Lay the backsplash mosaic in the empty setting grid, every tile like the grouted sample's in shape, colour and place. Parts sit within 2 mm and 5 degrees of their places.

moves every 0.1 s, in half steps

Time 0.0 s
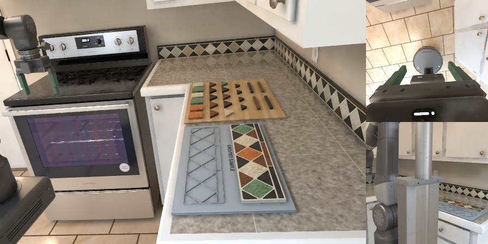C526 R362582506500600500598500482110e343478427

hold
B501500498
B504501493
R500500500 B508503486
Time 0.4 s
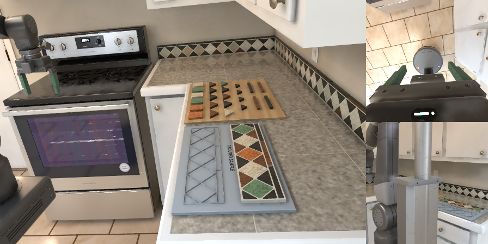C526 R363582506500600500598500481110e343478428

B512505478
B516506471
B520507465
B523508458
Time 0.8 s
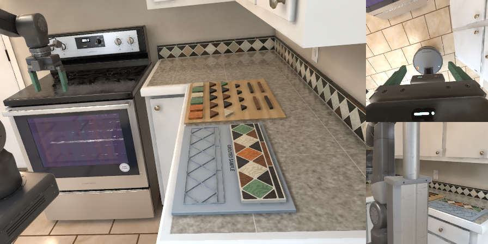C526 R370582512500600500596500472110e344478435

B526509452
B530510446
B533511441
B536511436
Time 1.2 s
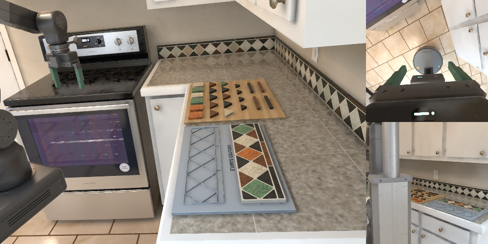C526 R385582519500600500590500456110e346478447

B538512432
B540513428
B542513424
B544513421
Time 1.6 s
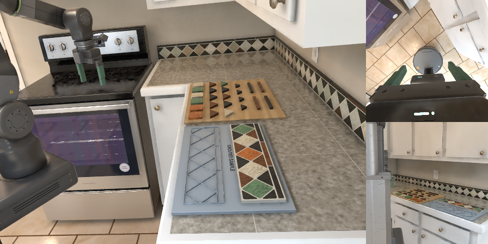C526 R407582525500600500578500437110e352478463

B545514419
B546514418
B547514417
B547514417
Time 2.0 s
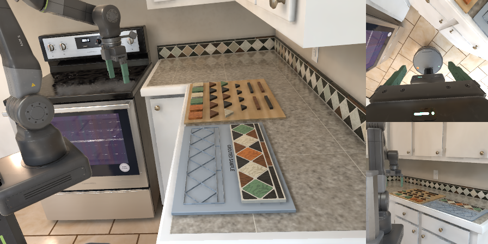C526 R432582526500600500560500420110e363478480

B547514417
B546514418
B545514419
B544513421
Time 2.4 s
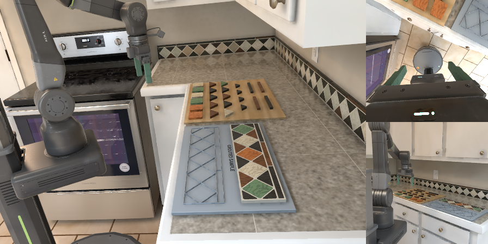C526 R456582521500600500538500407110e378478493

B542513424
B540513428
B538512432
B536511436
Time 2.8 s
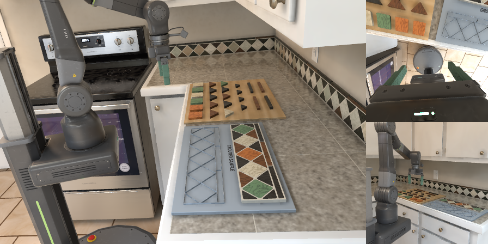C526 R476583512500600500517500401110e394478501

B533511441
B529510446
B526509452
B523508459
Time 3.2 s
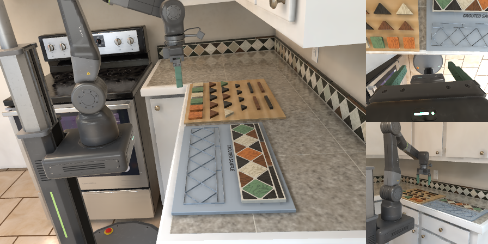C526 R489583502500600500501500400110e407478505

B520507465
B516505471
B512504478
B507503486
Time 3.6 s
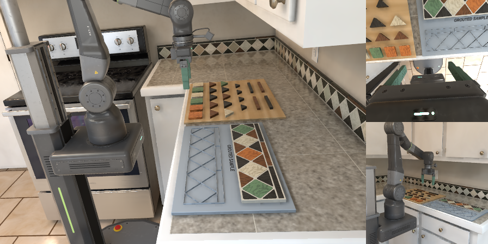C526 R495583496500600500493500400110e414478506

B504502493
hold
hold
hold
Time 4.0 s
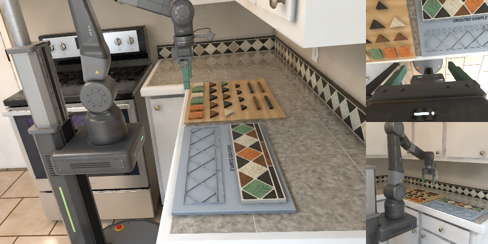C526 R495582496500600500492500400110e415478506

R502504501500502500460
R510512506500508500460
R525528514500518500460
R539544522500528500500
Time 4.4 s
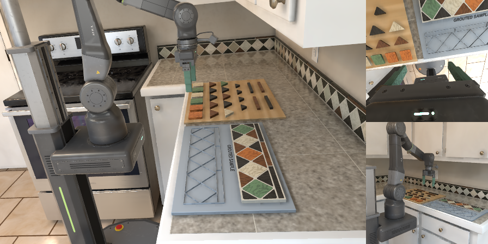C526 R499587498500600500483500401098e419479507

R552552529500534500460
R558552532500536500460
R561548535500538500460
R562544537499538498460
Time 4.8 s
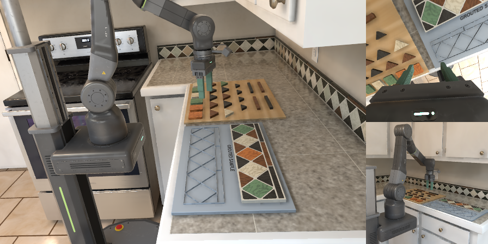C526 R512598505499600500456499410060e438481510

R565540540501538498460
R565536540502538499474
R567534540500538500500
R567532540499538498500
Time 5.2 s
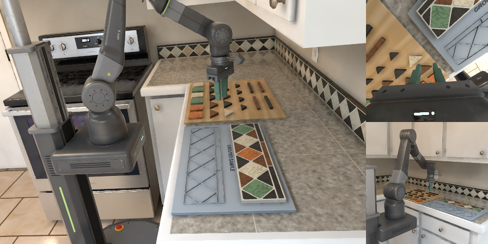C526 R526606514499600500432499427025e454487515

R569528541499538498500
R569524541500538500500
R570522543502538499500
R570522543501538498500
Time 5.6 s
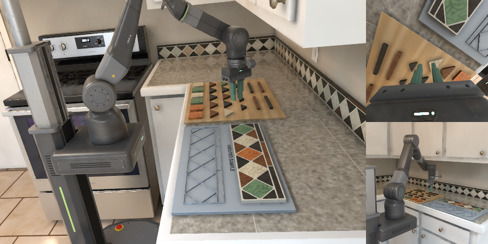C526 R542612524499600500414499449023e468495521

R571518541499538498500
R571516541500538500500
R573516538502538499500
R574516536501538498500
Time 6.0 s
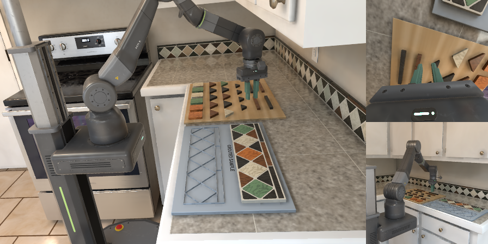C526 R559616533499600500403499476023e481504526

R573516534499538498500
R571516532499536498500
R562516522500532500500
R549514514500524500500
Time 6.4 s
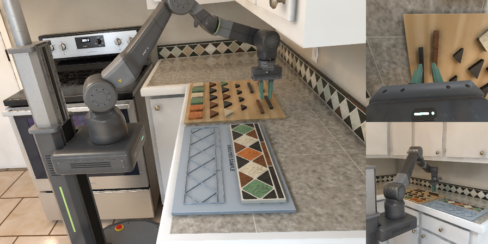C526 R573620539499600500400499502023e492516531

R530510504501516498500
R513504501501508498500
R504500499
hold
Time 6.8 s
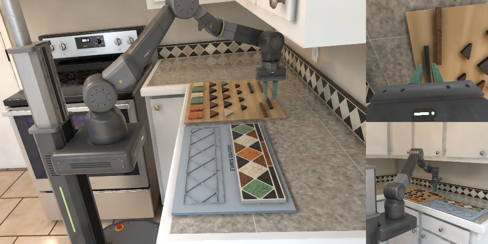C526 R577621539500600500400500507023e495520531

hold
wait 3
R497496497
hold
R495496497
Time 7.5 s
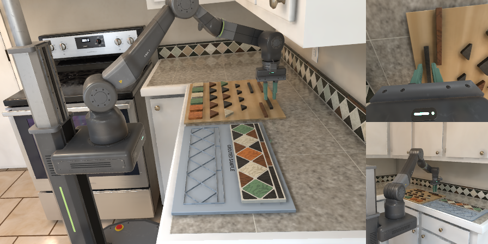C526 R577621539500600500400500507023e495520531

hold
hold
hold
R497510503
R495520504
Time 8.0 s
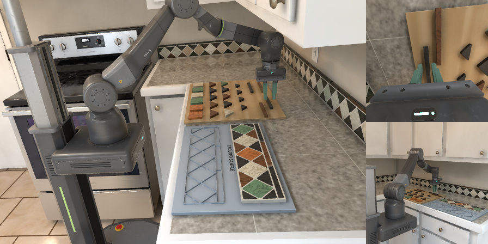C526 R576622539500600500400500507023e495520531

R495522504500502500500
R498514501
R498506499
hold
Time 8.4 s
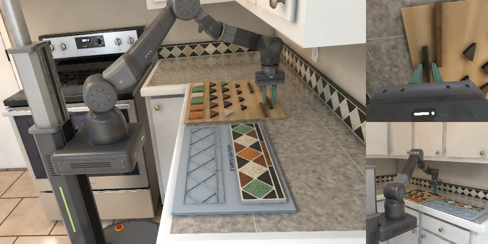C526 R576626540500600500400500508023e496521532

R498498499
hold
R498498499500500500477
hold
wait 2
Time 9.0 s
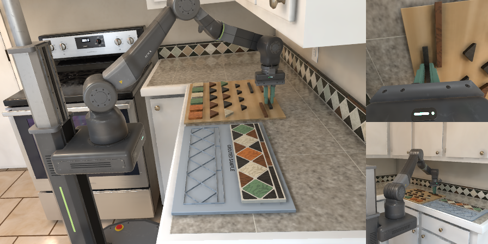C526 R576626540500600500400500508012e496521532

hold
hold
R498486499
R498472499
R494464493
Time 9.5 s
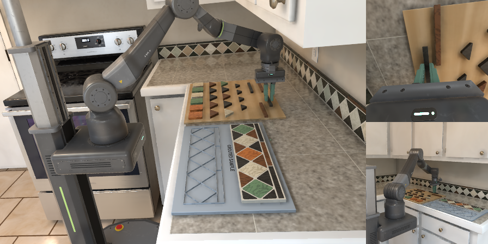C526 R576622540500600500400500508012e495520532

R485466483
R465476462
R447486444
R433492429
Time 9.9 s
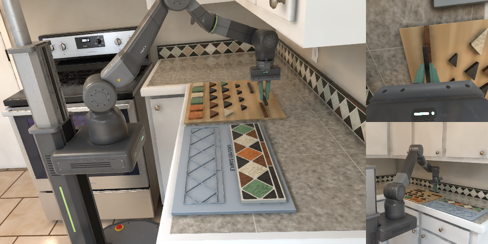C526 R568618531500600500400500508012e489512527

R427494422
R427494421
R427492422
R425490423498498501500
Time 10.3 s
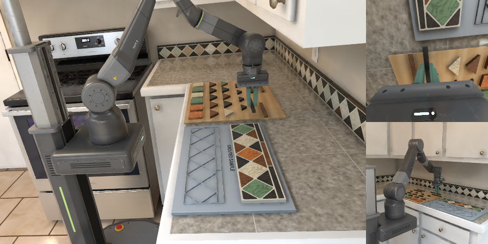C526 R552617514500600500400500508012e480502518

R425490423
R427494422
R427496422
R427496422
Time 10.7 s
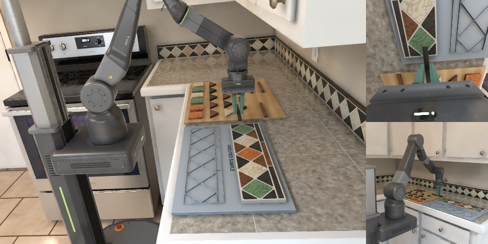C526 R536616497500600500400500507012e470495510

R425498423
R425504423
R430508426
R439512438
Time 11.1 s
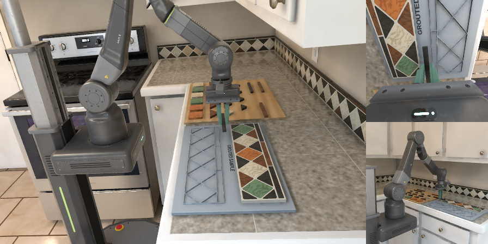C526 R521617480500600500400500507012e462490503

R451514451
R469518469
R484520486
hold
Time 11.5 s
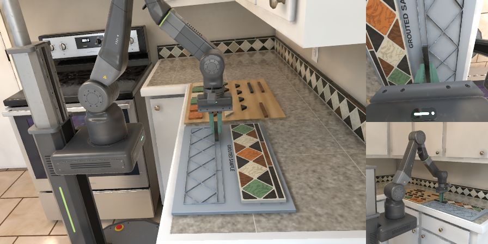C526 R515621474500600500400500507012e462490499

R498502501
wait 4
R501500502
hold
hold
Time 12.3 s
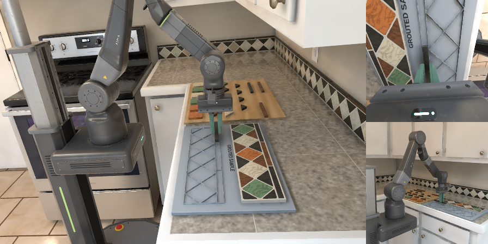C526 R515621475500600500400500507012e463491499

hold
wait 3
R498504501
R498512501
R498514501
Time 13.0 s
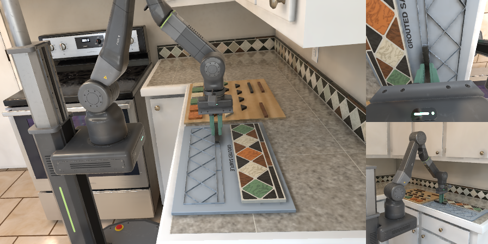C526 R515623475500600500400500507012e464491499

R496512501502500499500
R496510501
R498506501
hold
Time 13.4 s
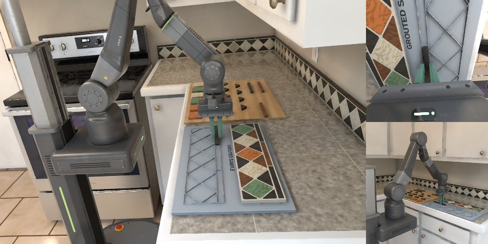C526 R515625475500600500400500507012e465492498

hold
hold
R498498501500500500511
hold
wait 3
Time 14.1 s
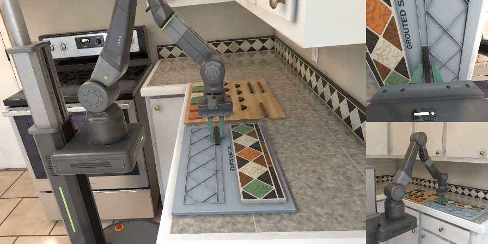C526 R515625475500600500400500507023e465492498

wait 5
R498488501
R498476501
R504468505
R514466515
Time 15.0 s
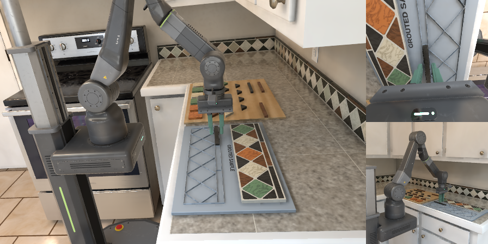C526 R516621475500600500400500507023e462490499

R537468536
R556476555
R572486567
R578494572
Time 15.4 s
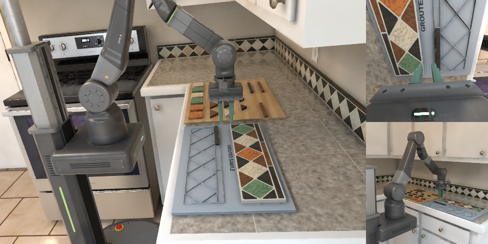C526 R527616485500600500400500507023e465491504

R580498574500500500500
R581500575
R581504575
R578506574
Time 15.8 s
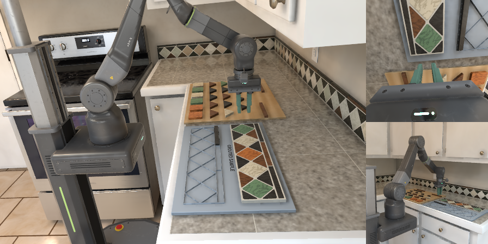C526 R545616502499600500400499507023e475498512

R578508574
R575508571
R566508561
R552508548
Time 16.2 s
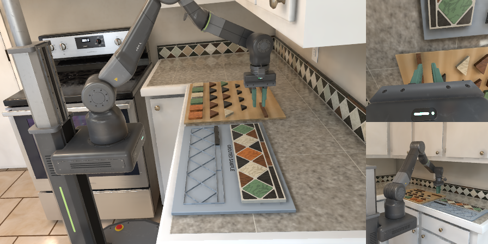C526 R562618517499600500400499507023e485507519

R531512529
R514516513
R503512503
hold
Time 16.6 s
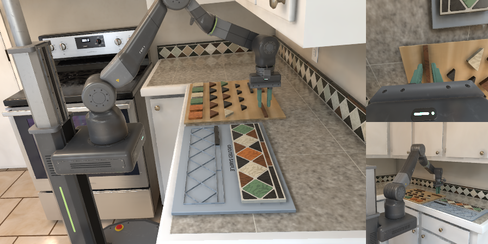C526 R567621521499600500400499507023e489511522

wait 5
R498498499
hold
hold
R498510499
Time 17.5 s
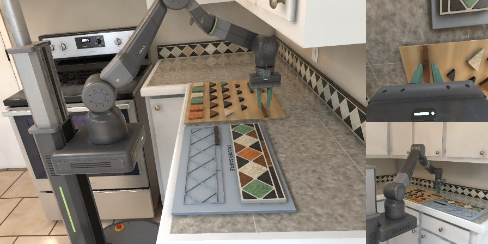C526 R566621521500600500400500507023e489511522

R498520499
R498522501
R498516501
hold
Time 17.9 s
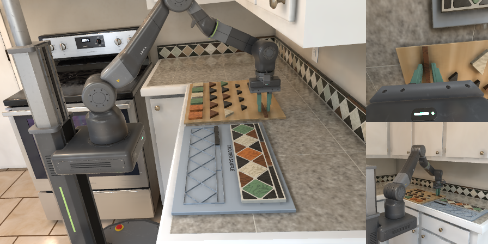C526 R566626521499600500400499507023e491513522

R498500499
hold
hold
R498498499499500498477
hold
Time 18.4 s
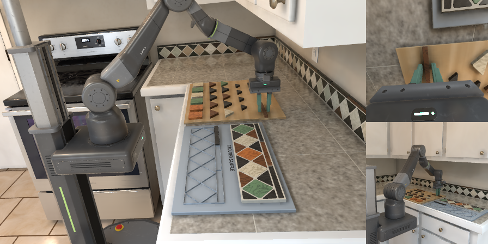C526 R566626521500600500400500507023e491513522

hold
hold
hold
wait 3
R498486501
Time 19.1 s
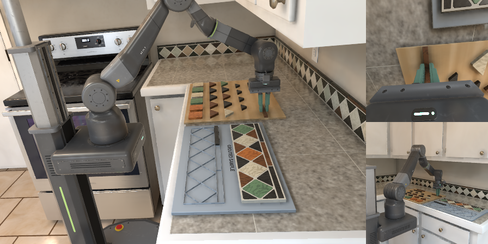C526 R566626521500600500400500507012e491513522

R498474499
R494464493
R487464483
R472472460
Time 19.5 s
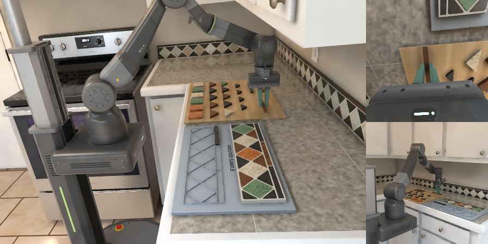C526 R565619520500600500400500507012e487509521

R458484437
R450490422
R444492416
R441492414
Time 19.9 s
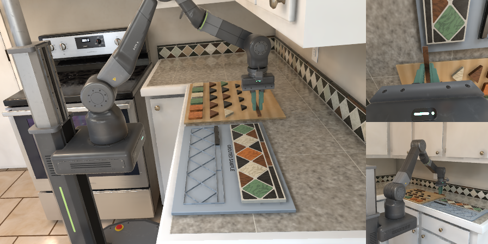C526 R555617504500600500400500507012e481503513

R441492414
R441494414
R441494414
R442494416
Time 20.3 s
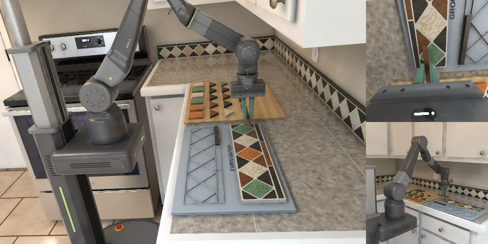C526 R543616485500600500400500507012e474497504

R442496416
R441498414
R441498414
R442498416
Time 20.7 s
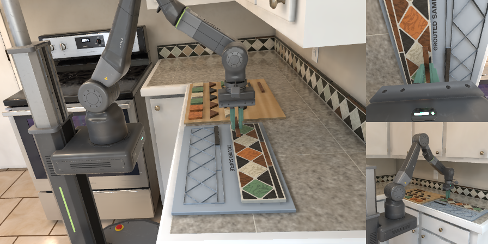C526 R530616467501600500400501507012e468494495

R444500416
R444504418
R445508420
R450512431
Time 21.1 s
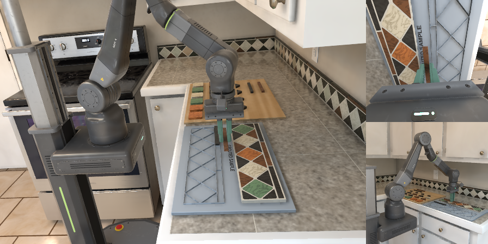C526 R518617448501600500400501507012e464493486

R461518446
R477520469
R488520487
R495512495
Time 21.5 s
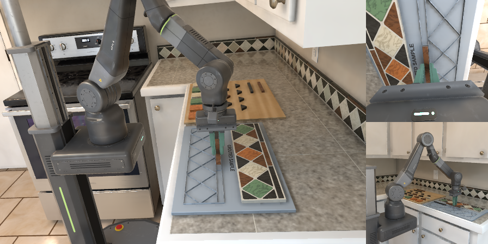C526 R513621440500600500400500507012e465495481

hold
hold
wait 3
R499498504
hold
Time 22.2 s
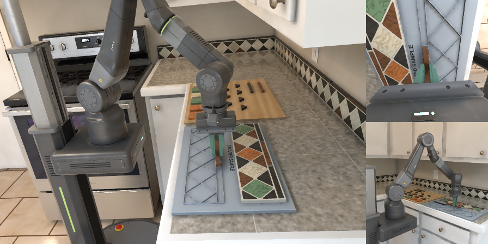C526 R513622440500600500400500507012e465495481

hold
hold
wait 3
R499504502
R499510502
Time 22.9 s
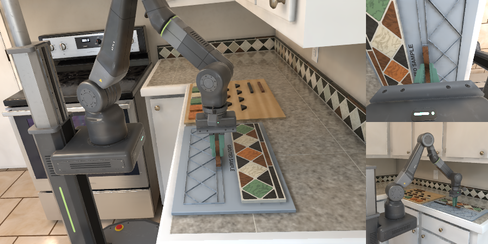C526 R513623440500600500400500507012e465495481

R499514502
R497512503
R497508503
R498504501
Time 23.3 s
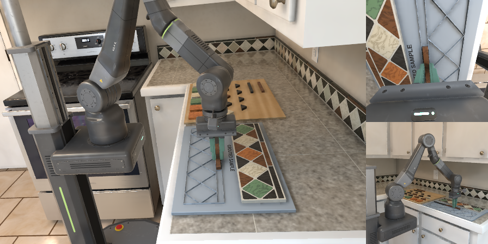C526 R513625440500600500400500507012e467496480

hold
hold
R499498502
hold
R499498502500500500511
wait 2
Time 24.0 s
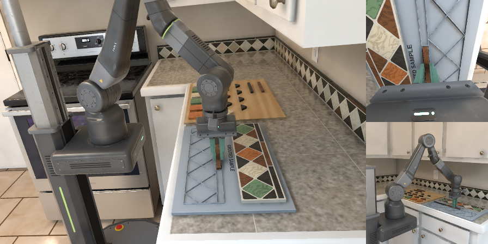C526 R513625440500600500400500507022e467497480

hold
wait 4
R496488501
R497476503
R500466508
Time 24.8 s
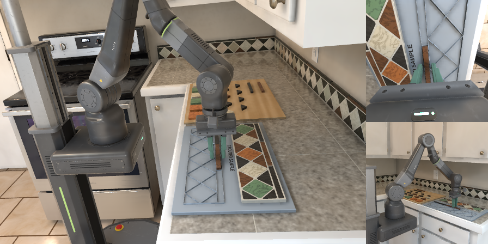C526 R513623440500600500400500507023e466495481

R506462521
R515468548
R524474572
R531484591
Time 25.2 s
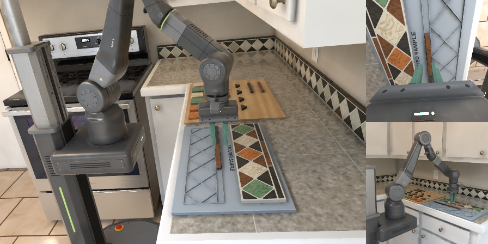C526 R516616450500600500400500507023e463492488

R533492599
R534498601
R536498600
R536498600
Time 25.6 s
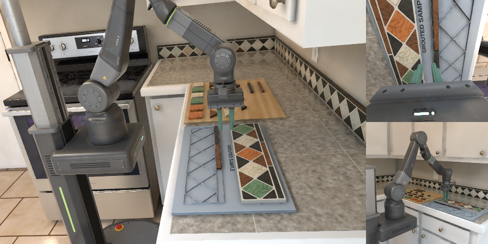C526 R524616471500600500400500507023e464491498

R534498601
R534498601
R534500601
R534500601
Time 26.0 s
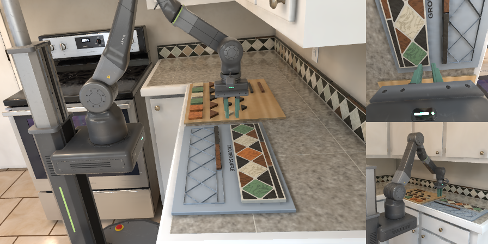C526 R532616493500600500400500507023e467493508

R536498600
R535498598
R533498599
R534500601
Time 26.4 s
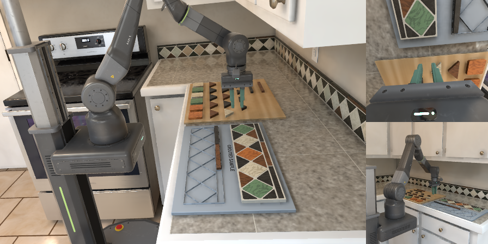C526 R540615515500600500400500507023e470495518

R534500601
R535500598
R535502598
R535502598
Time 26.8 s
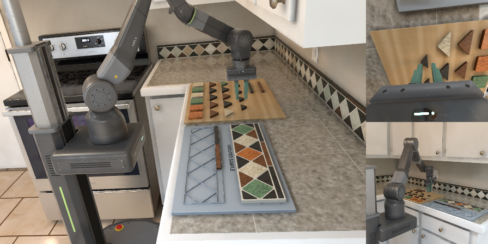C526 R548616537500600500400500507023e475501529

R533502599
R533502599
R535502598
R535502598
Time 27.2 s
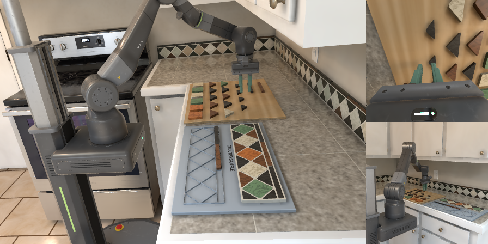C526 R556617559500600500400500507023e480508540

R533502599
R533502597
R533502592
R528504579
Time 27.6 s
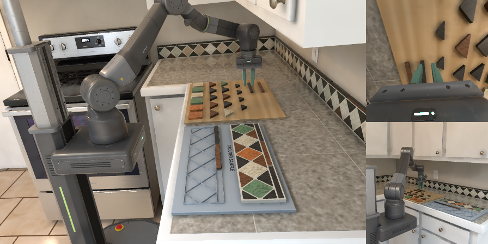C526 R564618581500600500400500507023e485519551

R521508563
R512512536
R505516517
R501510504500500500500
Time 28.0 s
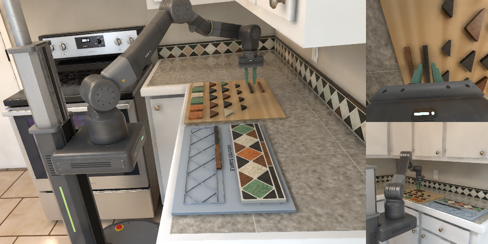C526 R567621591500600500400500507023e488527557

hold
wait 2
R498498499
R497498497
R496498495
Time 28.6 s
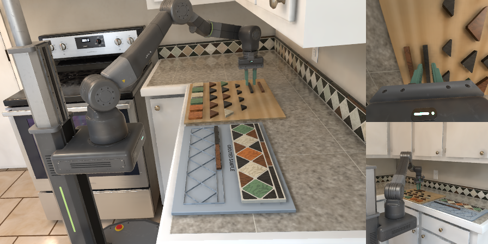C526 R567621591500600500400500507023e488527557

hold
hold
hold
R498510499
R498520501
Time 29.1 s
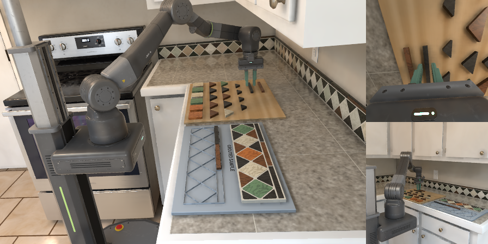C526 R567623590500600499400500507023e488527557

R498522501
R498516499
hold
hold
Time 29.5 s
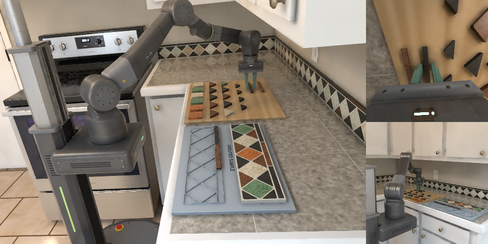C526 R567626591500600500400500507023e489529558

hold
hold
R499498498500500500477
hold
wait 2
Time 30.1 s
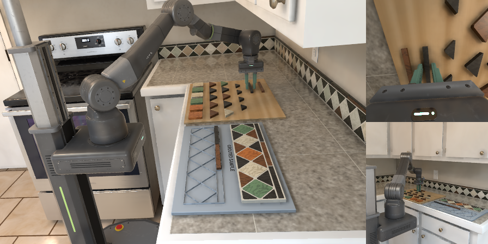C526 R567626591500600499400500507023e489529558

hold
hold
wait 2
R498484499
R497472497
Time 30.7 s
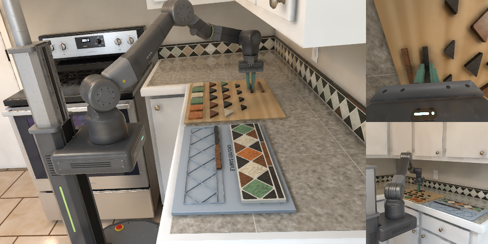C526 R567625591500600499400500507012e489529557

R495464491
R492464479
R483472453
R476482426
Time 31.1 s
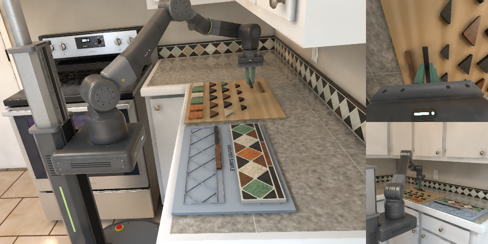C526 R566618586500600499400500507012e486523554

R471490408
R469494401
R466496397
R466496397
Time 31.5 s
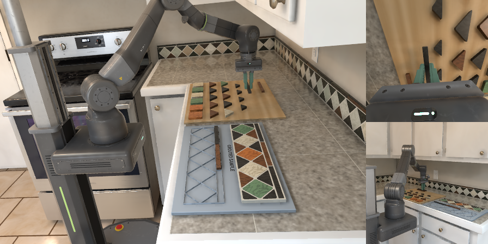C526 R559617565500600500400500507012e482512543

R466494397
R468494399
R468494399
R468496397
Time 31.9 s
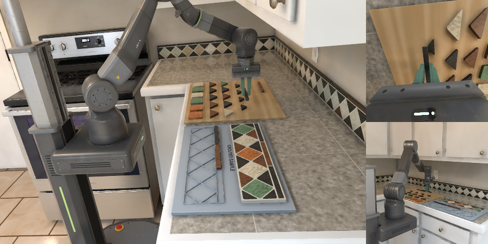C526 R552617543500600500400500507012e478504531

R466496397
R466496397
R466494397
R468494399
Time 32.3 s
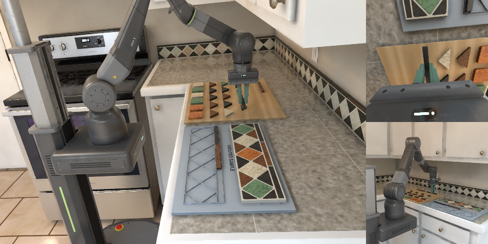C526 R546616520500600500400500507012e474498520

R468496399
R468496399
R466498399
R466498399
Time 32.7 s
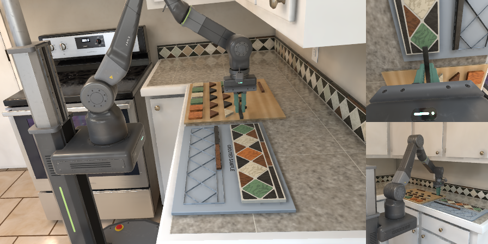C526 R539616498500600500400500507012e471495510

R466498399
R466498399
R468498399
R468498399
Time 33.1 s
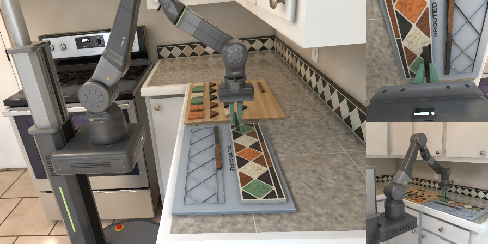C526 R532615476500600500400500507012e468494500

R466498399
R467498401
R467500401
R467500401
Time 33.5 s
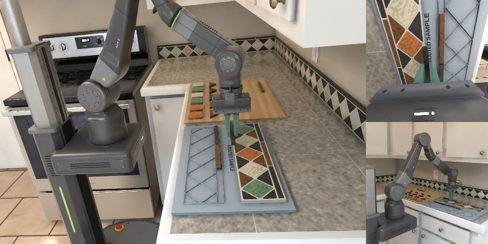C526 R525616454500600500400500507012e467494489

R468498399
R468498399
R467500401
R465500402
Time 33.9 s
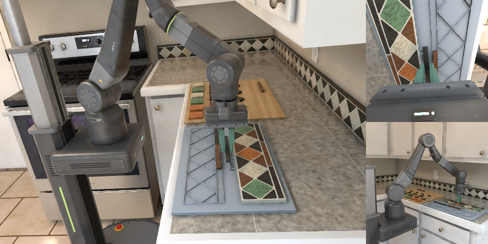C526 R518616431500600500400500507012e466496478

R467502403
R468508407
R474512420
R479516437
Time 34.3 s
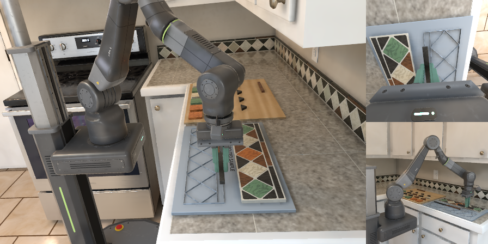C526 R512618411500600500400500507012e466501467

R486518462
R491518482
R496512495
hold
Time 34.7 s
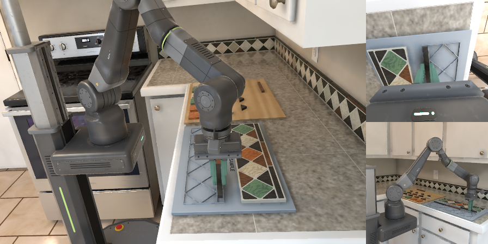C526 R510622405500600500400500507012e467504462

hold
hold
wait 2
R500498506
hold
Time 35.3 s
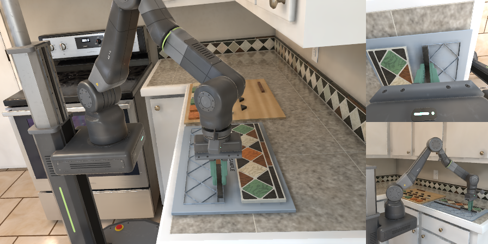C526 R510622406500600500400500507012e467504462

hold
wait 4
R497504503
R497510503
R498512501
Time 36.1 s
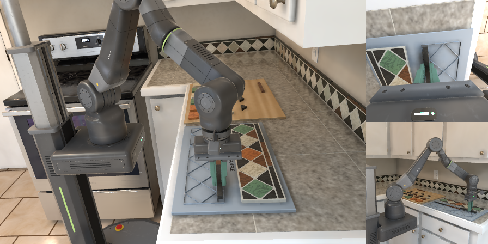C526 R510623406500600500400500507012e467504462

R498512501
R499508502
R499504502
hold
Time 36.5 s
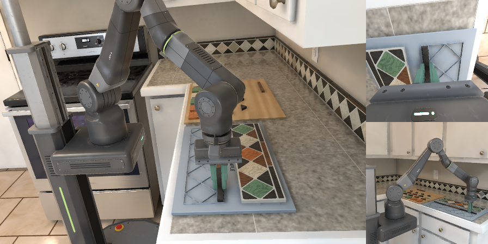C526 R510625406500600500400500507012e468505461

hold
hold
R499498502500500500511
hold
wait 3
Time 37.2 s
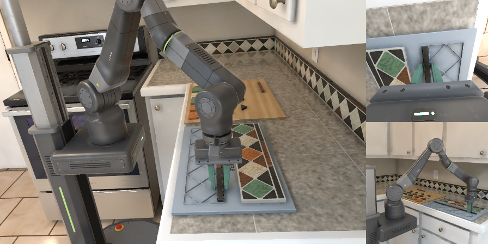C526 R510625406500600500400500507023e468505461

hold
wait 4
R499488502500500500510
R497476503
R499466511
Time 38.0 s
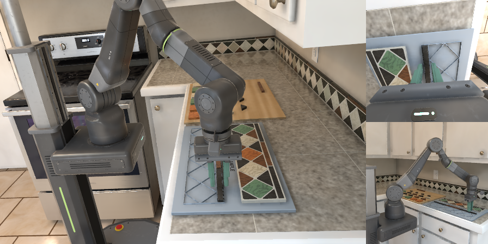C526 R510622406500600500400500507023e468504462

R504462522
R510466551
R516474581
R519484601
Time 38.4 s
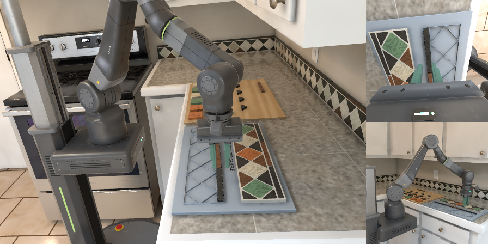C526 R513616419500600499400500507031e465499470

R521492608
R522496610
R522498610
R522498610
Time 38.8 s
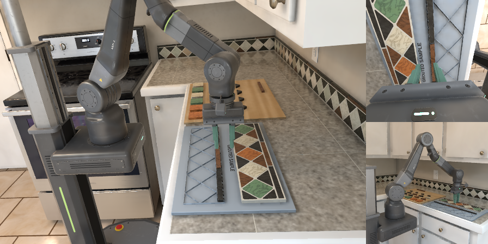C526 R518616443499600499400499507033e464494483

R522498610
R522498610
R522500610
R522498610
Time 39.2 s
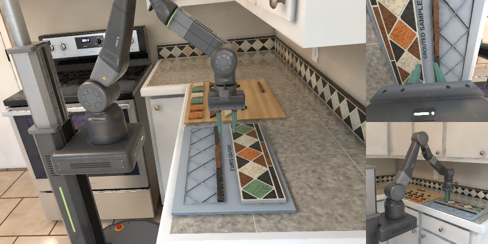C526 R524616467499600499400499507033e464492494

R522498610
R521498608
R521500608
R522500610
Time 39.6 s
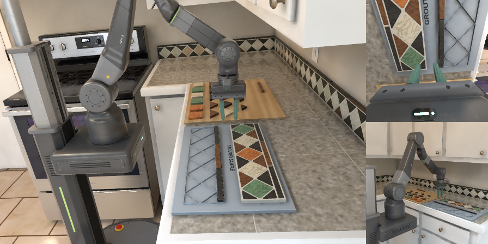C526 R529616490499600499400500507033e465492505

R522498610
R521498608
R523498608
R523498608
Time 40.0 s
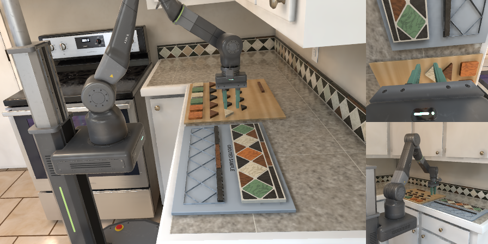C526 R534615515499600499400500507033e467493516

R521500608
R521500608
R521498608
R521498608
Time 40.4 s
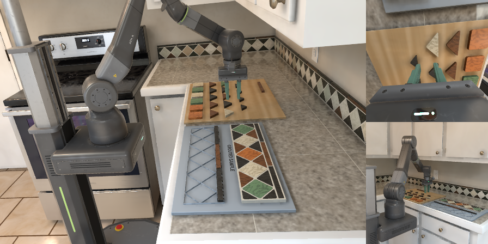C526 R539615539499600499400500507033e469496527

R523498608
R523498608
R521498606
R521500606
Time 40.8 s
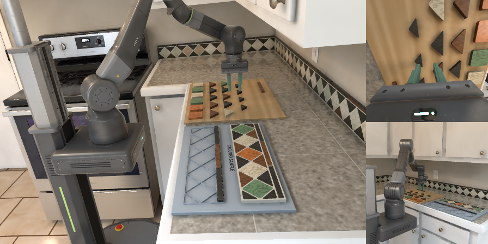C526 R544616562499600499400499507033e472502539

R521500606
R523500608
R523500608
R521504606
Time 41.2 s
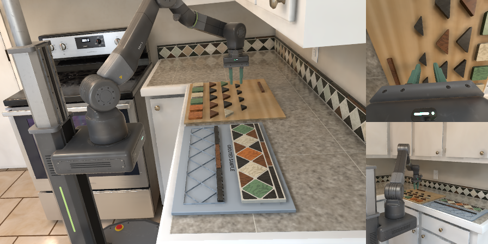C526 R550616587499600499400499507033e476511551

R519506601
R517510586
R515514569
R507518542
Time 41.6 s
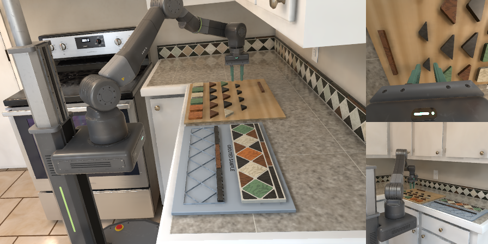C526 R554619604499600499400499507033e479522562

R503518518
R499510504
hold
R498498499
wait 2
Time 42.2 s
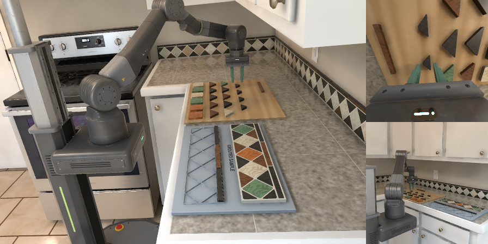C526 R554621606499600500400500507033e480525564

hold
R497496497
R498496494
R498498494
hold
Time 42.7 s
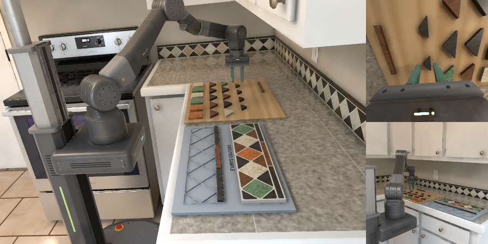C526 R554621605499600500400500507033e480524564

hold
hold
R498510499
R498520499
R498522499
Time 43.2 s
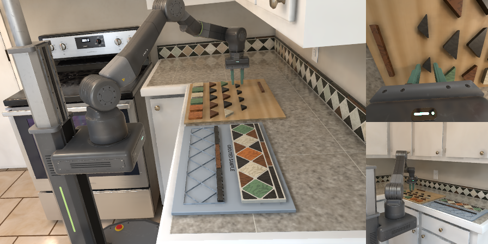C526 R554624605499600500400499507033e481525564

R498514499
R498506499
hold
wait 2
R499498498499500498478
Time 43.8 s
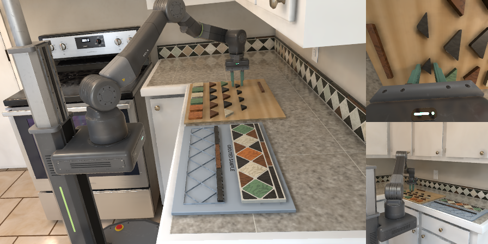C526 R554626605499600500400500507033e481526565

hold
hold
hold
hold
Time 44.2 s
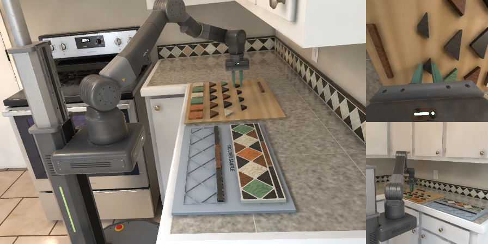C526 R554626605500600499400500507022e481526565

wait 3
R497484497
R497472497
R493464489502494499500
R488462478500486500500
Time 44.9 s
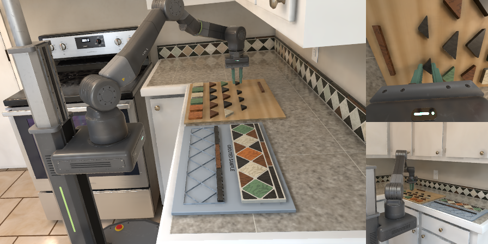C526 R553622605500600500400500506022e480523563

R474464451500472500500
R459472424500456500500
R449482404501444502500
R445490397501438502500
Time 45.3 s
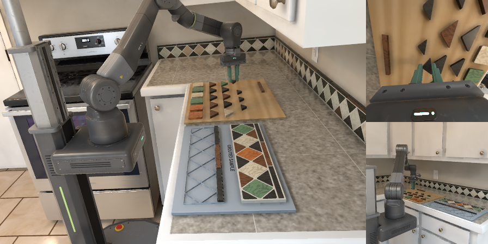C526 R546616590500600500403500475022e474511554

R444496395500436500500
R444498395500436500500
R444498393498436501500
R444498393498436501500
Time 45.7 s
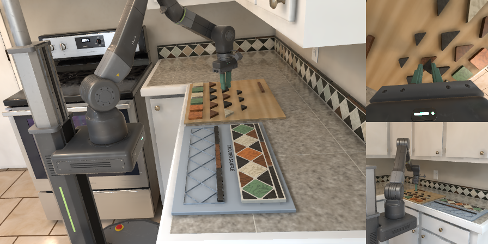C526 R534616567500600501426501433022e466499541

R444498395500436500500
R444498395500436500500
R444498393498436501500
R444498393498436501500
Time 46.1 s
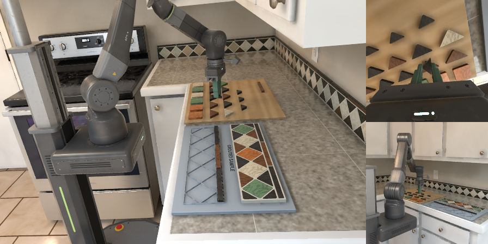C526 R522615544500600501466501406022e458491529

R444498395500436500500
R444498395500436500500
R444500395498436499500
R444502395498436499500
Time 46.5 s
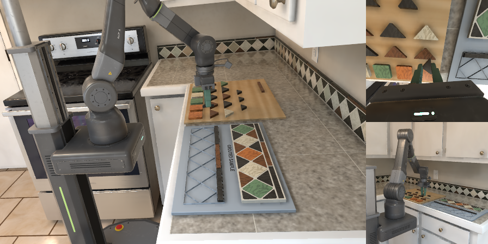C526 R510616521501600501513501401022e451486518

R447504396498436501500
R450508400498438501500
R455514413498448501500
R465518431500458500500
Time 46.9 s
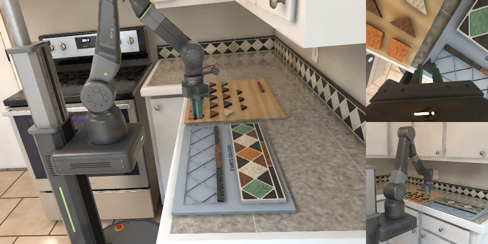C526 R499618500500600501555501416022e446484510

R478520458500472500500
R488522480498486501500
R496514493
hold
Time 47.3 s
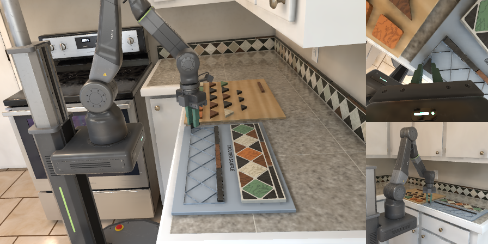C526 R496622494500600501566501424022e449485508

hold
hold
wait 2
R501500504
hold
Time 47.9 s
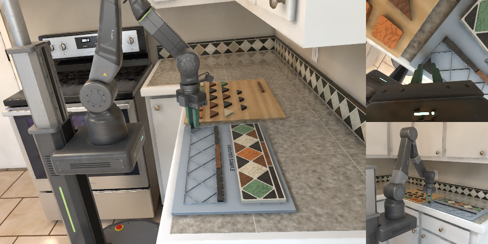C526 R496622494500600501565500424022e449485508

hold
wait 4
R500506500
R498512501
R498514501
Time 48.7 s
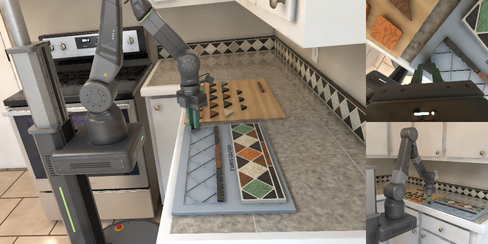C526 R497623494500600501565501424022e451485508

R498512499
R499510498
R500506500
hold
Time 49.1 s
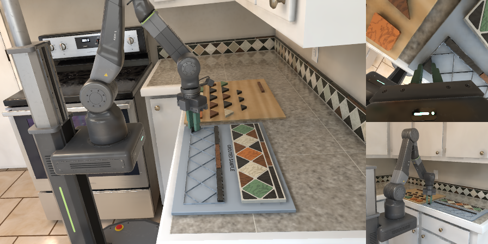C526 R497626494500600501565501424022e454486508

R498500501
hold
hold
R498498501500500500511
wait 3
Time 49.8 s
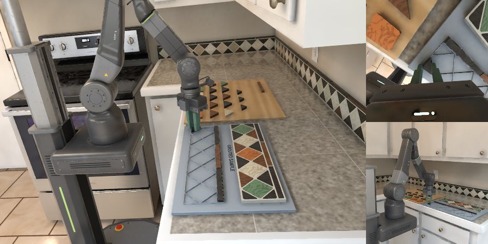C526 R496626494500600501565500424032e453486508

hold
hold
R500500500
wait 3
R498488501
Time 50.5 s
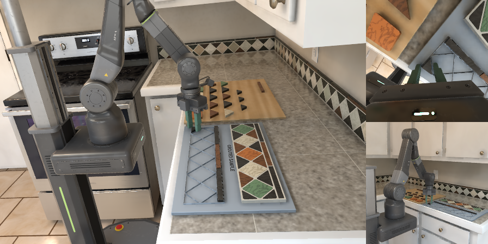C526 R497626494500600501565501424033e454486508

R498476501
R505466505500498500500
R516464512500492500500
R537468529500482500500
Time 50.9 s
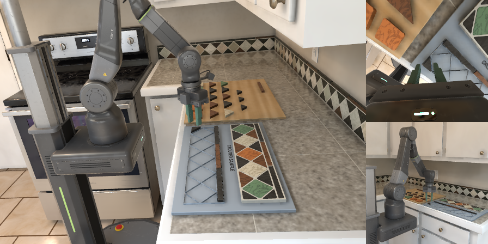C526 R498619495500600501567501426033e448484508

R558476546500474500500
R574486559500470500500
R582494565500466500500
R584496566502464499500
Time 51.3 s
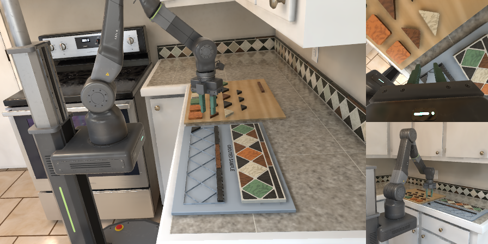C526 R513616507500600500582500443033e454487513

R582498565501464498500
R582500565499464498500
R582502565500464500500
R582504565502464499500
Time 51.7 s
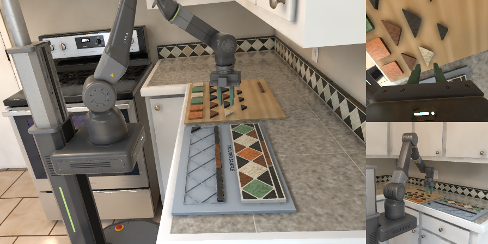C526 R532616522499600500595501468033e465493520

R579508561502466499500
R568512552499470498500
R553516542499476498500
R530516525502486499500
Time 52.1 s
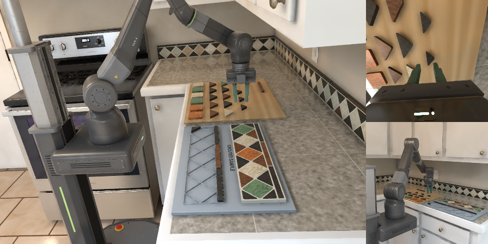C526 R547619534499600500600501490033e476501527

R513516511502494499500
R505510503
hold
hold
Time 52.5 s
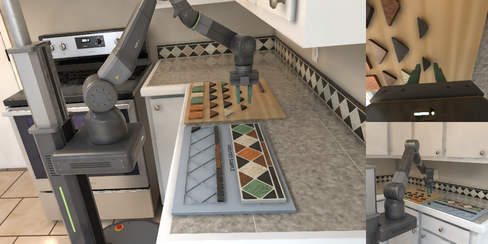C526 R549621535499600500600501493033e479503528

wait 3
R497498497
hold
hold
R498498499
hold
R498500499
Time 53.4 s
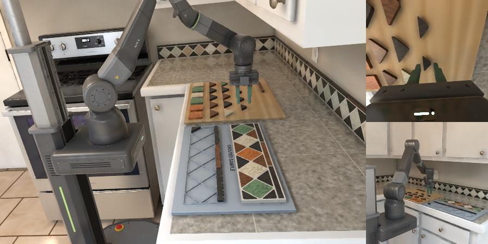C526 R549621535500600501600500493033e478503528

R498510499
R498520499
R498522499
R498516499
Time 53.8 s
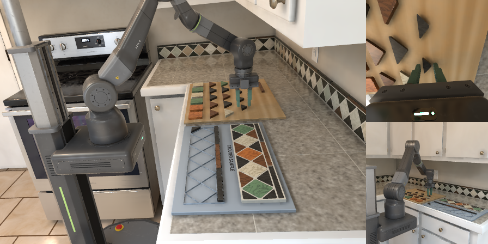C526 R549625535499600500600501493033e480505529

hold
hold
hold
R498500499500500500478
hold
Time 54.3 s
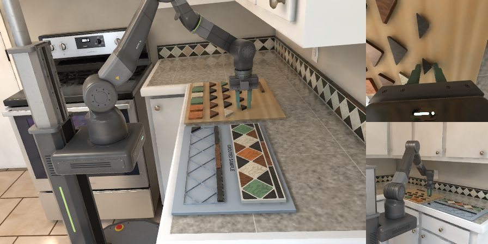C526 R549626535500600500600501493033e481505529

hold
hold
hold
hold
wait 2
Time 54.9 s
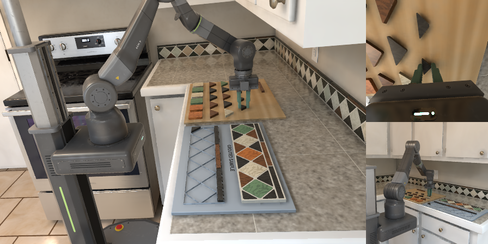C526 R549626535499600500600501493022e481505529

R500484500
R498472499
R494464491499504498500
R490462478499510498500
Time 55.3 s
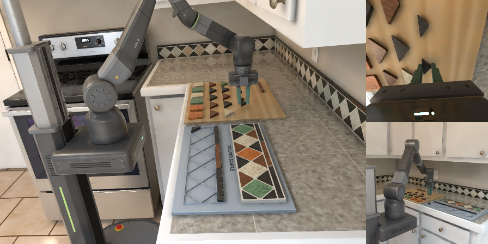C526 R548620534500600500600500490022e478503528

R478466448500524500500
R466474420501538502500
R457484402500546500500
R453492395500550500500
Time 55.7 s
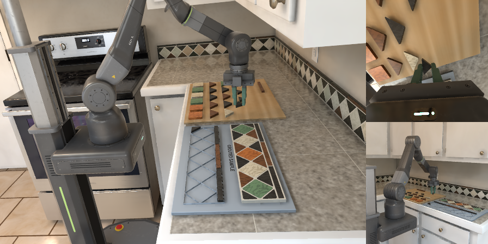C526 R541616516500600501593500462022e472497519

R452496393500552500500
R452498391498552501500
R452498391498552501500
R452498391500554500500
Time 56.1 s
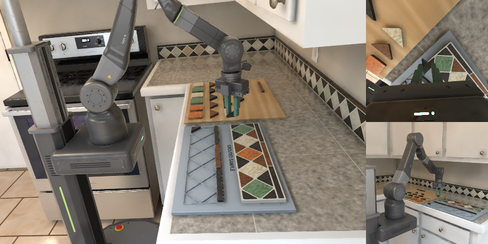C526 R531615492500600501570500429022e467492508

R452500393500554500500
R452500393498552501500
R452498393498552501500
R452498393498552501500
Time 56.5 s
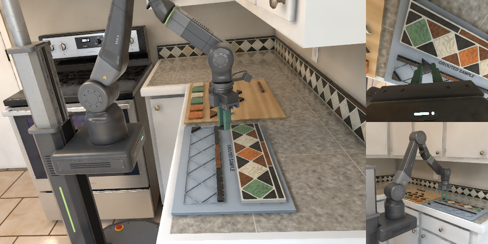C526 R521616469501600501536500407022e463491498

R452498391498552501500
R452498393500552500500
R452498393500552500500
R452498393498552501500
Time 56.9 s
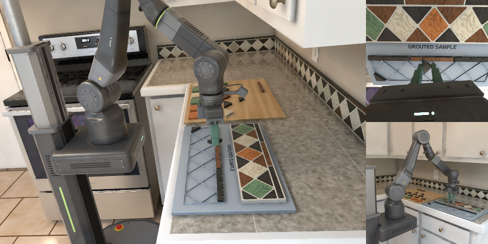C526 R510615445501600501497501400022e460491487

R452500393498552501500
R452500393498552501500
R452500393500554500500
R453500395500552500500
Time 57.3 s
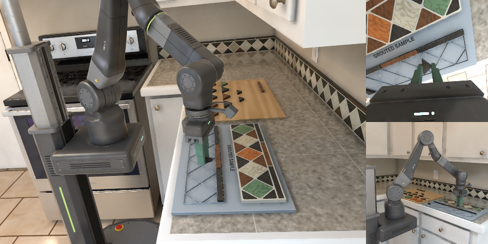C526 R500616421501600501458501409022e457493475

R453504397498552501500
R454508401498550501500
R462512413500542500500
R469516432500534500500
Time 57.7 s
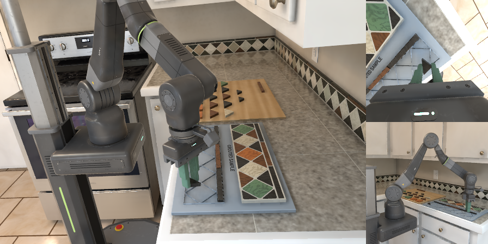C526 R491618400501600501430501429022e456498462

R481520460498522501500
R489520482498510501500
R495512495
R498504501
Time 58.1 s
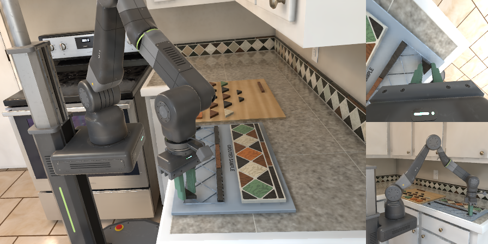C526 R489622396501600500425501434022e457501457

hold
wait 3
R499498504
hold
R499498504
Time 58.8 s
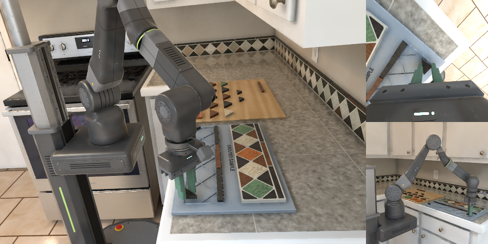C526 R490622396501600500425501434022e457501457

hold
hold
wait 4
R499504502
R499512502
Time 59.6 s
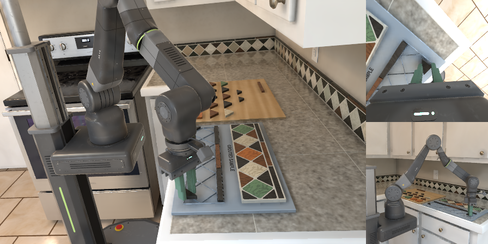C526 R490623396501600500425501434022e457501457

R499514502
R498512501
R498508501
R499504502
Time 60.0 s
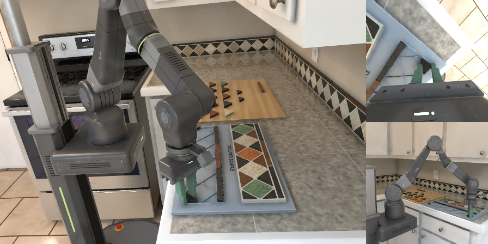C526 R490625396501600500425501434022e458502456

hold
hold
hold
R498498501500502500511
hold
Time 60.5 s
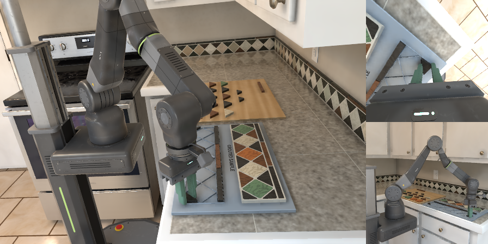C526 R490626396501600500424501435022e458502455

R499498502500500500500
hold
hold
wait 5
R499488502500500500532
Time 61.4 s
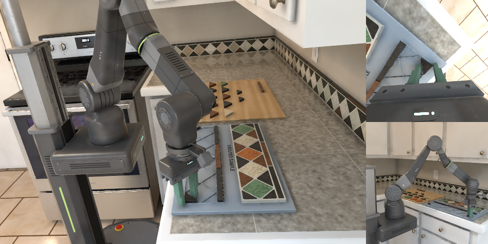C526 R490626396501600500424501435033e458502456

R499476502
R499466511
R500462523500502500500
R503466549500506500500
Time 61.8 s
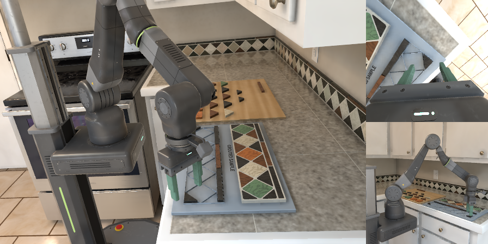C526 R490619398501600500424501435065e456499459

R505474578500508500500
R506484598500510500500
R506492604500512500500
R507496608500512500500
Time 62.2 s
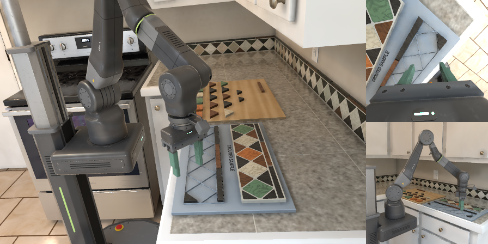C526 R491616418501600500419500441065e453492472

R507498608500512500500
R505498609500512500500
R505498609502510499500
R507498608502510499500
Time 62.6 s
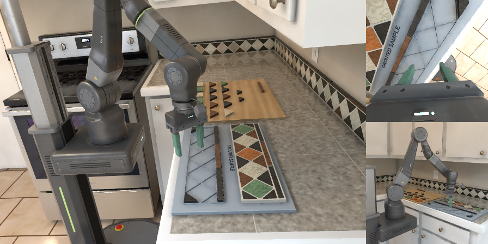C526 R493616441500600500414500448065e450487485

R507500608502512499500
R507500608502512499500
R506498606500512500500
R506498606500512500500
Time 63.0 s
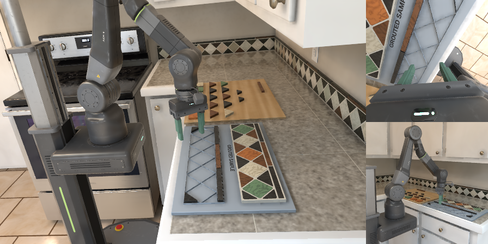C526 R494616464500600499410500456065e446484496

R507500608502510499500
R509500608502510499500
R509498608502512499500
R509498608502512499500
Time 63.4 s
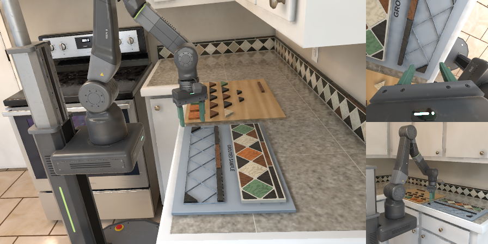C526 R496616488500600499407500464065e443483506

R506500606502512499500
R508500606502512499500
R509498608502510499500
R509498608502510499500
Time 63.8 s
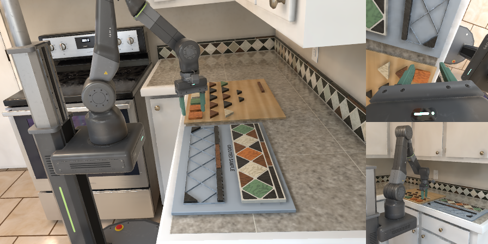C526 R497615511501600499404500472065e442483514

R509500608502512499500
R509500608502512501500
R509498608502512501500
R509498608500512500500
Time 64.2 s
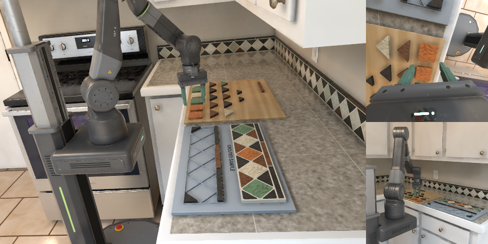C526 R499615534500600500402500481065e443484523

R509500608500510500500
R509500608502510499500
R510500607502512499500
R509498608502512499500
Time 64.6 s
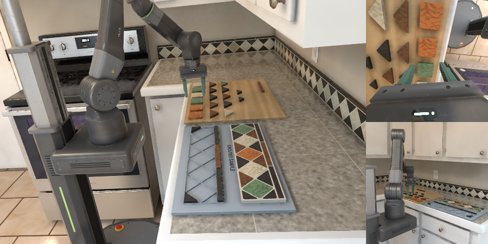C526 R500616558500600499401500490065e445487533

R508498606502512499500
R508500604502512499500
R508502604502510501500
R508504604502510501500
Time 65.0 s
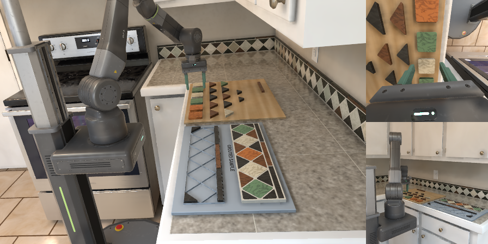C526 R502616581500600500400500499065e448492545

R506508600500512500500
R505512586500510500500
R504514567502506499500
R502518539502504499500
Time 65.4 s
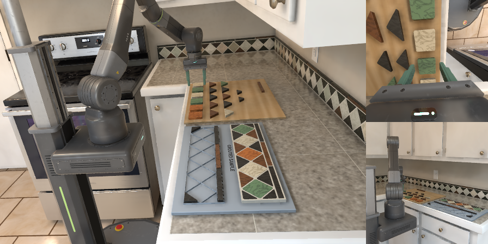C526 R504618601500600499400500506065e450498556

R501518518
R500510506
hold
hold
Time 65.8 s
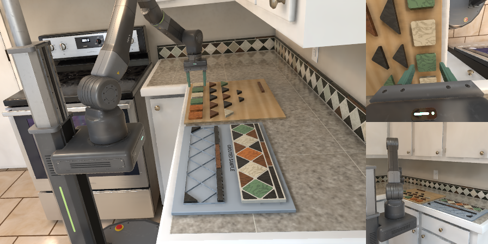C526 R504621603500600500400500506065e451500559

R499500496
hold
R499506498500502500500
R499516498
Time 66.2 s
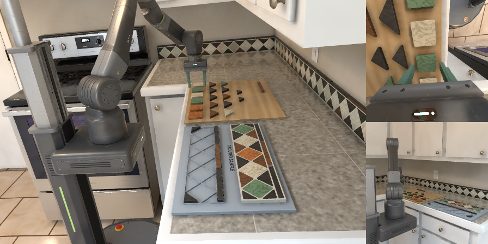C526 R504622603500600500400500507065e452500559

R499522498
R499518498
R498510499
hold
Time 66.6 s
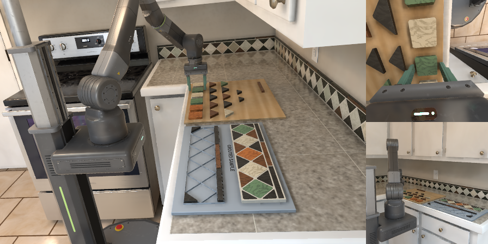C526 R504626603500600500400500507065e453502561

hold
R499498498
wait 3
R499498496
hold
R499500496
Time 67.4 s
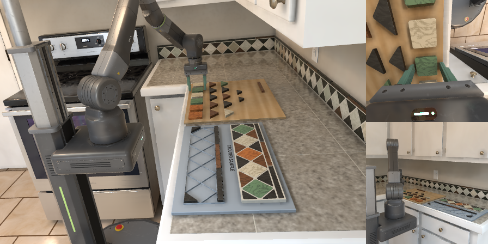C526 R504626603500600500400500507065e453502561

hold
R499498498
R499498498502500499478
hold
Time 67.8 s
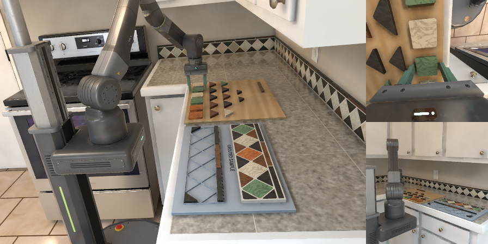C526 R504626603500600500400500507065e453502561

R499498496500500500500
hold
hold
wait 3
R498486499
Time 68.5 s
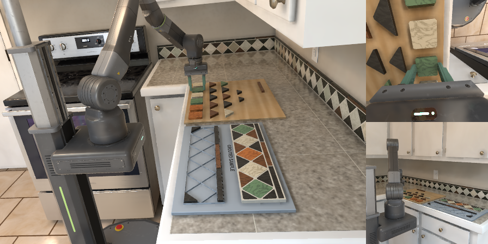C526 R504626603500600500400500507054e453502561

R498472499
R499464490500498500500
R500462477500496500500
R498466449500492500500
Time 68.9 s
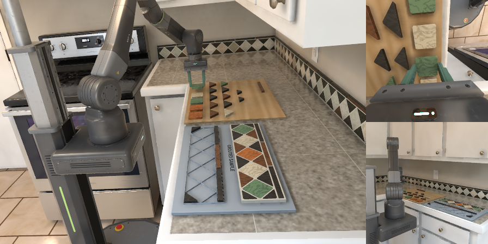C526 R504619601500600500400500506054e451499556

R497472420500486500500
R498482401500480500500
R500492392500478500500
R499498388500480500500
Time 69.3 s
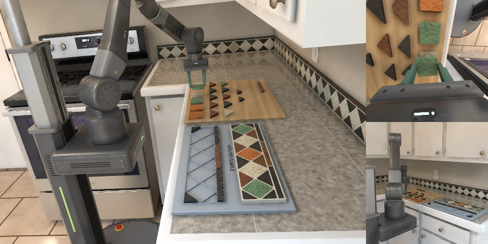C526 R504616581500600501400500492054e449492544

R499498388500480500500
R499498388498478501500
R499498388498478501500
R499498388499478498500
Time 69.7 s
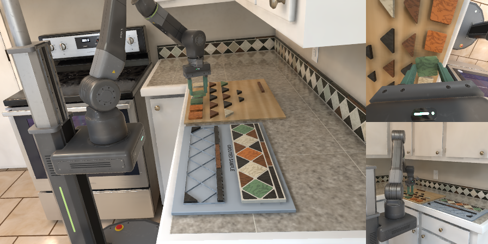C526 R504615557499600501403500476054e448487533

R497498389499480498500
R497498389498480501500
R499498388498478501500
R499500388498478501500
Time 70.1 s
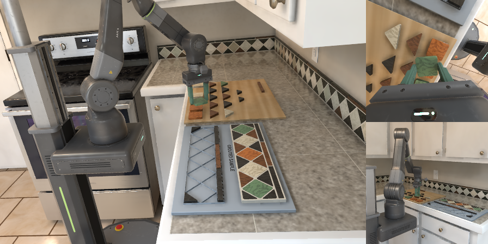C526 R504615532500600501408500461054e446485522

R499500388499480498500
R499500388499480498500
R501500390498478501500
R499504390498478501500
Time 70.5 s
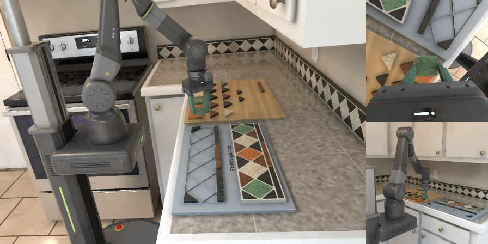C526 R504616508500600501415501447054e447484513

R500508394498480501500
R500514409498484501500
R501518427498486501500
R500522454498490499500
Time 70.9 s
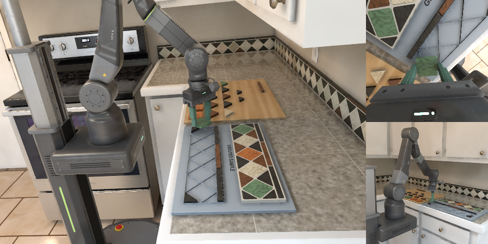C526 R503619488500600501423500436054e452485505

R501520479
R498512494
R498504499500500500500
R498500501
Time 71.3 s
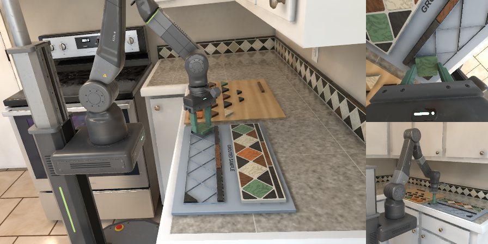C526 R504622486500600500424500434054e455487504

hold
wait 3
R499498502
hold
hold
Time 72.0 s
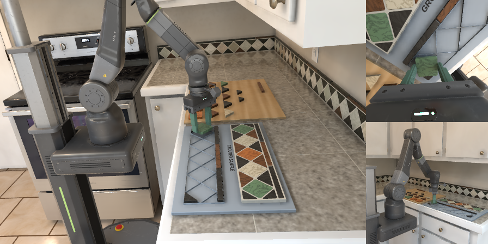C526 R504622486500600500424500435054e455487504

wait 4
R498506501
R498512501
R500514500
R500512500
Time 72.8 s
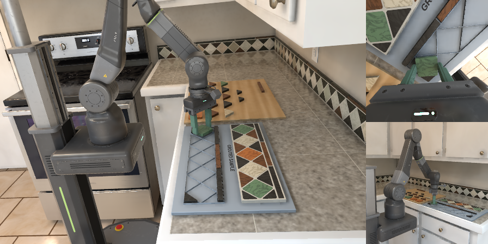C526 R504624486500600500424500435054e457488504

R498510501
R498506501
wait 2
R498500501500500500511
hold
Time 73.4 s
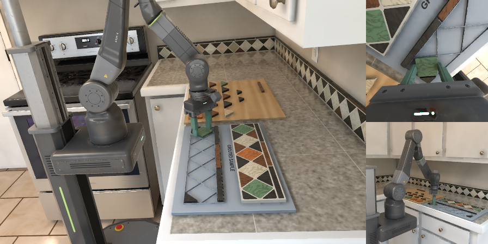C526 R504626486500600500424500435054e458488504

hold
hold
hold
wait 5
R500486500
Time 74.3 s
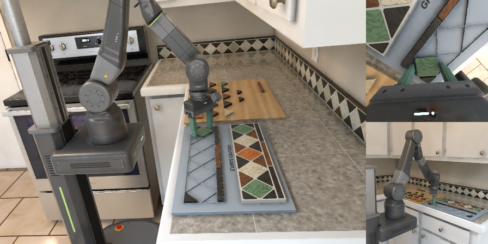C526 R504626486500600500424500435065e458488504

R499474502
R498466509500502500500
R498464521500504500500
R499468548500508500500
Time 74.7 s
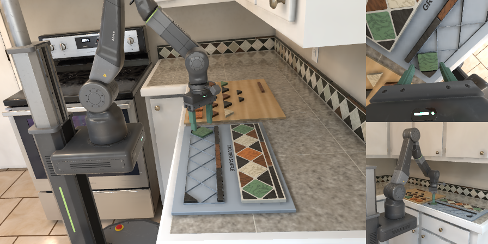C526 R504619488500600500423500436065e452486505

R500474575500512500500
R501484595500514500500
R501494603500516500500
R500498606502518499500
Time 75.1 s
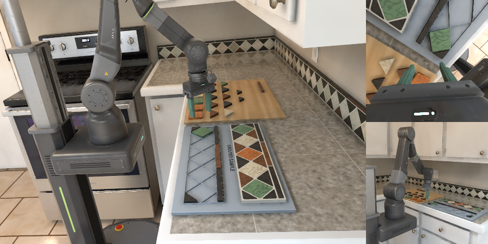C526 R504616507500600499417500444065e447484513

R500498606502518499500
R500500606502518499500
R500500608502518499500
R500500608502518499500
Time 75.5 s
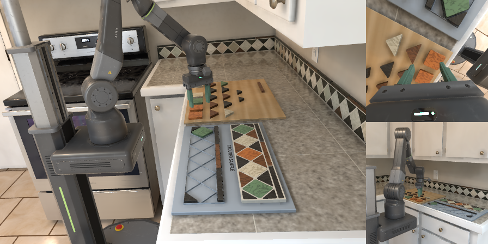C526 R504615530500600500410500456065e446485522

R500500608501518502500
R502500607502518501500
R502500605502518499500
R502500605502516499500
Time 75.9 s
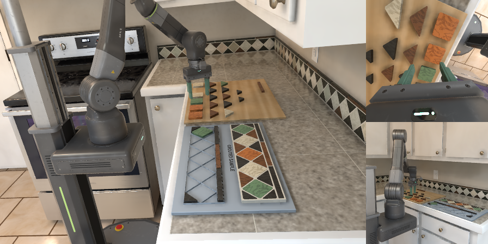C526 R505615554500600500405500469065e447487532

R502500605502516499500
R502498605502518499500
R500498606500518500500
R499500604500518500500
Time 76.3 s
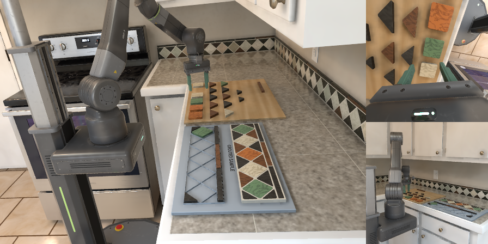C526 R505615577500600499402500481065e449491543

R501500603502518499500
R501498603502516499500
R501500603502516499500
R501504603502518499500
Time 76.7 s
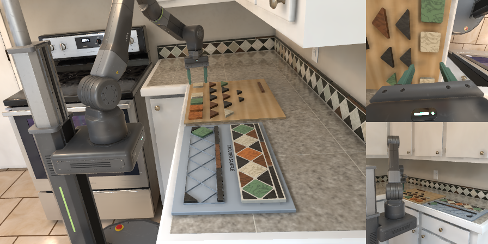C526 R505616601500600500400500494065e450498555

R500508599502518501500
R500512585502514501500
R499516566500510500500
R498518540500506500500
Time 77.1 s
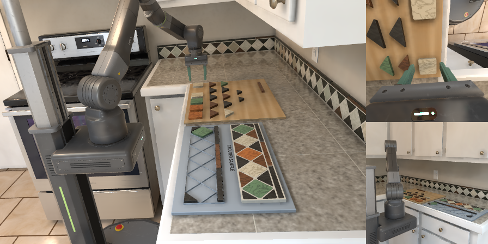C526 R506618620500600500400500505065e452506567

R499518519502504499500
R499510504
hold
hold
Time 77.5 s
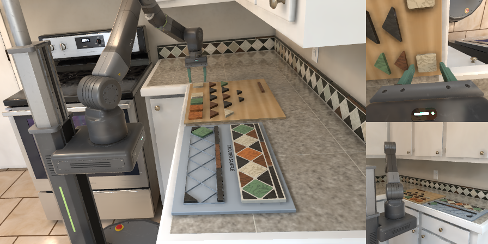C526 R505621623500600500400500507065e453508569

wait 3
R499498496
hold
R499498496
hold
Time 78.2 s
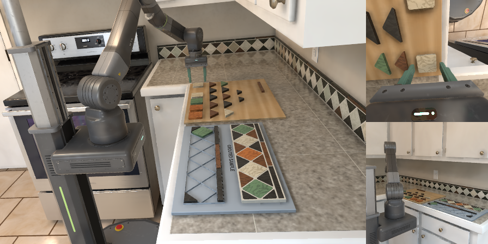C526 R505621622500600500400500507065e453508569

R499498498
R499500498
R499510498
R499520498
R499520498
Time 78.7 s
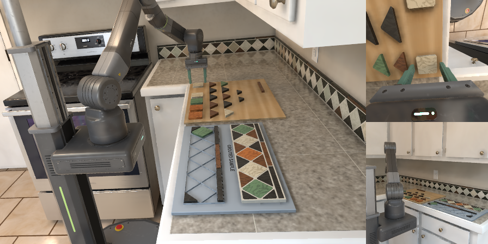C526 R506624622500600500400500507065e453509570

R499514498
R498508499
R498502499
hold
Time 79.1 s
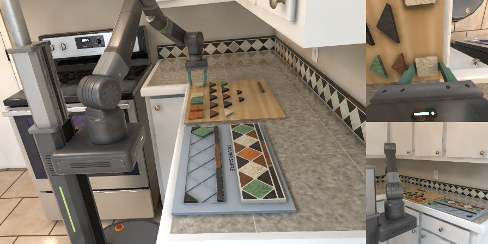C526 R505626622500600500400500507065e454510571

hold
R499498498500500500478
hold
hold
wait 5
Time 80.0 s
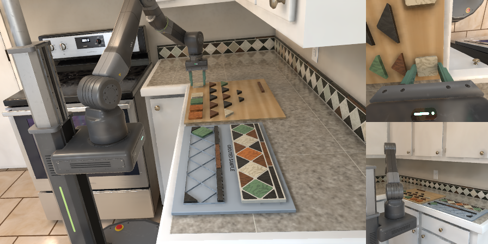C526 R506626622500600500400500507054e454510571

R498486499
R499472496
R499464490500498500500
R498462478
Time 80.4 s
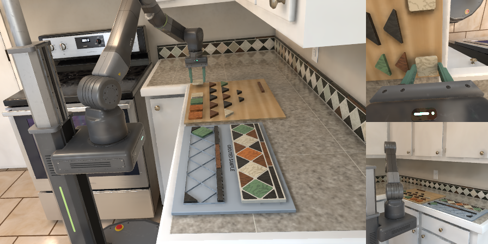C526 R506620621500600500400500506054e453507568

R497466451500494500500
R498472424500488500500
R497482405500486500500
R497490397500486500500
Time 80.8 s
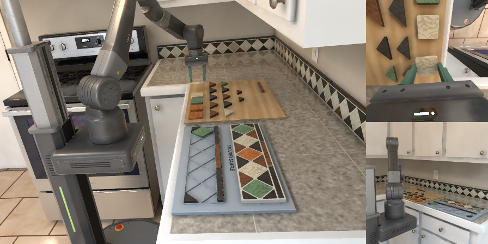C526 R505616604500600501400500498054e451500558

R496496393500486500500
R496498393498486501500
R496498393498484501500
R496498395500484500500
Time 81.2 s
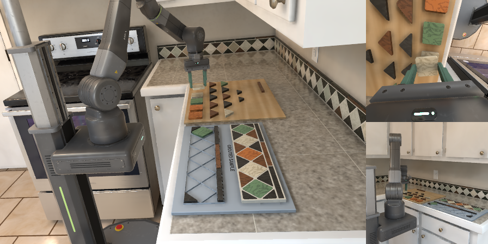C526 R505615581499600500401499486054e449493546

R496498393499486498500
R496498393499486498500
R496498395498484501500
R496500395498484501500
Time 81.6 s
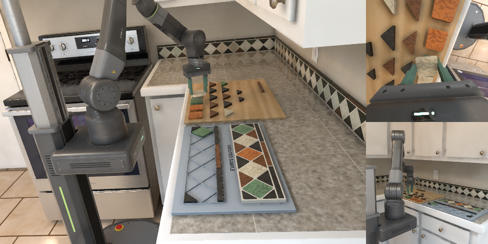C526 R504615558500600500403500475054e448488535

R496500395500486500500
R496498393500486500500
R496498393498486501500
R496498393498486501500
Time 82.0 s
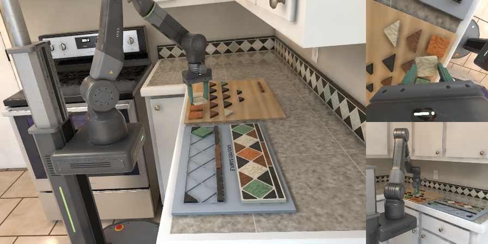C526 R503615535499600501406500465054e446485525

R498498395500484500500
R498498395499484498500
R498500395498486499500
R498498395498486501500
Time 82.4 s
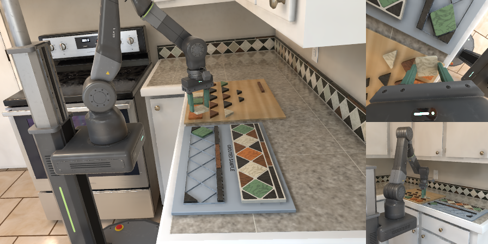C526 R503615512500600501411500454054e446484515

R496498395498484501500
R496500395498484501500
R498500395498486501500
R498500395498486501500
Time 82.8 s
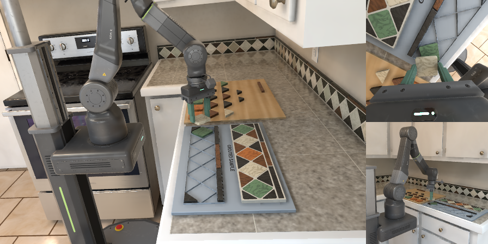C526 R503616489500600501417500444054e448484507

R498504395499486498500
R499508399499486498500
R499514413498488501500
R498518432498490501500
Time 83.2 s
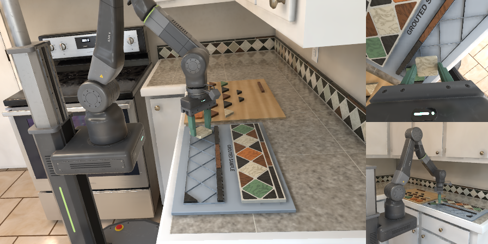C526 R502618469500600501423501436054e452486498

R499520459498494501500
R499520480
R500512494
hold
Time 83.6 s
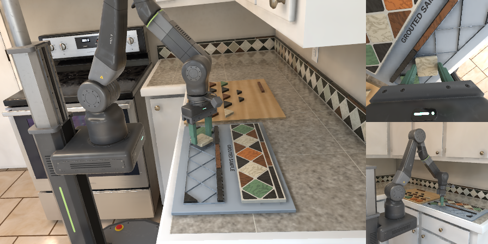C526 R502622465500600500424500435054e456488494

hold
hold
R498500501500498500500
hold
hold
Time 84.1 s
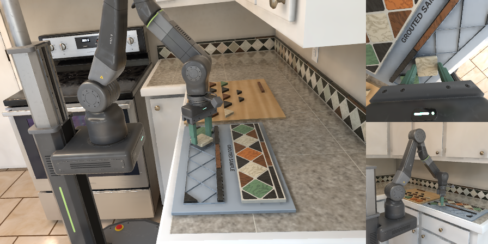C526 R502622465500600500425500434054e457488494

R499498502
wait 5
R499498502
hold
hold
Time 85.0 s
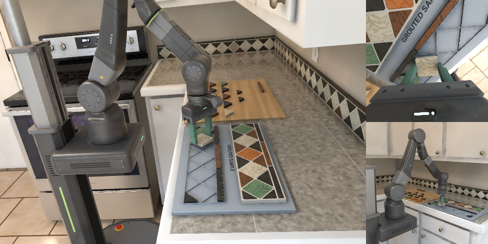C526 R502622465500600500425500434054e456488494

hold
R499506502
R499512502
R498514501
R498512501
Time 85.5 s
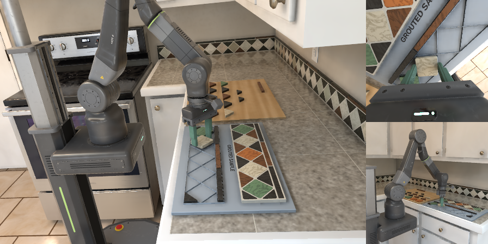C526 R502624465500600500425500434054e458489494

R498508501
R498504501
R498502501
hold
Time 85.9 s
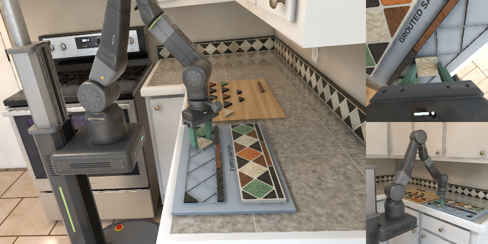C526 R502626465500600500425500434054e460490494

hold
R498498501500500500511
hold
hold
hold
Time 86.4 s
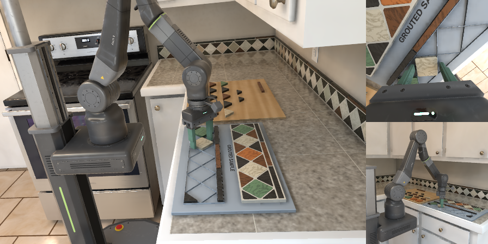C526 R502625465500600500425500434065e460490494

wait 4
R499488502
R499476502
R498466509500498500500
R497464519500494500500
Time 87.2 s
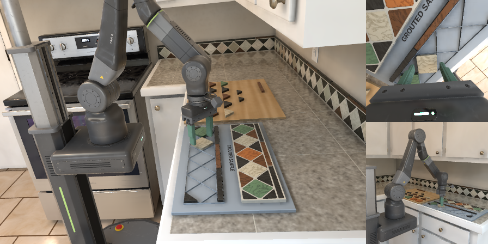C526 R502621466500600500425500434065e456488495

R495468543500484500500
R494476568500474500500
R495484586500468500500
R494492593502466499500
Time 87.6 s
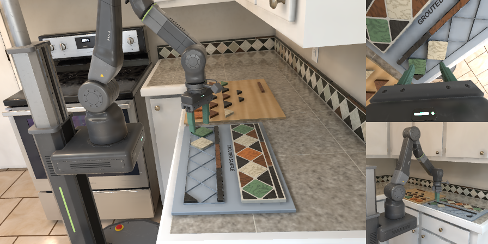C526 R501616479500600500438500422065e449484502

R493498595502464499500
R493500597500464500500
R493500597500464500500
R493502595502464499500
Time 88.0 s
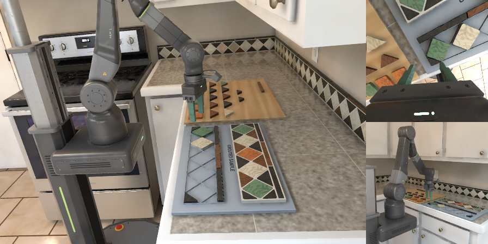C526 R500616500500600499461499408065e445483510

R493504595502464499500
R494508593502466499500
R496512578502470499500
R496516561502476499500
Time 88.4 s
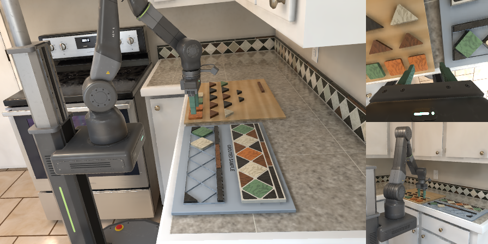C526 R499617520500600500485500401065e444484517

R498520538502486499500
R499520519502492499500
R498512507
hold
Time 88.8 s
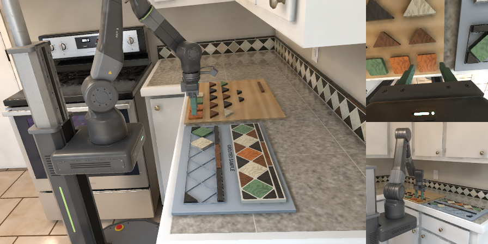C526 R499621525500600500493500400065e448485521

hold
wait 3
R499500498
R501500498
hold
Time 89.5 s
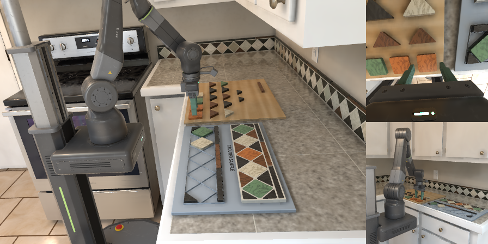C526 R499621525500600501493501400065e448485521

hold
hold
R498510499
R498522499
R500524500
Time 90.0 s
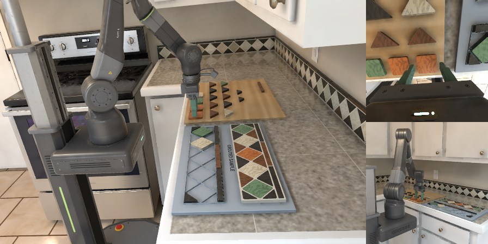C526 R499623525500600501493501400065e450486522

R500516500
R498508501
R498502499
hold
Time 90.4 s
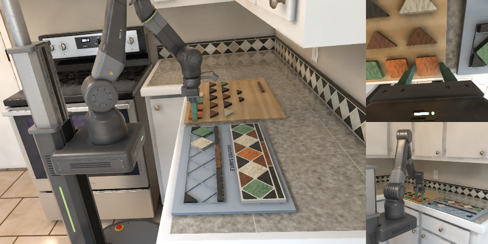C526 R499626525500600501493501400065e452487523

hold
R500500500500500500478
hold
hold
R498498499
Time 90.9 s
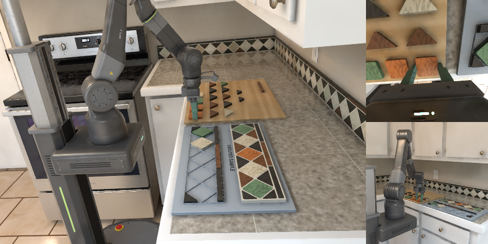C526 R499626525500600501493501400055e452487523

hold
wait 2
R500486500
R499474498
R497466490500498500500
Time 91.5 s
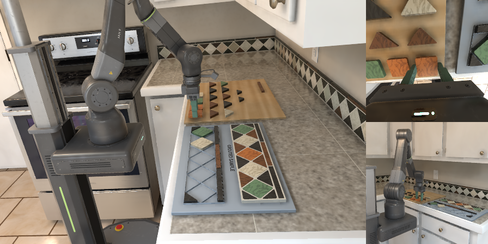C526 R499623525500600501493501400054e450486522

R498462478500494500500
R501466450500486500500
R501474421500478500500
R502484402500474500500
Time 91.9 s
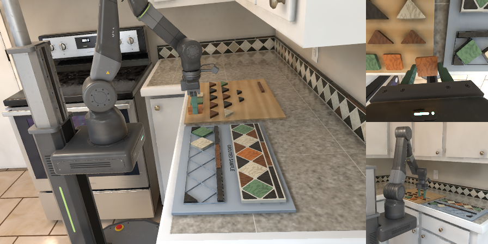C526 R499616515500600501503501400054e444483515

R502492394498470501500
R503498389498468501500
R502500387498470501500
R501500388498470499500
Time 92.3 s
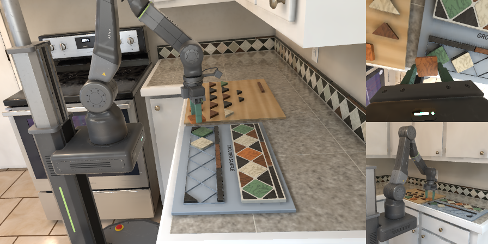C526 R500616491500600501525501403054e446483506

R501500390498468499500
R501500390498468501500
R501502390500470500500
R504506391500470500500
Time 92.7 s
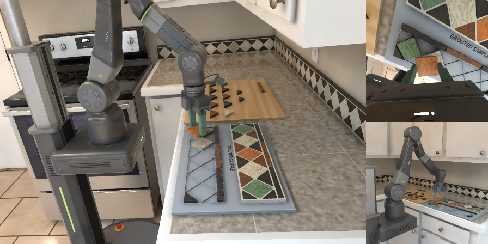C526 R500616467500600502547501412054e450485496

R502508394498470501500
R502514408498474499500
R501518429498480499500
R501522456498486501500
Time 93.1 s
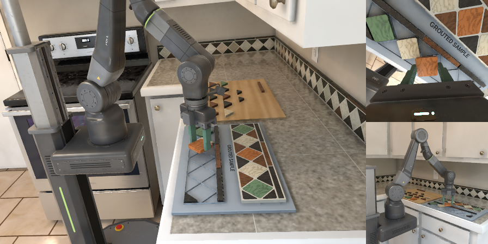C526 R501619447500600501563501422054e456489486

R499522480
R500512494
hold
R498498501
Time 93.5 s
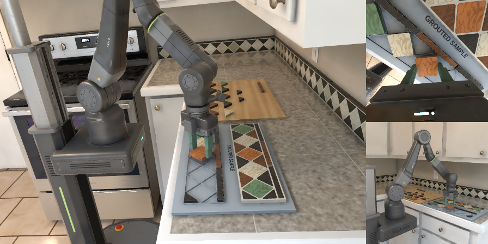C526 R501622444500600501565501424054e458491484

hold
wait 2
R499498502
R497498505
hold
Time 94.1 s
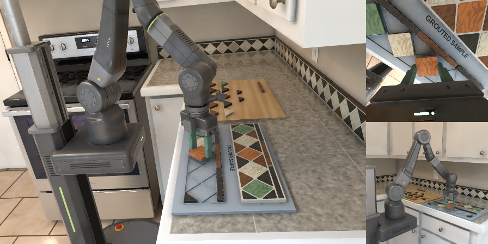C526 R500622445500600501565501424054e458491484

R499498502
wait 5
R498504501
R498512501
R498514501
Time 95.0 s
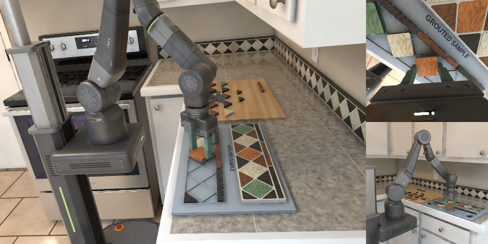C526 R501623445500600501565501424054e459491483

R499512502
R499508502
R499504502
hold
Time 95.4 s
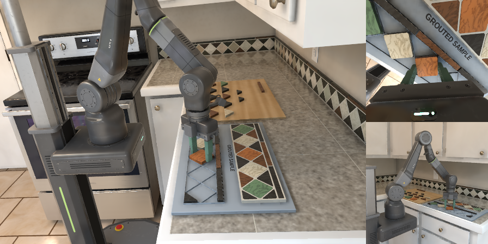C526 R501626445500600501565501424054e461492482

R498500501
hold
hold
R499498502500498500511
hold
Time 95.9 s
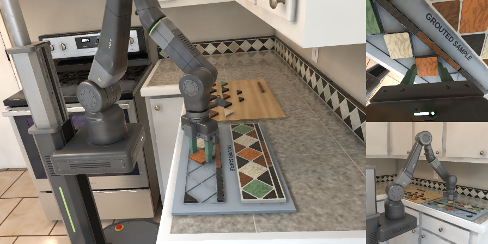C526 R501626445500600501566501424054e461493482

hold
hold
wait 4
R498488501
R499474502
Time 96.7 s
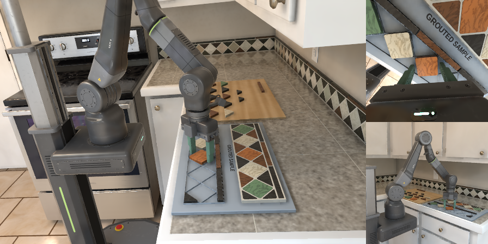C526 R501625445499600501566501425065e460492483

R498466509499502498500
R498464521500504500500
R499468550500508500500
R501474579500512500500
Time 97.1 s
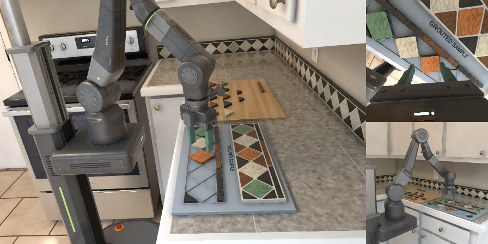C526 R501618450500600501563501422065e455488488

R500484599500516500500
R500492608500518500500
R501498610500518500500
R501498610500518500500
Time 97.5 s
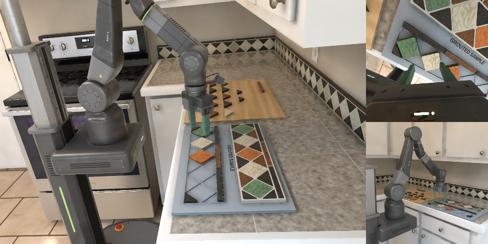C526 R501616472500600500553500415065e450485499

R501498610502518499500
R499500610502516499500
R499500610502516499500
R501500610502518499500
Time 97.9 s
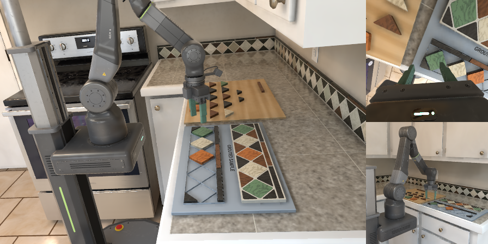C526 R501615496500600500541500409065e446483509

R502500607502518499500
R500500608502518501500
R501500610502518501500
R501500610502518499500
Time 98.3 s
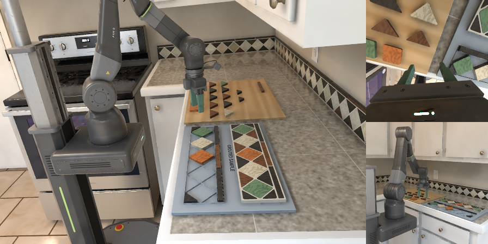C526 R502615520500600500529500404065e445484517

R501500610500518500500
R501500610500518500500
R503500609502518499500
R503500609502518499500
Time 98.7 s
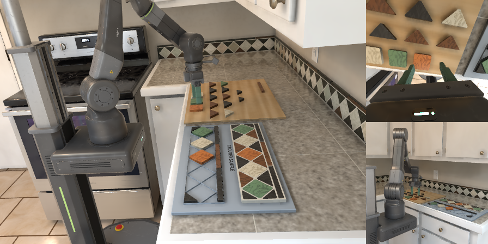C526 R502615544500600499515499401065e445485527

R503500609502516501500
R503502609502516501500
R502504607502518499500
R501508601502518499500
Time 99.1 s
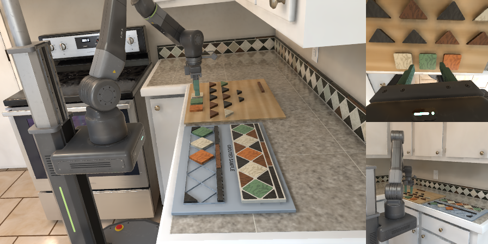C526 R502616567500600500502500400065e447489538

R501512587502514499500
R500516568500510500500
R499518542500506500500
R499518519502504499500
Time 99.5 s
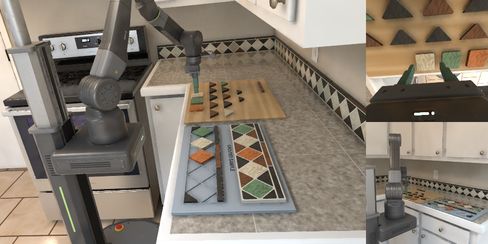C526 R502620583500600499494499400065e450493548

R499510504
R500502500
hold
R499500498
hold
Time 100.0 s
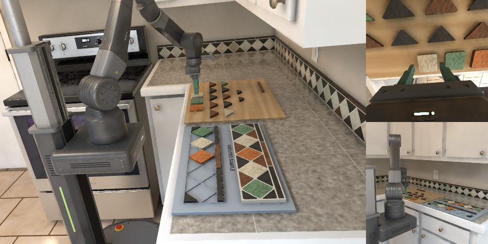C526 R503621584500600500493500400065e450494549

R499510498
R499522498
R499522498
R498516499
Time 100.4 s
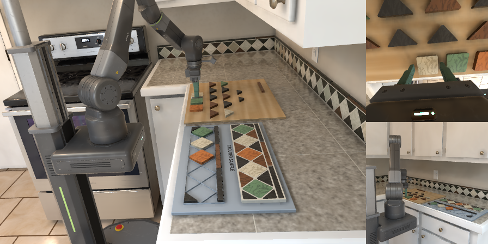C526 R503625584500600500493500400065e452496551

hold
hold
hold
hold
R499500496
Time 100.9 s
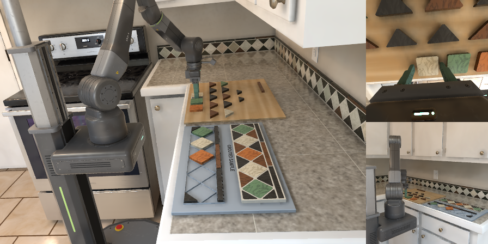C526 R503626584500600500493500400065e452496551

R500500494
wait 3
R498498499500500500478
hold
hold
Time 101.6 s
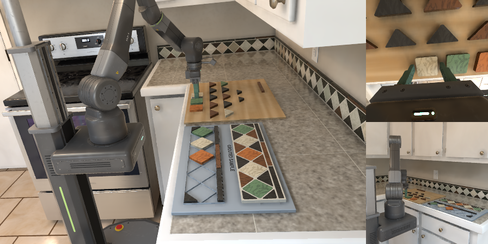C526 R503626583500600500493500400065e452496551

hold
hold
hold
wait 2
R499486498
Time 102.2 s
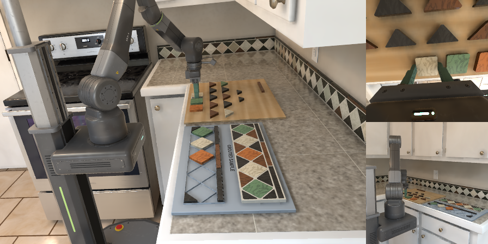C526 R503626583500600500493500400054e452496551

R499472496
R499464490
R498462478500496500500
R497466451500492500500
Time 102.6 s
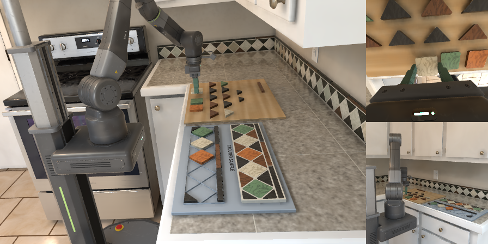C526 R503618580500600500495500400054e449493546

R498474424500490500500
R497484404500488500500
R496492395500486500500
R496496393500484500500
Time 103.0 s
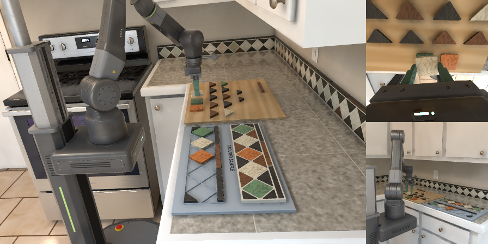C526 R502616559500600501505501400054e447488535

R495498391498484501500
R497498391498486501500
R498498393499486498500
R496500393499486498500
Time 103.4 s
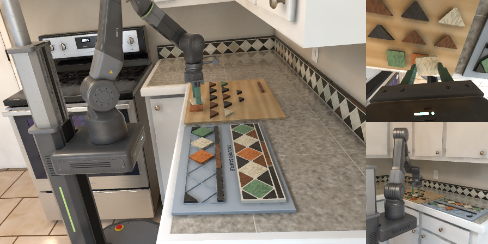C526 R502615536500600501516501401054e445485524

R495498391498484501500
R497498391498484501500
R498500393498486501500
R498500393498486499500
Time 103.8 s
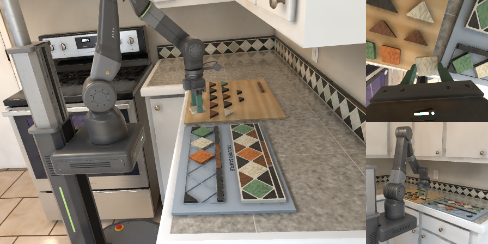C526 R501616513500600501527501404054e445483515

R498498393498484499500
R496498393498484501500
R498500393498486501500
R498500393500486500500
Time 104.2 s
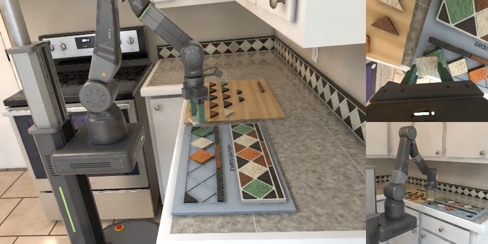C526 R500616489500600501538501407054e446483507

R498500393500484500500
R497498391498484499500
R498498393498486499500
R498500393498486501500
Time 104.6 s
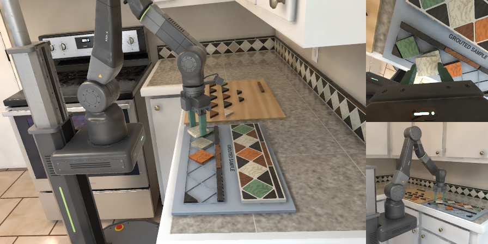C526 R500615466501600501548501412054e449485497

R500500392498486501500
R500500392498484501500
R498500393498484501500
R498504395498486501500
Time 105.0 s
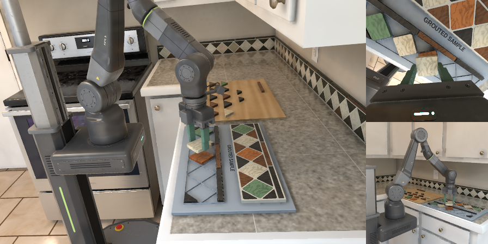C526 R499616443500600501558501419054e453488486

R497508399498486501500
R497514412498488501500
R498518430498490499500
R499520459499494498500
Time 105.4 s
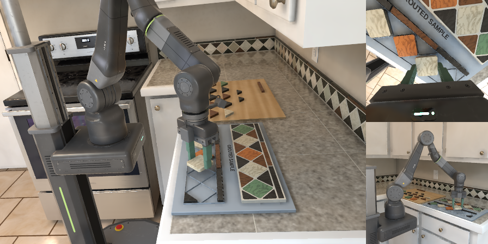C526 R499620425500600500565500424054e458493475

R499518482
R499512496
R500502500498500501500
R499498502
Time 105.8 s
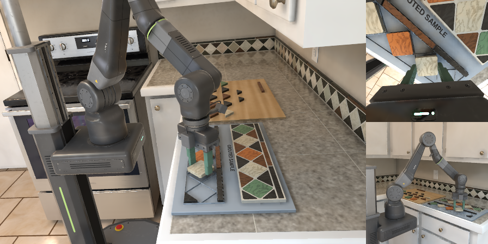C526 R499622423500600500565500424054e460495472

hold
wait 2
R499498504
hold
R497498505
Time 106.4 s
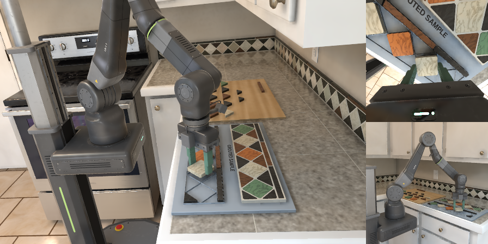C526 R499622424500600500565500424054e460495472

hold
R499498502
hold
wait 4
R499504502
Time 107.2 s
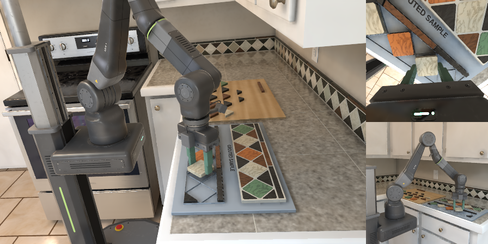C526 R499622424500600500565500424054e460495473

R499510502
R499514502
R499512502
R499508502
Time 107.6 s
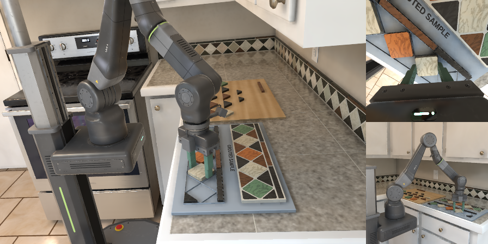C526 R499625424500600500565500424054e461496471

R499504502
hold
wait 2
R498498501500500500511
hold
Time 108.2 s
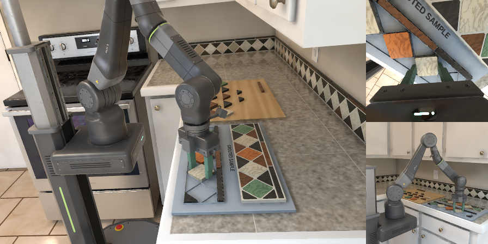C526 R499626424500600500565500424054e462496471

hold
hold
hold
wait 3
R499486502
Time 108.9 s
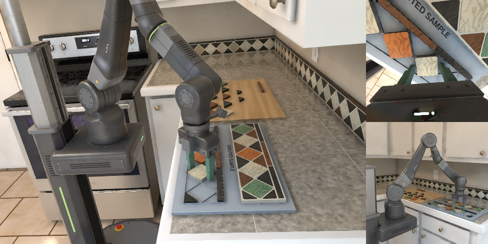C526 R499625424500600500565500424065e462496471

R499474504
R499466511
R498464523500502500500
R498468552500508500500
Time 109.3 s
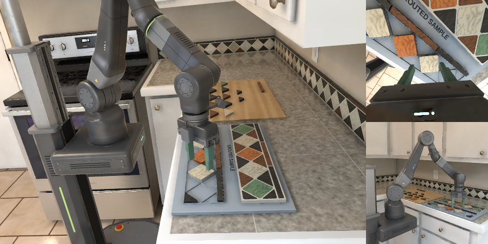C526 R499618427500600500564500423065e458493475

R499474581500512500500
R500484599500516500500
R500492608500518500500
R501496610500518500500
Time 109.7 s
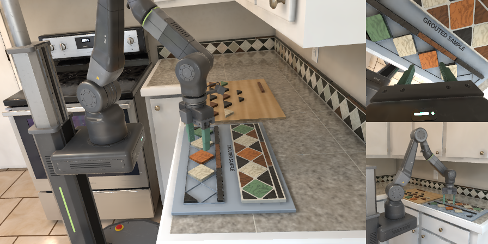C526 R499616449500600500554500416065e453488487

R501498610502516499500
R501500610502516499500
R501500610502518499500
R501498612502518499500
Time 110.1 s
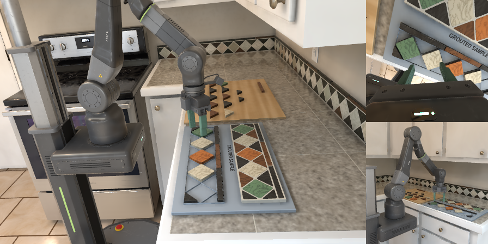C526 R500616473500600500543500410065e449485498

R501498612500518500500
R501500612500518500500
R501500610502518499500
R501498610502516499500
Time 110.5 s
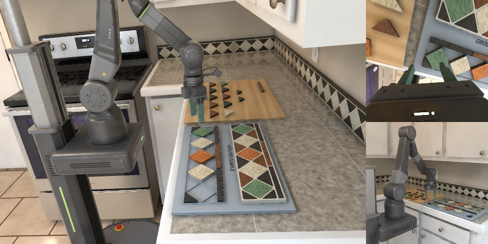C526 R500616497500600499530499405065e446483508

R501500610502516499500
R503500611502518499500
R503498611502518499500
R503498611502518499500
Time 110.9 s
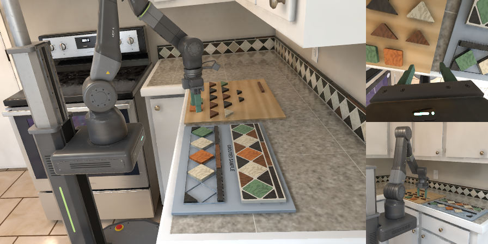C526 R500615521500600499517499401065e444483516

R501500610502518501500
R503502609502516501500
R503502609502516499500
R503504609502518499500
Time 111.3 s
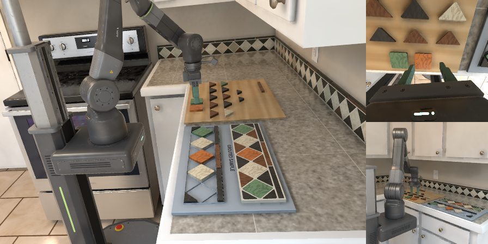C526 R501616544500600500504500400065e445485526

R502508607502518499500
R502512593502514499500
R503516572502510501500
R501518543502506501500
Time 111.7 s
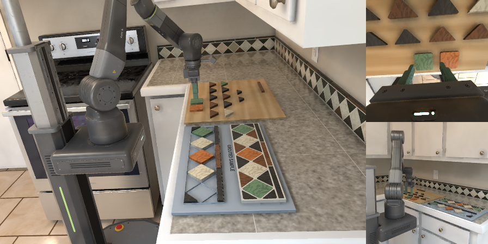C526 R501619563500600500494500400065e448488536

R501518520500504500500
R500512506
R498504501502500499500
hold
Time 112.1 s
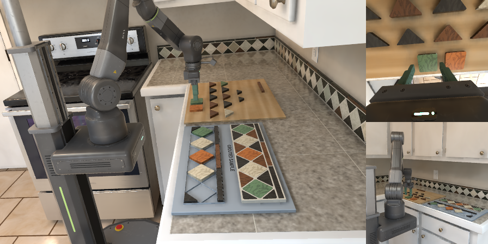C526 R501621565500600500493500400065e449490539

hold
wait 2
R501500496
R500500494
hold
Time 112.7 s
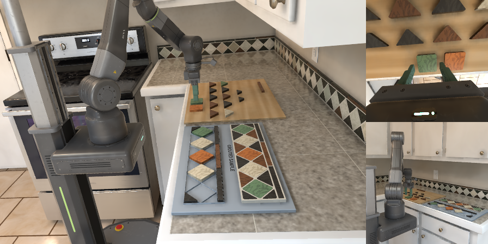C526 R501621564500600500493500400065e449490539

hold
R499498498
hold
R499504498
R498516499
R498522499
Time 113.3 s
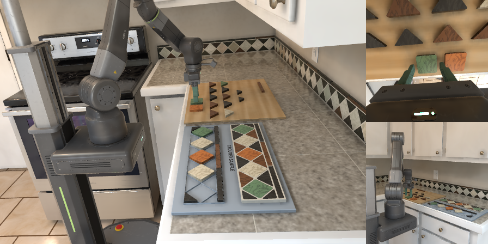C526 R501624564500600500493500400065e450491540

R499520498
R499512498
hold
hold
hold
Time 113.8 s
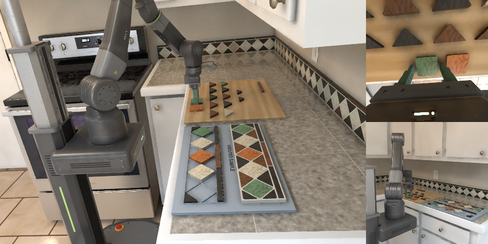C526 R501626564500600500493500400065e452492541

R499498498500500500478
hold
hold
hold
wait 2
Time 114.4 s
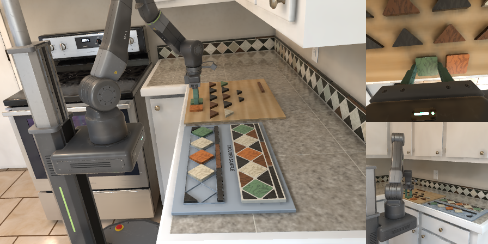C526 R501626564500600500493500400054e452492541

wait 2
R499488498
R499474496
R497464490
R498462478500498500500
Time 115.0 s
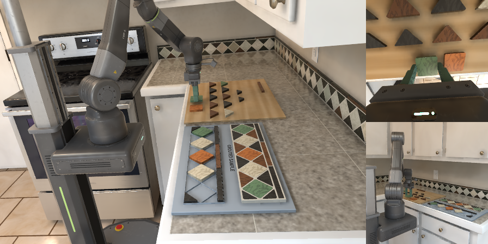C526 R501621563500600500493500400054e449490538

R497466449500492500500
R497474422500488500500
R497484404500488500500
R496492395500486500500
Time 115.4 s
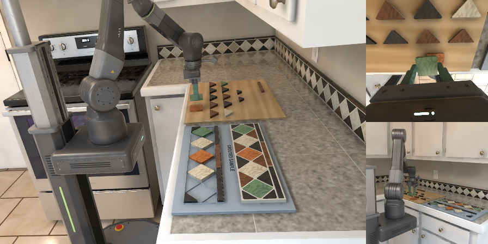C526 R501616548500600501501501400054e445486529

R497496391498484501500
R497498391498486499500
R495500391498486499500
R495500391500484500500
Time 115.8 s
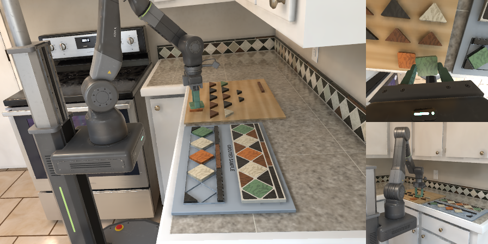C526 R500615525500600501512501401054e444484519

R497500391500484500500
R497500391498486501500
R498498393498486499500
R498498393498484499500
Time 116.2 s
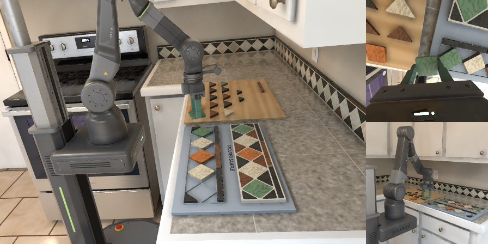C526 R500615501500600501523501403054e445483510

R497500391498484501500
R497500391498486501500
R497500391498486501500
R497500391498484501500
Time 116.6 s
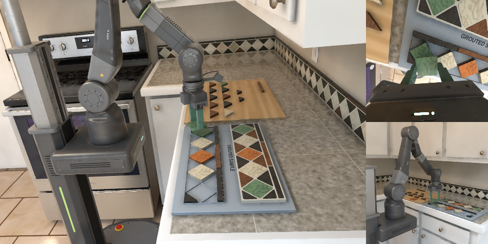C526 R499616478500600501534501406054e447484501

R498500393498484501500
R498500393498486499500
R498498393498486499500
R497498391498484501500
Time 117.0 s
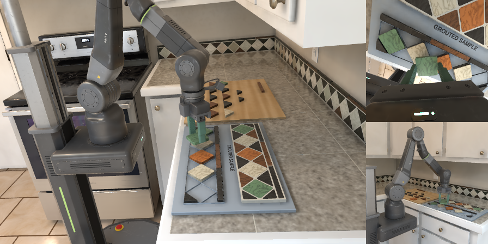C526 R499616454500600501544500410054e451486491

R499500390498484501500
R498500393500486500500
R498500393500486500500
R498500393498484501500
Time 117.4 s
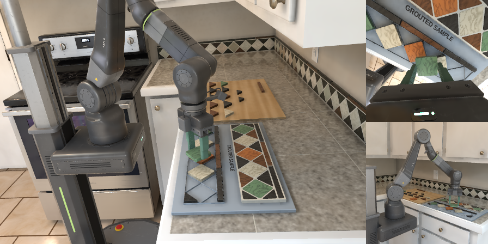C526 R498616431500600501554501416054e455491478

R498504395498484501500
R497508399498486499500
R495514414498488499500
R497516435498492501500
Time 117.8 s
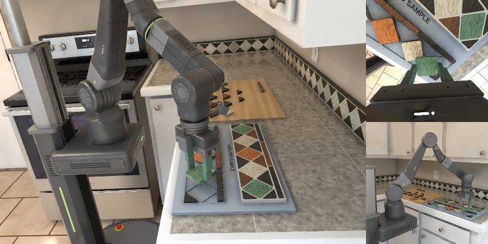C526 R498618409500600500563500423054e459497466

R498518461500494500500
R499518482
R498512494
hold
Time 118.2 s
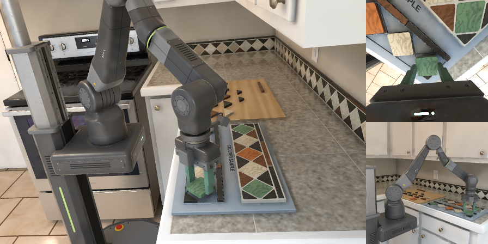C526 R498622403500600501565500424054e461501460

hold
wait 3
R497496505
R498496507
hold
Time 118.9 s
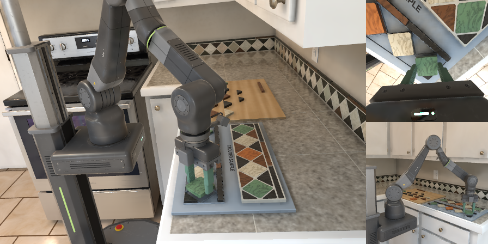C526 R498622403500600501565500424054e461501461

hold
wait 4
R499506502
R499512502
R498512501
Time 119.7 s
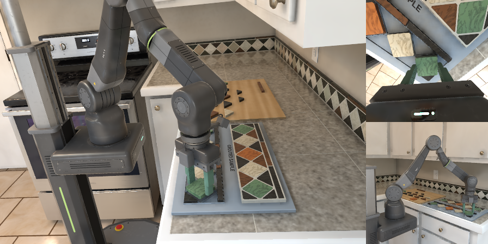C526 R498623403500600501565500424054e461501460

R498510501
R499508502
R499504502
R499500502
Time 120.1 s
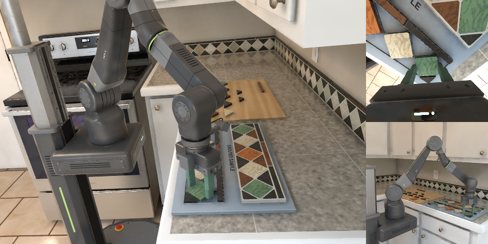C526 R498625403500600501565500424054e462502459

hold
hold
R499498502498500501511
hold
hold
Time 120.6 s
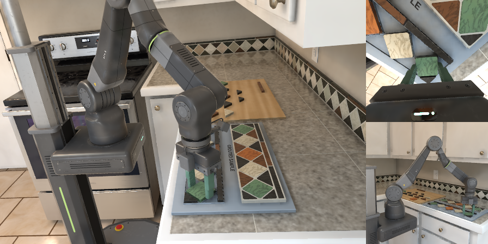C526 R498626403500600500565500424054e462502460

hold
hold
hold
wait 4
R499486502
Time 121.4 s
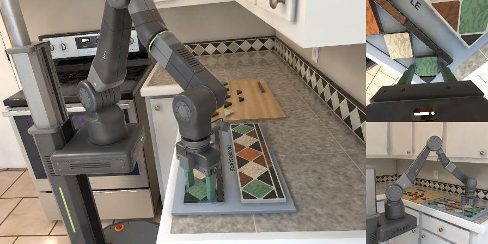C526 R498625403500600500565500424065e462502460

R499474502
R499466511500498500500
R500466523500496500500
R505468548500492500500
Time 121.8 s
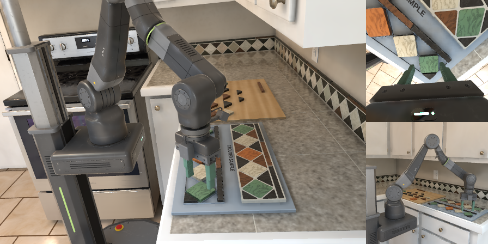C526 R498618406500600500567500426065e460499463

R510474576500486500500
R514484596500482500500
R516492603502482499500
R516496605502482499500
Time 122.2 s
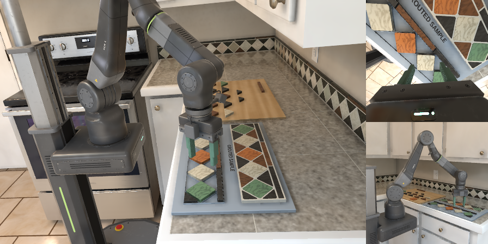C526 R502616427500600500576500435065e458493475

R516498605500480500500
R516498605500480500500
R514498606502482499500
R514500606502482499500
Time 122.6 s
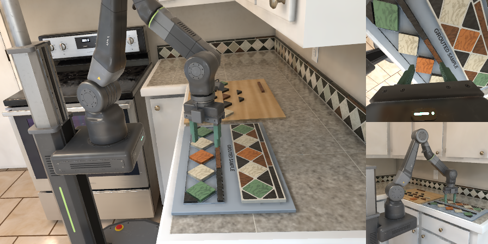C526 R505616450500600500585500447065e456489487

R514500606500480500500
R516498605500480500500
R516498605502480499500
R516498603502482499500
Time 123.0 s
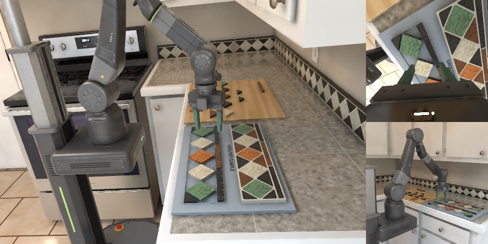C526 R509616473500600500592500460065e455487498

R516498603502482499500
R516500605502480499500
R516500605502480499500
R516498605502482499500
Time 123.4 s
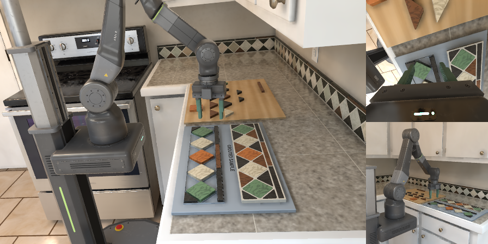C526 R513616496499600500597500474065e454486507

R516500603501482498500
R518504603501480498500
R517508599500482500500
R513512586501484502500
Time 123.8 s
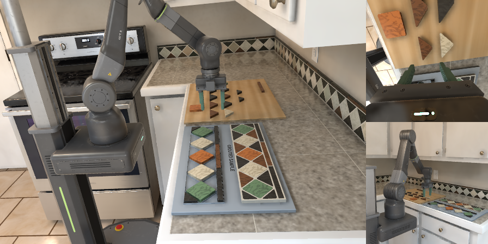C526 R516617518500600499599500488065e456488517

R510516568502488499500
R507518542502492499500
R503518518502496499500
R500512506
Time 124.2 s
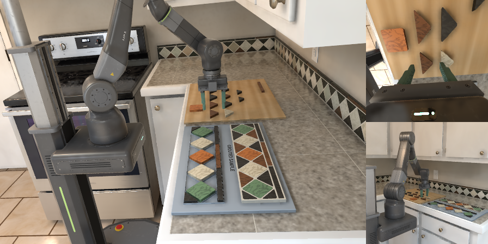C526 R518621526500600500600500493065e459490522

R498504501
hold
hold
hold
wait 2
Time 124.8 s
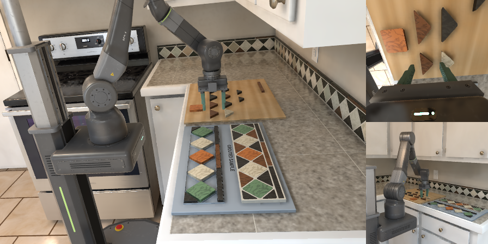C526 R518621526500600500600500493065e460490523

R499498496
hold
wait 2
R498500499500500500480
hold
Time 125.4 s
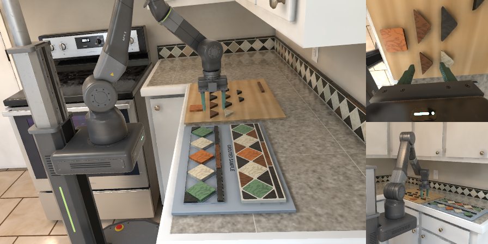C526 R518621525500600500600500493065e460490522

hold
hold
hold
hold
R498504501
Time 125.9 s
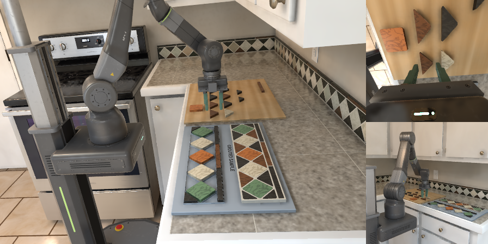C526 R518621525500600500600500493045e460490522

R498514501
R498518499
R498516499
R499510498
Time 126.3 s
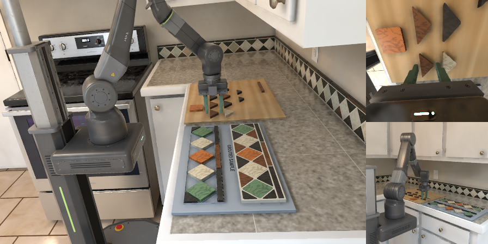C526 R518625525500600500600500493045e462492523

hold
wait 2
R498498501500500500478
hold
hold
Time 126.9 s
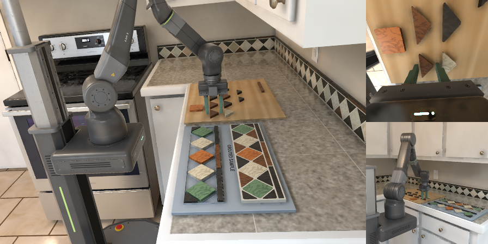C526 R518625525500600500600500493035e463492523

R498500499
hold
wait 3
R498486499
R498474499
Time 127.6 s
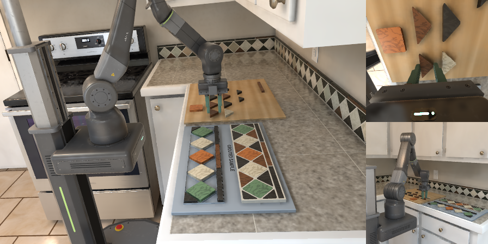C526 R518623525500600500600500493034e462492523

R495466491
R494466479
R489470451
R481478424
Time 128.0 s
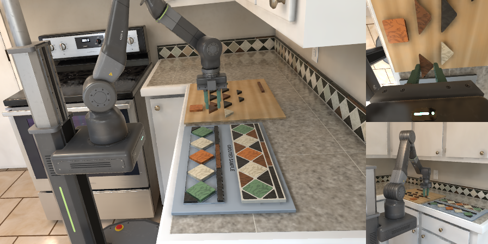C526 R516617518500600500600500493034e456488519

R476486405
R476492397
R475498395
R477498394
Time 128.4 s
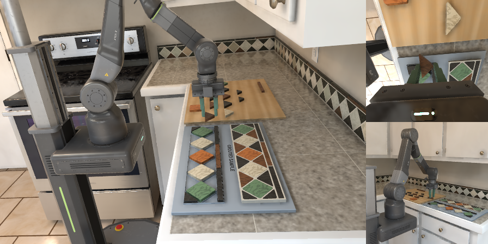C526 R511616496500600501600500493034e453486509

R475498395
R475500395
R475500395
R475500395
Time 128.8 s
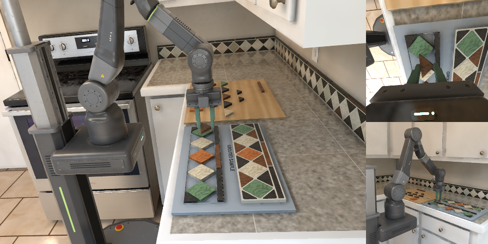C526 R506616473500600501600500493034e453486500

R475500395
R475500395
R477498394
R475500395
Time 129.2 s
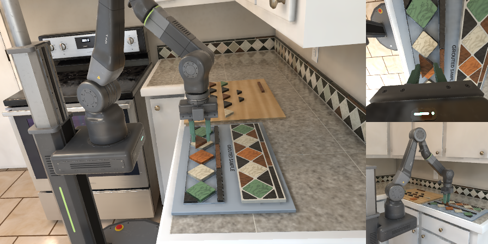C526 R501616450500600501600500493034e453487490

R475500395
R477500394
R476504397
R477508401
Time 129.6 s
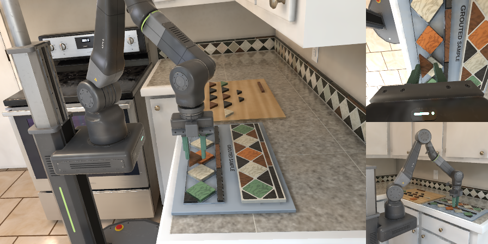C526 R496616427500600501600500493034e454491478

R481512414
R484514434
R489516461
R493518483
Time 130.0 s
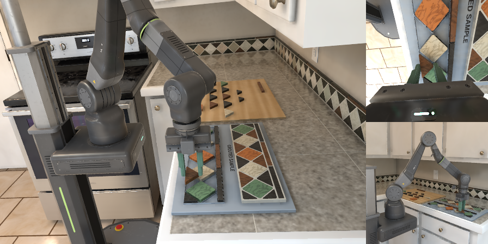C526 R493620414500600501600500493034e456495468

R496510495
hold
R501498502
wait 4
R497498505
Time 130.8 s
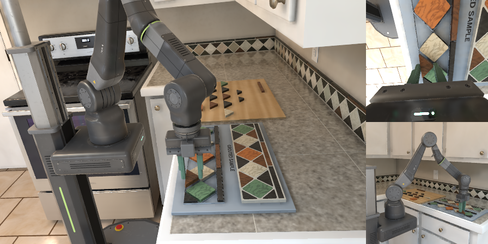C526 R493621413500600500600500493034e457496467

hold
R499496504
hold
hold
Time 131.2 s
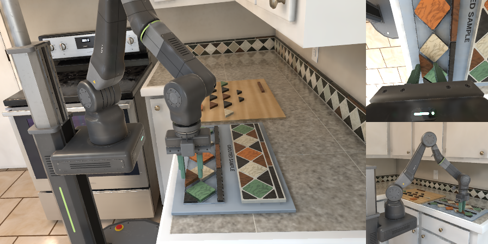C526 R493621414500600500600500493034e457496467

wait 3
R499504502
R499510502
R499512502
R499510502
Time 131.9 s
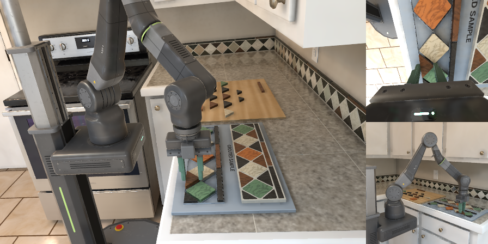C526 R493623414500600500600500493034e458496467

R499508502
R499504502
hold
hold
R499500502
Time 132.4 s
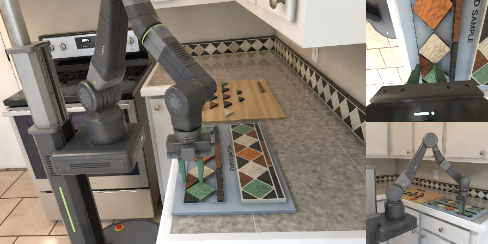C526 R493624414500600500600500493034e459497466

hold
hold
hold
R499498502500500500511
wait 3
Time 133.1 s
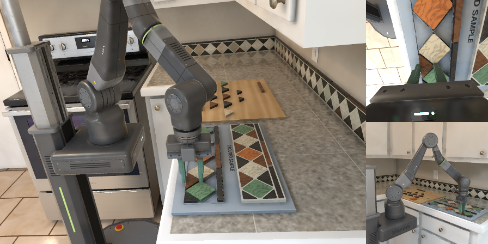C526 R493624414500600500600500493038e459497466

hold
hold
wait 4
R499488502
R499476504
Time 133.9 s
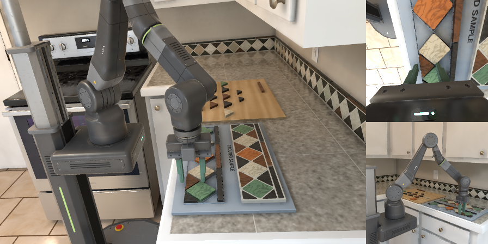C526 R493624414500600500600500493045e458497466

R499468511
R502468522
R507472548
R511480578
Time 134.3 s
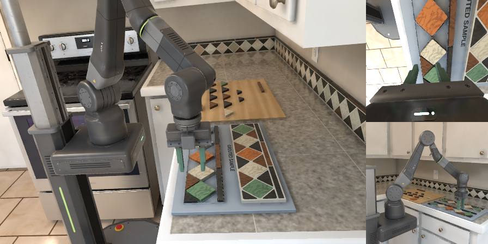C526 R494617419500600500600500493045e455493472

R516486595
R518492603
R517496607
R517498607
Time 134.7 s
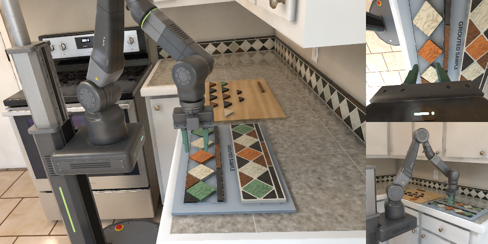C526 R498616441500600500600500493045e453488484

R517500607
R517500607
R517498607
R518498605
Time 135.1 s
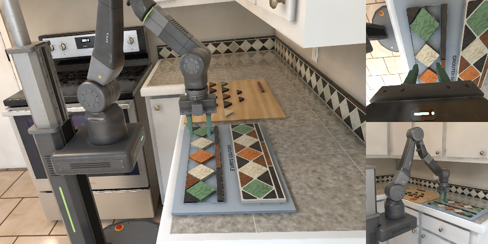C526 R502616464500600500600500493045e451486495

R518500605
R519500607
R519498607
R519498607
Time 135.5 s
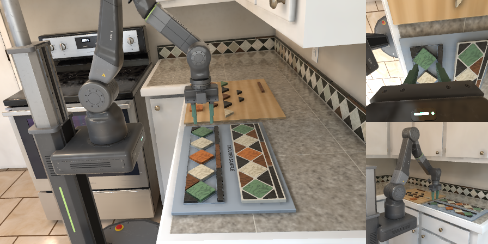C526 R506616487500600500600500493045e450485505

R519498607
R519500607
R518500605
R518498605
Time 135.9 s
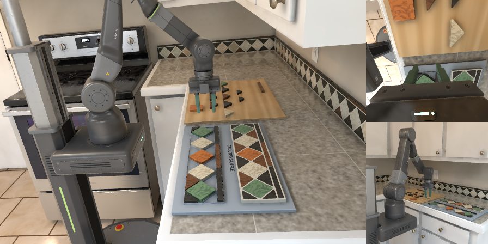C526 R510616510500600500600500493045e451486514

R519498607
R521500606
R520500604
R518500605
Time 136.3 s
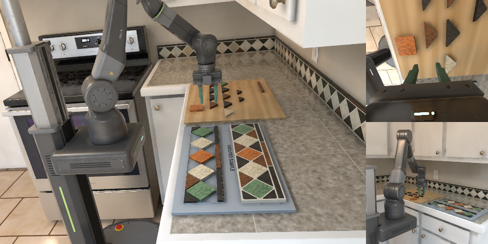C526 R514616534500600500600500493045e453488524

R518500605
R518500605
R518502603
R517508599
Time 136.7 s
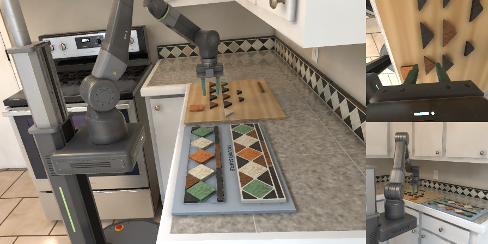C526 R518616557500600500600500493045e456492535

R515512585
R512516567
R507518542
R503518518
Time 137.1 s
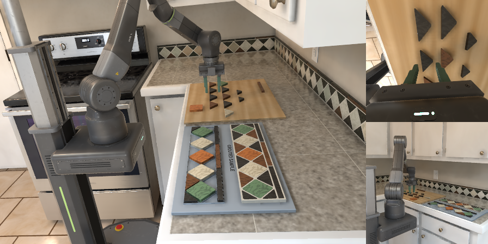C526 R521620572500600500600500493045e460497544

R499510504
hold
hold
hold
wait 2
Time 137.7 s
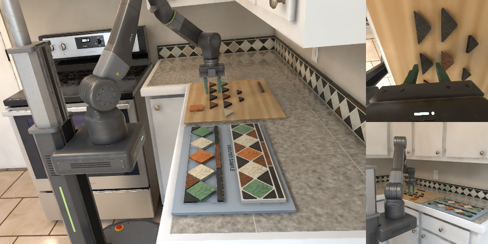C526 R521621573500600500600500493045e461498545

R498498494
hold
hold
hold
R497510497
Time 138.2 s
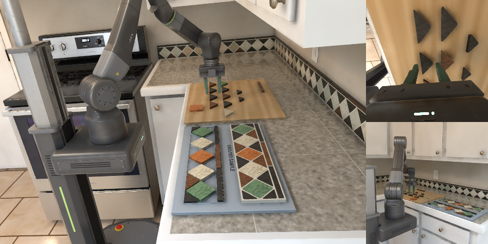C526 R521621572500600500600500493045e461497545

R497518497
R498518499
R499512498
R498506499
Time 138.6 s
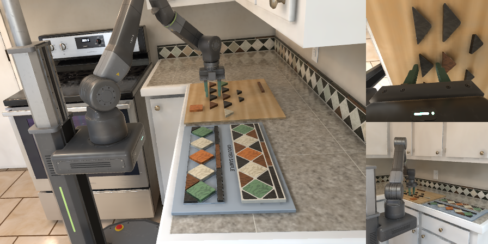C526 R521625572500600500600500493045e463499546

R497502497
hold
hold
R499498498500500500478
hold
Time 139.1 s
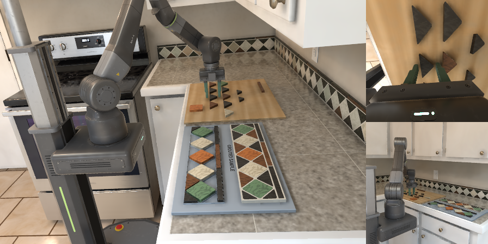C526 R521625572500600500600500493045e463499546

hold
hold
R498498499
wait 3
R498484499
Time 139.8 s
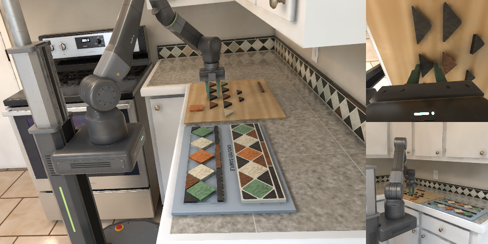C526 R521625572500600500600500493034e463499546

R497472497
R497466488
R496466476
R488470449
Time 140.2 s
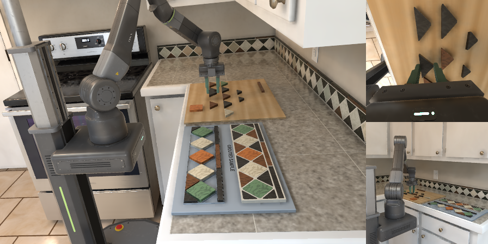C526 R521619570500600500600500493034e460496543

R483476422
R480484404
R479492394
R479496392
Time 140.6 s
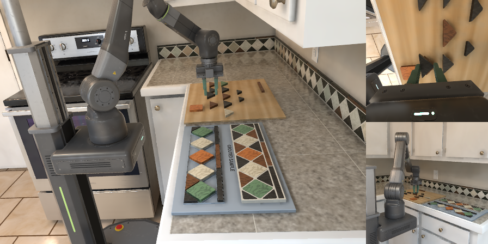C526 R517616551500600501600500493034e455490532

R479498392
R476500390
R476500390
R477498392
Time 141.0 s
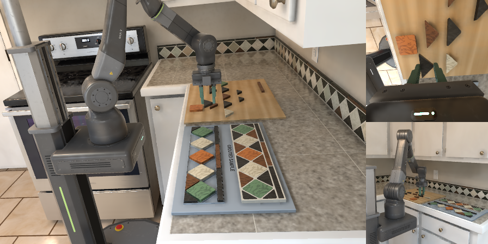C526 R512616527500600501600500493034e452487521

R479498392
R479498392
R479500392
R479500392
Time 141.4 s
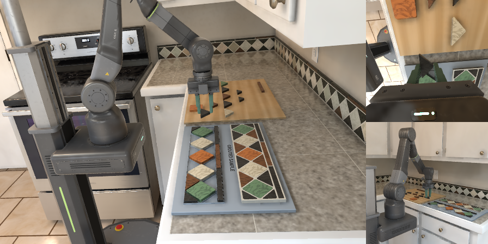C526 R508616504500600501600500493034e450485511

R479498392
R479498392
R479500392
R479500392
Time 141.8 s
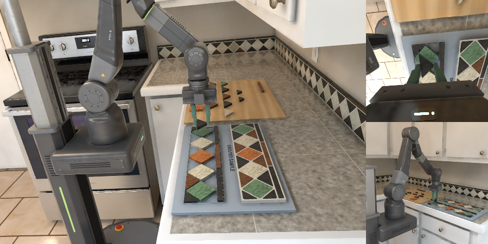C526 R503616480500600501600500493034e450485502

R479500392
R481500391
R481500391
R479504394
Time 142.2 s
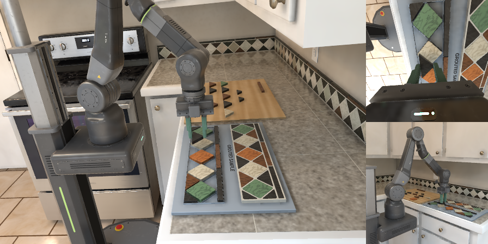C526 R499616456500600501600500493034e451486492

R480508398
R484512411
R487516429
R492518456
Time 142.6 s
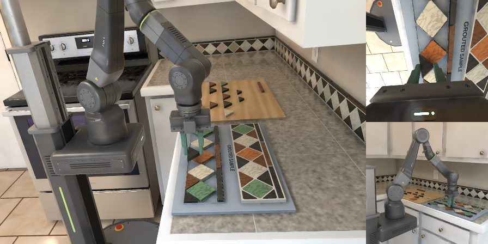C526 R495619437500600501600500493034e454490481

R497518480
R498510494
R498502501
hold
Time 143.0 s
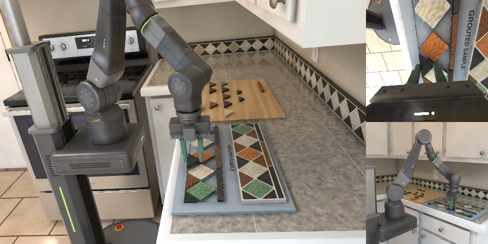C526 R494621434500600500600500493034e456491478

hold
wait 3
R499498504
hold
R499500504
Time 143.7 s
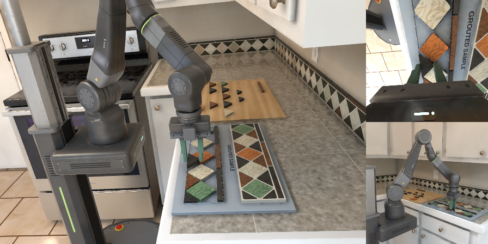C526 R494621434500600500600500493034e456491479

hold
R499498502
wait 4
R498504501
R498510501
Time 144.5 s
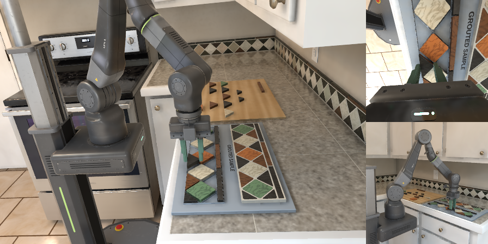C526 R494622435500600500600500493034e456491479

R499512502
R499510502
R499506502
R499504502
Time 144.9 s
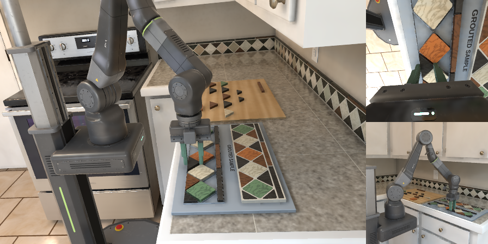C526 R494624435500600500600500493034e458492478

hold
hold
hold
R500498500500500500511
hold
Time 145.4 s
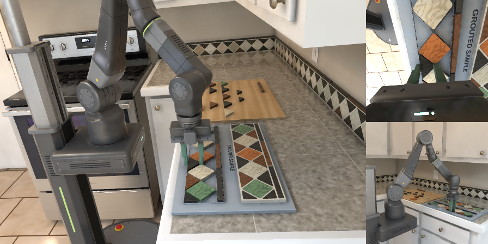C526 R495624434500600500600500493034e458492477

hold
hold
hold
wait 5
R499488502
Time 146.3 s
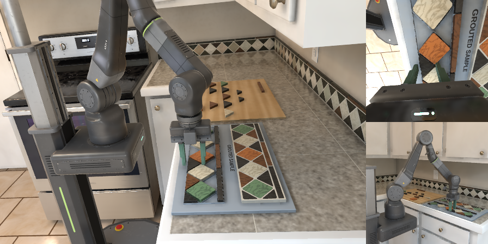C526 R495624434500600500600500493045e458492477

R499476502
R501468510
R504470522
R512474551
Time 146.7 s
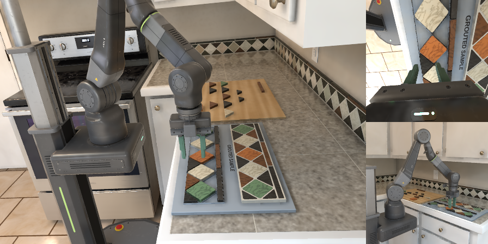C526 R495619437500600500600500493045e454490481

R521480577
R529486598
R531494606
R531498608
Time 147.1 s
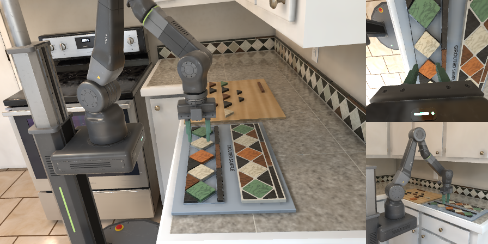C526 R501616456500600500600500493045e452487492

R531500608
R531498608
R531498608
R531498608
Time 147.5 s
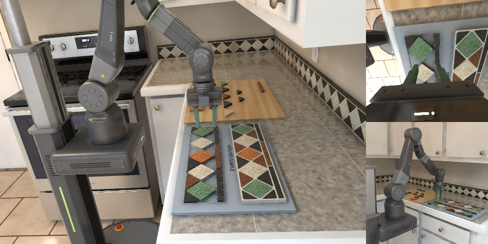C526 R508616479499600500600501493045e453486502

R531500608
R531500608
R531500608
R533500607
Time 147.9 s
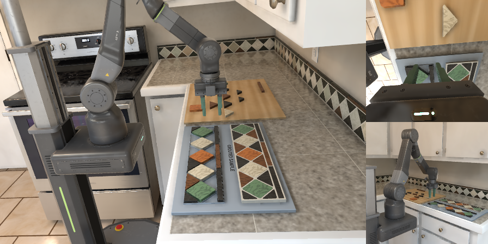C526 R515616503500600500600500493045e455487512

R533500607
R533498607
R531498608
R531500608
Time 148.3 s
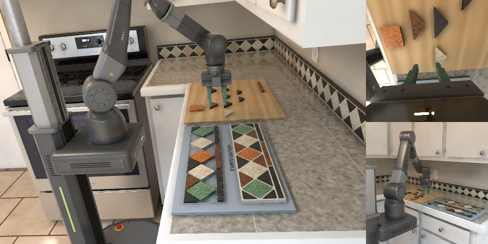C526 R522615526499600500600500493045e459490522

R531500606
R531500606
R531500606
R531504606
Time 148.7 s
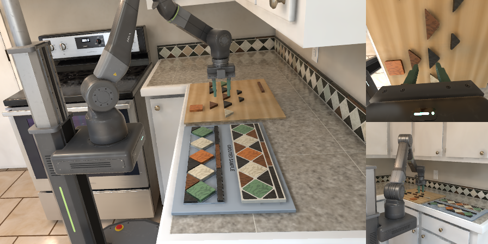C526 R529616550499600500600501493045e463494533

R529508600
R525512584
R520514567
R511518541
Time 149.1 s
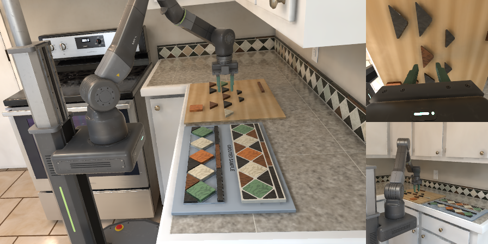C526 R535619569499600500600501493045e468501543

R503518520
R501510504
hold
hold
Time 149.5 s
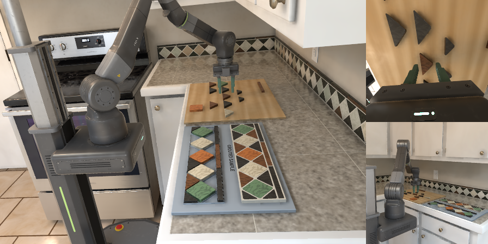C526 R536621572500600500600500493045e470503545

R498498499
hold
hold
R496498495
hold
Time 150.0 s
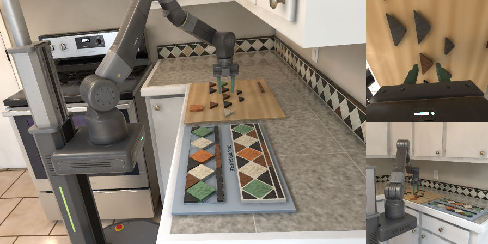C526 R536621571500600500600500493045e470503545

hold
hold
R497508497
R497516497
R499516498
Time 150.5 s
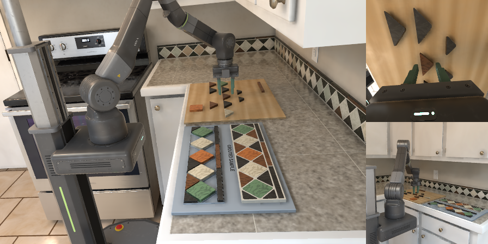C526 R536623571499600500600501493045e471504546

R499512498499500498500
R498506499
hold
hold
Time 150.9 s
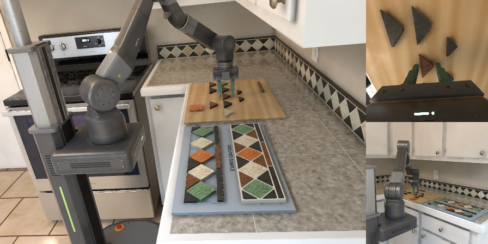C526 R536625571500600500600500493045e471505546

hold
R498498499500500500478
hold
hold
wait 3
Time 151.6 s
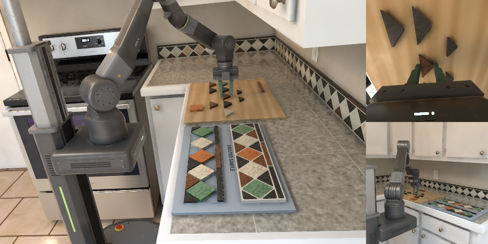C526 R536625571500600500600500493034e471505547

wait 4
R499486496
R497472497
R495464491
R492464479
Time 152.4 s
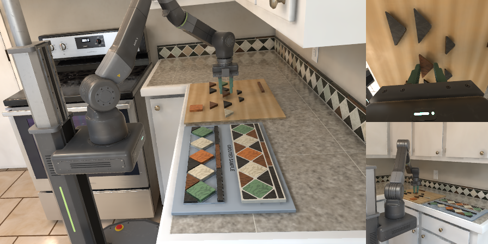C526 R536621571500600500600500493034e469502545

R483470453
R474476428
R468484411
R465492402
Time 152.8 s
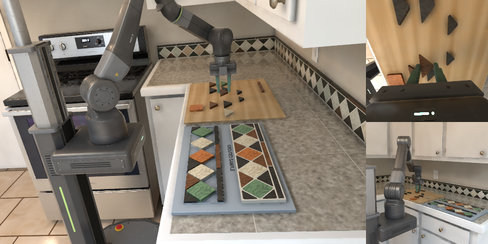C526 R531616557500600500600500493034e464496536

R462496400
R462498400
R464498400
R464498400
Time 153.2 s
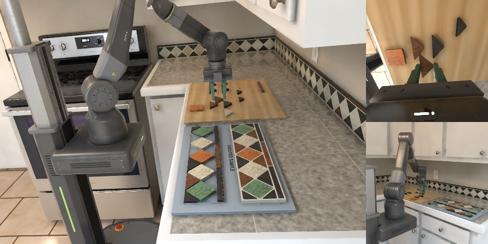C526 R523616535500600500600500493034e459491526

R464498400
R464500400
R464500400
R464498400
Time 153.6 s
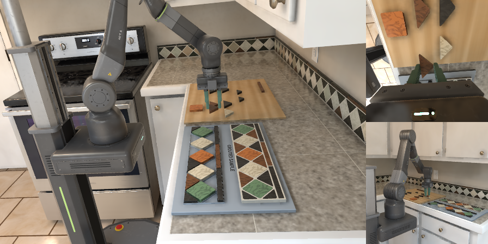C526 R516616513500600500600500493034e455487516

R465498402
R465500402
R465498402
R465498402
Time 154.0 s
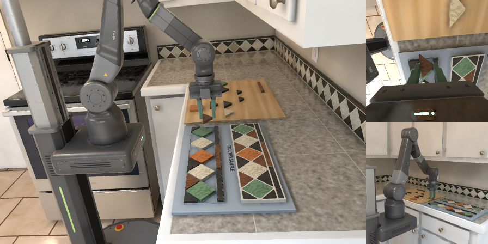C526 R508616492500600501600500493034e451485507

R465500402
R465500402
R465504402
R468508405
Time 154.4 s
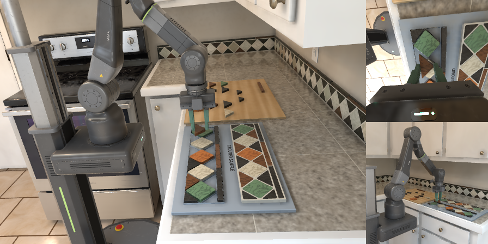C526 R501616470500600501600500493034e450485498

R474512418
R478514435
R485518461
R493518481
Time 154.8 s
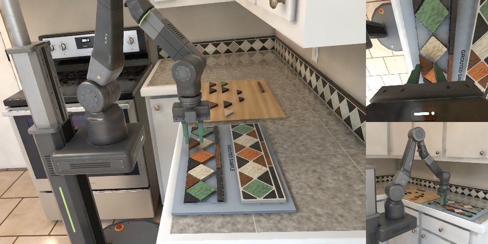C526 R496620456500600500600500493034e452487491

R498512494
hold
hold
hold
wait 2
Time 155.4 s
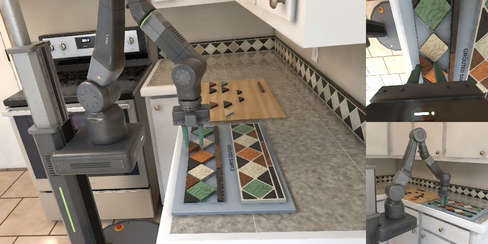C526 R496621455500600500600500493034e454488490

R499498504
hold
hold
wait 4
R500506500
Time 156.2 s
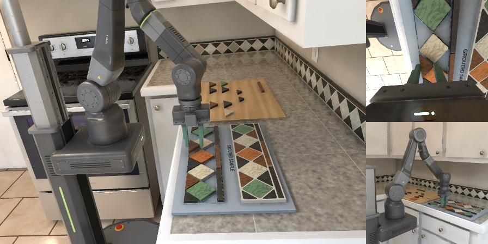C526 R496621456500600500600500493034e454488490

R500510500
R499512502
R499510502
R498508501
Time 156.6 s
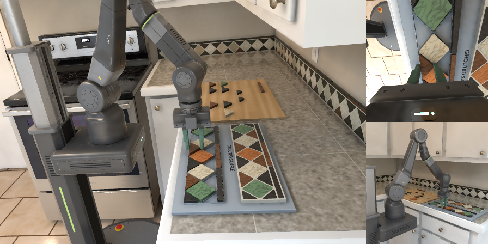C526 R496624456500600500600500493034e456489489

R498504501
hold
hold
R498498501500500500511
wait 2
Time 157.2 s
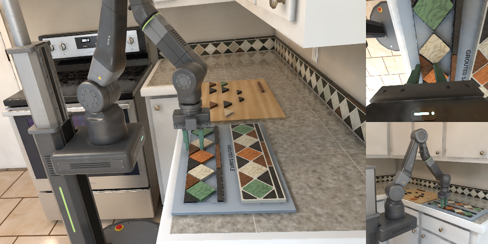C526 R496624455500600500600500493034e456489489

hold
hold
hold
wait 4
R499488502
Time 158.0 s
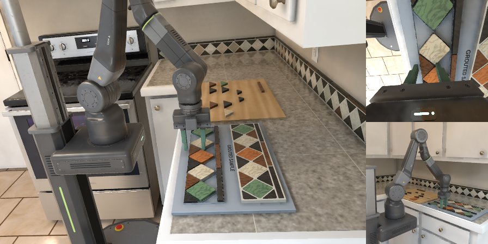C526 R496624455500600500600500493045e456489489

R499476504
R501470510
R504470522
R507474550
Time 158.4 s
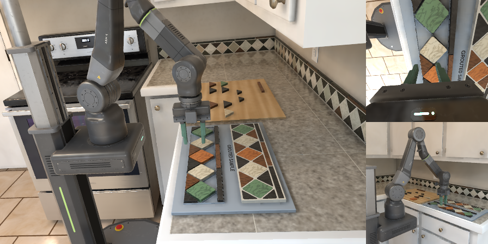C526 R496619458500600500600500493045e452486492

R513480579
R517488599
R519494607
R519498609
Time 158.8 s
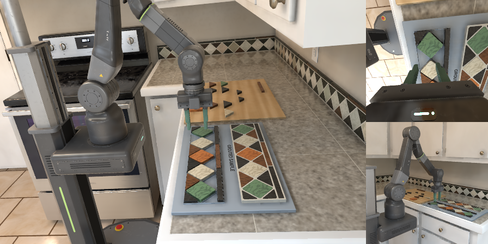C526 R500616477500600499600500493045e448484501

R520498611
R520500611
R520500611
R520500611
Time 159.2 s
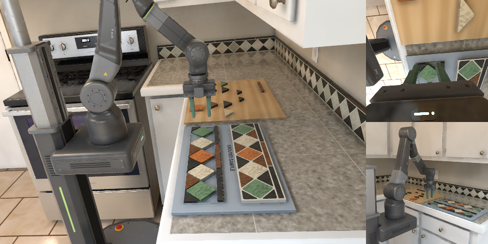C526 R505616501500600499600500493045e448484511

R520500611
R520500611
R520500611
R522498610
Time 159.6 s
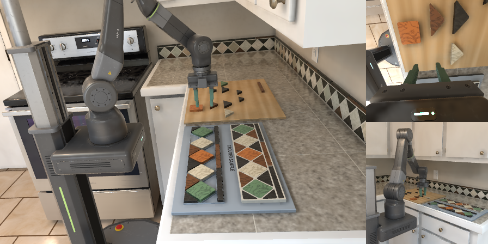C526 R509616526500600499600500493045e450486520

R521500608
R521500608
R520500611
R520500611
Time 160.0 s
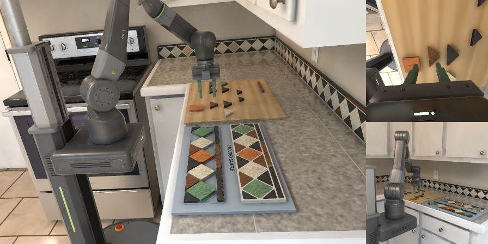C526 R514616550500600499600500493045e453489531

R519500609
R521500606
R521500606
R519504607
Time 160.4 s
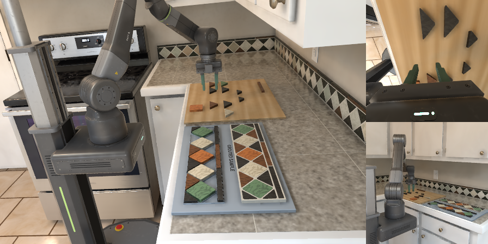C526 R518616574500600499600500493045e457495543

R518508603
R515512587
R512514567
R507516542
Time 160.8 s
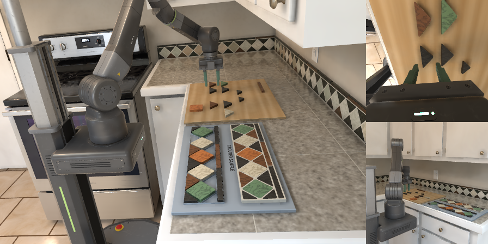C526 R522619593500600499600500493045e461502554

R503518520
R500512506
hold
hold
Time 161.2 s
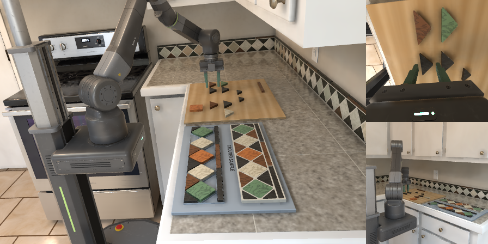C526 R523621596500600500600500493045e462504557

hold
hold
R499498496
R498496494
hold
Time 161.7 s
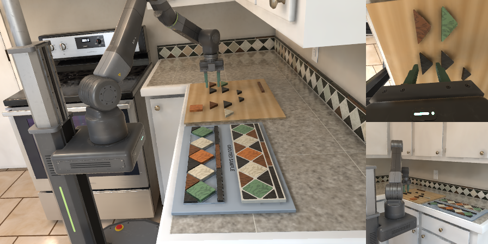C526 R523621596500600500600500493045e462504557

hold
hold
R498508499
R498518499
R498520499
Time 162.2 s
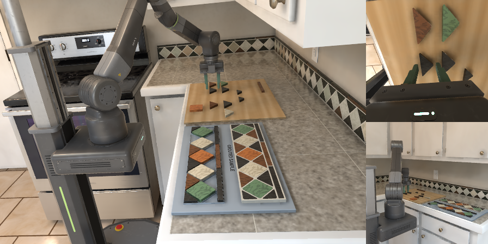C526 R523624596500600500600500493045e463505557

R498514499
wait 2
R499498498
hold
R499498498500500500478
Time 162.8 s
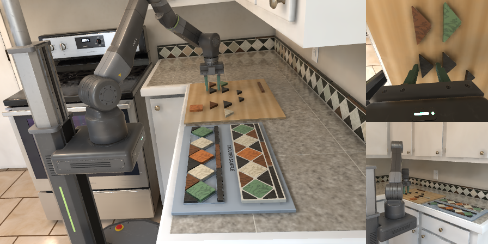C526 R523625596500600500600500493045e463506558

hold
hold
hold
hold
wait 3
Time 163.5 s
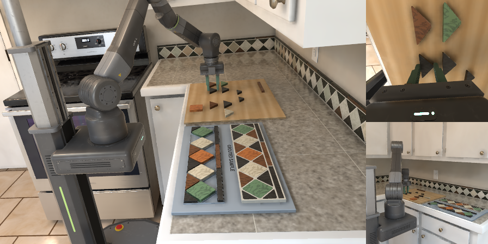C526 R523625596500600500600500493034e463506558

R498486499
R497472497
R495466491
R494466477
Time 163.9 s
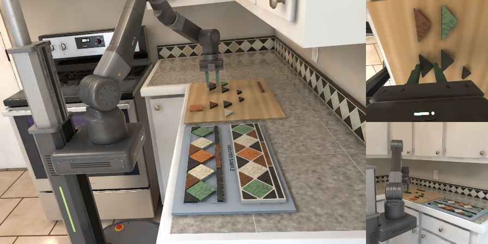C526 R522620595500600500600500493034e462504556

R489468451
R482476426
R479484408
R477492399
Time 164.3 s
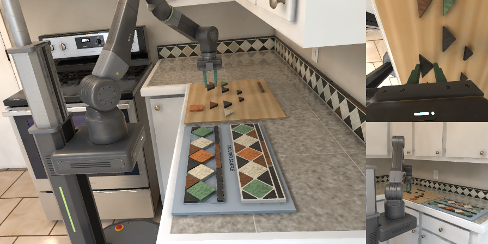C526 R519616578500600500600500493034e458497547

R478496396
R478498396
R476498397
R476498397
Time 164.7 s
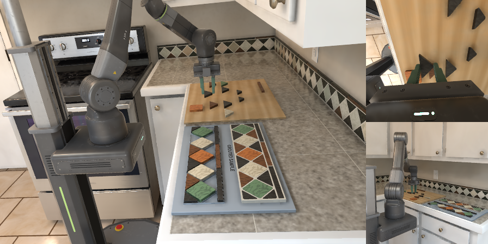C526 R514616556500600500600500493034e454491535

R476498397
R476500397
R478500396
R478498396
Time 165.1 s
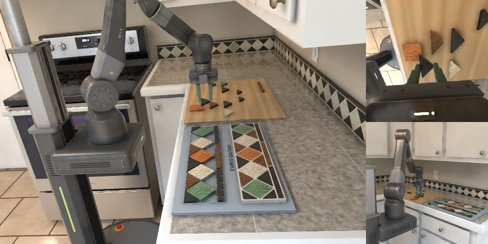C526 R509616533500600500600500493034e451487525

R478498396
R477498399
R477500399
R478500398
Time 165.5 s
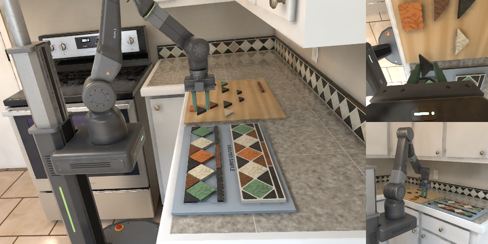C526 R505616511500600501600500493034e448484515

R478500396
R478500396
R478504398
R480508402
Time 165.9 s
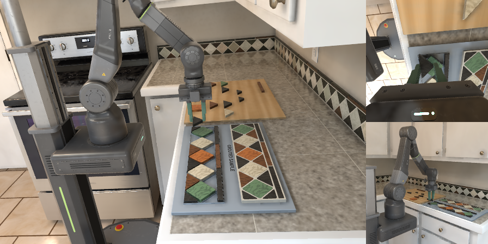C526 R500616489500600501600500493034e447484507

R481512416
R486514433
R491518459
R497518480
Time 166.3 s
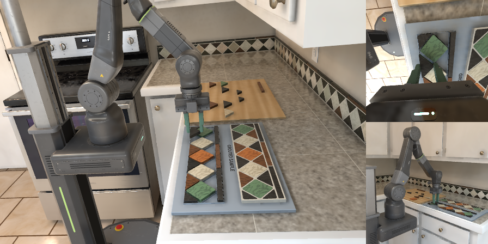C526 R497620476500600500600500493034e450485500

R498512494
hold
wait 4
R501500502
hold
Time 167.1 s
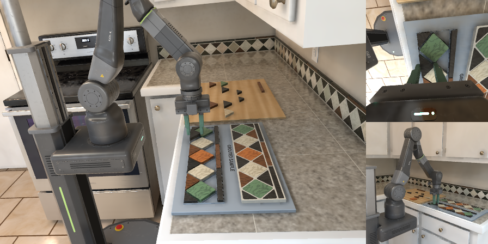C526 R497621476500600500600500493034e452486500

hold
R499498502
hold
hold
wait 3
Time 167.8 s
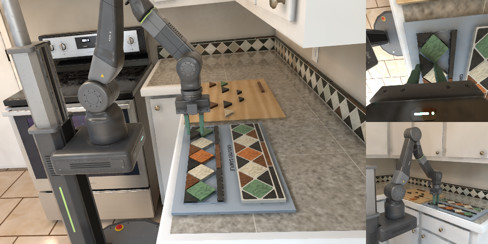C526 R497621476500600500600500493034e452486500

R498506501
R498510501
R498512501
R498510501
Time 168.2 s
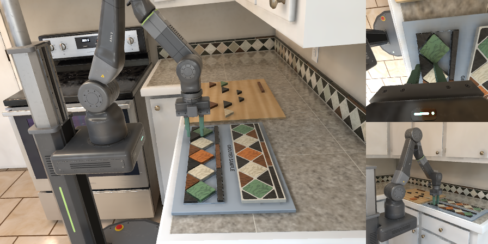C526 R497623476500600500600500493034e453486500

R500508500
R500504500
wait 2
R498500501500500500511
hold
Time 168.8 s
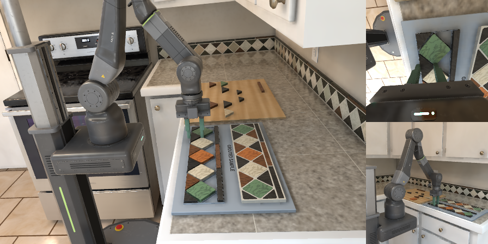C526 R497624476500600500600500493034e455487500

hold
hold
hold
hold
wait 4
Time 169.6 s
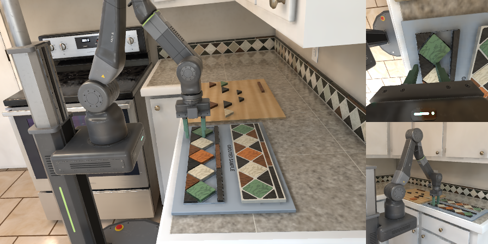C526 R497624476500600500600500493045e455487500

R498488501
R499476502
R500468508
R503470520
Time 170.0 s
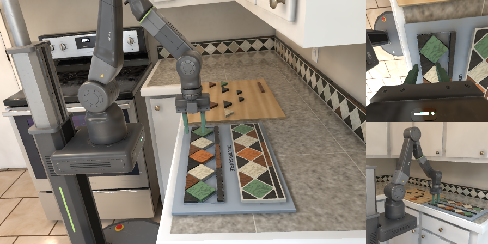C526 R498619477500600500600500493045e451485501

R508474545
R512480574
R515488593
R517494601
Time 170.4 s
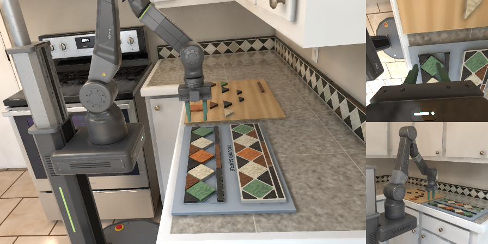C526 R501616494500600499600500493045e446484507

R520498602
R520500602
R518500603
R518498605
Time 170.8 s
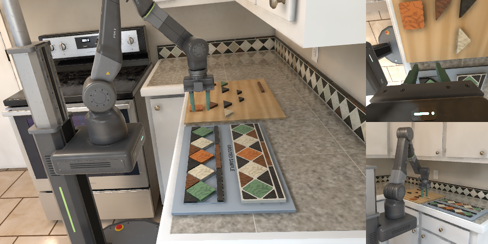C526 R505616516500600499600500493045e447484515

R518498603
R520500602
R520500602
R520500602
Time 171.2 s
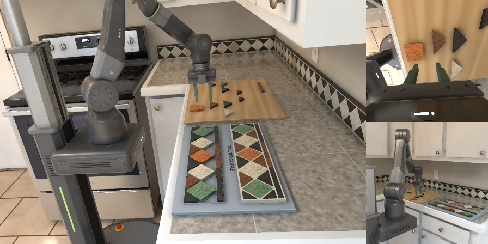C526 R509616539500600499600500493045e450486525

R520500602
R518500603
R518500603
R519498601
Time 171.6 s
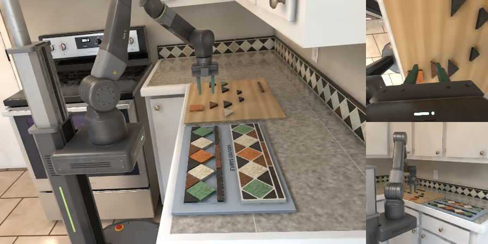C526 R513616562500600499600500493045e453490536

R519498601
R517500601
R517500601
R519498601
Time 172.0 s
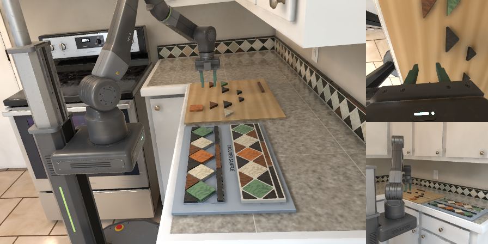C526 R518616585500600499600500493045e457496547

R519498601
R517500601
R517504599
R516508595
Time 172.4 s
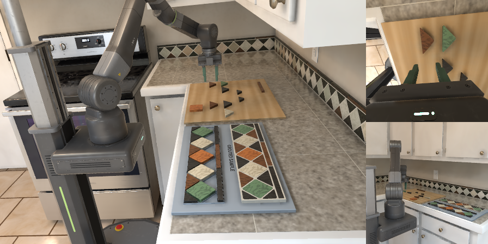C526 R522617607500600499600500493045e460505559

R514512581
R511514563
R507516540
R503518518
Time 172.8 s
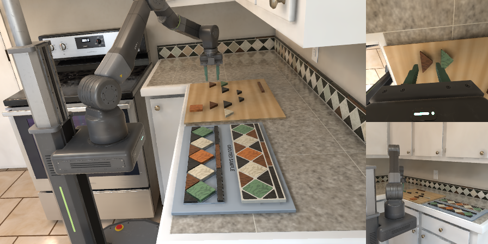C526 R524620619500600499600500493045e463513568

R499512504
hold
hold
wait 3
R499496496
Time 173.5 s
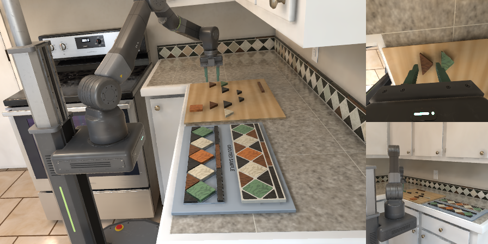C526 R524621620500600500600500493045e463514569

hold
R497498497
R497498497
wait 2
R498508499
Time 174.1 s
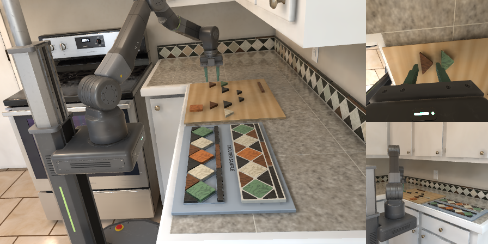C526 R524621619500600500600500493045e463514569

R498518499
R498518499
R499512498
R499506498
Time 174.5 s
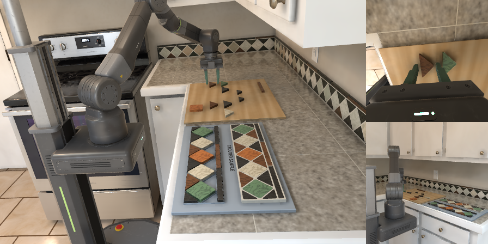C526 R524625619500600500600500493045e464515570

hold
hold
hold
R498498499502500499478
hold
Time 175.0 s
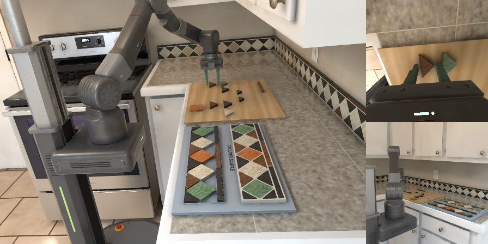C526 R524625619500600500600500493045e464516570

hold
hold
hold
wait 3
R498484499
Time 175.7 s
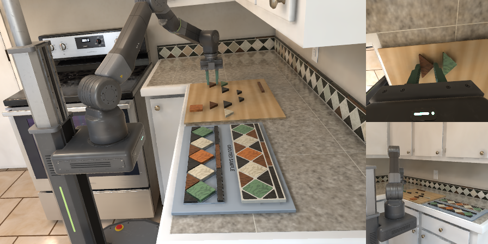C526 R524625619500600501600500493034e464515570

R499472496
R497464490500504500500
R496466478500512500500
R493468452500530500500
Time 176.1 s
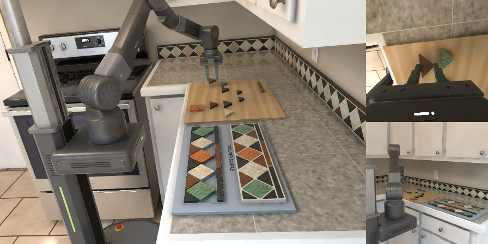C526 R524619617500600501599500489034e462512567

R490476424498546501500
R489484406500556500500
R487492398500562500500
R486496394498566501500
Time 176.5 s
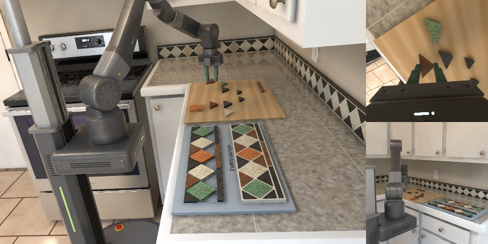C526 R522616598500600501587500450034e460502556

R486498394498566501500
R486498396500564500500
R488498395500564500500
R488498395498564501500
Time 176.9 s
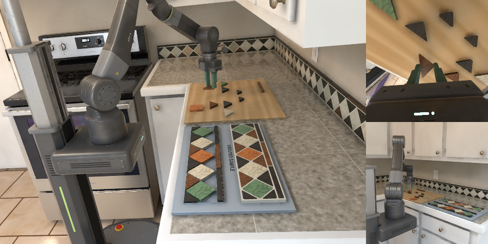C526 R519616576500600501553500415034e458495544

R486498396498564501500
R486498396500564500500
R486498394500566500500
R488498394498566501500
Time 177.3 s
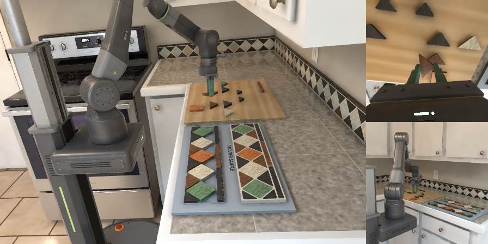C526 R517616553500600501506501400034e455491533

R488498395498564501500
R486498396500564500500
R486498396500564500500
R486500396498564501500
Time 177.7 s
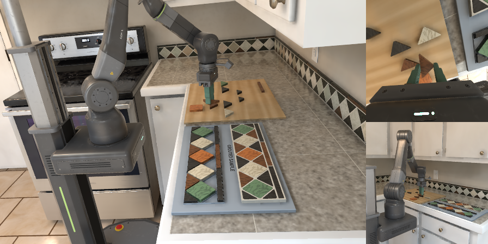C526 R514616530500600501458501409034e454488523

R488500395498564501500
R488498395498564499500
R487498398498564499500
R487500398498564501500
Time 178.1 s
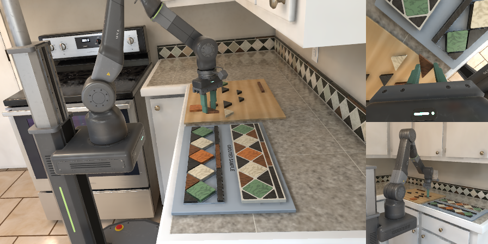C526 R512616508500600500420500440034e453486513

R488502395500564500500
R489504397500564500500
R488508402498562501500
R489512416498552501500
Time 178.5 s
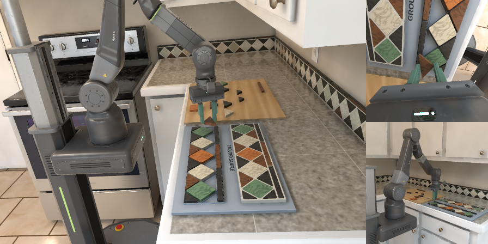C526 R509617485500600501401500485034e454486504

R492516434498542501500
R495518458498526501500
R497520480498512501500
R498512494
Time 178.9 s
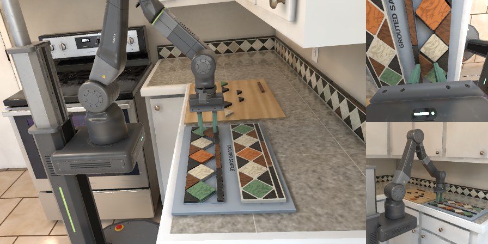C526 R508621475499600500400499507034e458488499

hold
R498498501499500498500
hold
hold
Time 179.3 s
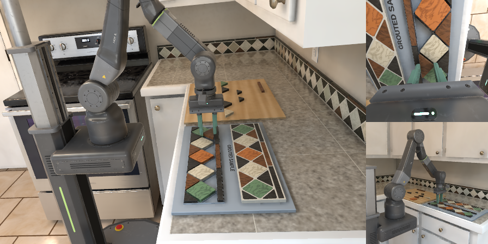C526 R508621475500600500400500507034e458489499

hold
hold
R499500502
R499500504
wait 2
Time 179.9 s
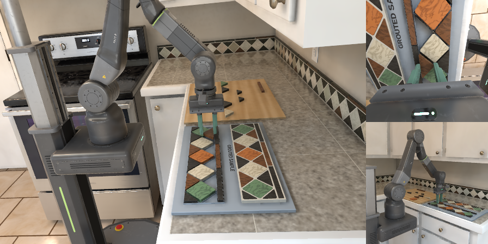C526 R508622475500600500400500507034e459489499

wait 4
R500504500
R500508500
R498510501
R498510501
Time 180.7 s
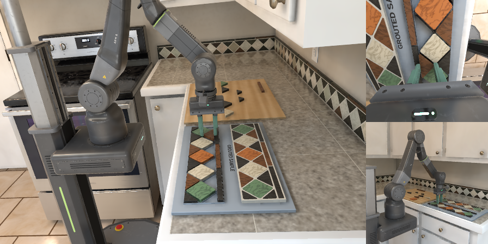C526 R508623475500600500400500507034e460489499

R498508501
hold
R498500501
hold
hold
R498500501500500500511
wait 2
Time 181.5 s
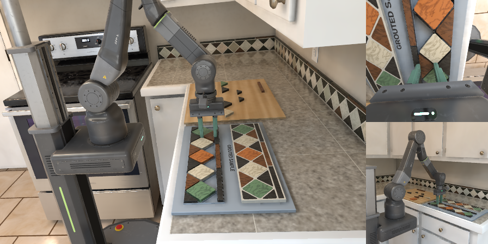C526 R508624475500600500400500507034e461490499

hold
hold
hold
hold
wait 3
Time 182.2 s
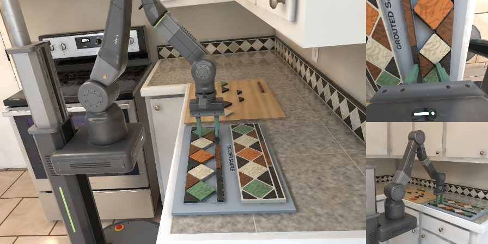C526 R508624475500600500400500507045e461490499

R498488501
R499476502
R500468508
R503468520
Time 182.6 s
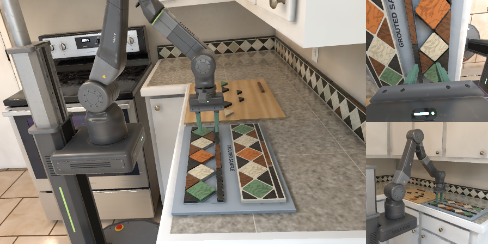C526 R509619477500600500400500507045e458488500

R511474547
R516480572
R521488592
R523494599
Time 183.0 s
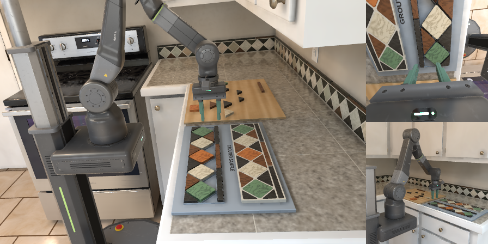C526 R513616493500600499400500507045e455487506

R523498601
R523498601502500499500
R523498601
R523500601
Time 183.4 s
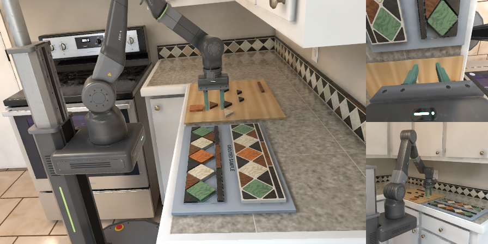C526 R518616515500600499400500507045e456488516

R523500601
R523498601
R523498601
R523500601
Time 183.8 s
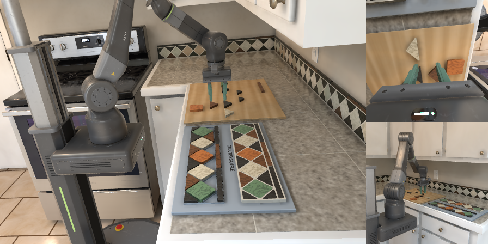C526 R524616538500600500400500507045e459491526

R523500601
R523498599
R523498599
R523500599
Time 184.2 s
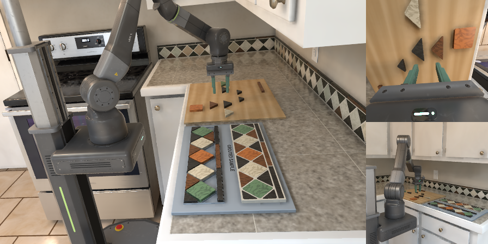C526 R529616560500600500400500507045e463495536

R523500599
R523500599
R523502599
R522506596
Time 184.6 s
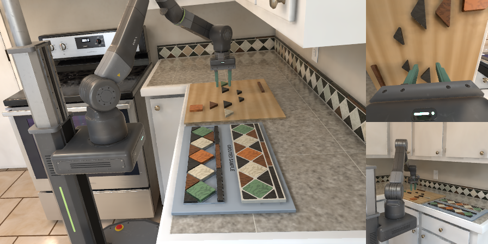C526 R535616582500600500400500507045e467502548

R518512580
R513516563
R508518537
R503518518
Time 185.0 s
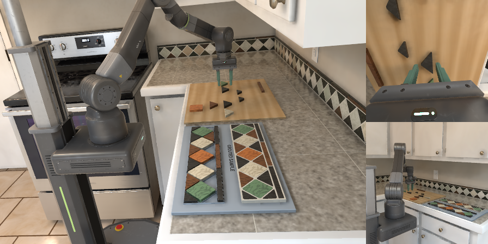C526 R537620595500600500400500507045e470510556

R501510504
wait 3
R498498499
hold
R497498497
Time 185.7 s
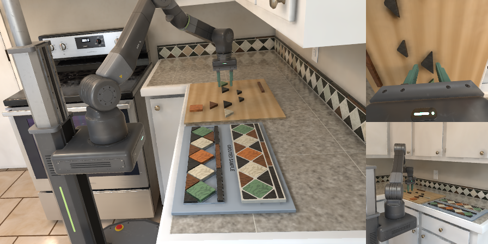C526 R538621595500600500400500507045e471511557

hold
R497496497
hold
hold
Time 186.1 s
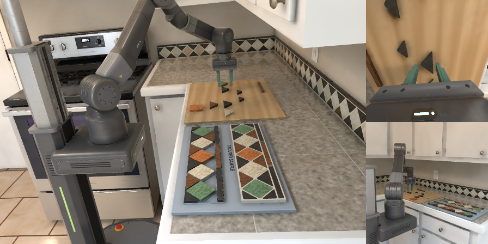C526 R537621595500600500400500507045e471510557

R498508499
R498518499
R498520499
R499512498
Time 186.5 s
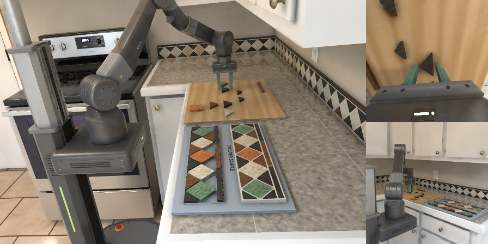C526 R537625595500600500400500507045e472512558

R499504498
R498500499
hold
hold
R499498498500500500478
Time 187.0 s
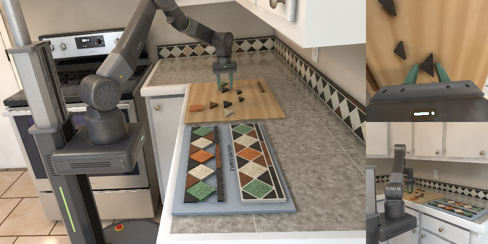C526 R537625595500600500400500507045e472512558

hold
hold
hold
hold
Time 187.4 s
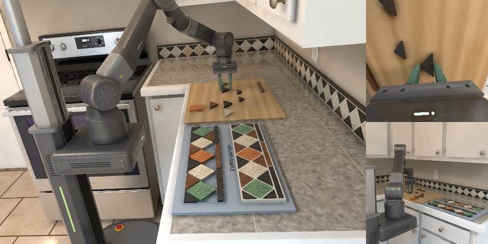C526 R538625595500600500400500507034e472512558

hold
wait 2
R498486499
R497472497
R495464491502496499500
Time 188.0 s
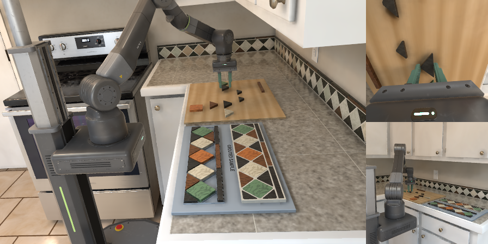C526 R537622595500600500400500507034e471511557

R494464479502488499500
R489468451500470500500
R482474426500454500500
R477484409500444500500
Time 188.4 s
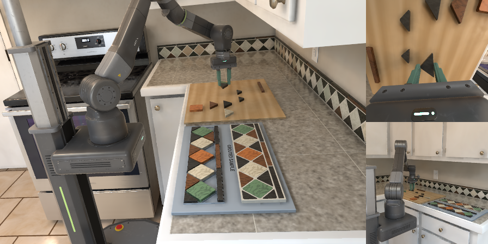C526 R535616583500600501402500481034e468504550

R477492401500438500500
R477496399498434501500
R477498399498434501500
R477498399500436500500
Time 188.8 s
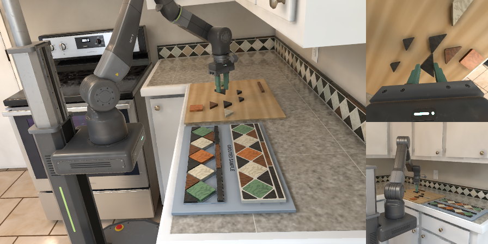C526 R530616561499600500423500437034e464497539

R476498397500436500500
R476498397499434498500
R475498399499434498500
R475498399498434501500
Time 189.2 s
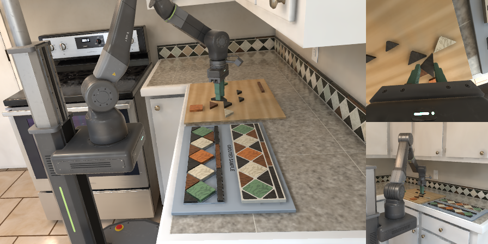C526 R525616539500600501462501408034e461492528

R477498399498434501500
R477500399500434500500
R477498399500434500500
R477498399498434501500
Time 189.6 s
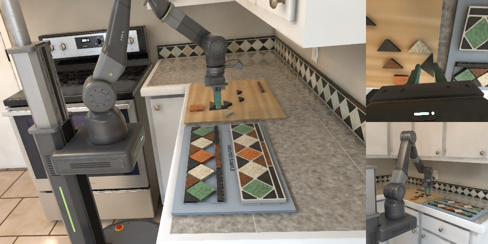C526 R520616516500600501511501401034e458489518

R477498399498436499500
R477500399499436498500
R477498399500434500500
R477498399498434501500
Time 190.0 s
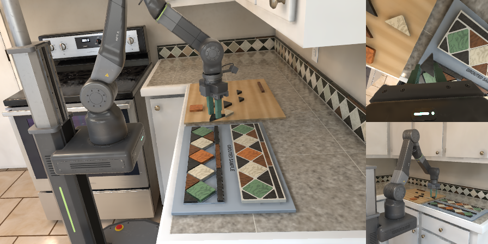C526 R516616494500600501556501417034e456487509

R477498401498434499500
R477500401498434499500
R477500401498434501500
R477504401498434501500
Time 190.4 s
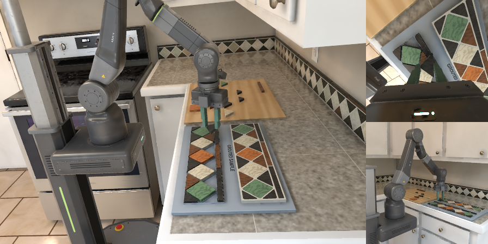C526 R511616472500600501589500454034e456487500

R478508404500438500500
R482512418500446500500
R487516435498456501500
R491518461498472499500
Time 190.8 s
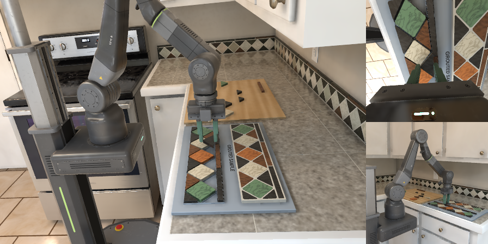C526 R507619456500600501599500489034e458489491

R495518481499488498500
R496512495500496500500
hold
hold
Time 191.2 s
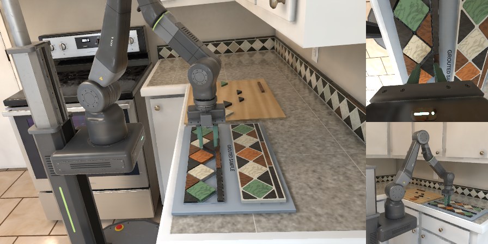C526 R507621454500600501600500493034e460491489

hold
hold
hold
R499498502
R499498504
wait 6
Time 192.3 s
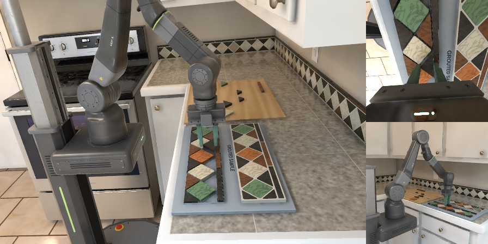C526 R507621455500600501600500493034e460491489

R498504501
R498510501
R498510501
R498510501
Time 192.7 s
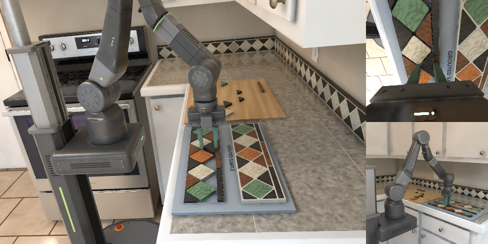C526 R507623455500600501600500493034e461491488

hold
R499504502
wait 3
R498498501500500500511
hold
hold
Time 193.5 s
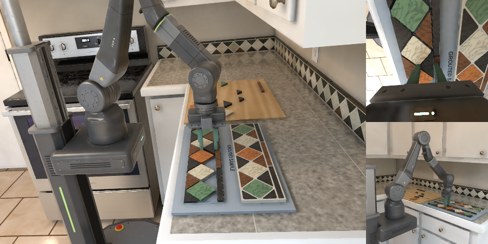C526 R507624455500600501600500493034e462492488

hold
hold
hold
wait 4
R498488501
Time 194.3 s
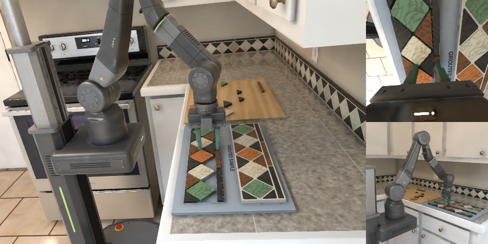C526 R507624455500600501600500492045e462492488

R499476502
R498470509
R499470521
R504474546
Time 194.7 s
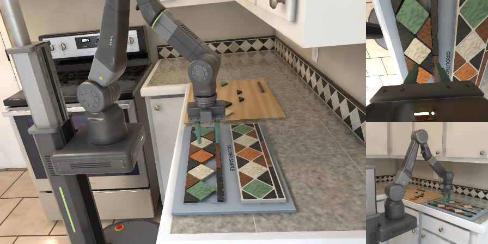C526 R507619457500600501600500492045e458489491

R507478571
R510486589
R510494597
R513498600
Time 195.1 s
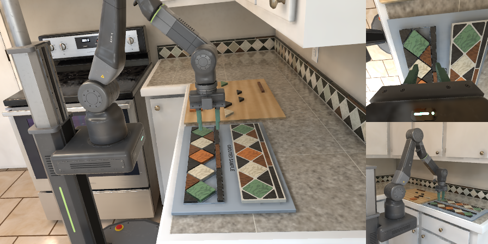C526 R510616474500600500600500493045e455487500

R513500600
R513500600
R510498599
R510498599
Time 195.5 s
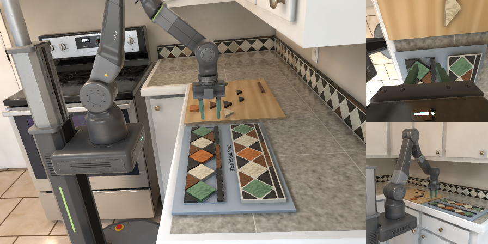C526 R512616496500600500600500492045e454486509

R512498598
R513500600
R513500600
R512500598
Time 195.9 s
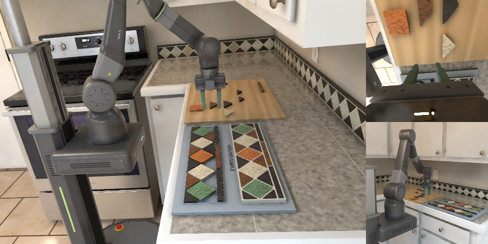C526 R515616518500600500600500493045e454487518

R512500596
R510504597
R511508594
R509512580
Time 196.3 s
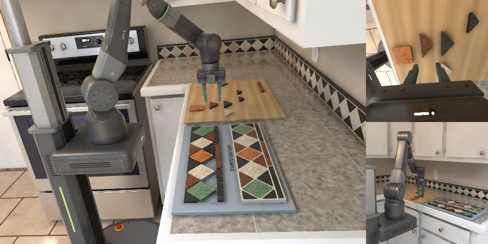C526 R518617539500600500600500492045e457490527

R507514562
R504518538
R500520516
R499512504
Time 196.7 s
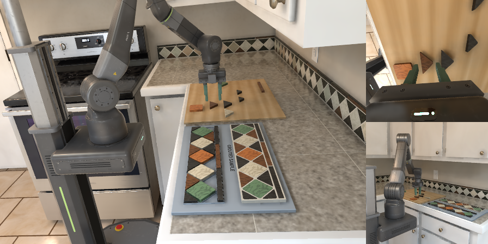C526 R519621549500600500600500492045e460493533

hold
hold
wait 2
R499498496
hold
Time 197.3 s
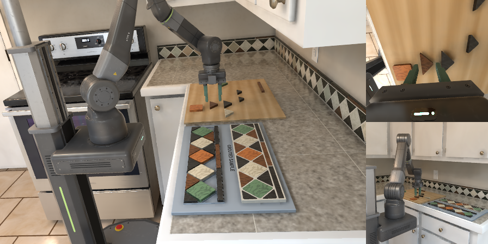C526 R519621549500600501600500492045e460493533

hold
hold
R498508499
R498518499
R499520498
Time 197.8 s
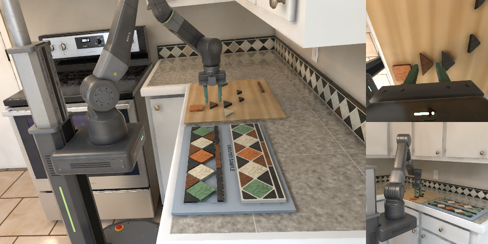C526 R519623549500600501600500492045e461494534

R499514498
hold
hold
hold
R498500499500500500478
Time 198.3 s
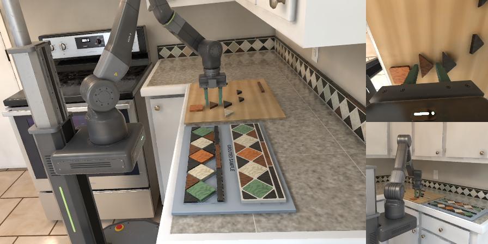C526 R519625549500600501600500492045e463495535

hold
hold
hold
hold
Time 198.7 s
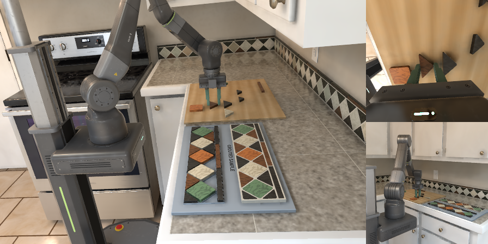C526 R519625549500600501600500492034e463495535

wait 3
R498486499
R497472497
R498464492499504498500
R497464482500512500500
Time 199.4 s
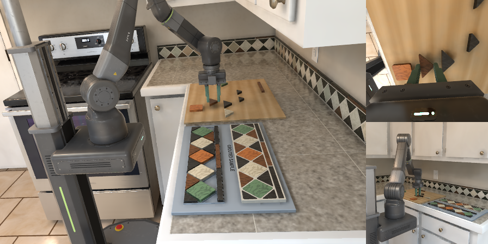C526 R519621548500600500600500491034e460493533

R493470460500530500500
R492476440500546500500
R490486424500556500500
R488494418498562501500
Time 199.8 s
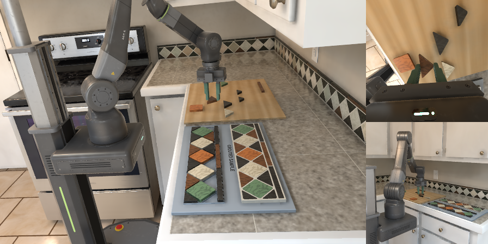C526 R518616537500600501592500461034e456489526

R488498416498566501500
R488498418500566500500
R489498416500564500500
R488498416498564501500
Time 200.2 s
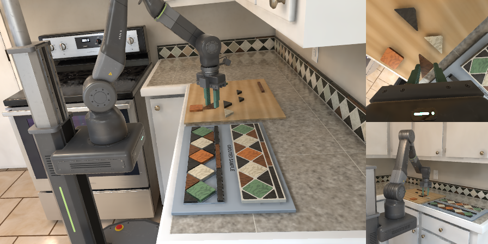C526 R516616519500600501562500422034e455487518

R488500416498564501500
R488500418500564500500
R490498418500564500500
R490498418498564501500
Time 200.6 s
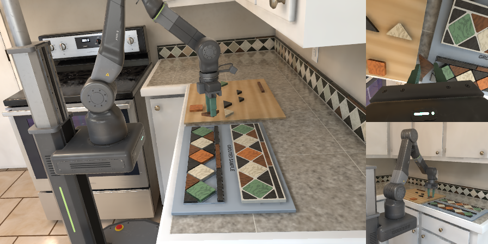C526 R514616500500600501518501402034e454487510

R488498418498564501500
R488500418498564501500
R488500418500564500500
R490500418500564500500
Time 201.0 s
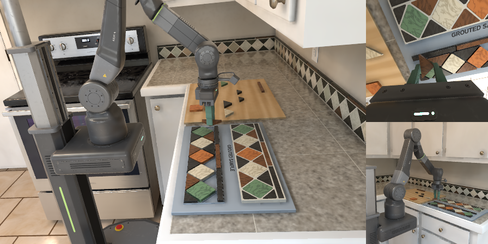C526 R511616482500600501469501405034e455487503

R488498418498566501500
R488498418498564501500
R488498418498564499500
R488500418498564499500
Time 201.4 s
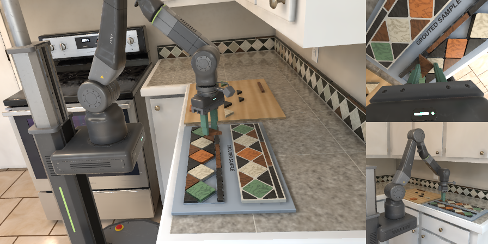C526 R509616464500600500428500431034e456488495

R488500418500564500500
R490500418500564500500
R489504420498564501500
R489508422498562501500
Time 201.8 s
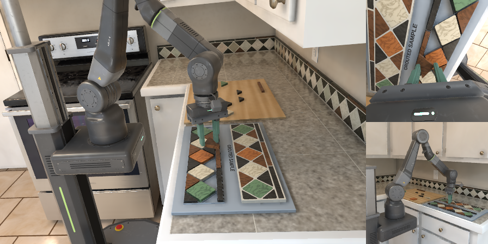C526 R507616446500600500404500473034e458490486

R490512434500554500500
R492514448500542500500
R494518469498526501500
R496518486498512499500
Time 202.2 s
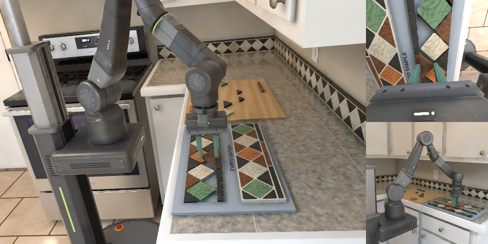C526 R506620434500600500400500506034e461493479

R498510499
hold
R499498502500500500500
hold
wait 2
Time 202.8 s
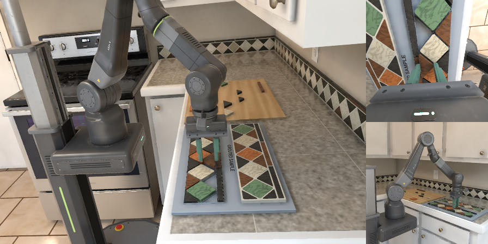C526 R505621433500600500400500507034e462494478

hold
hold
R498498501
hold
R499498502
R499498504
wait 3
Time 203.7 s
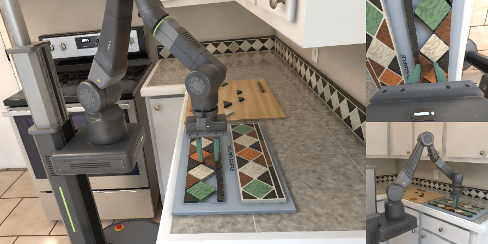C526 R506621434500600500400500507034e462494478

R499504502
R499508502
R496510501
R496510501
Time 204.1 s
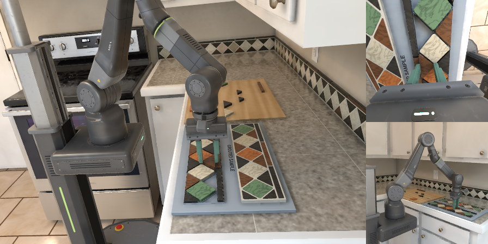C526 R505623434500600500400500507034e463495478

R499508502
R499504502
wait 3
R499498502500500500511
hold
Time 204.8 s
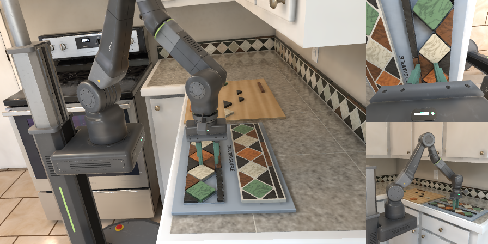C526 R505624434500600500400500507034e463495477

hold
hold
hold
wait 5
R498488501
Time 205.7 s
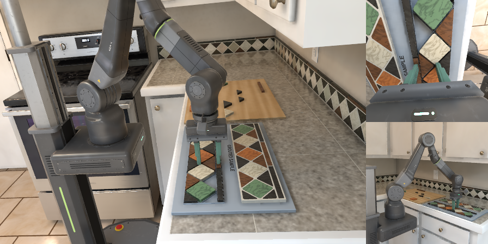C526 R505624434500600500400500507045e463495477

R499476502
R501470510
R504468522
R512472551
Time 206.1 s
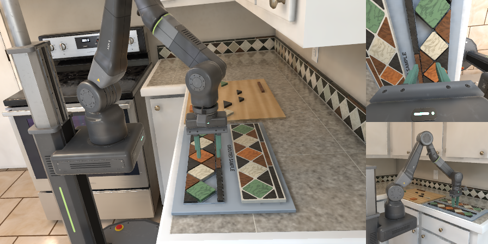C526 R506619436500600500400500507045e460493480

R517480578
R522486598
R525492605
R524498610
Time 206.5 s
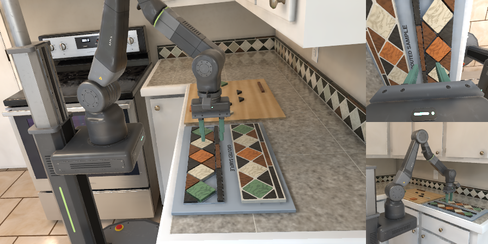C526 R511616455500600500400500507045e458489491

R526500609
R525498607
R525498607
R526500609
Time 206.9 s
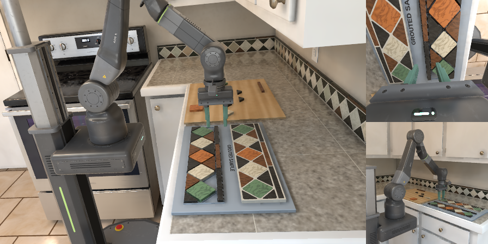C526 R517616479500600499400500507045e459488502

R526500609
R527498607
R527498607
R525500607
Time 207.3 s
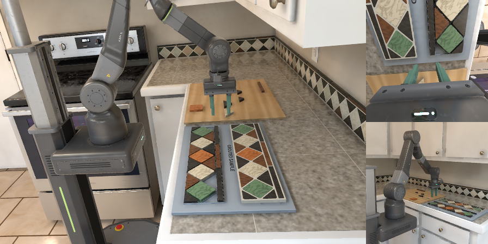C526 R523616502500600499400500507045e460489512

R525500607
R527500607
R526500605
R525502605
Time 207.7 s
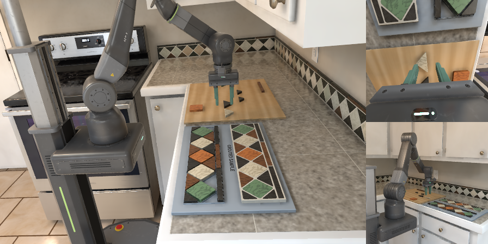C526 R529616526500600499400500507045e463492522

R523508601
R522512587
R516516568
R509518541
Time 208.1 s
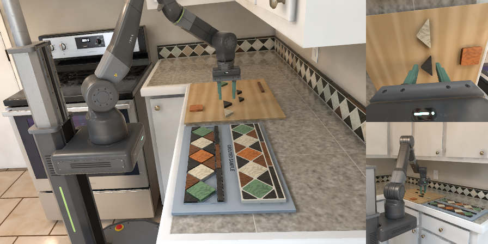C526 R534619545500600499400500507045e467497532

R503518518
R499510504502500499500
hold
hold
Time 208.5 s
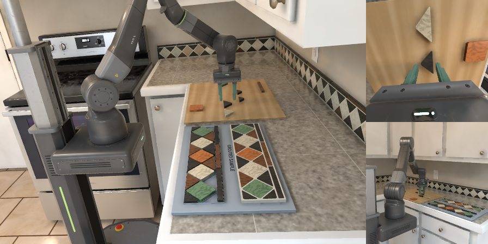C526 R534621548500600500400500507045e469498534

hold
hold
hold
R497498497
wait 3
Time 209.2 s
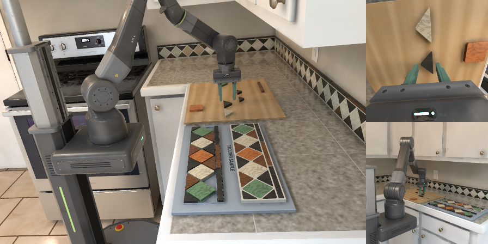C526 R534621548500600500400500507045e469498534

R499508498
R498518499
R498520499
R498514499
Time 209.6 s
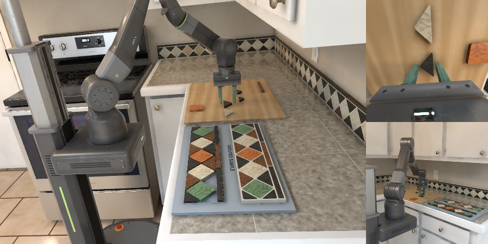C526 R534625548500600500400500507045e471499534

hold
hold
hold
R498498499500500500478
hold
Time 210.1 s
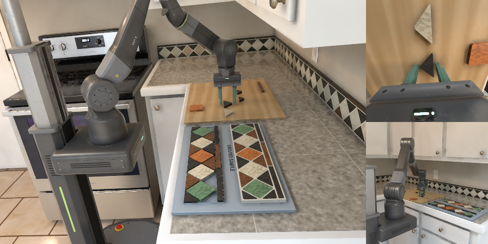C526 R534625548500600500400500507045e471500535

hold
hold
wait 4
R498486499
R498472499
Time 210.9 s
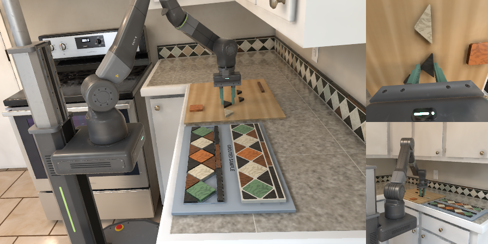C526 R534624548500600500400500507034e471499534

R495466491500494500500
R494466479500486500500
R490470455500472500500
R483474430500456500500
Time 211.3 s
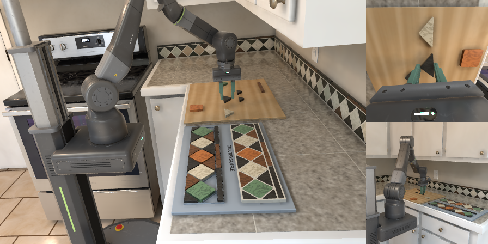C526 R533618543500600500400500496034e467496530

R478484413500444500500
R476492405500438500500
R475498401500434500500
R475498401500434500500
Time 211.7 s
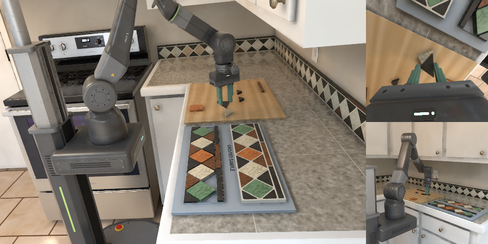C526 R529616523500600501412500452034e463492521

R476498403498434501500
R476498403498434501500
R478498402499434498500
R478500402499434498500
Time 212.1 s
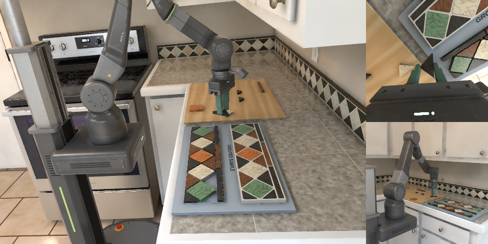C526 R524616502500600501446501416034e461490511

R476500405498434501500
R476498405498436501500
R476498403498436501500
R476498403498434501500
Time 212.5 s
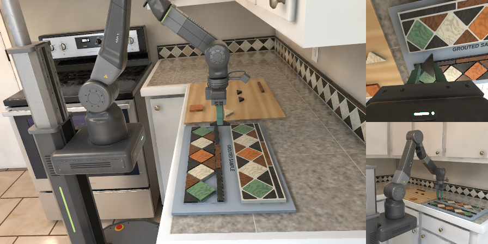C526 R519616480500600500491500400034e460489502

R476498405500434500500
R478500404500434500500
R478500404498434501500
R478498404498434499500
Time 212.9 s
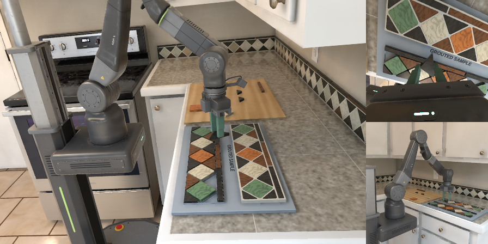C526 R514616459500600501540501408034e460490492

R476498405499434498500
R476500405500434500500
R478500404498434501500
R476500405498434501500
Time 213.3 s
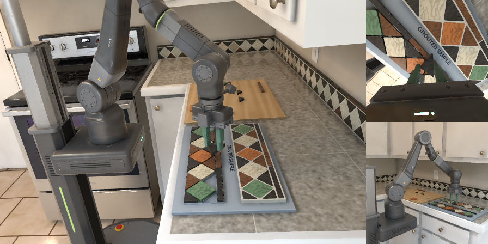C526 R510616438500600501579501439034e460492482

R477502407498436499500
R478506411498438499500
R481512422498446501500
R484514440500458500500
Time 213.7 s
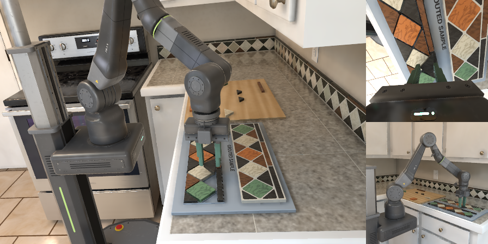C526 R505618418500600500598500479034e461496471

R490516463500472500500
R493518483498486501500
hold
R499502502
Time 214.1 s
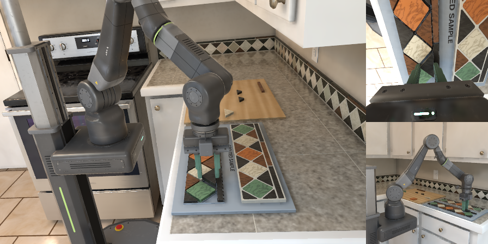C526 R504621413500600500600500493034e463499467

R499498502499500498500
hold
hold
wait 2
R499498504
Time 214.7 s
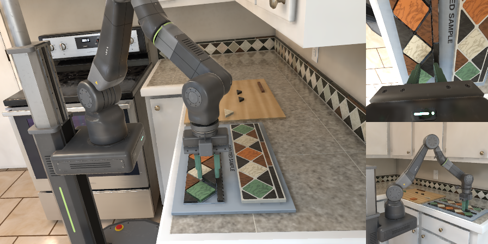C526 R504621413500600500600500493034e463499467

R500498506
hold
hold
hold
hold
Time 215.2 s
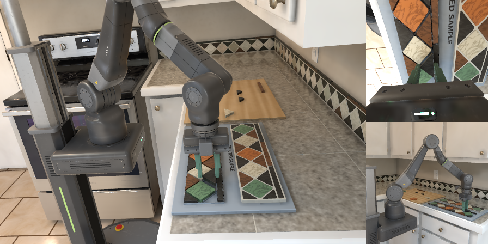C526 R504621413500600500600500493034e463499467

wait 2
R499504502
R499508502
R499510502
R499508502
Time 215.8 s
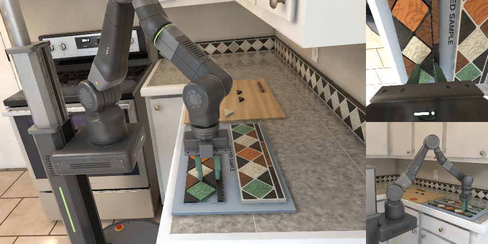C526 R504623413500600500600500493034e464500466

R497506503
R497504503
hold
hold
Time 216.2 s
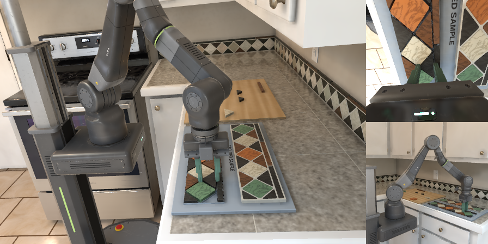C526 R504624413500600500600500493034e464500466

hold
hold
R499498502500500500511
hold
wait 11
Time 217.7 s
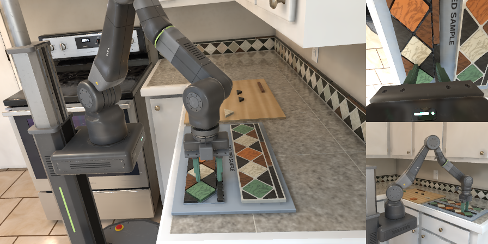C526 R504624413500600500600500493045e464500466

R499486502
R499474504
R501468510
R504470522
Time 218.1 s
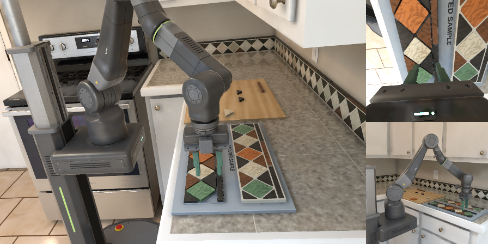C526 R504619415500600500600500493045e462498468

R513474548
R523478577
R528486596
R530494604
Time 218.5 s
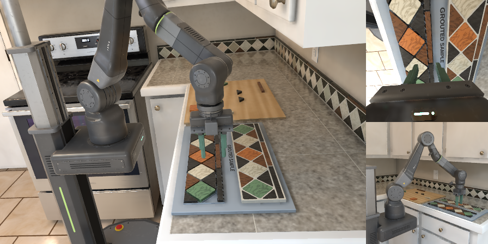C526 R510616432500600500600500493045e461494477

R533498605
R533498605
R531498606
R531498606
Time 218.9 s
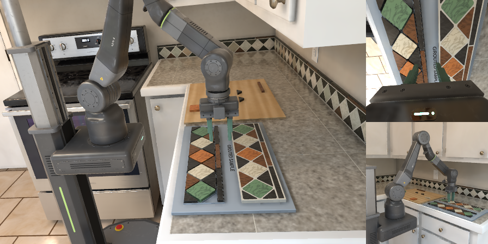C526 R517616454500600499600500493045e462492489

R531498606
R533498605
R533498605
R532500603
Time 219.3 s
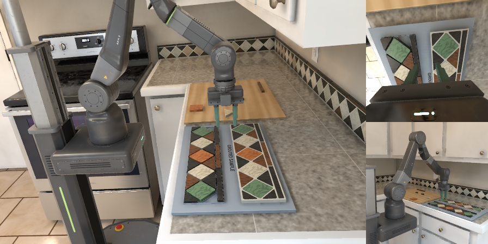C526 R525616477500600499600500493045e463491500

R530500604
R530498604
R531498606
R533498605
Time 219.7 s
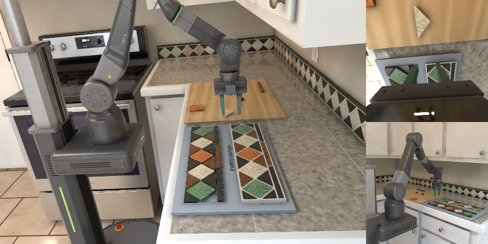C526 R532616500500600499600500492045e466492510

R532500603
R532498603
R530498604
R530498604
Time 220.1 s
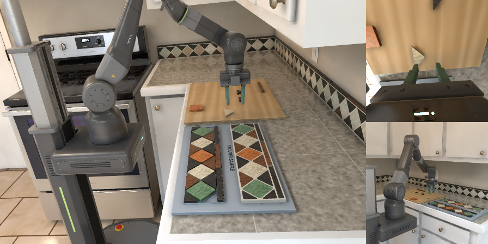C526 R539616523500600499600500493045e469495520

R532500603
R532500603
R532504601
R529508598
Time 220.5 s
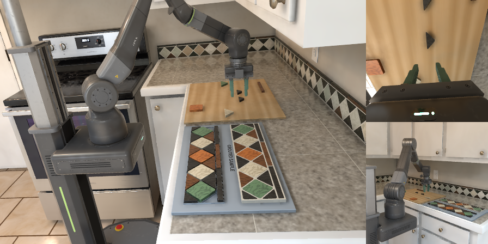C526 R547616546500600499600500492045e474500531

R525512582
R520514565
R513516540
R505518519
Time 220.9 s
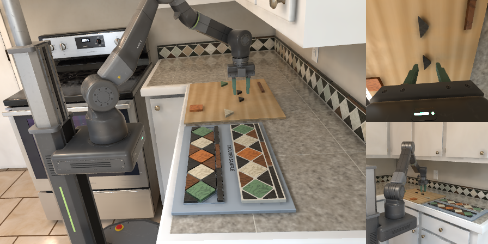C526 R551620559500600499600500493045e478506539

R499510504
R498502499
hold
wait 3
R498498494
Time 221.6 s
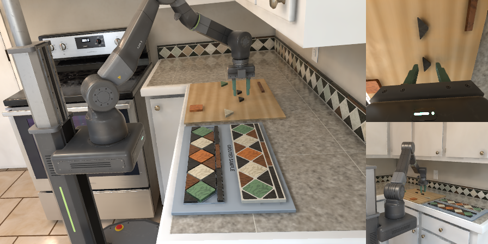C526 R551621559500600500600500493045e479507540

hold
hold
hold
R497508497500500500488
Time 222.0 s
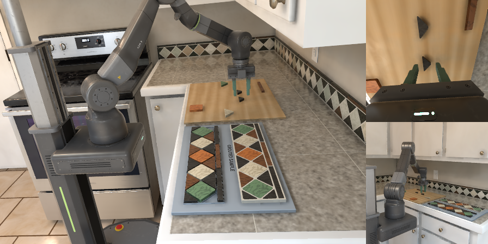C526 R551621559500600500600500493045e479507540

R497518497
R498520499
R498512499
R498504499
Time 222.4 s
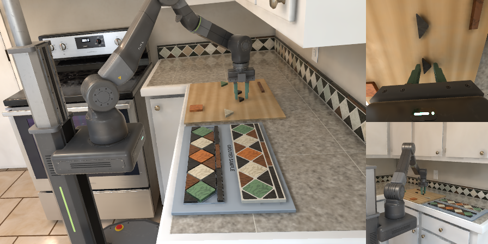C526 R551625558500600500600500493033e480509541

hold
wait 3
R498498499502500499478
hold
hold
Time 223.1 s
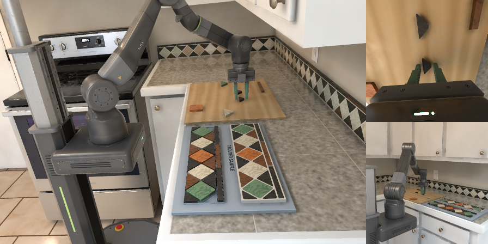C526 R551625558500600500600500493023e480509540

R499498498
hold
hold
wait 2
R498486499
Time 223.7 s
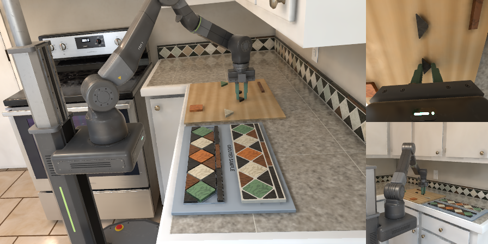C526 R551625558500600500600500493022e480509540

R497474497
R495466489
R492464477500502500500
R485470452500506500500
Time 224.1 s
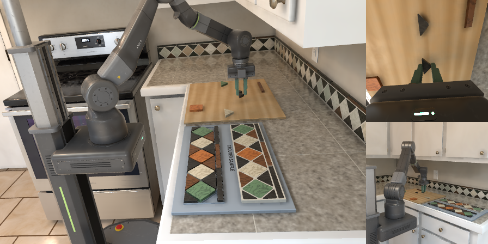C526 R550619556500600500600500492022e477505538

R478476427500510500500
R473486408500512500500
R471492400498514501500
R468496399498514501500
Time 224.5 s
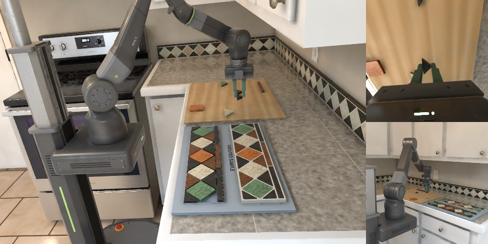C526 R545616538500600500599500483022e473499528

R470496398500514500500
R470498396500514500500
R470498398500514500500
R468498399498514501500
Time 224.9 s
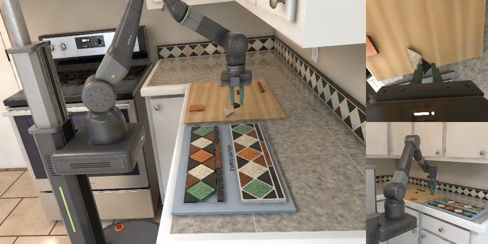C526 R539616516500600501596500473022e470495518

R468498399498514501500
R470500398500514500500
R470500398500514500500
R470498398498514501500
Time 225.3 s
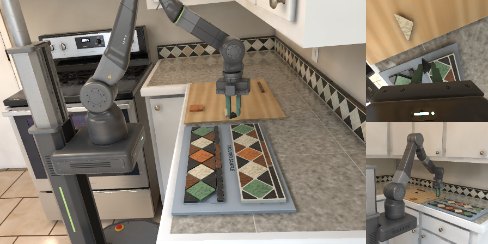C526 R533616493500600501593500463022e467493508

R468498399498514501500
R469498401498514501500
R471498400500514500500
R470498398500514500500
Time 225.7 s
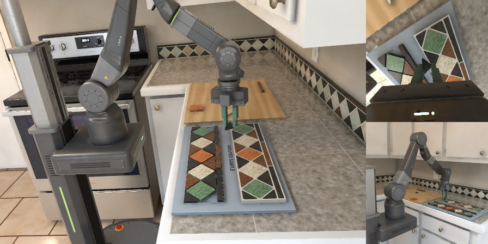C526 R526616471500600501588500453022e465492497

R470500398498514501500
R469498401498514501500
R469498401498514501500
R469500401500514500500
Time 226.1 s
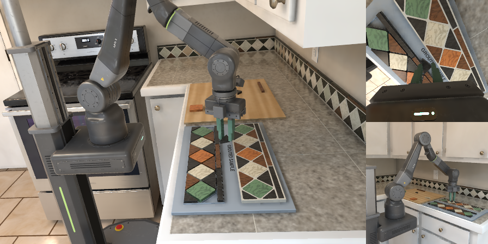C526 R520616449500600501583500444022e465493487

R471500400500514500500
R471498400498514501500
R469498401498514499500
R469500401498514499500
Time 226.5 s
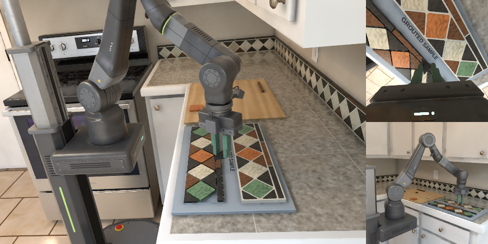C526 R514616427500600501576500435022e464496475

R469500401498514501500
R471502402500514500500
R472506406500514500500
R474512420498512501500
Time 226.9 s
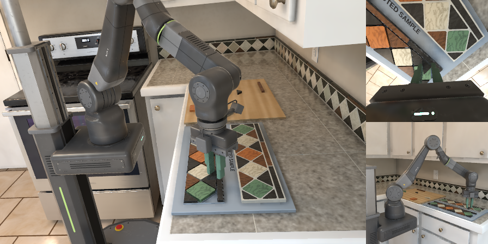C526 R508617405500600501569500427022e464501463

R479514437498508501500
R488516462
R493518483500502500500
R497510497
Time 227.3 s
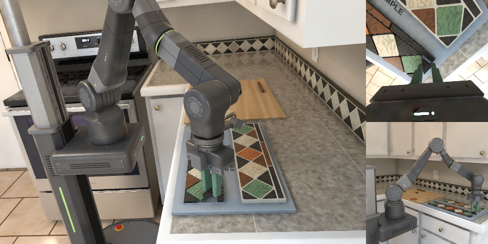C526 R505621395500600501566500425022e465505456

hold
hold
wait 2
R499498504
R498498507
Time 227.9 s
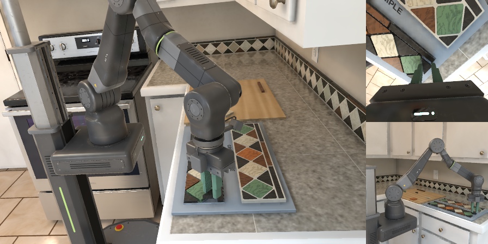C526 R505621395500600501566500425022e465506456

hold
hold
hold
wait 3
R499502502
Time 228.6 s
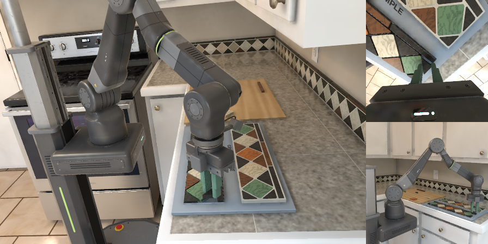C526 R505621395500600501566500425022e465505456

R499508502
R499512502
R499510502
R498506501
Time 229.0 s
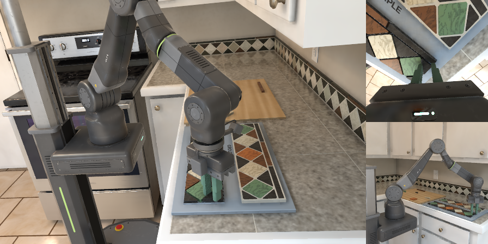C526 R505624395500600501566500425022e466506456

R498502501
hold
hold
R499498502499500498511
hold
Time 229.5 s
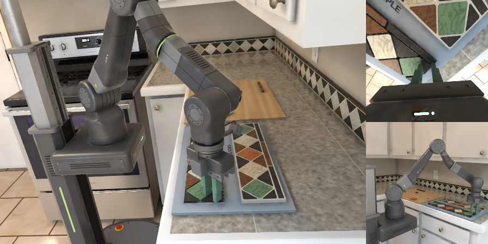C526 R505624395501600500566500425022e466507455

R499498502
hold
hold
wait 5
R499486502
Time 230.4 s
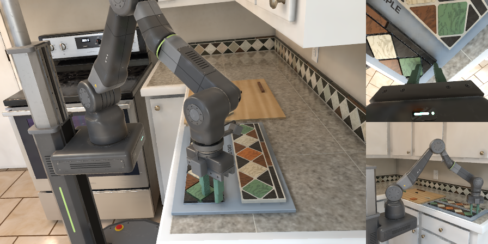C526 R505624395501600500566500425033e466507455

R499474502500502500500
R501468510500504500500
R504470522500506500500
R509474549500516500500
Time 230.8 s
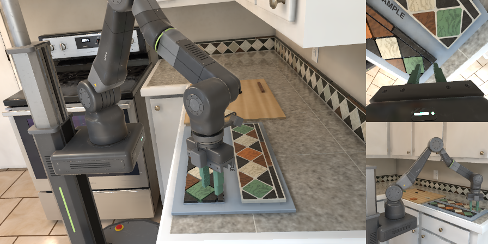C526 R505619397501600501564500423033e464504458

R516478574500526500500
R521486592500532500500
R523494599501536502500
R524498603500538500500
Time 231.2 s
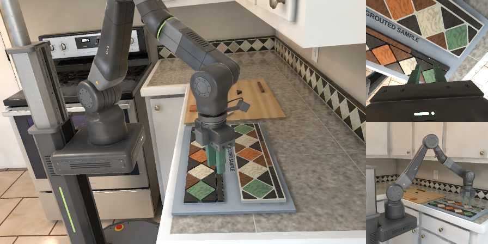C526 R510616416500600500544500410033e463498470

R525498605500538500500
R524498603500538500500
R524498603502536499500
R524498603502536499500
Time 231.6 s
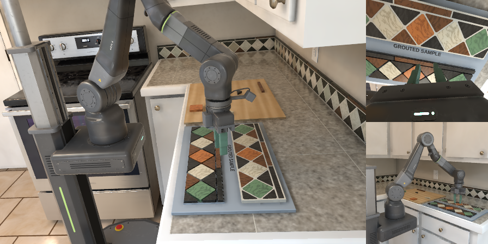C526 R516616438500600500517500402033e464494482

R524498603500538500500
R524498603500538500500
R524498603502536499500
R524498603502536499500
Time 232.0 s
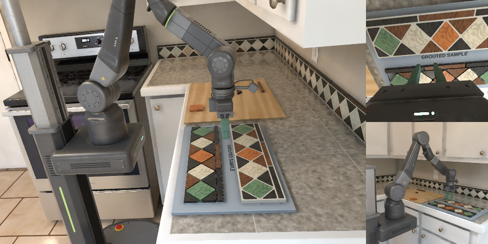C526 R521616460500600500490500401033e464492493

R524500603502538499500
R524498603500538500500
R523498601500538500500
R523498601502538499500
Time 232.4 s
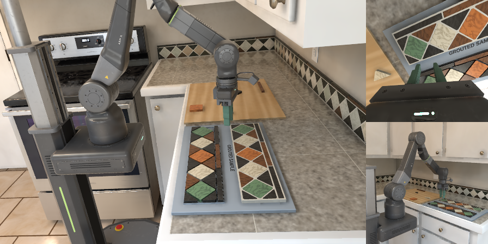C526 R527616483500600499462499408033e465491503

R525500601502536499500
R525500601502536499500
R523498601502538499500
R523498601502538499500
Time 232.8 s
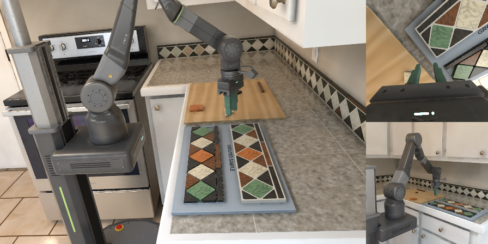C526 R533616505500600500438500422033e467493513

R524498603500536500500
R523498601500536500500
R523498601501538498500
R523500601502538499500
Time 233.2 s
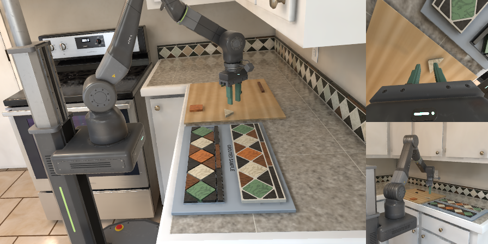C526 R539616528500600500418500442033e469496523

R523498601502538499500
R525498601500538500500
R523498599500536500500
R523500599502536499500
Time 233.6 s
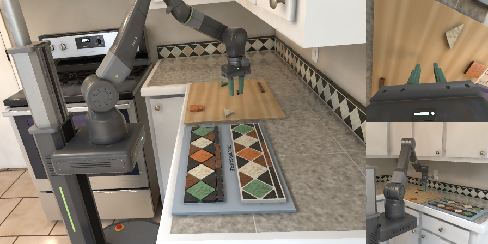C526 R544616550499600499406499467033e473501534

R523500599502536499500
R525504599502536499500
R524508595502536499500
R520512582500532500500
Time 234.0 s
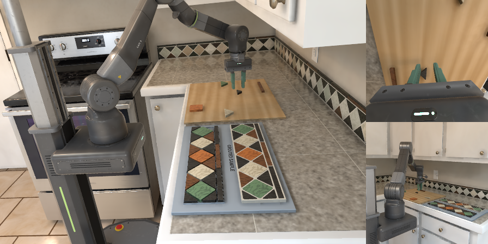C526 R550617572499600500400499494033e477508545

R513514565499524498500
R509518539501514498500
R503518518502506499500
hold
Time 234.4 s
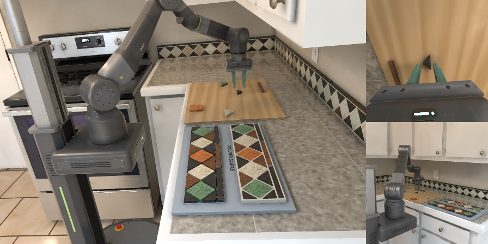C526 R552621582500600500400500507033e479514552

R498502499
hold
hold
hold
R499498498500502500500
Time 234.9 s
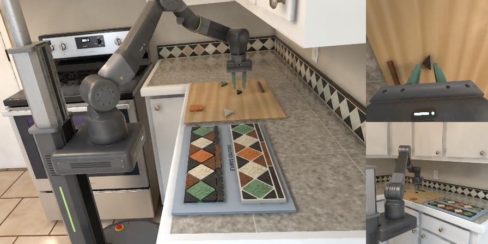C526 R552621582500600500400500507033e479514552

R499502498
R498512499
R498518499
R498516499
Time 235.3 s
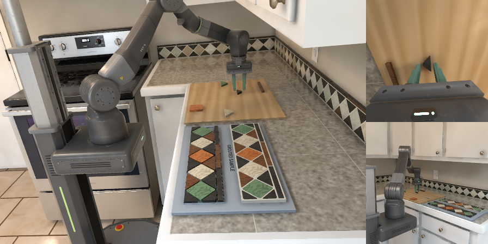C526 R552624583499600500400499507033e480515552

R497508497
R497502497
hold
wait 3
R499498496
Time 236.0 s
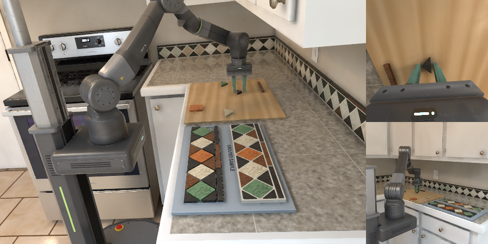C526 R552625582500600500400499507033e481516553

R498496494
hold
hold
hold
R498500499500500500478
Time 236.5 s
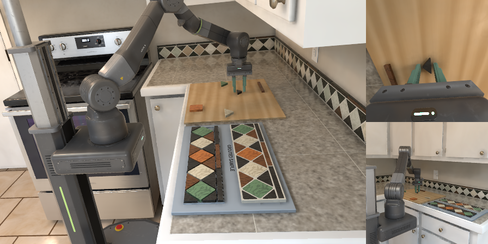C526 R552625582500600500400499507033e481516552

hold
hold
hold
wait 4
R499484498
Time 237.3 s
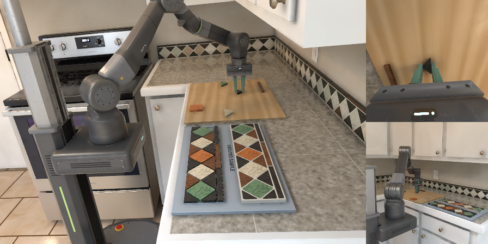C526 R552625582499600500400499507022e481516552

R497472497
R494464491500498500500
R490466480500494500500
R480468456500488500500
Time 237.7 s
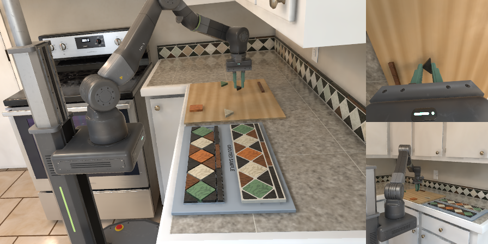C526 R552619580500600500400500505022e478512550

R467474432500484500500
R460484415500480500500
R456492408500478500500
R456496406500476500500
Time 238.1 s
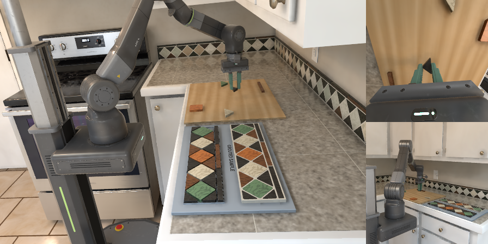C526 R544616563500600500400500491022e472503540

R455498404500476500500
R455498404498476501500
R456498406498476501500
R456498406500476500500
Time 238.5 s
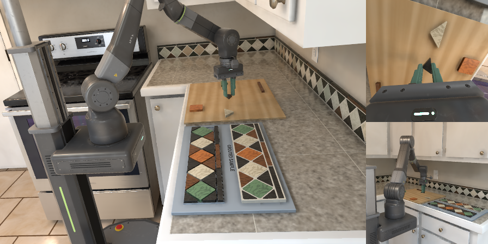C526 R535616543500600500404500473022e466495530

R454498407500478500500
R454498407500478500500
R456498406498476501500
R455500404498476501500
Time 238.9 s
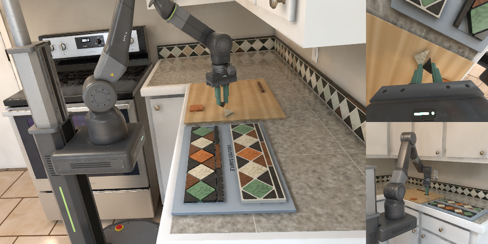C526 R525616522500600500410500456022e461490520

R456500406500476500500
R456504408500478500500
R457508412498478501500
R462512423498480501500
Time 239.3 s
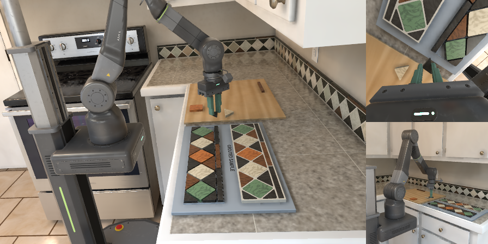C526 R516617502500600501419500441022e457488511

R471516439498484501500
R481520462498490501500
R491518482
R495510495
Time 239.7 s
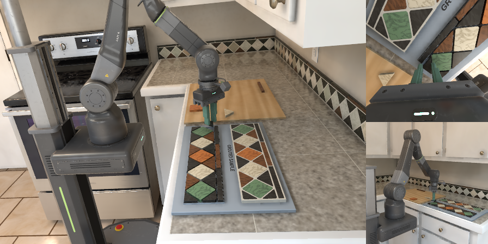C526 R512621493499600500424499435022e458488508

R498504499
hold
hold
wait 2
R499500502
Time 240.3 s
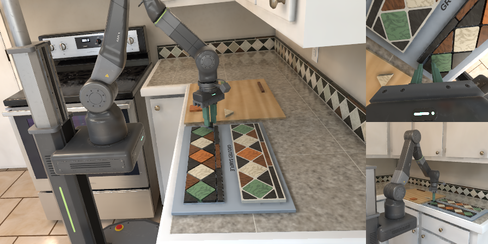C526 R512621493499600500424499435022e459488508

hold
hold
hold
R500498500
hold
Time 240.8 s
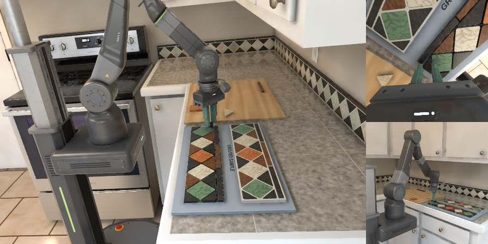C526 R512621493499600500424499435022e459488508

hold
hold
R498504501
R498510501
R498512501
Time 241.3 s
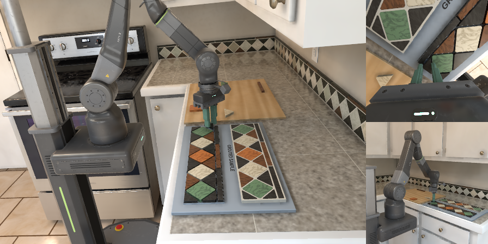C526 R512623493499600500424499435022e460489508

R498508501
R498506501
hold
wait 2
R498500499500500500511
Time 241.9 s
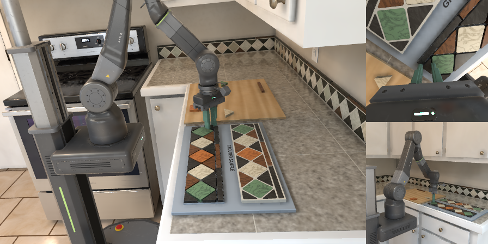C526 R512624493499600500424499435022e461490508

hold
hold
hold
hold
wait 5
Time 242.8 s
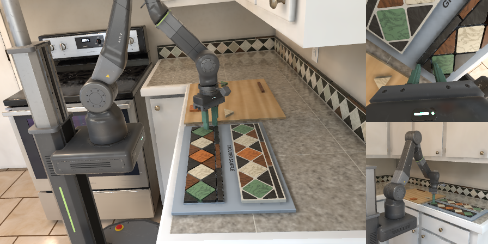C526 R512624493499600500424499435033e461490508

R498492501502500499540
R499484496502498499540
R498472478500492500540
R495460458500486500540
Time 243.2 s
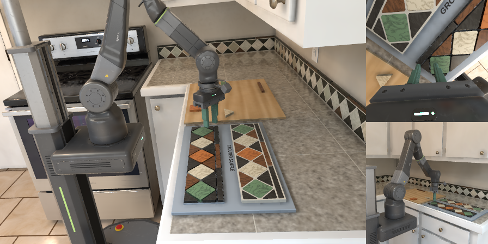C526 R512620490499600500427500432041e459488507

R492460440500478500540
R493464429500470500540
R494466425500468500527
R494464425500468500500
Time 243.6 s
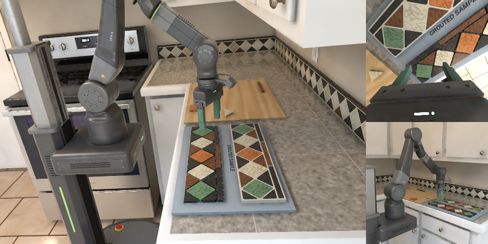C526 R510612474500600501443500418092e453486501

R493460427498466499500
R494454431498466499500
R493448438500466500500
R494442441500466500500
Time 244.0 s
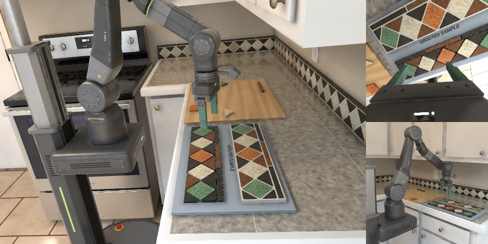C526 R509602459500600501466501406100e448485496

R494438448498468501500
R494436456498468501500
R497442466500472500500
R498452476500478500500
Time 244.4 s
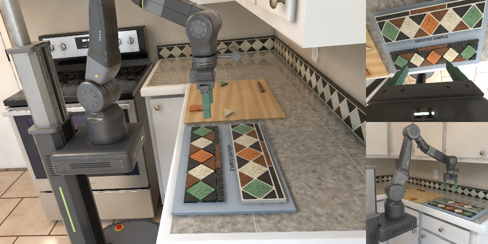C526 R509589450500600501488501401100e443483495

R498470486500488500500
R499484496500494500500
hold
hold
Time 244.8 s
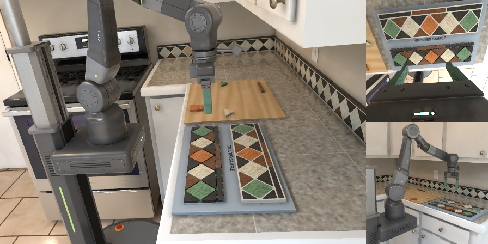C526 R509586449500600501493501400100e441483495

R498500501
hold
hold
hold
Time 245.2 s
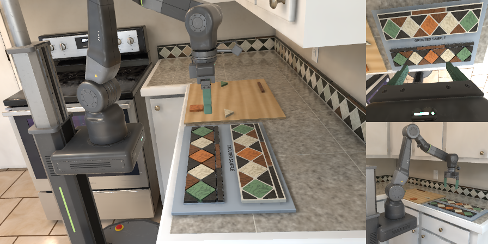C526 R508586449500600501493501400100e441483494

hold
hold
hold
hold
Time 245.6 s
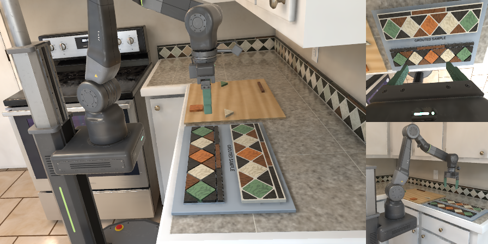C526 R508586449500600501493501400100e441483494

done
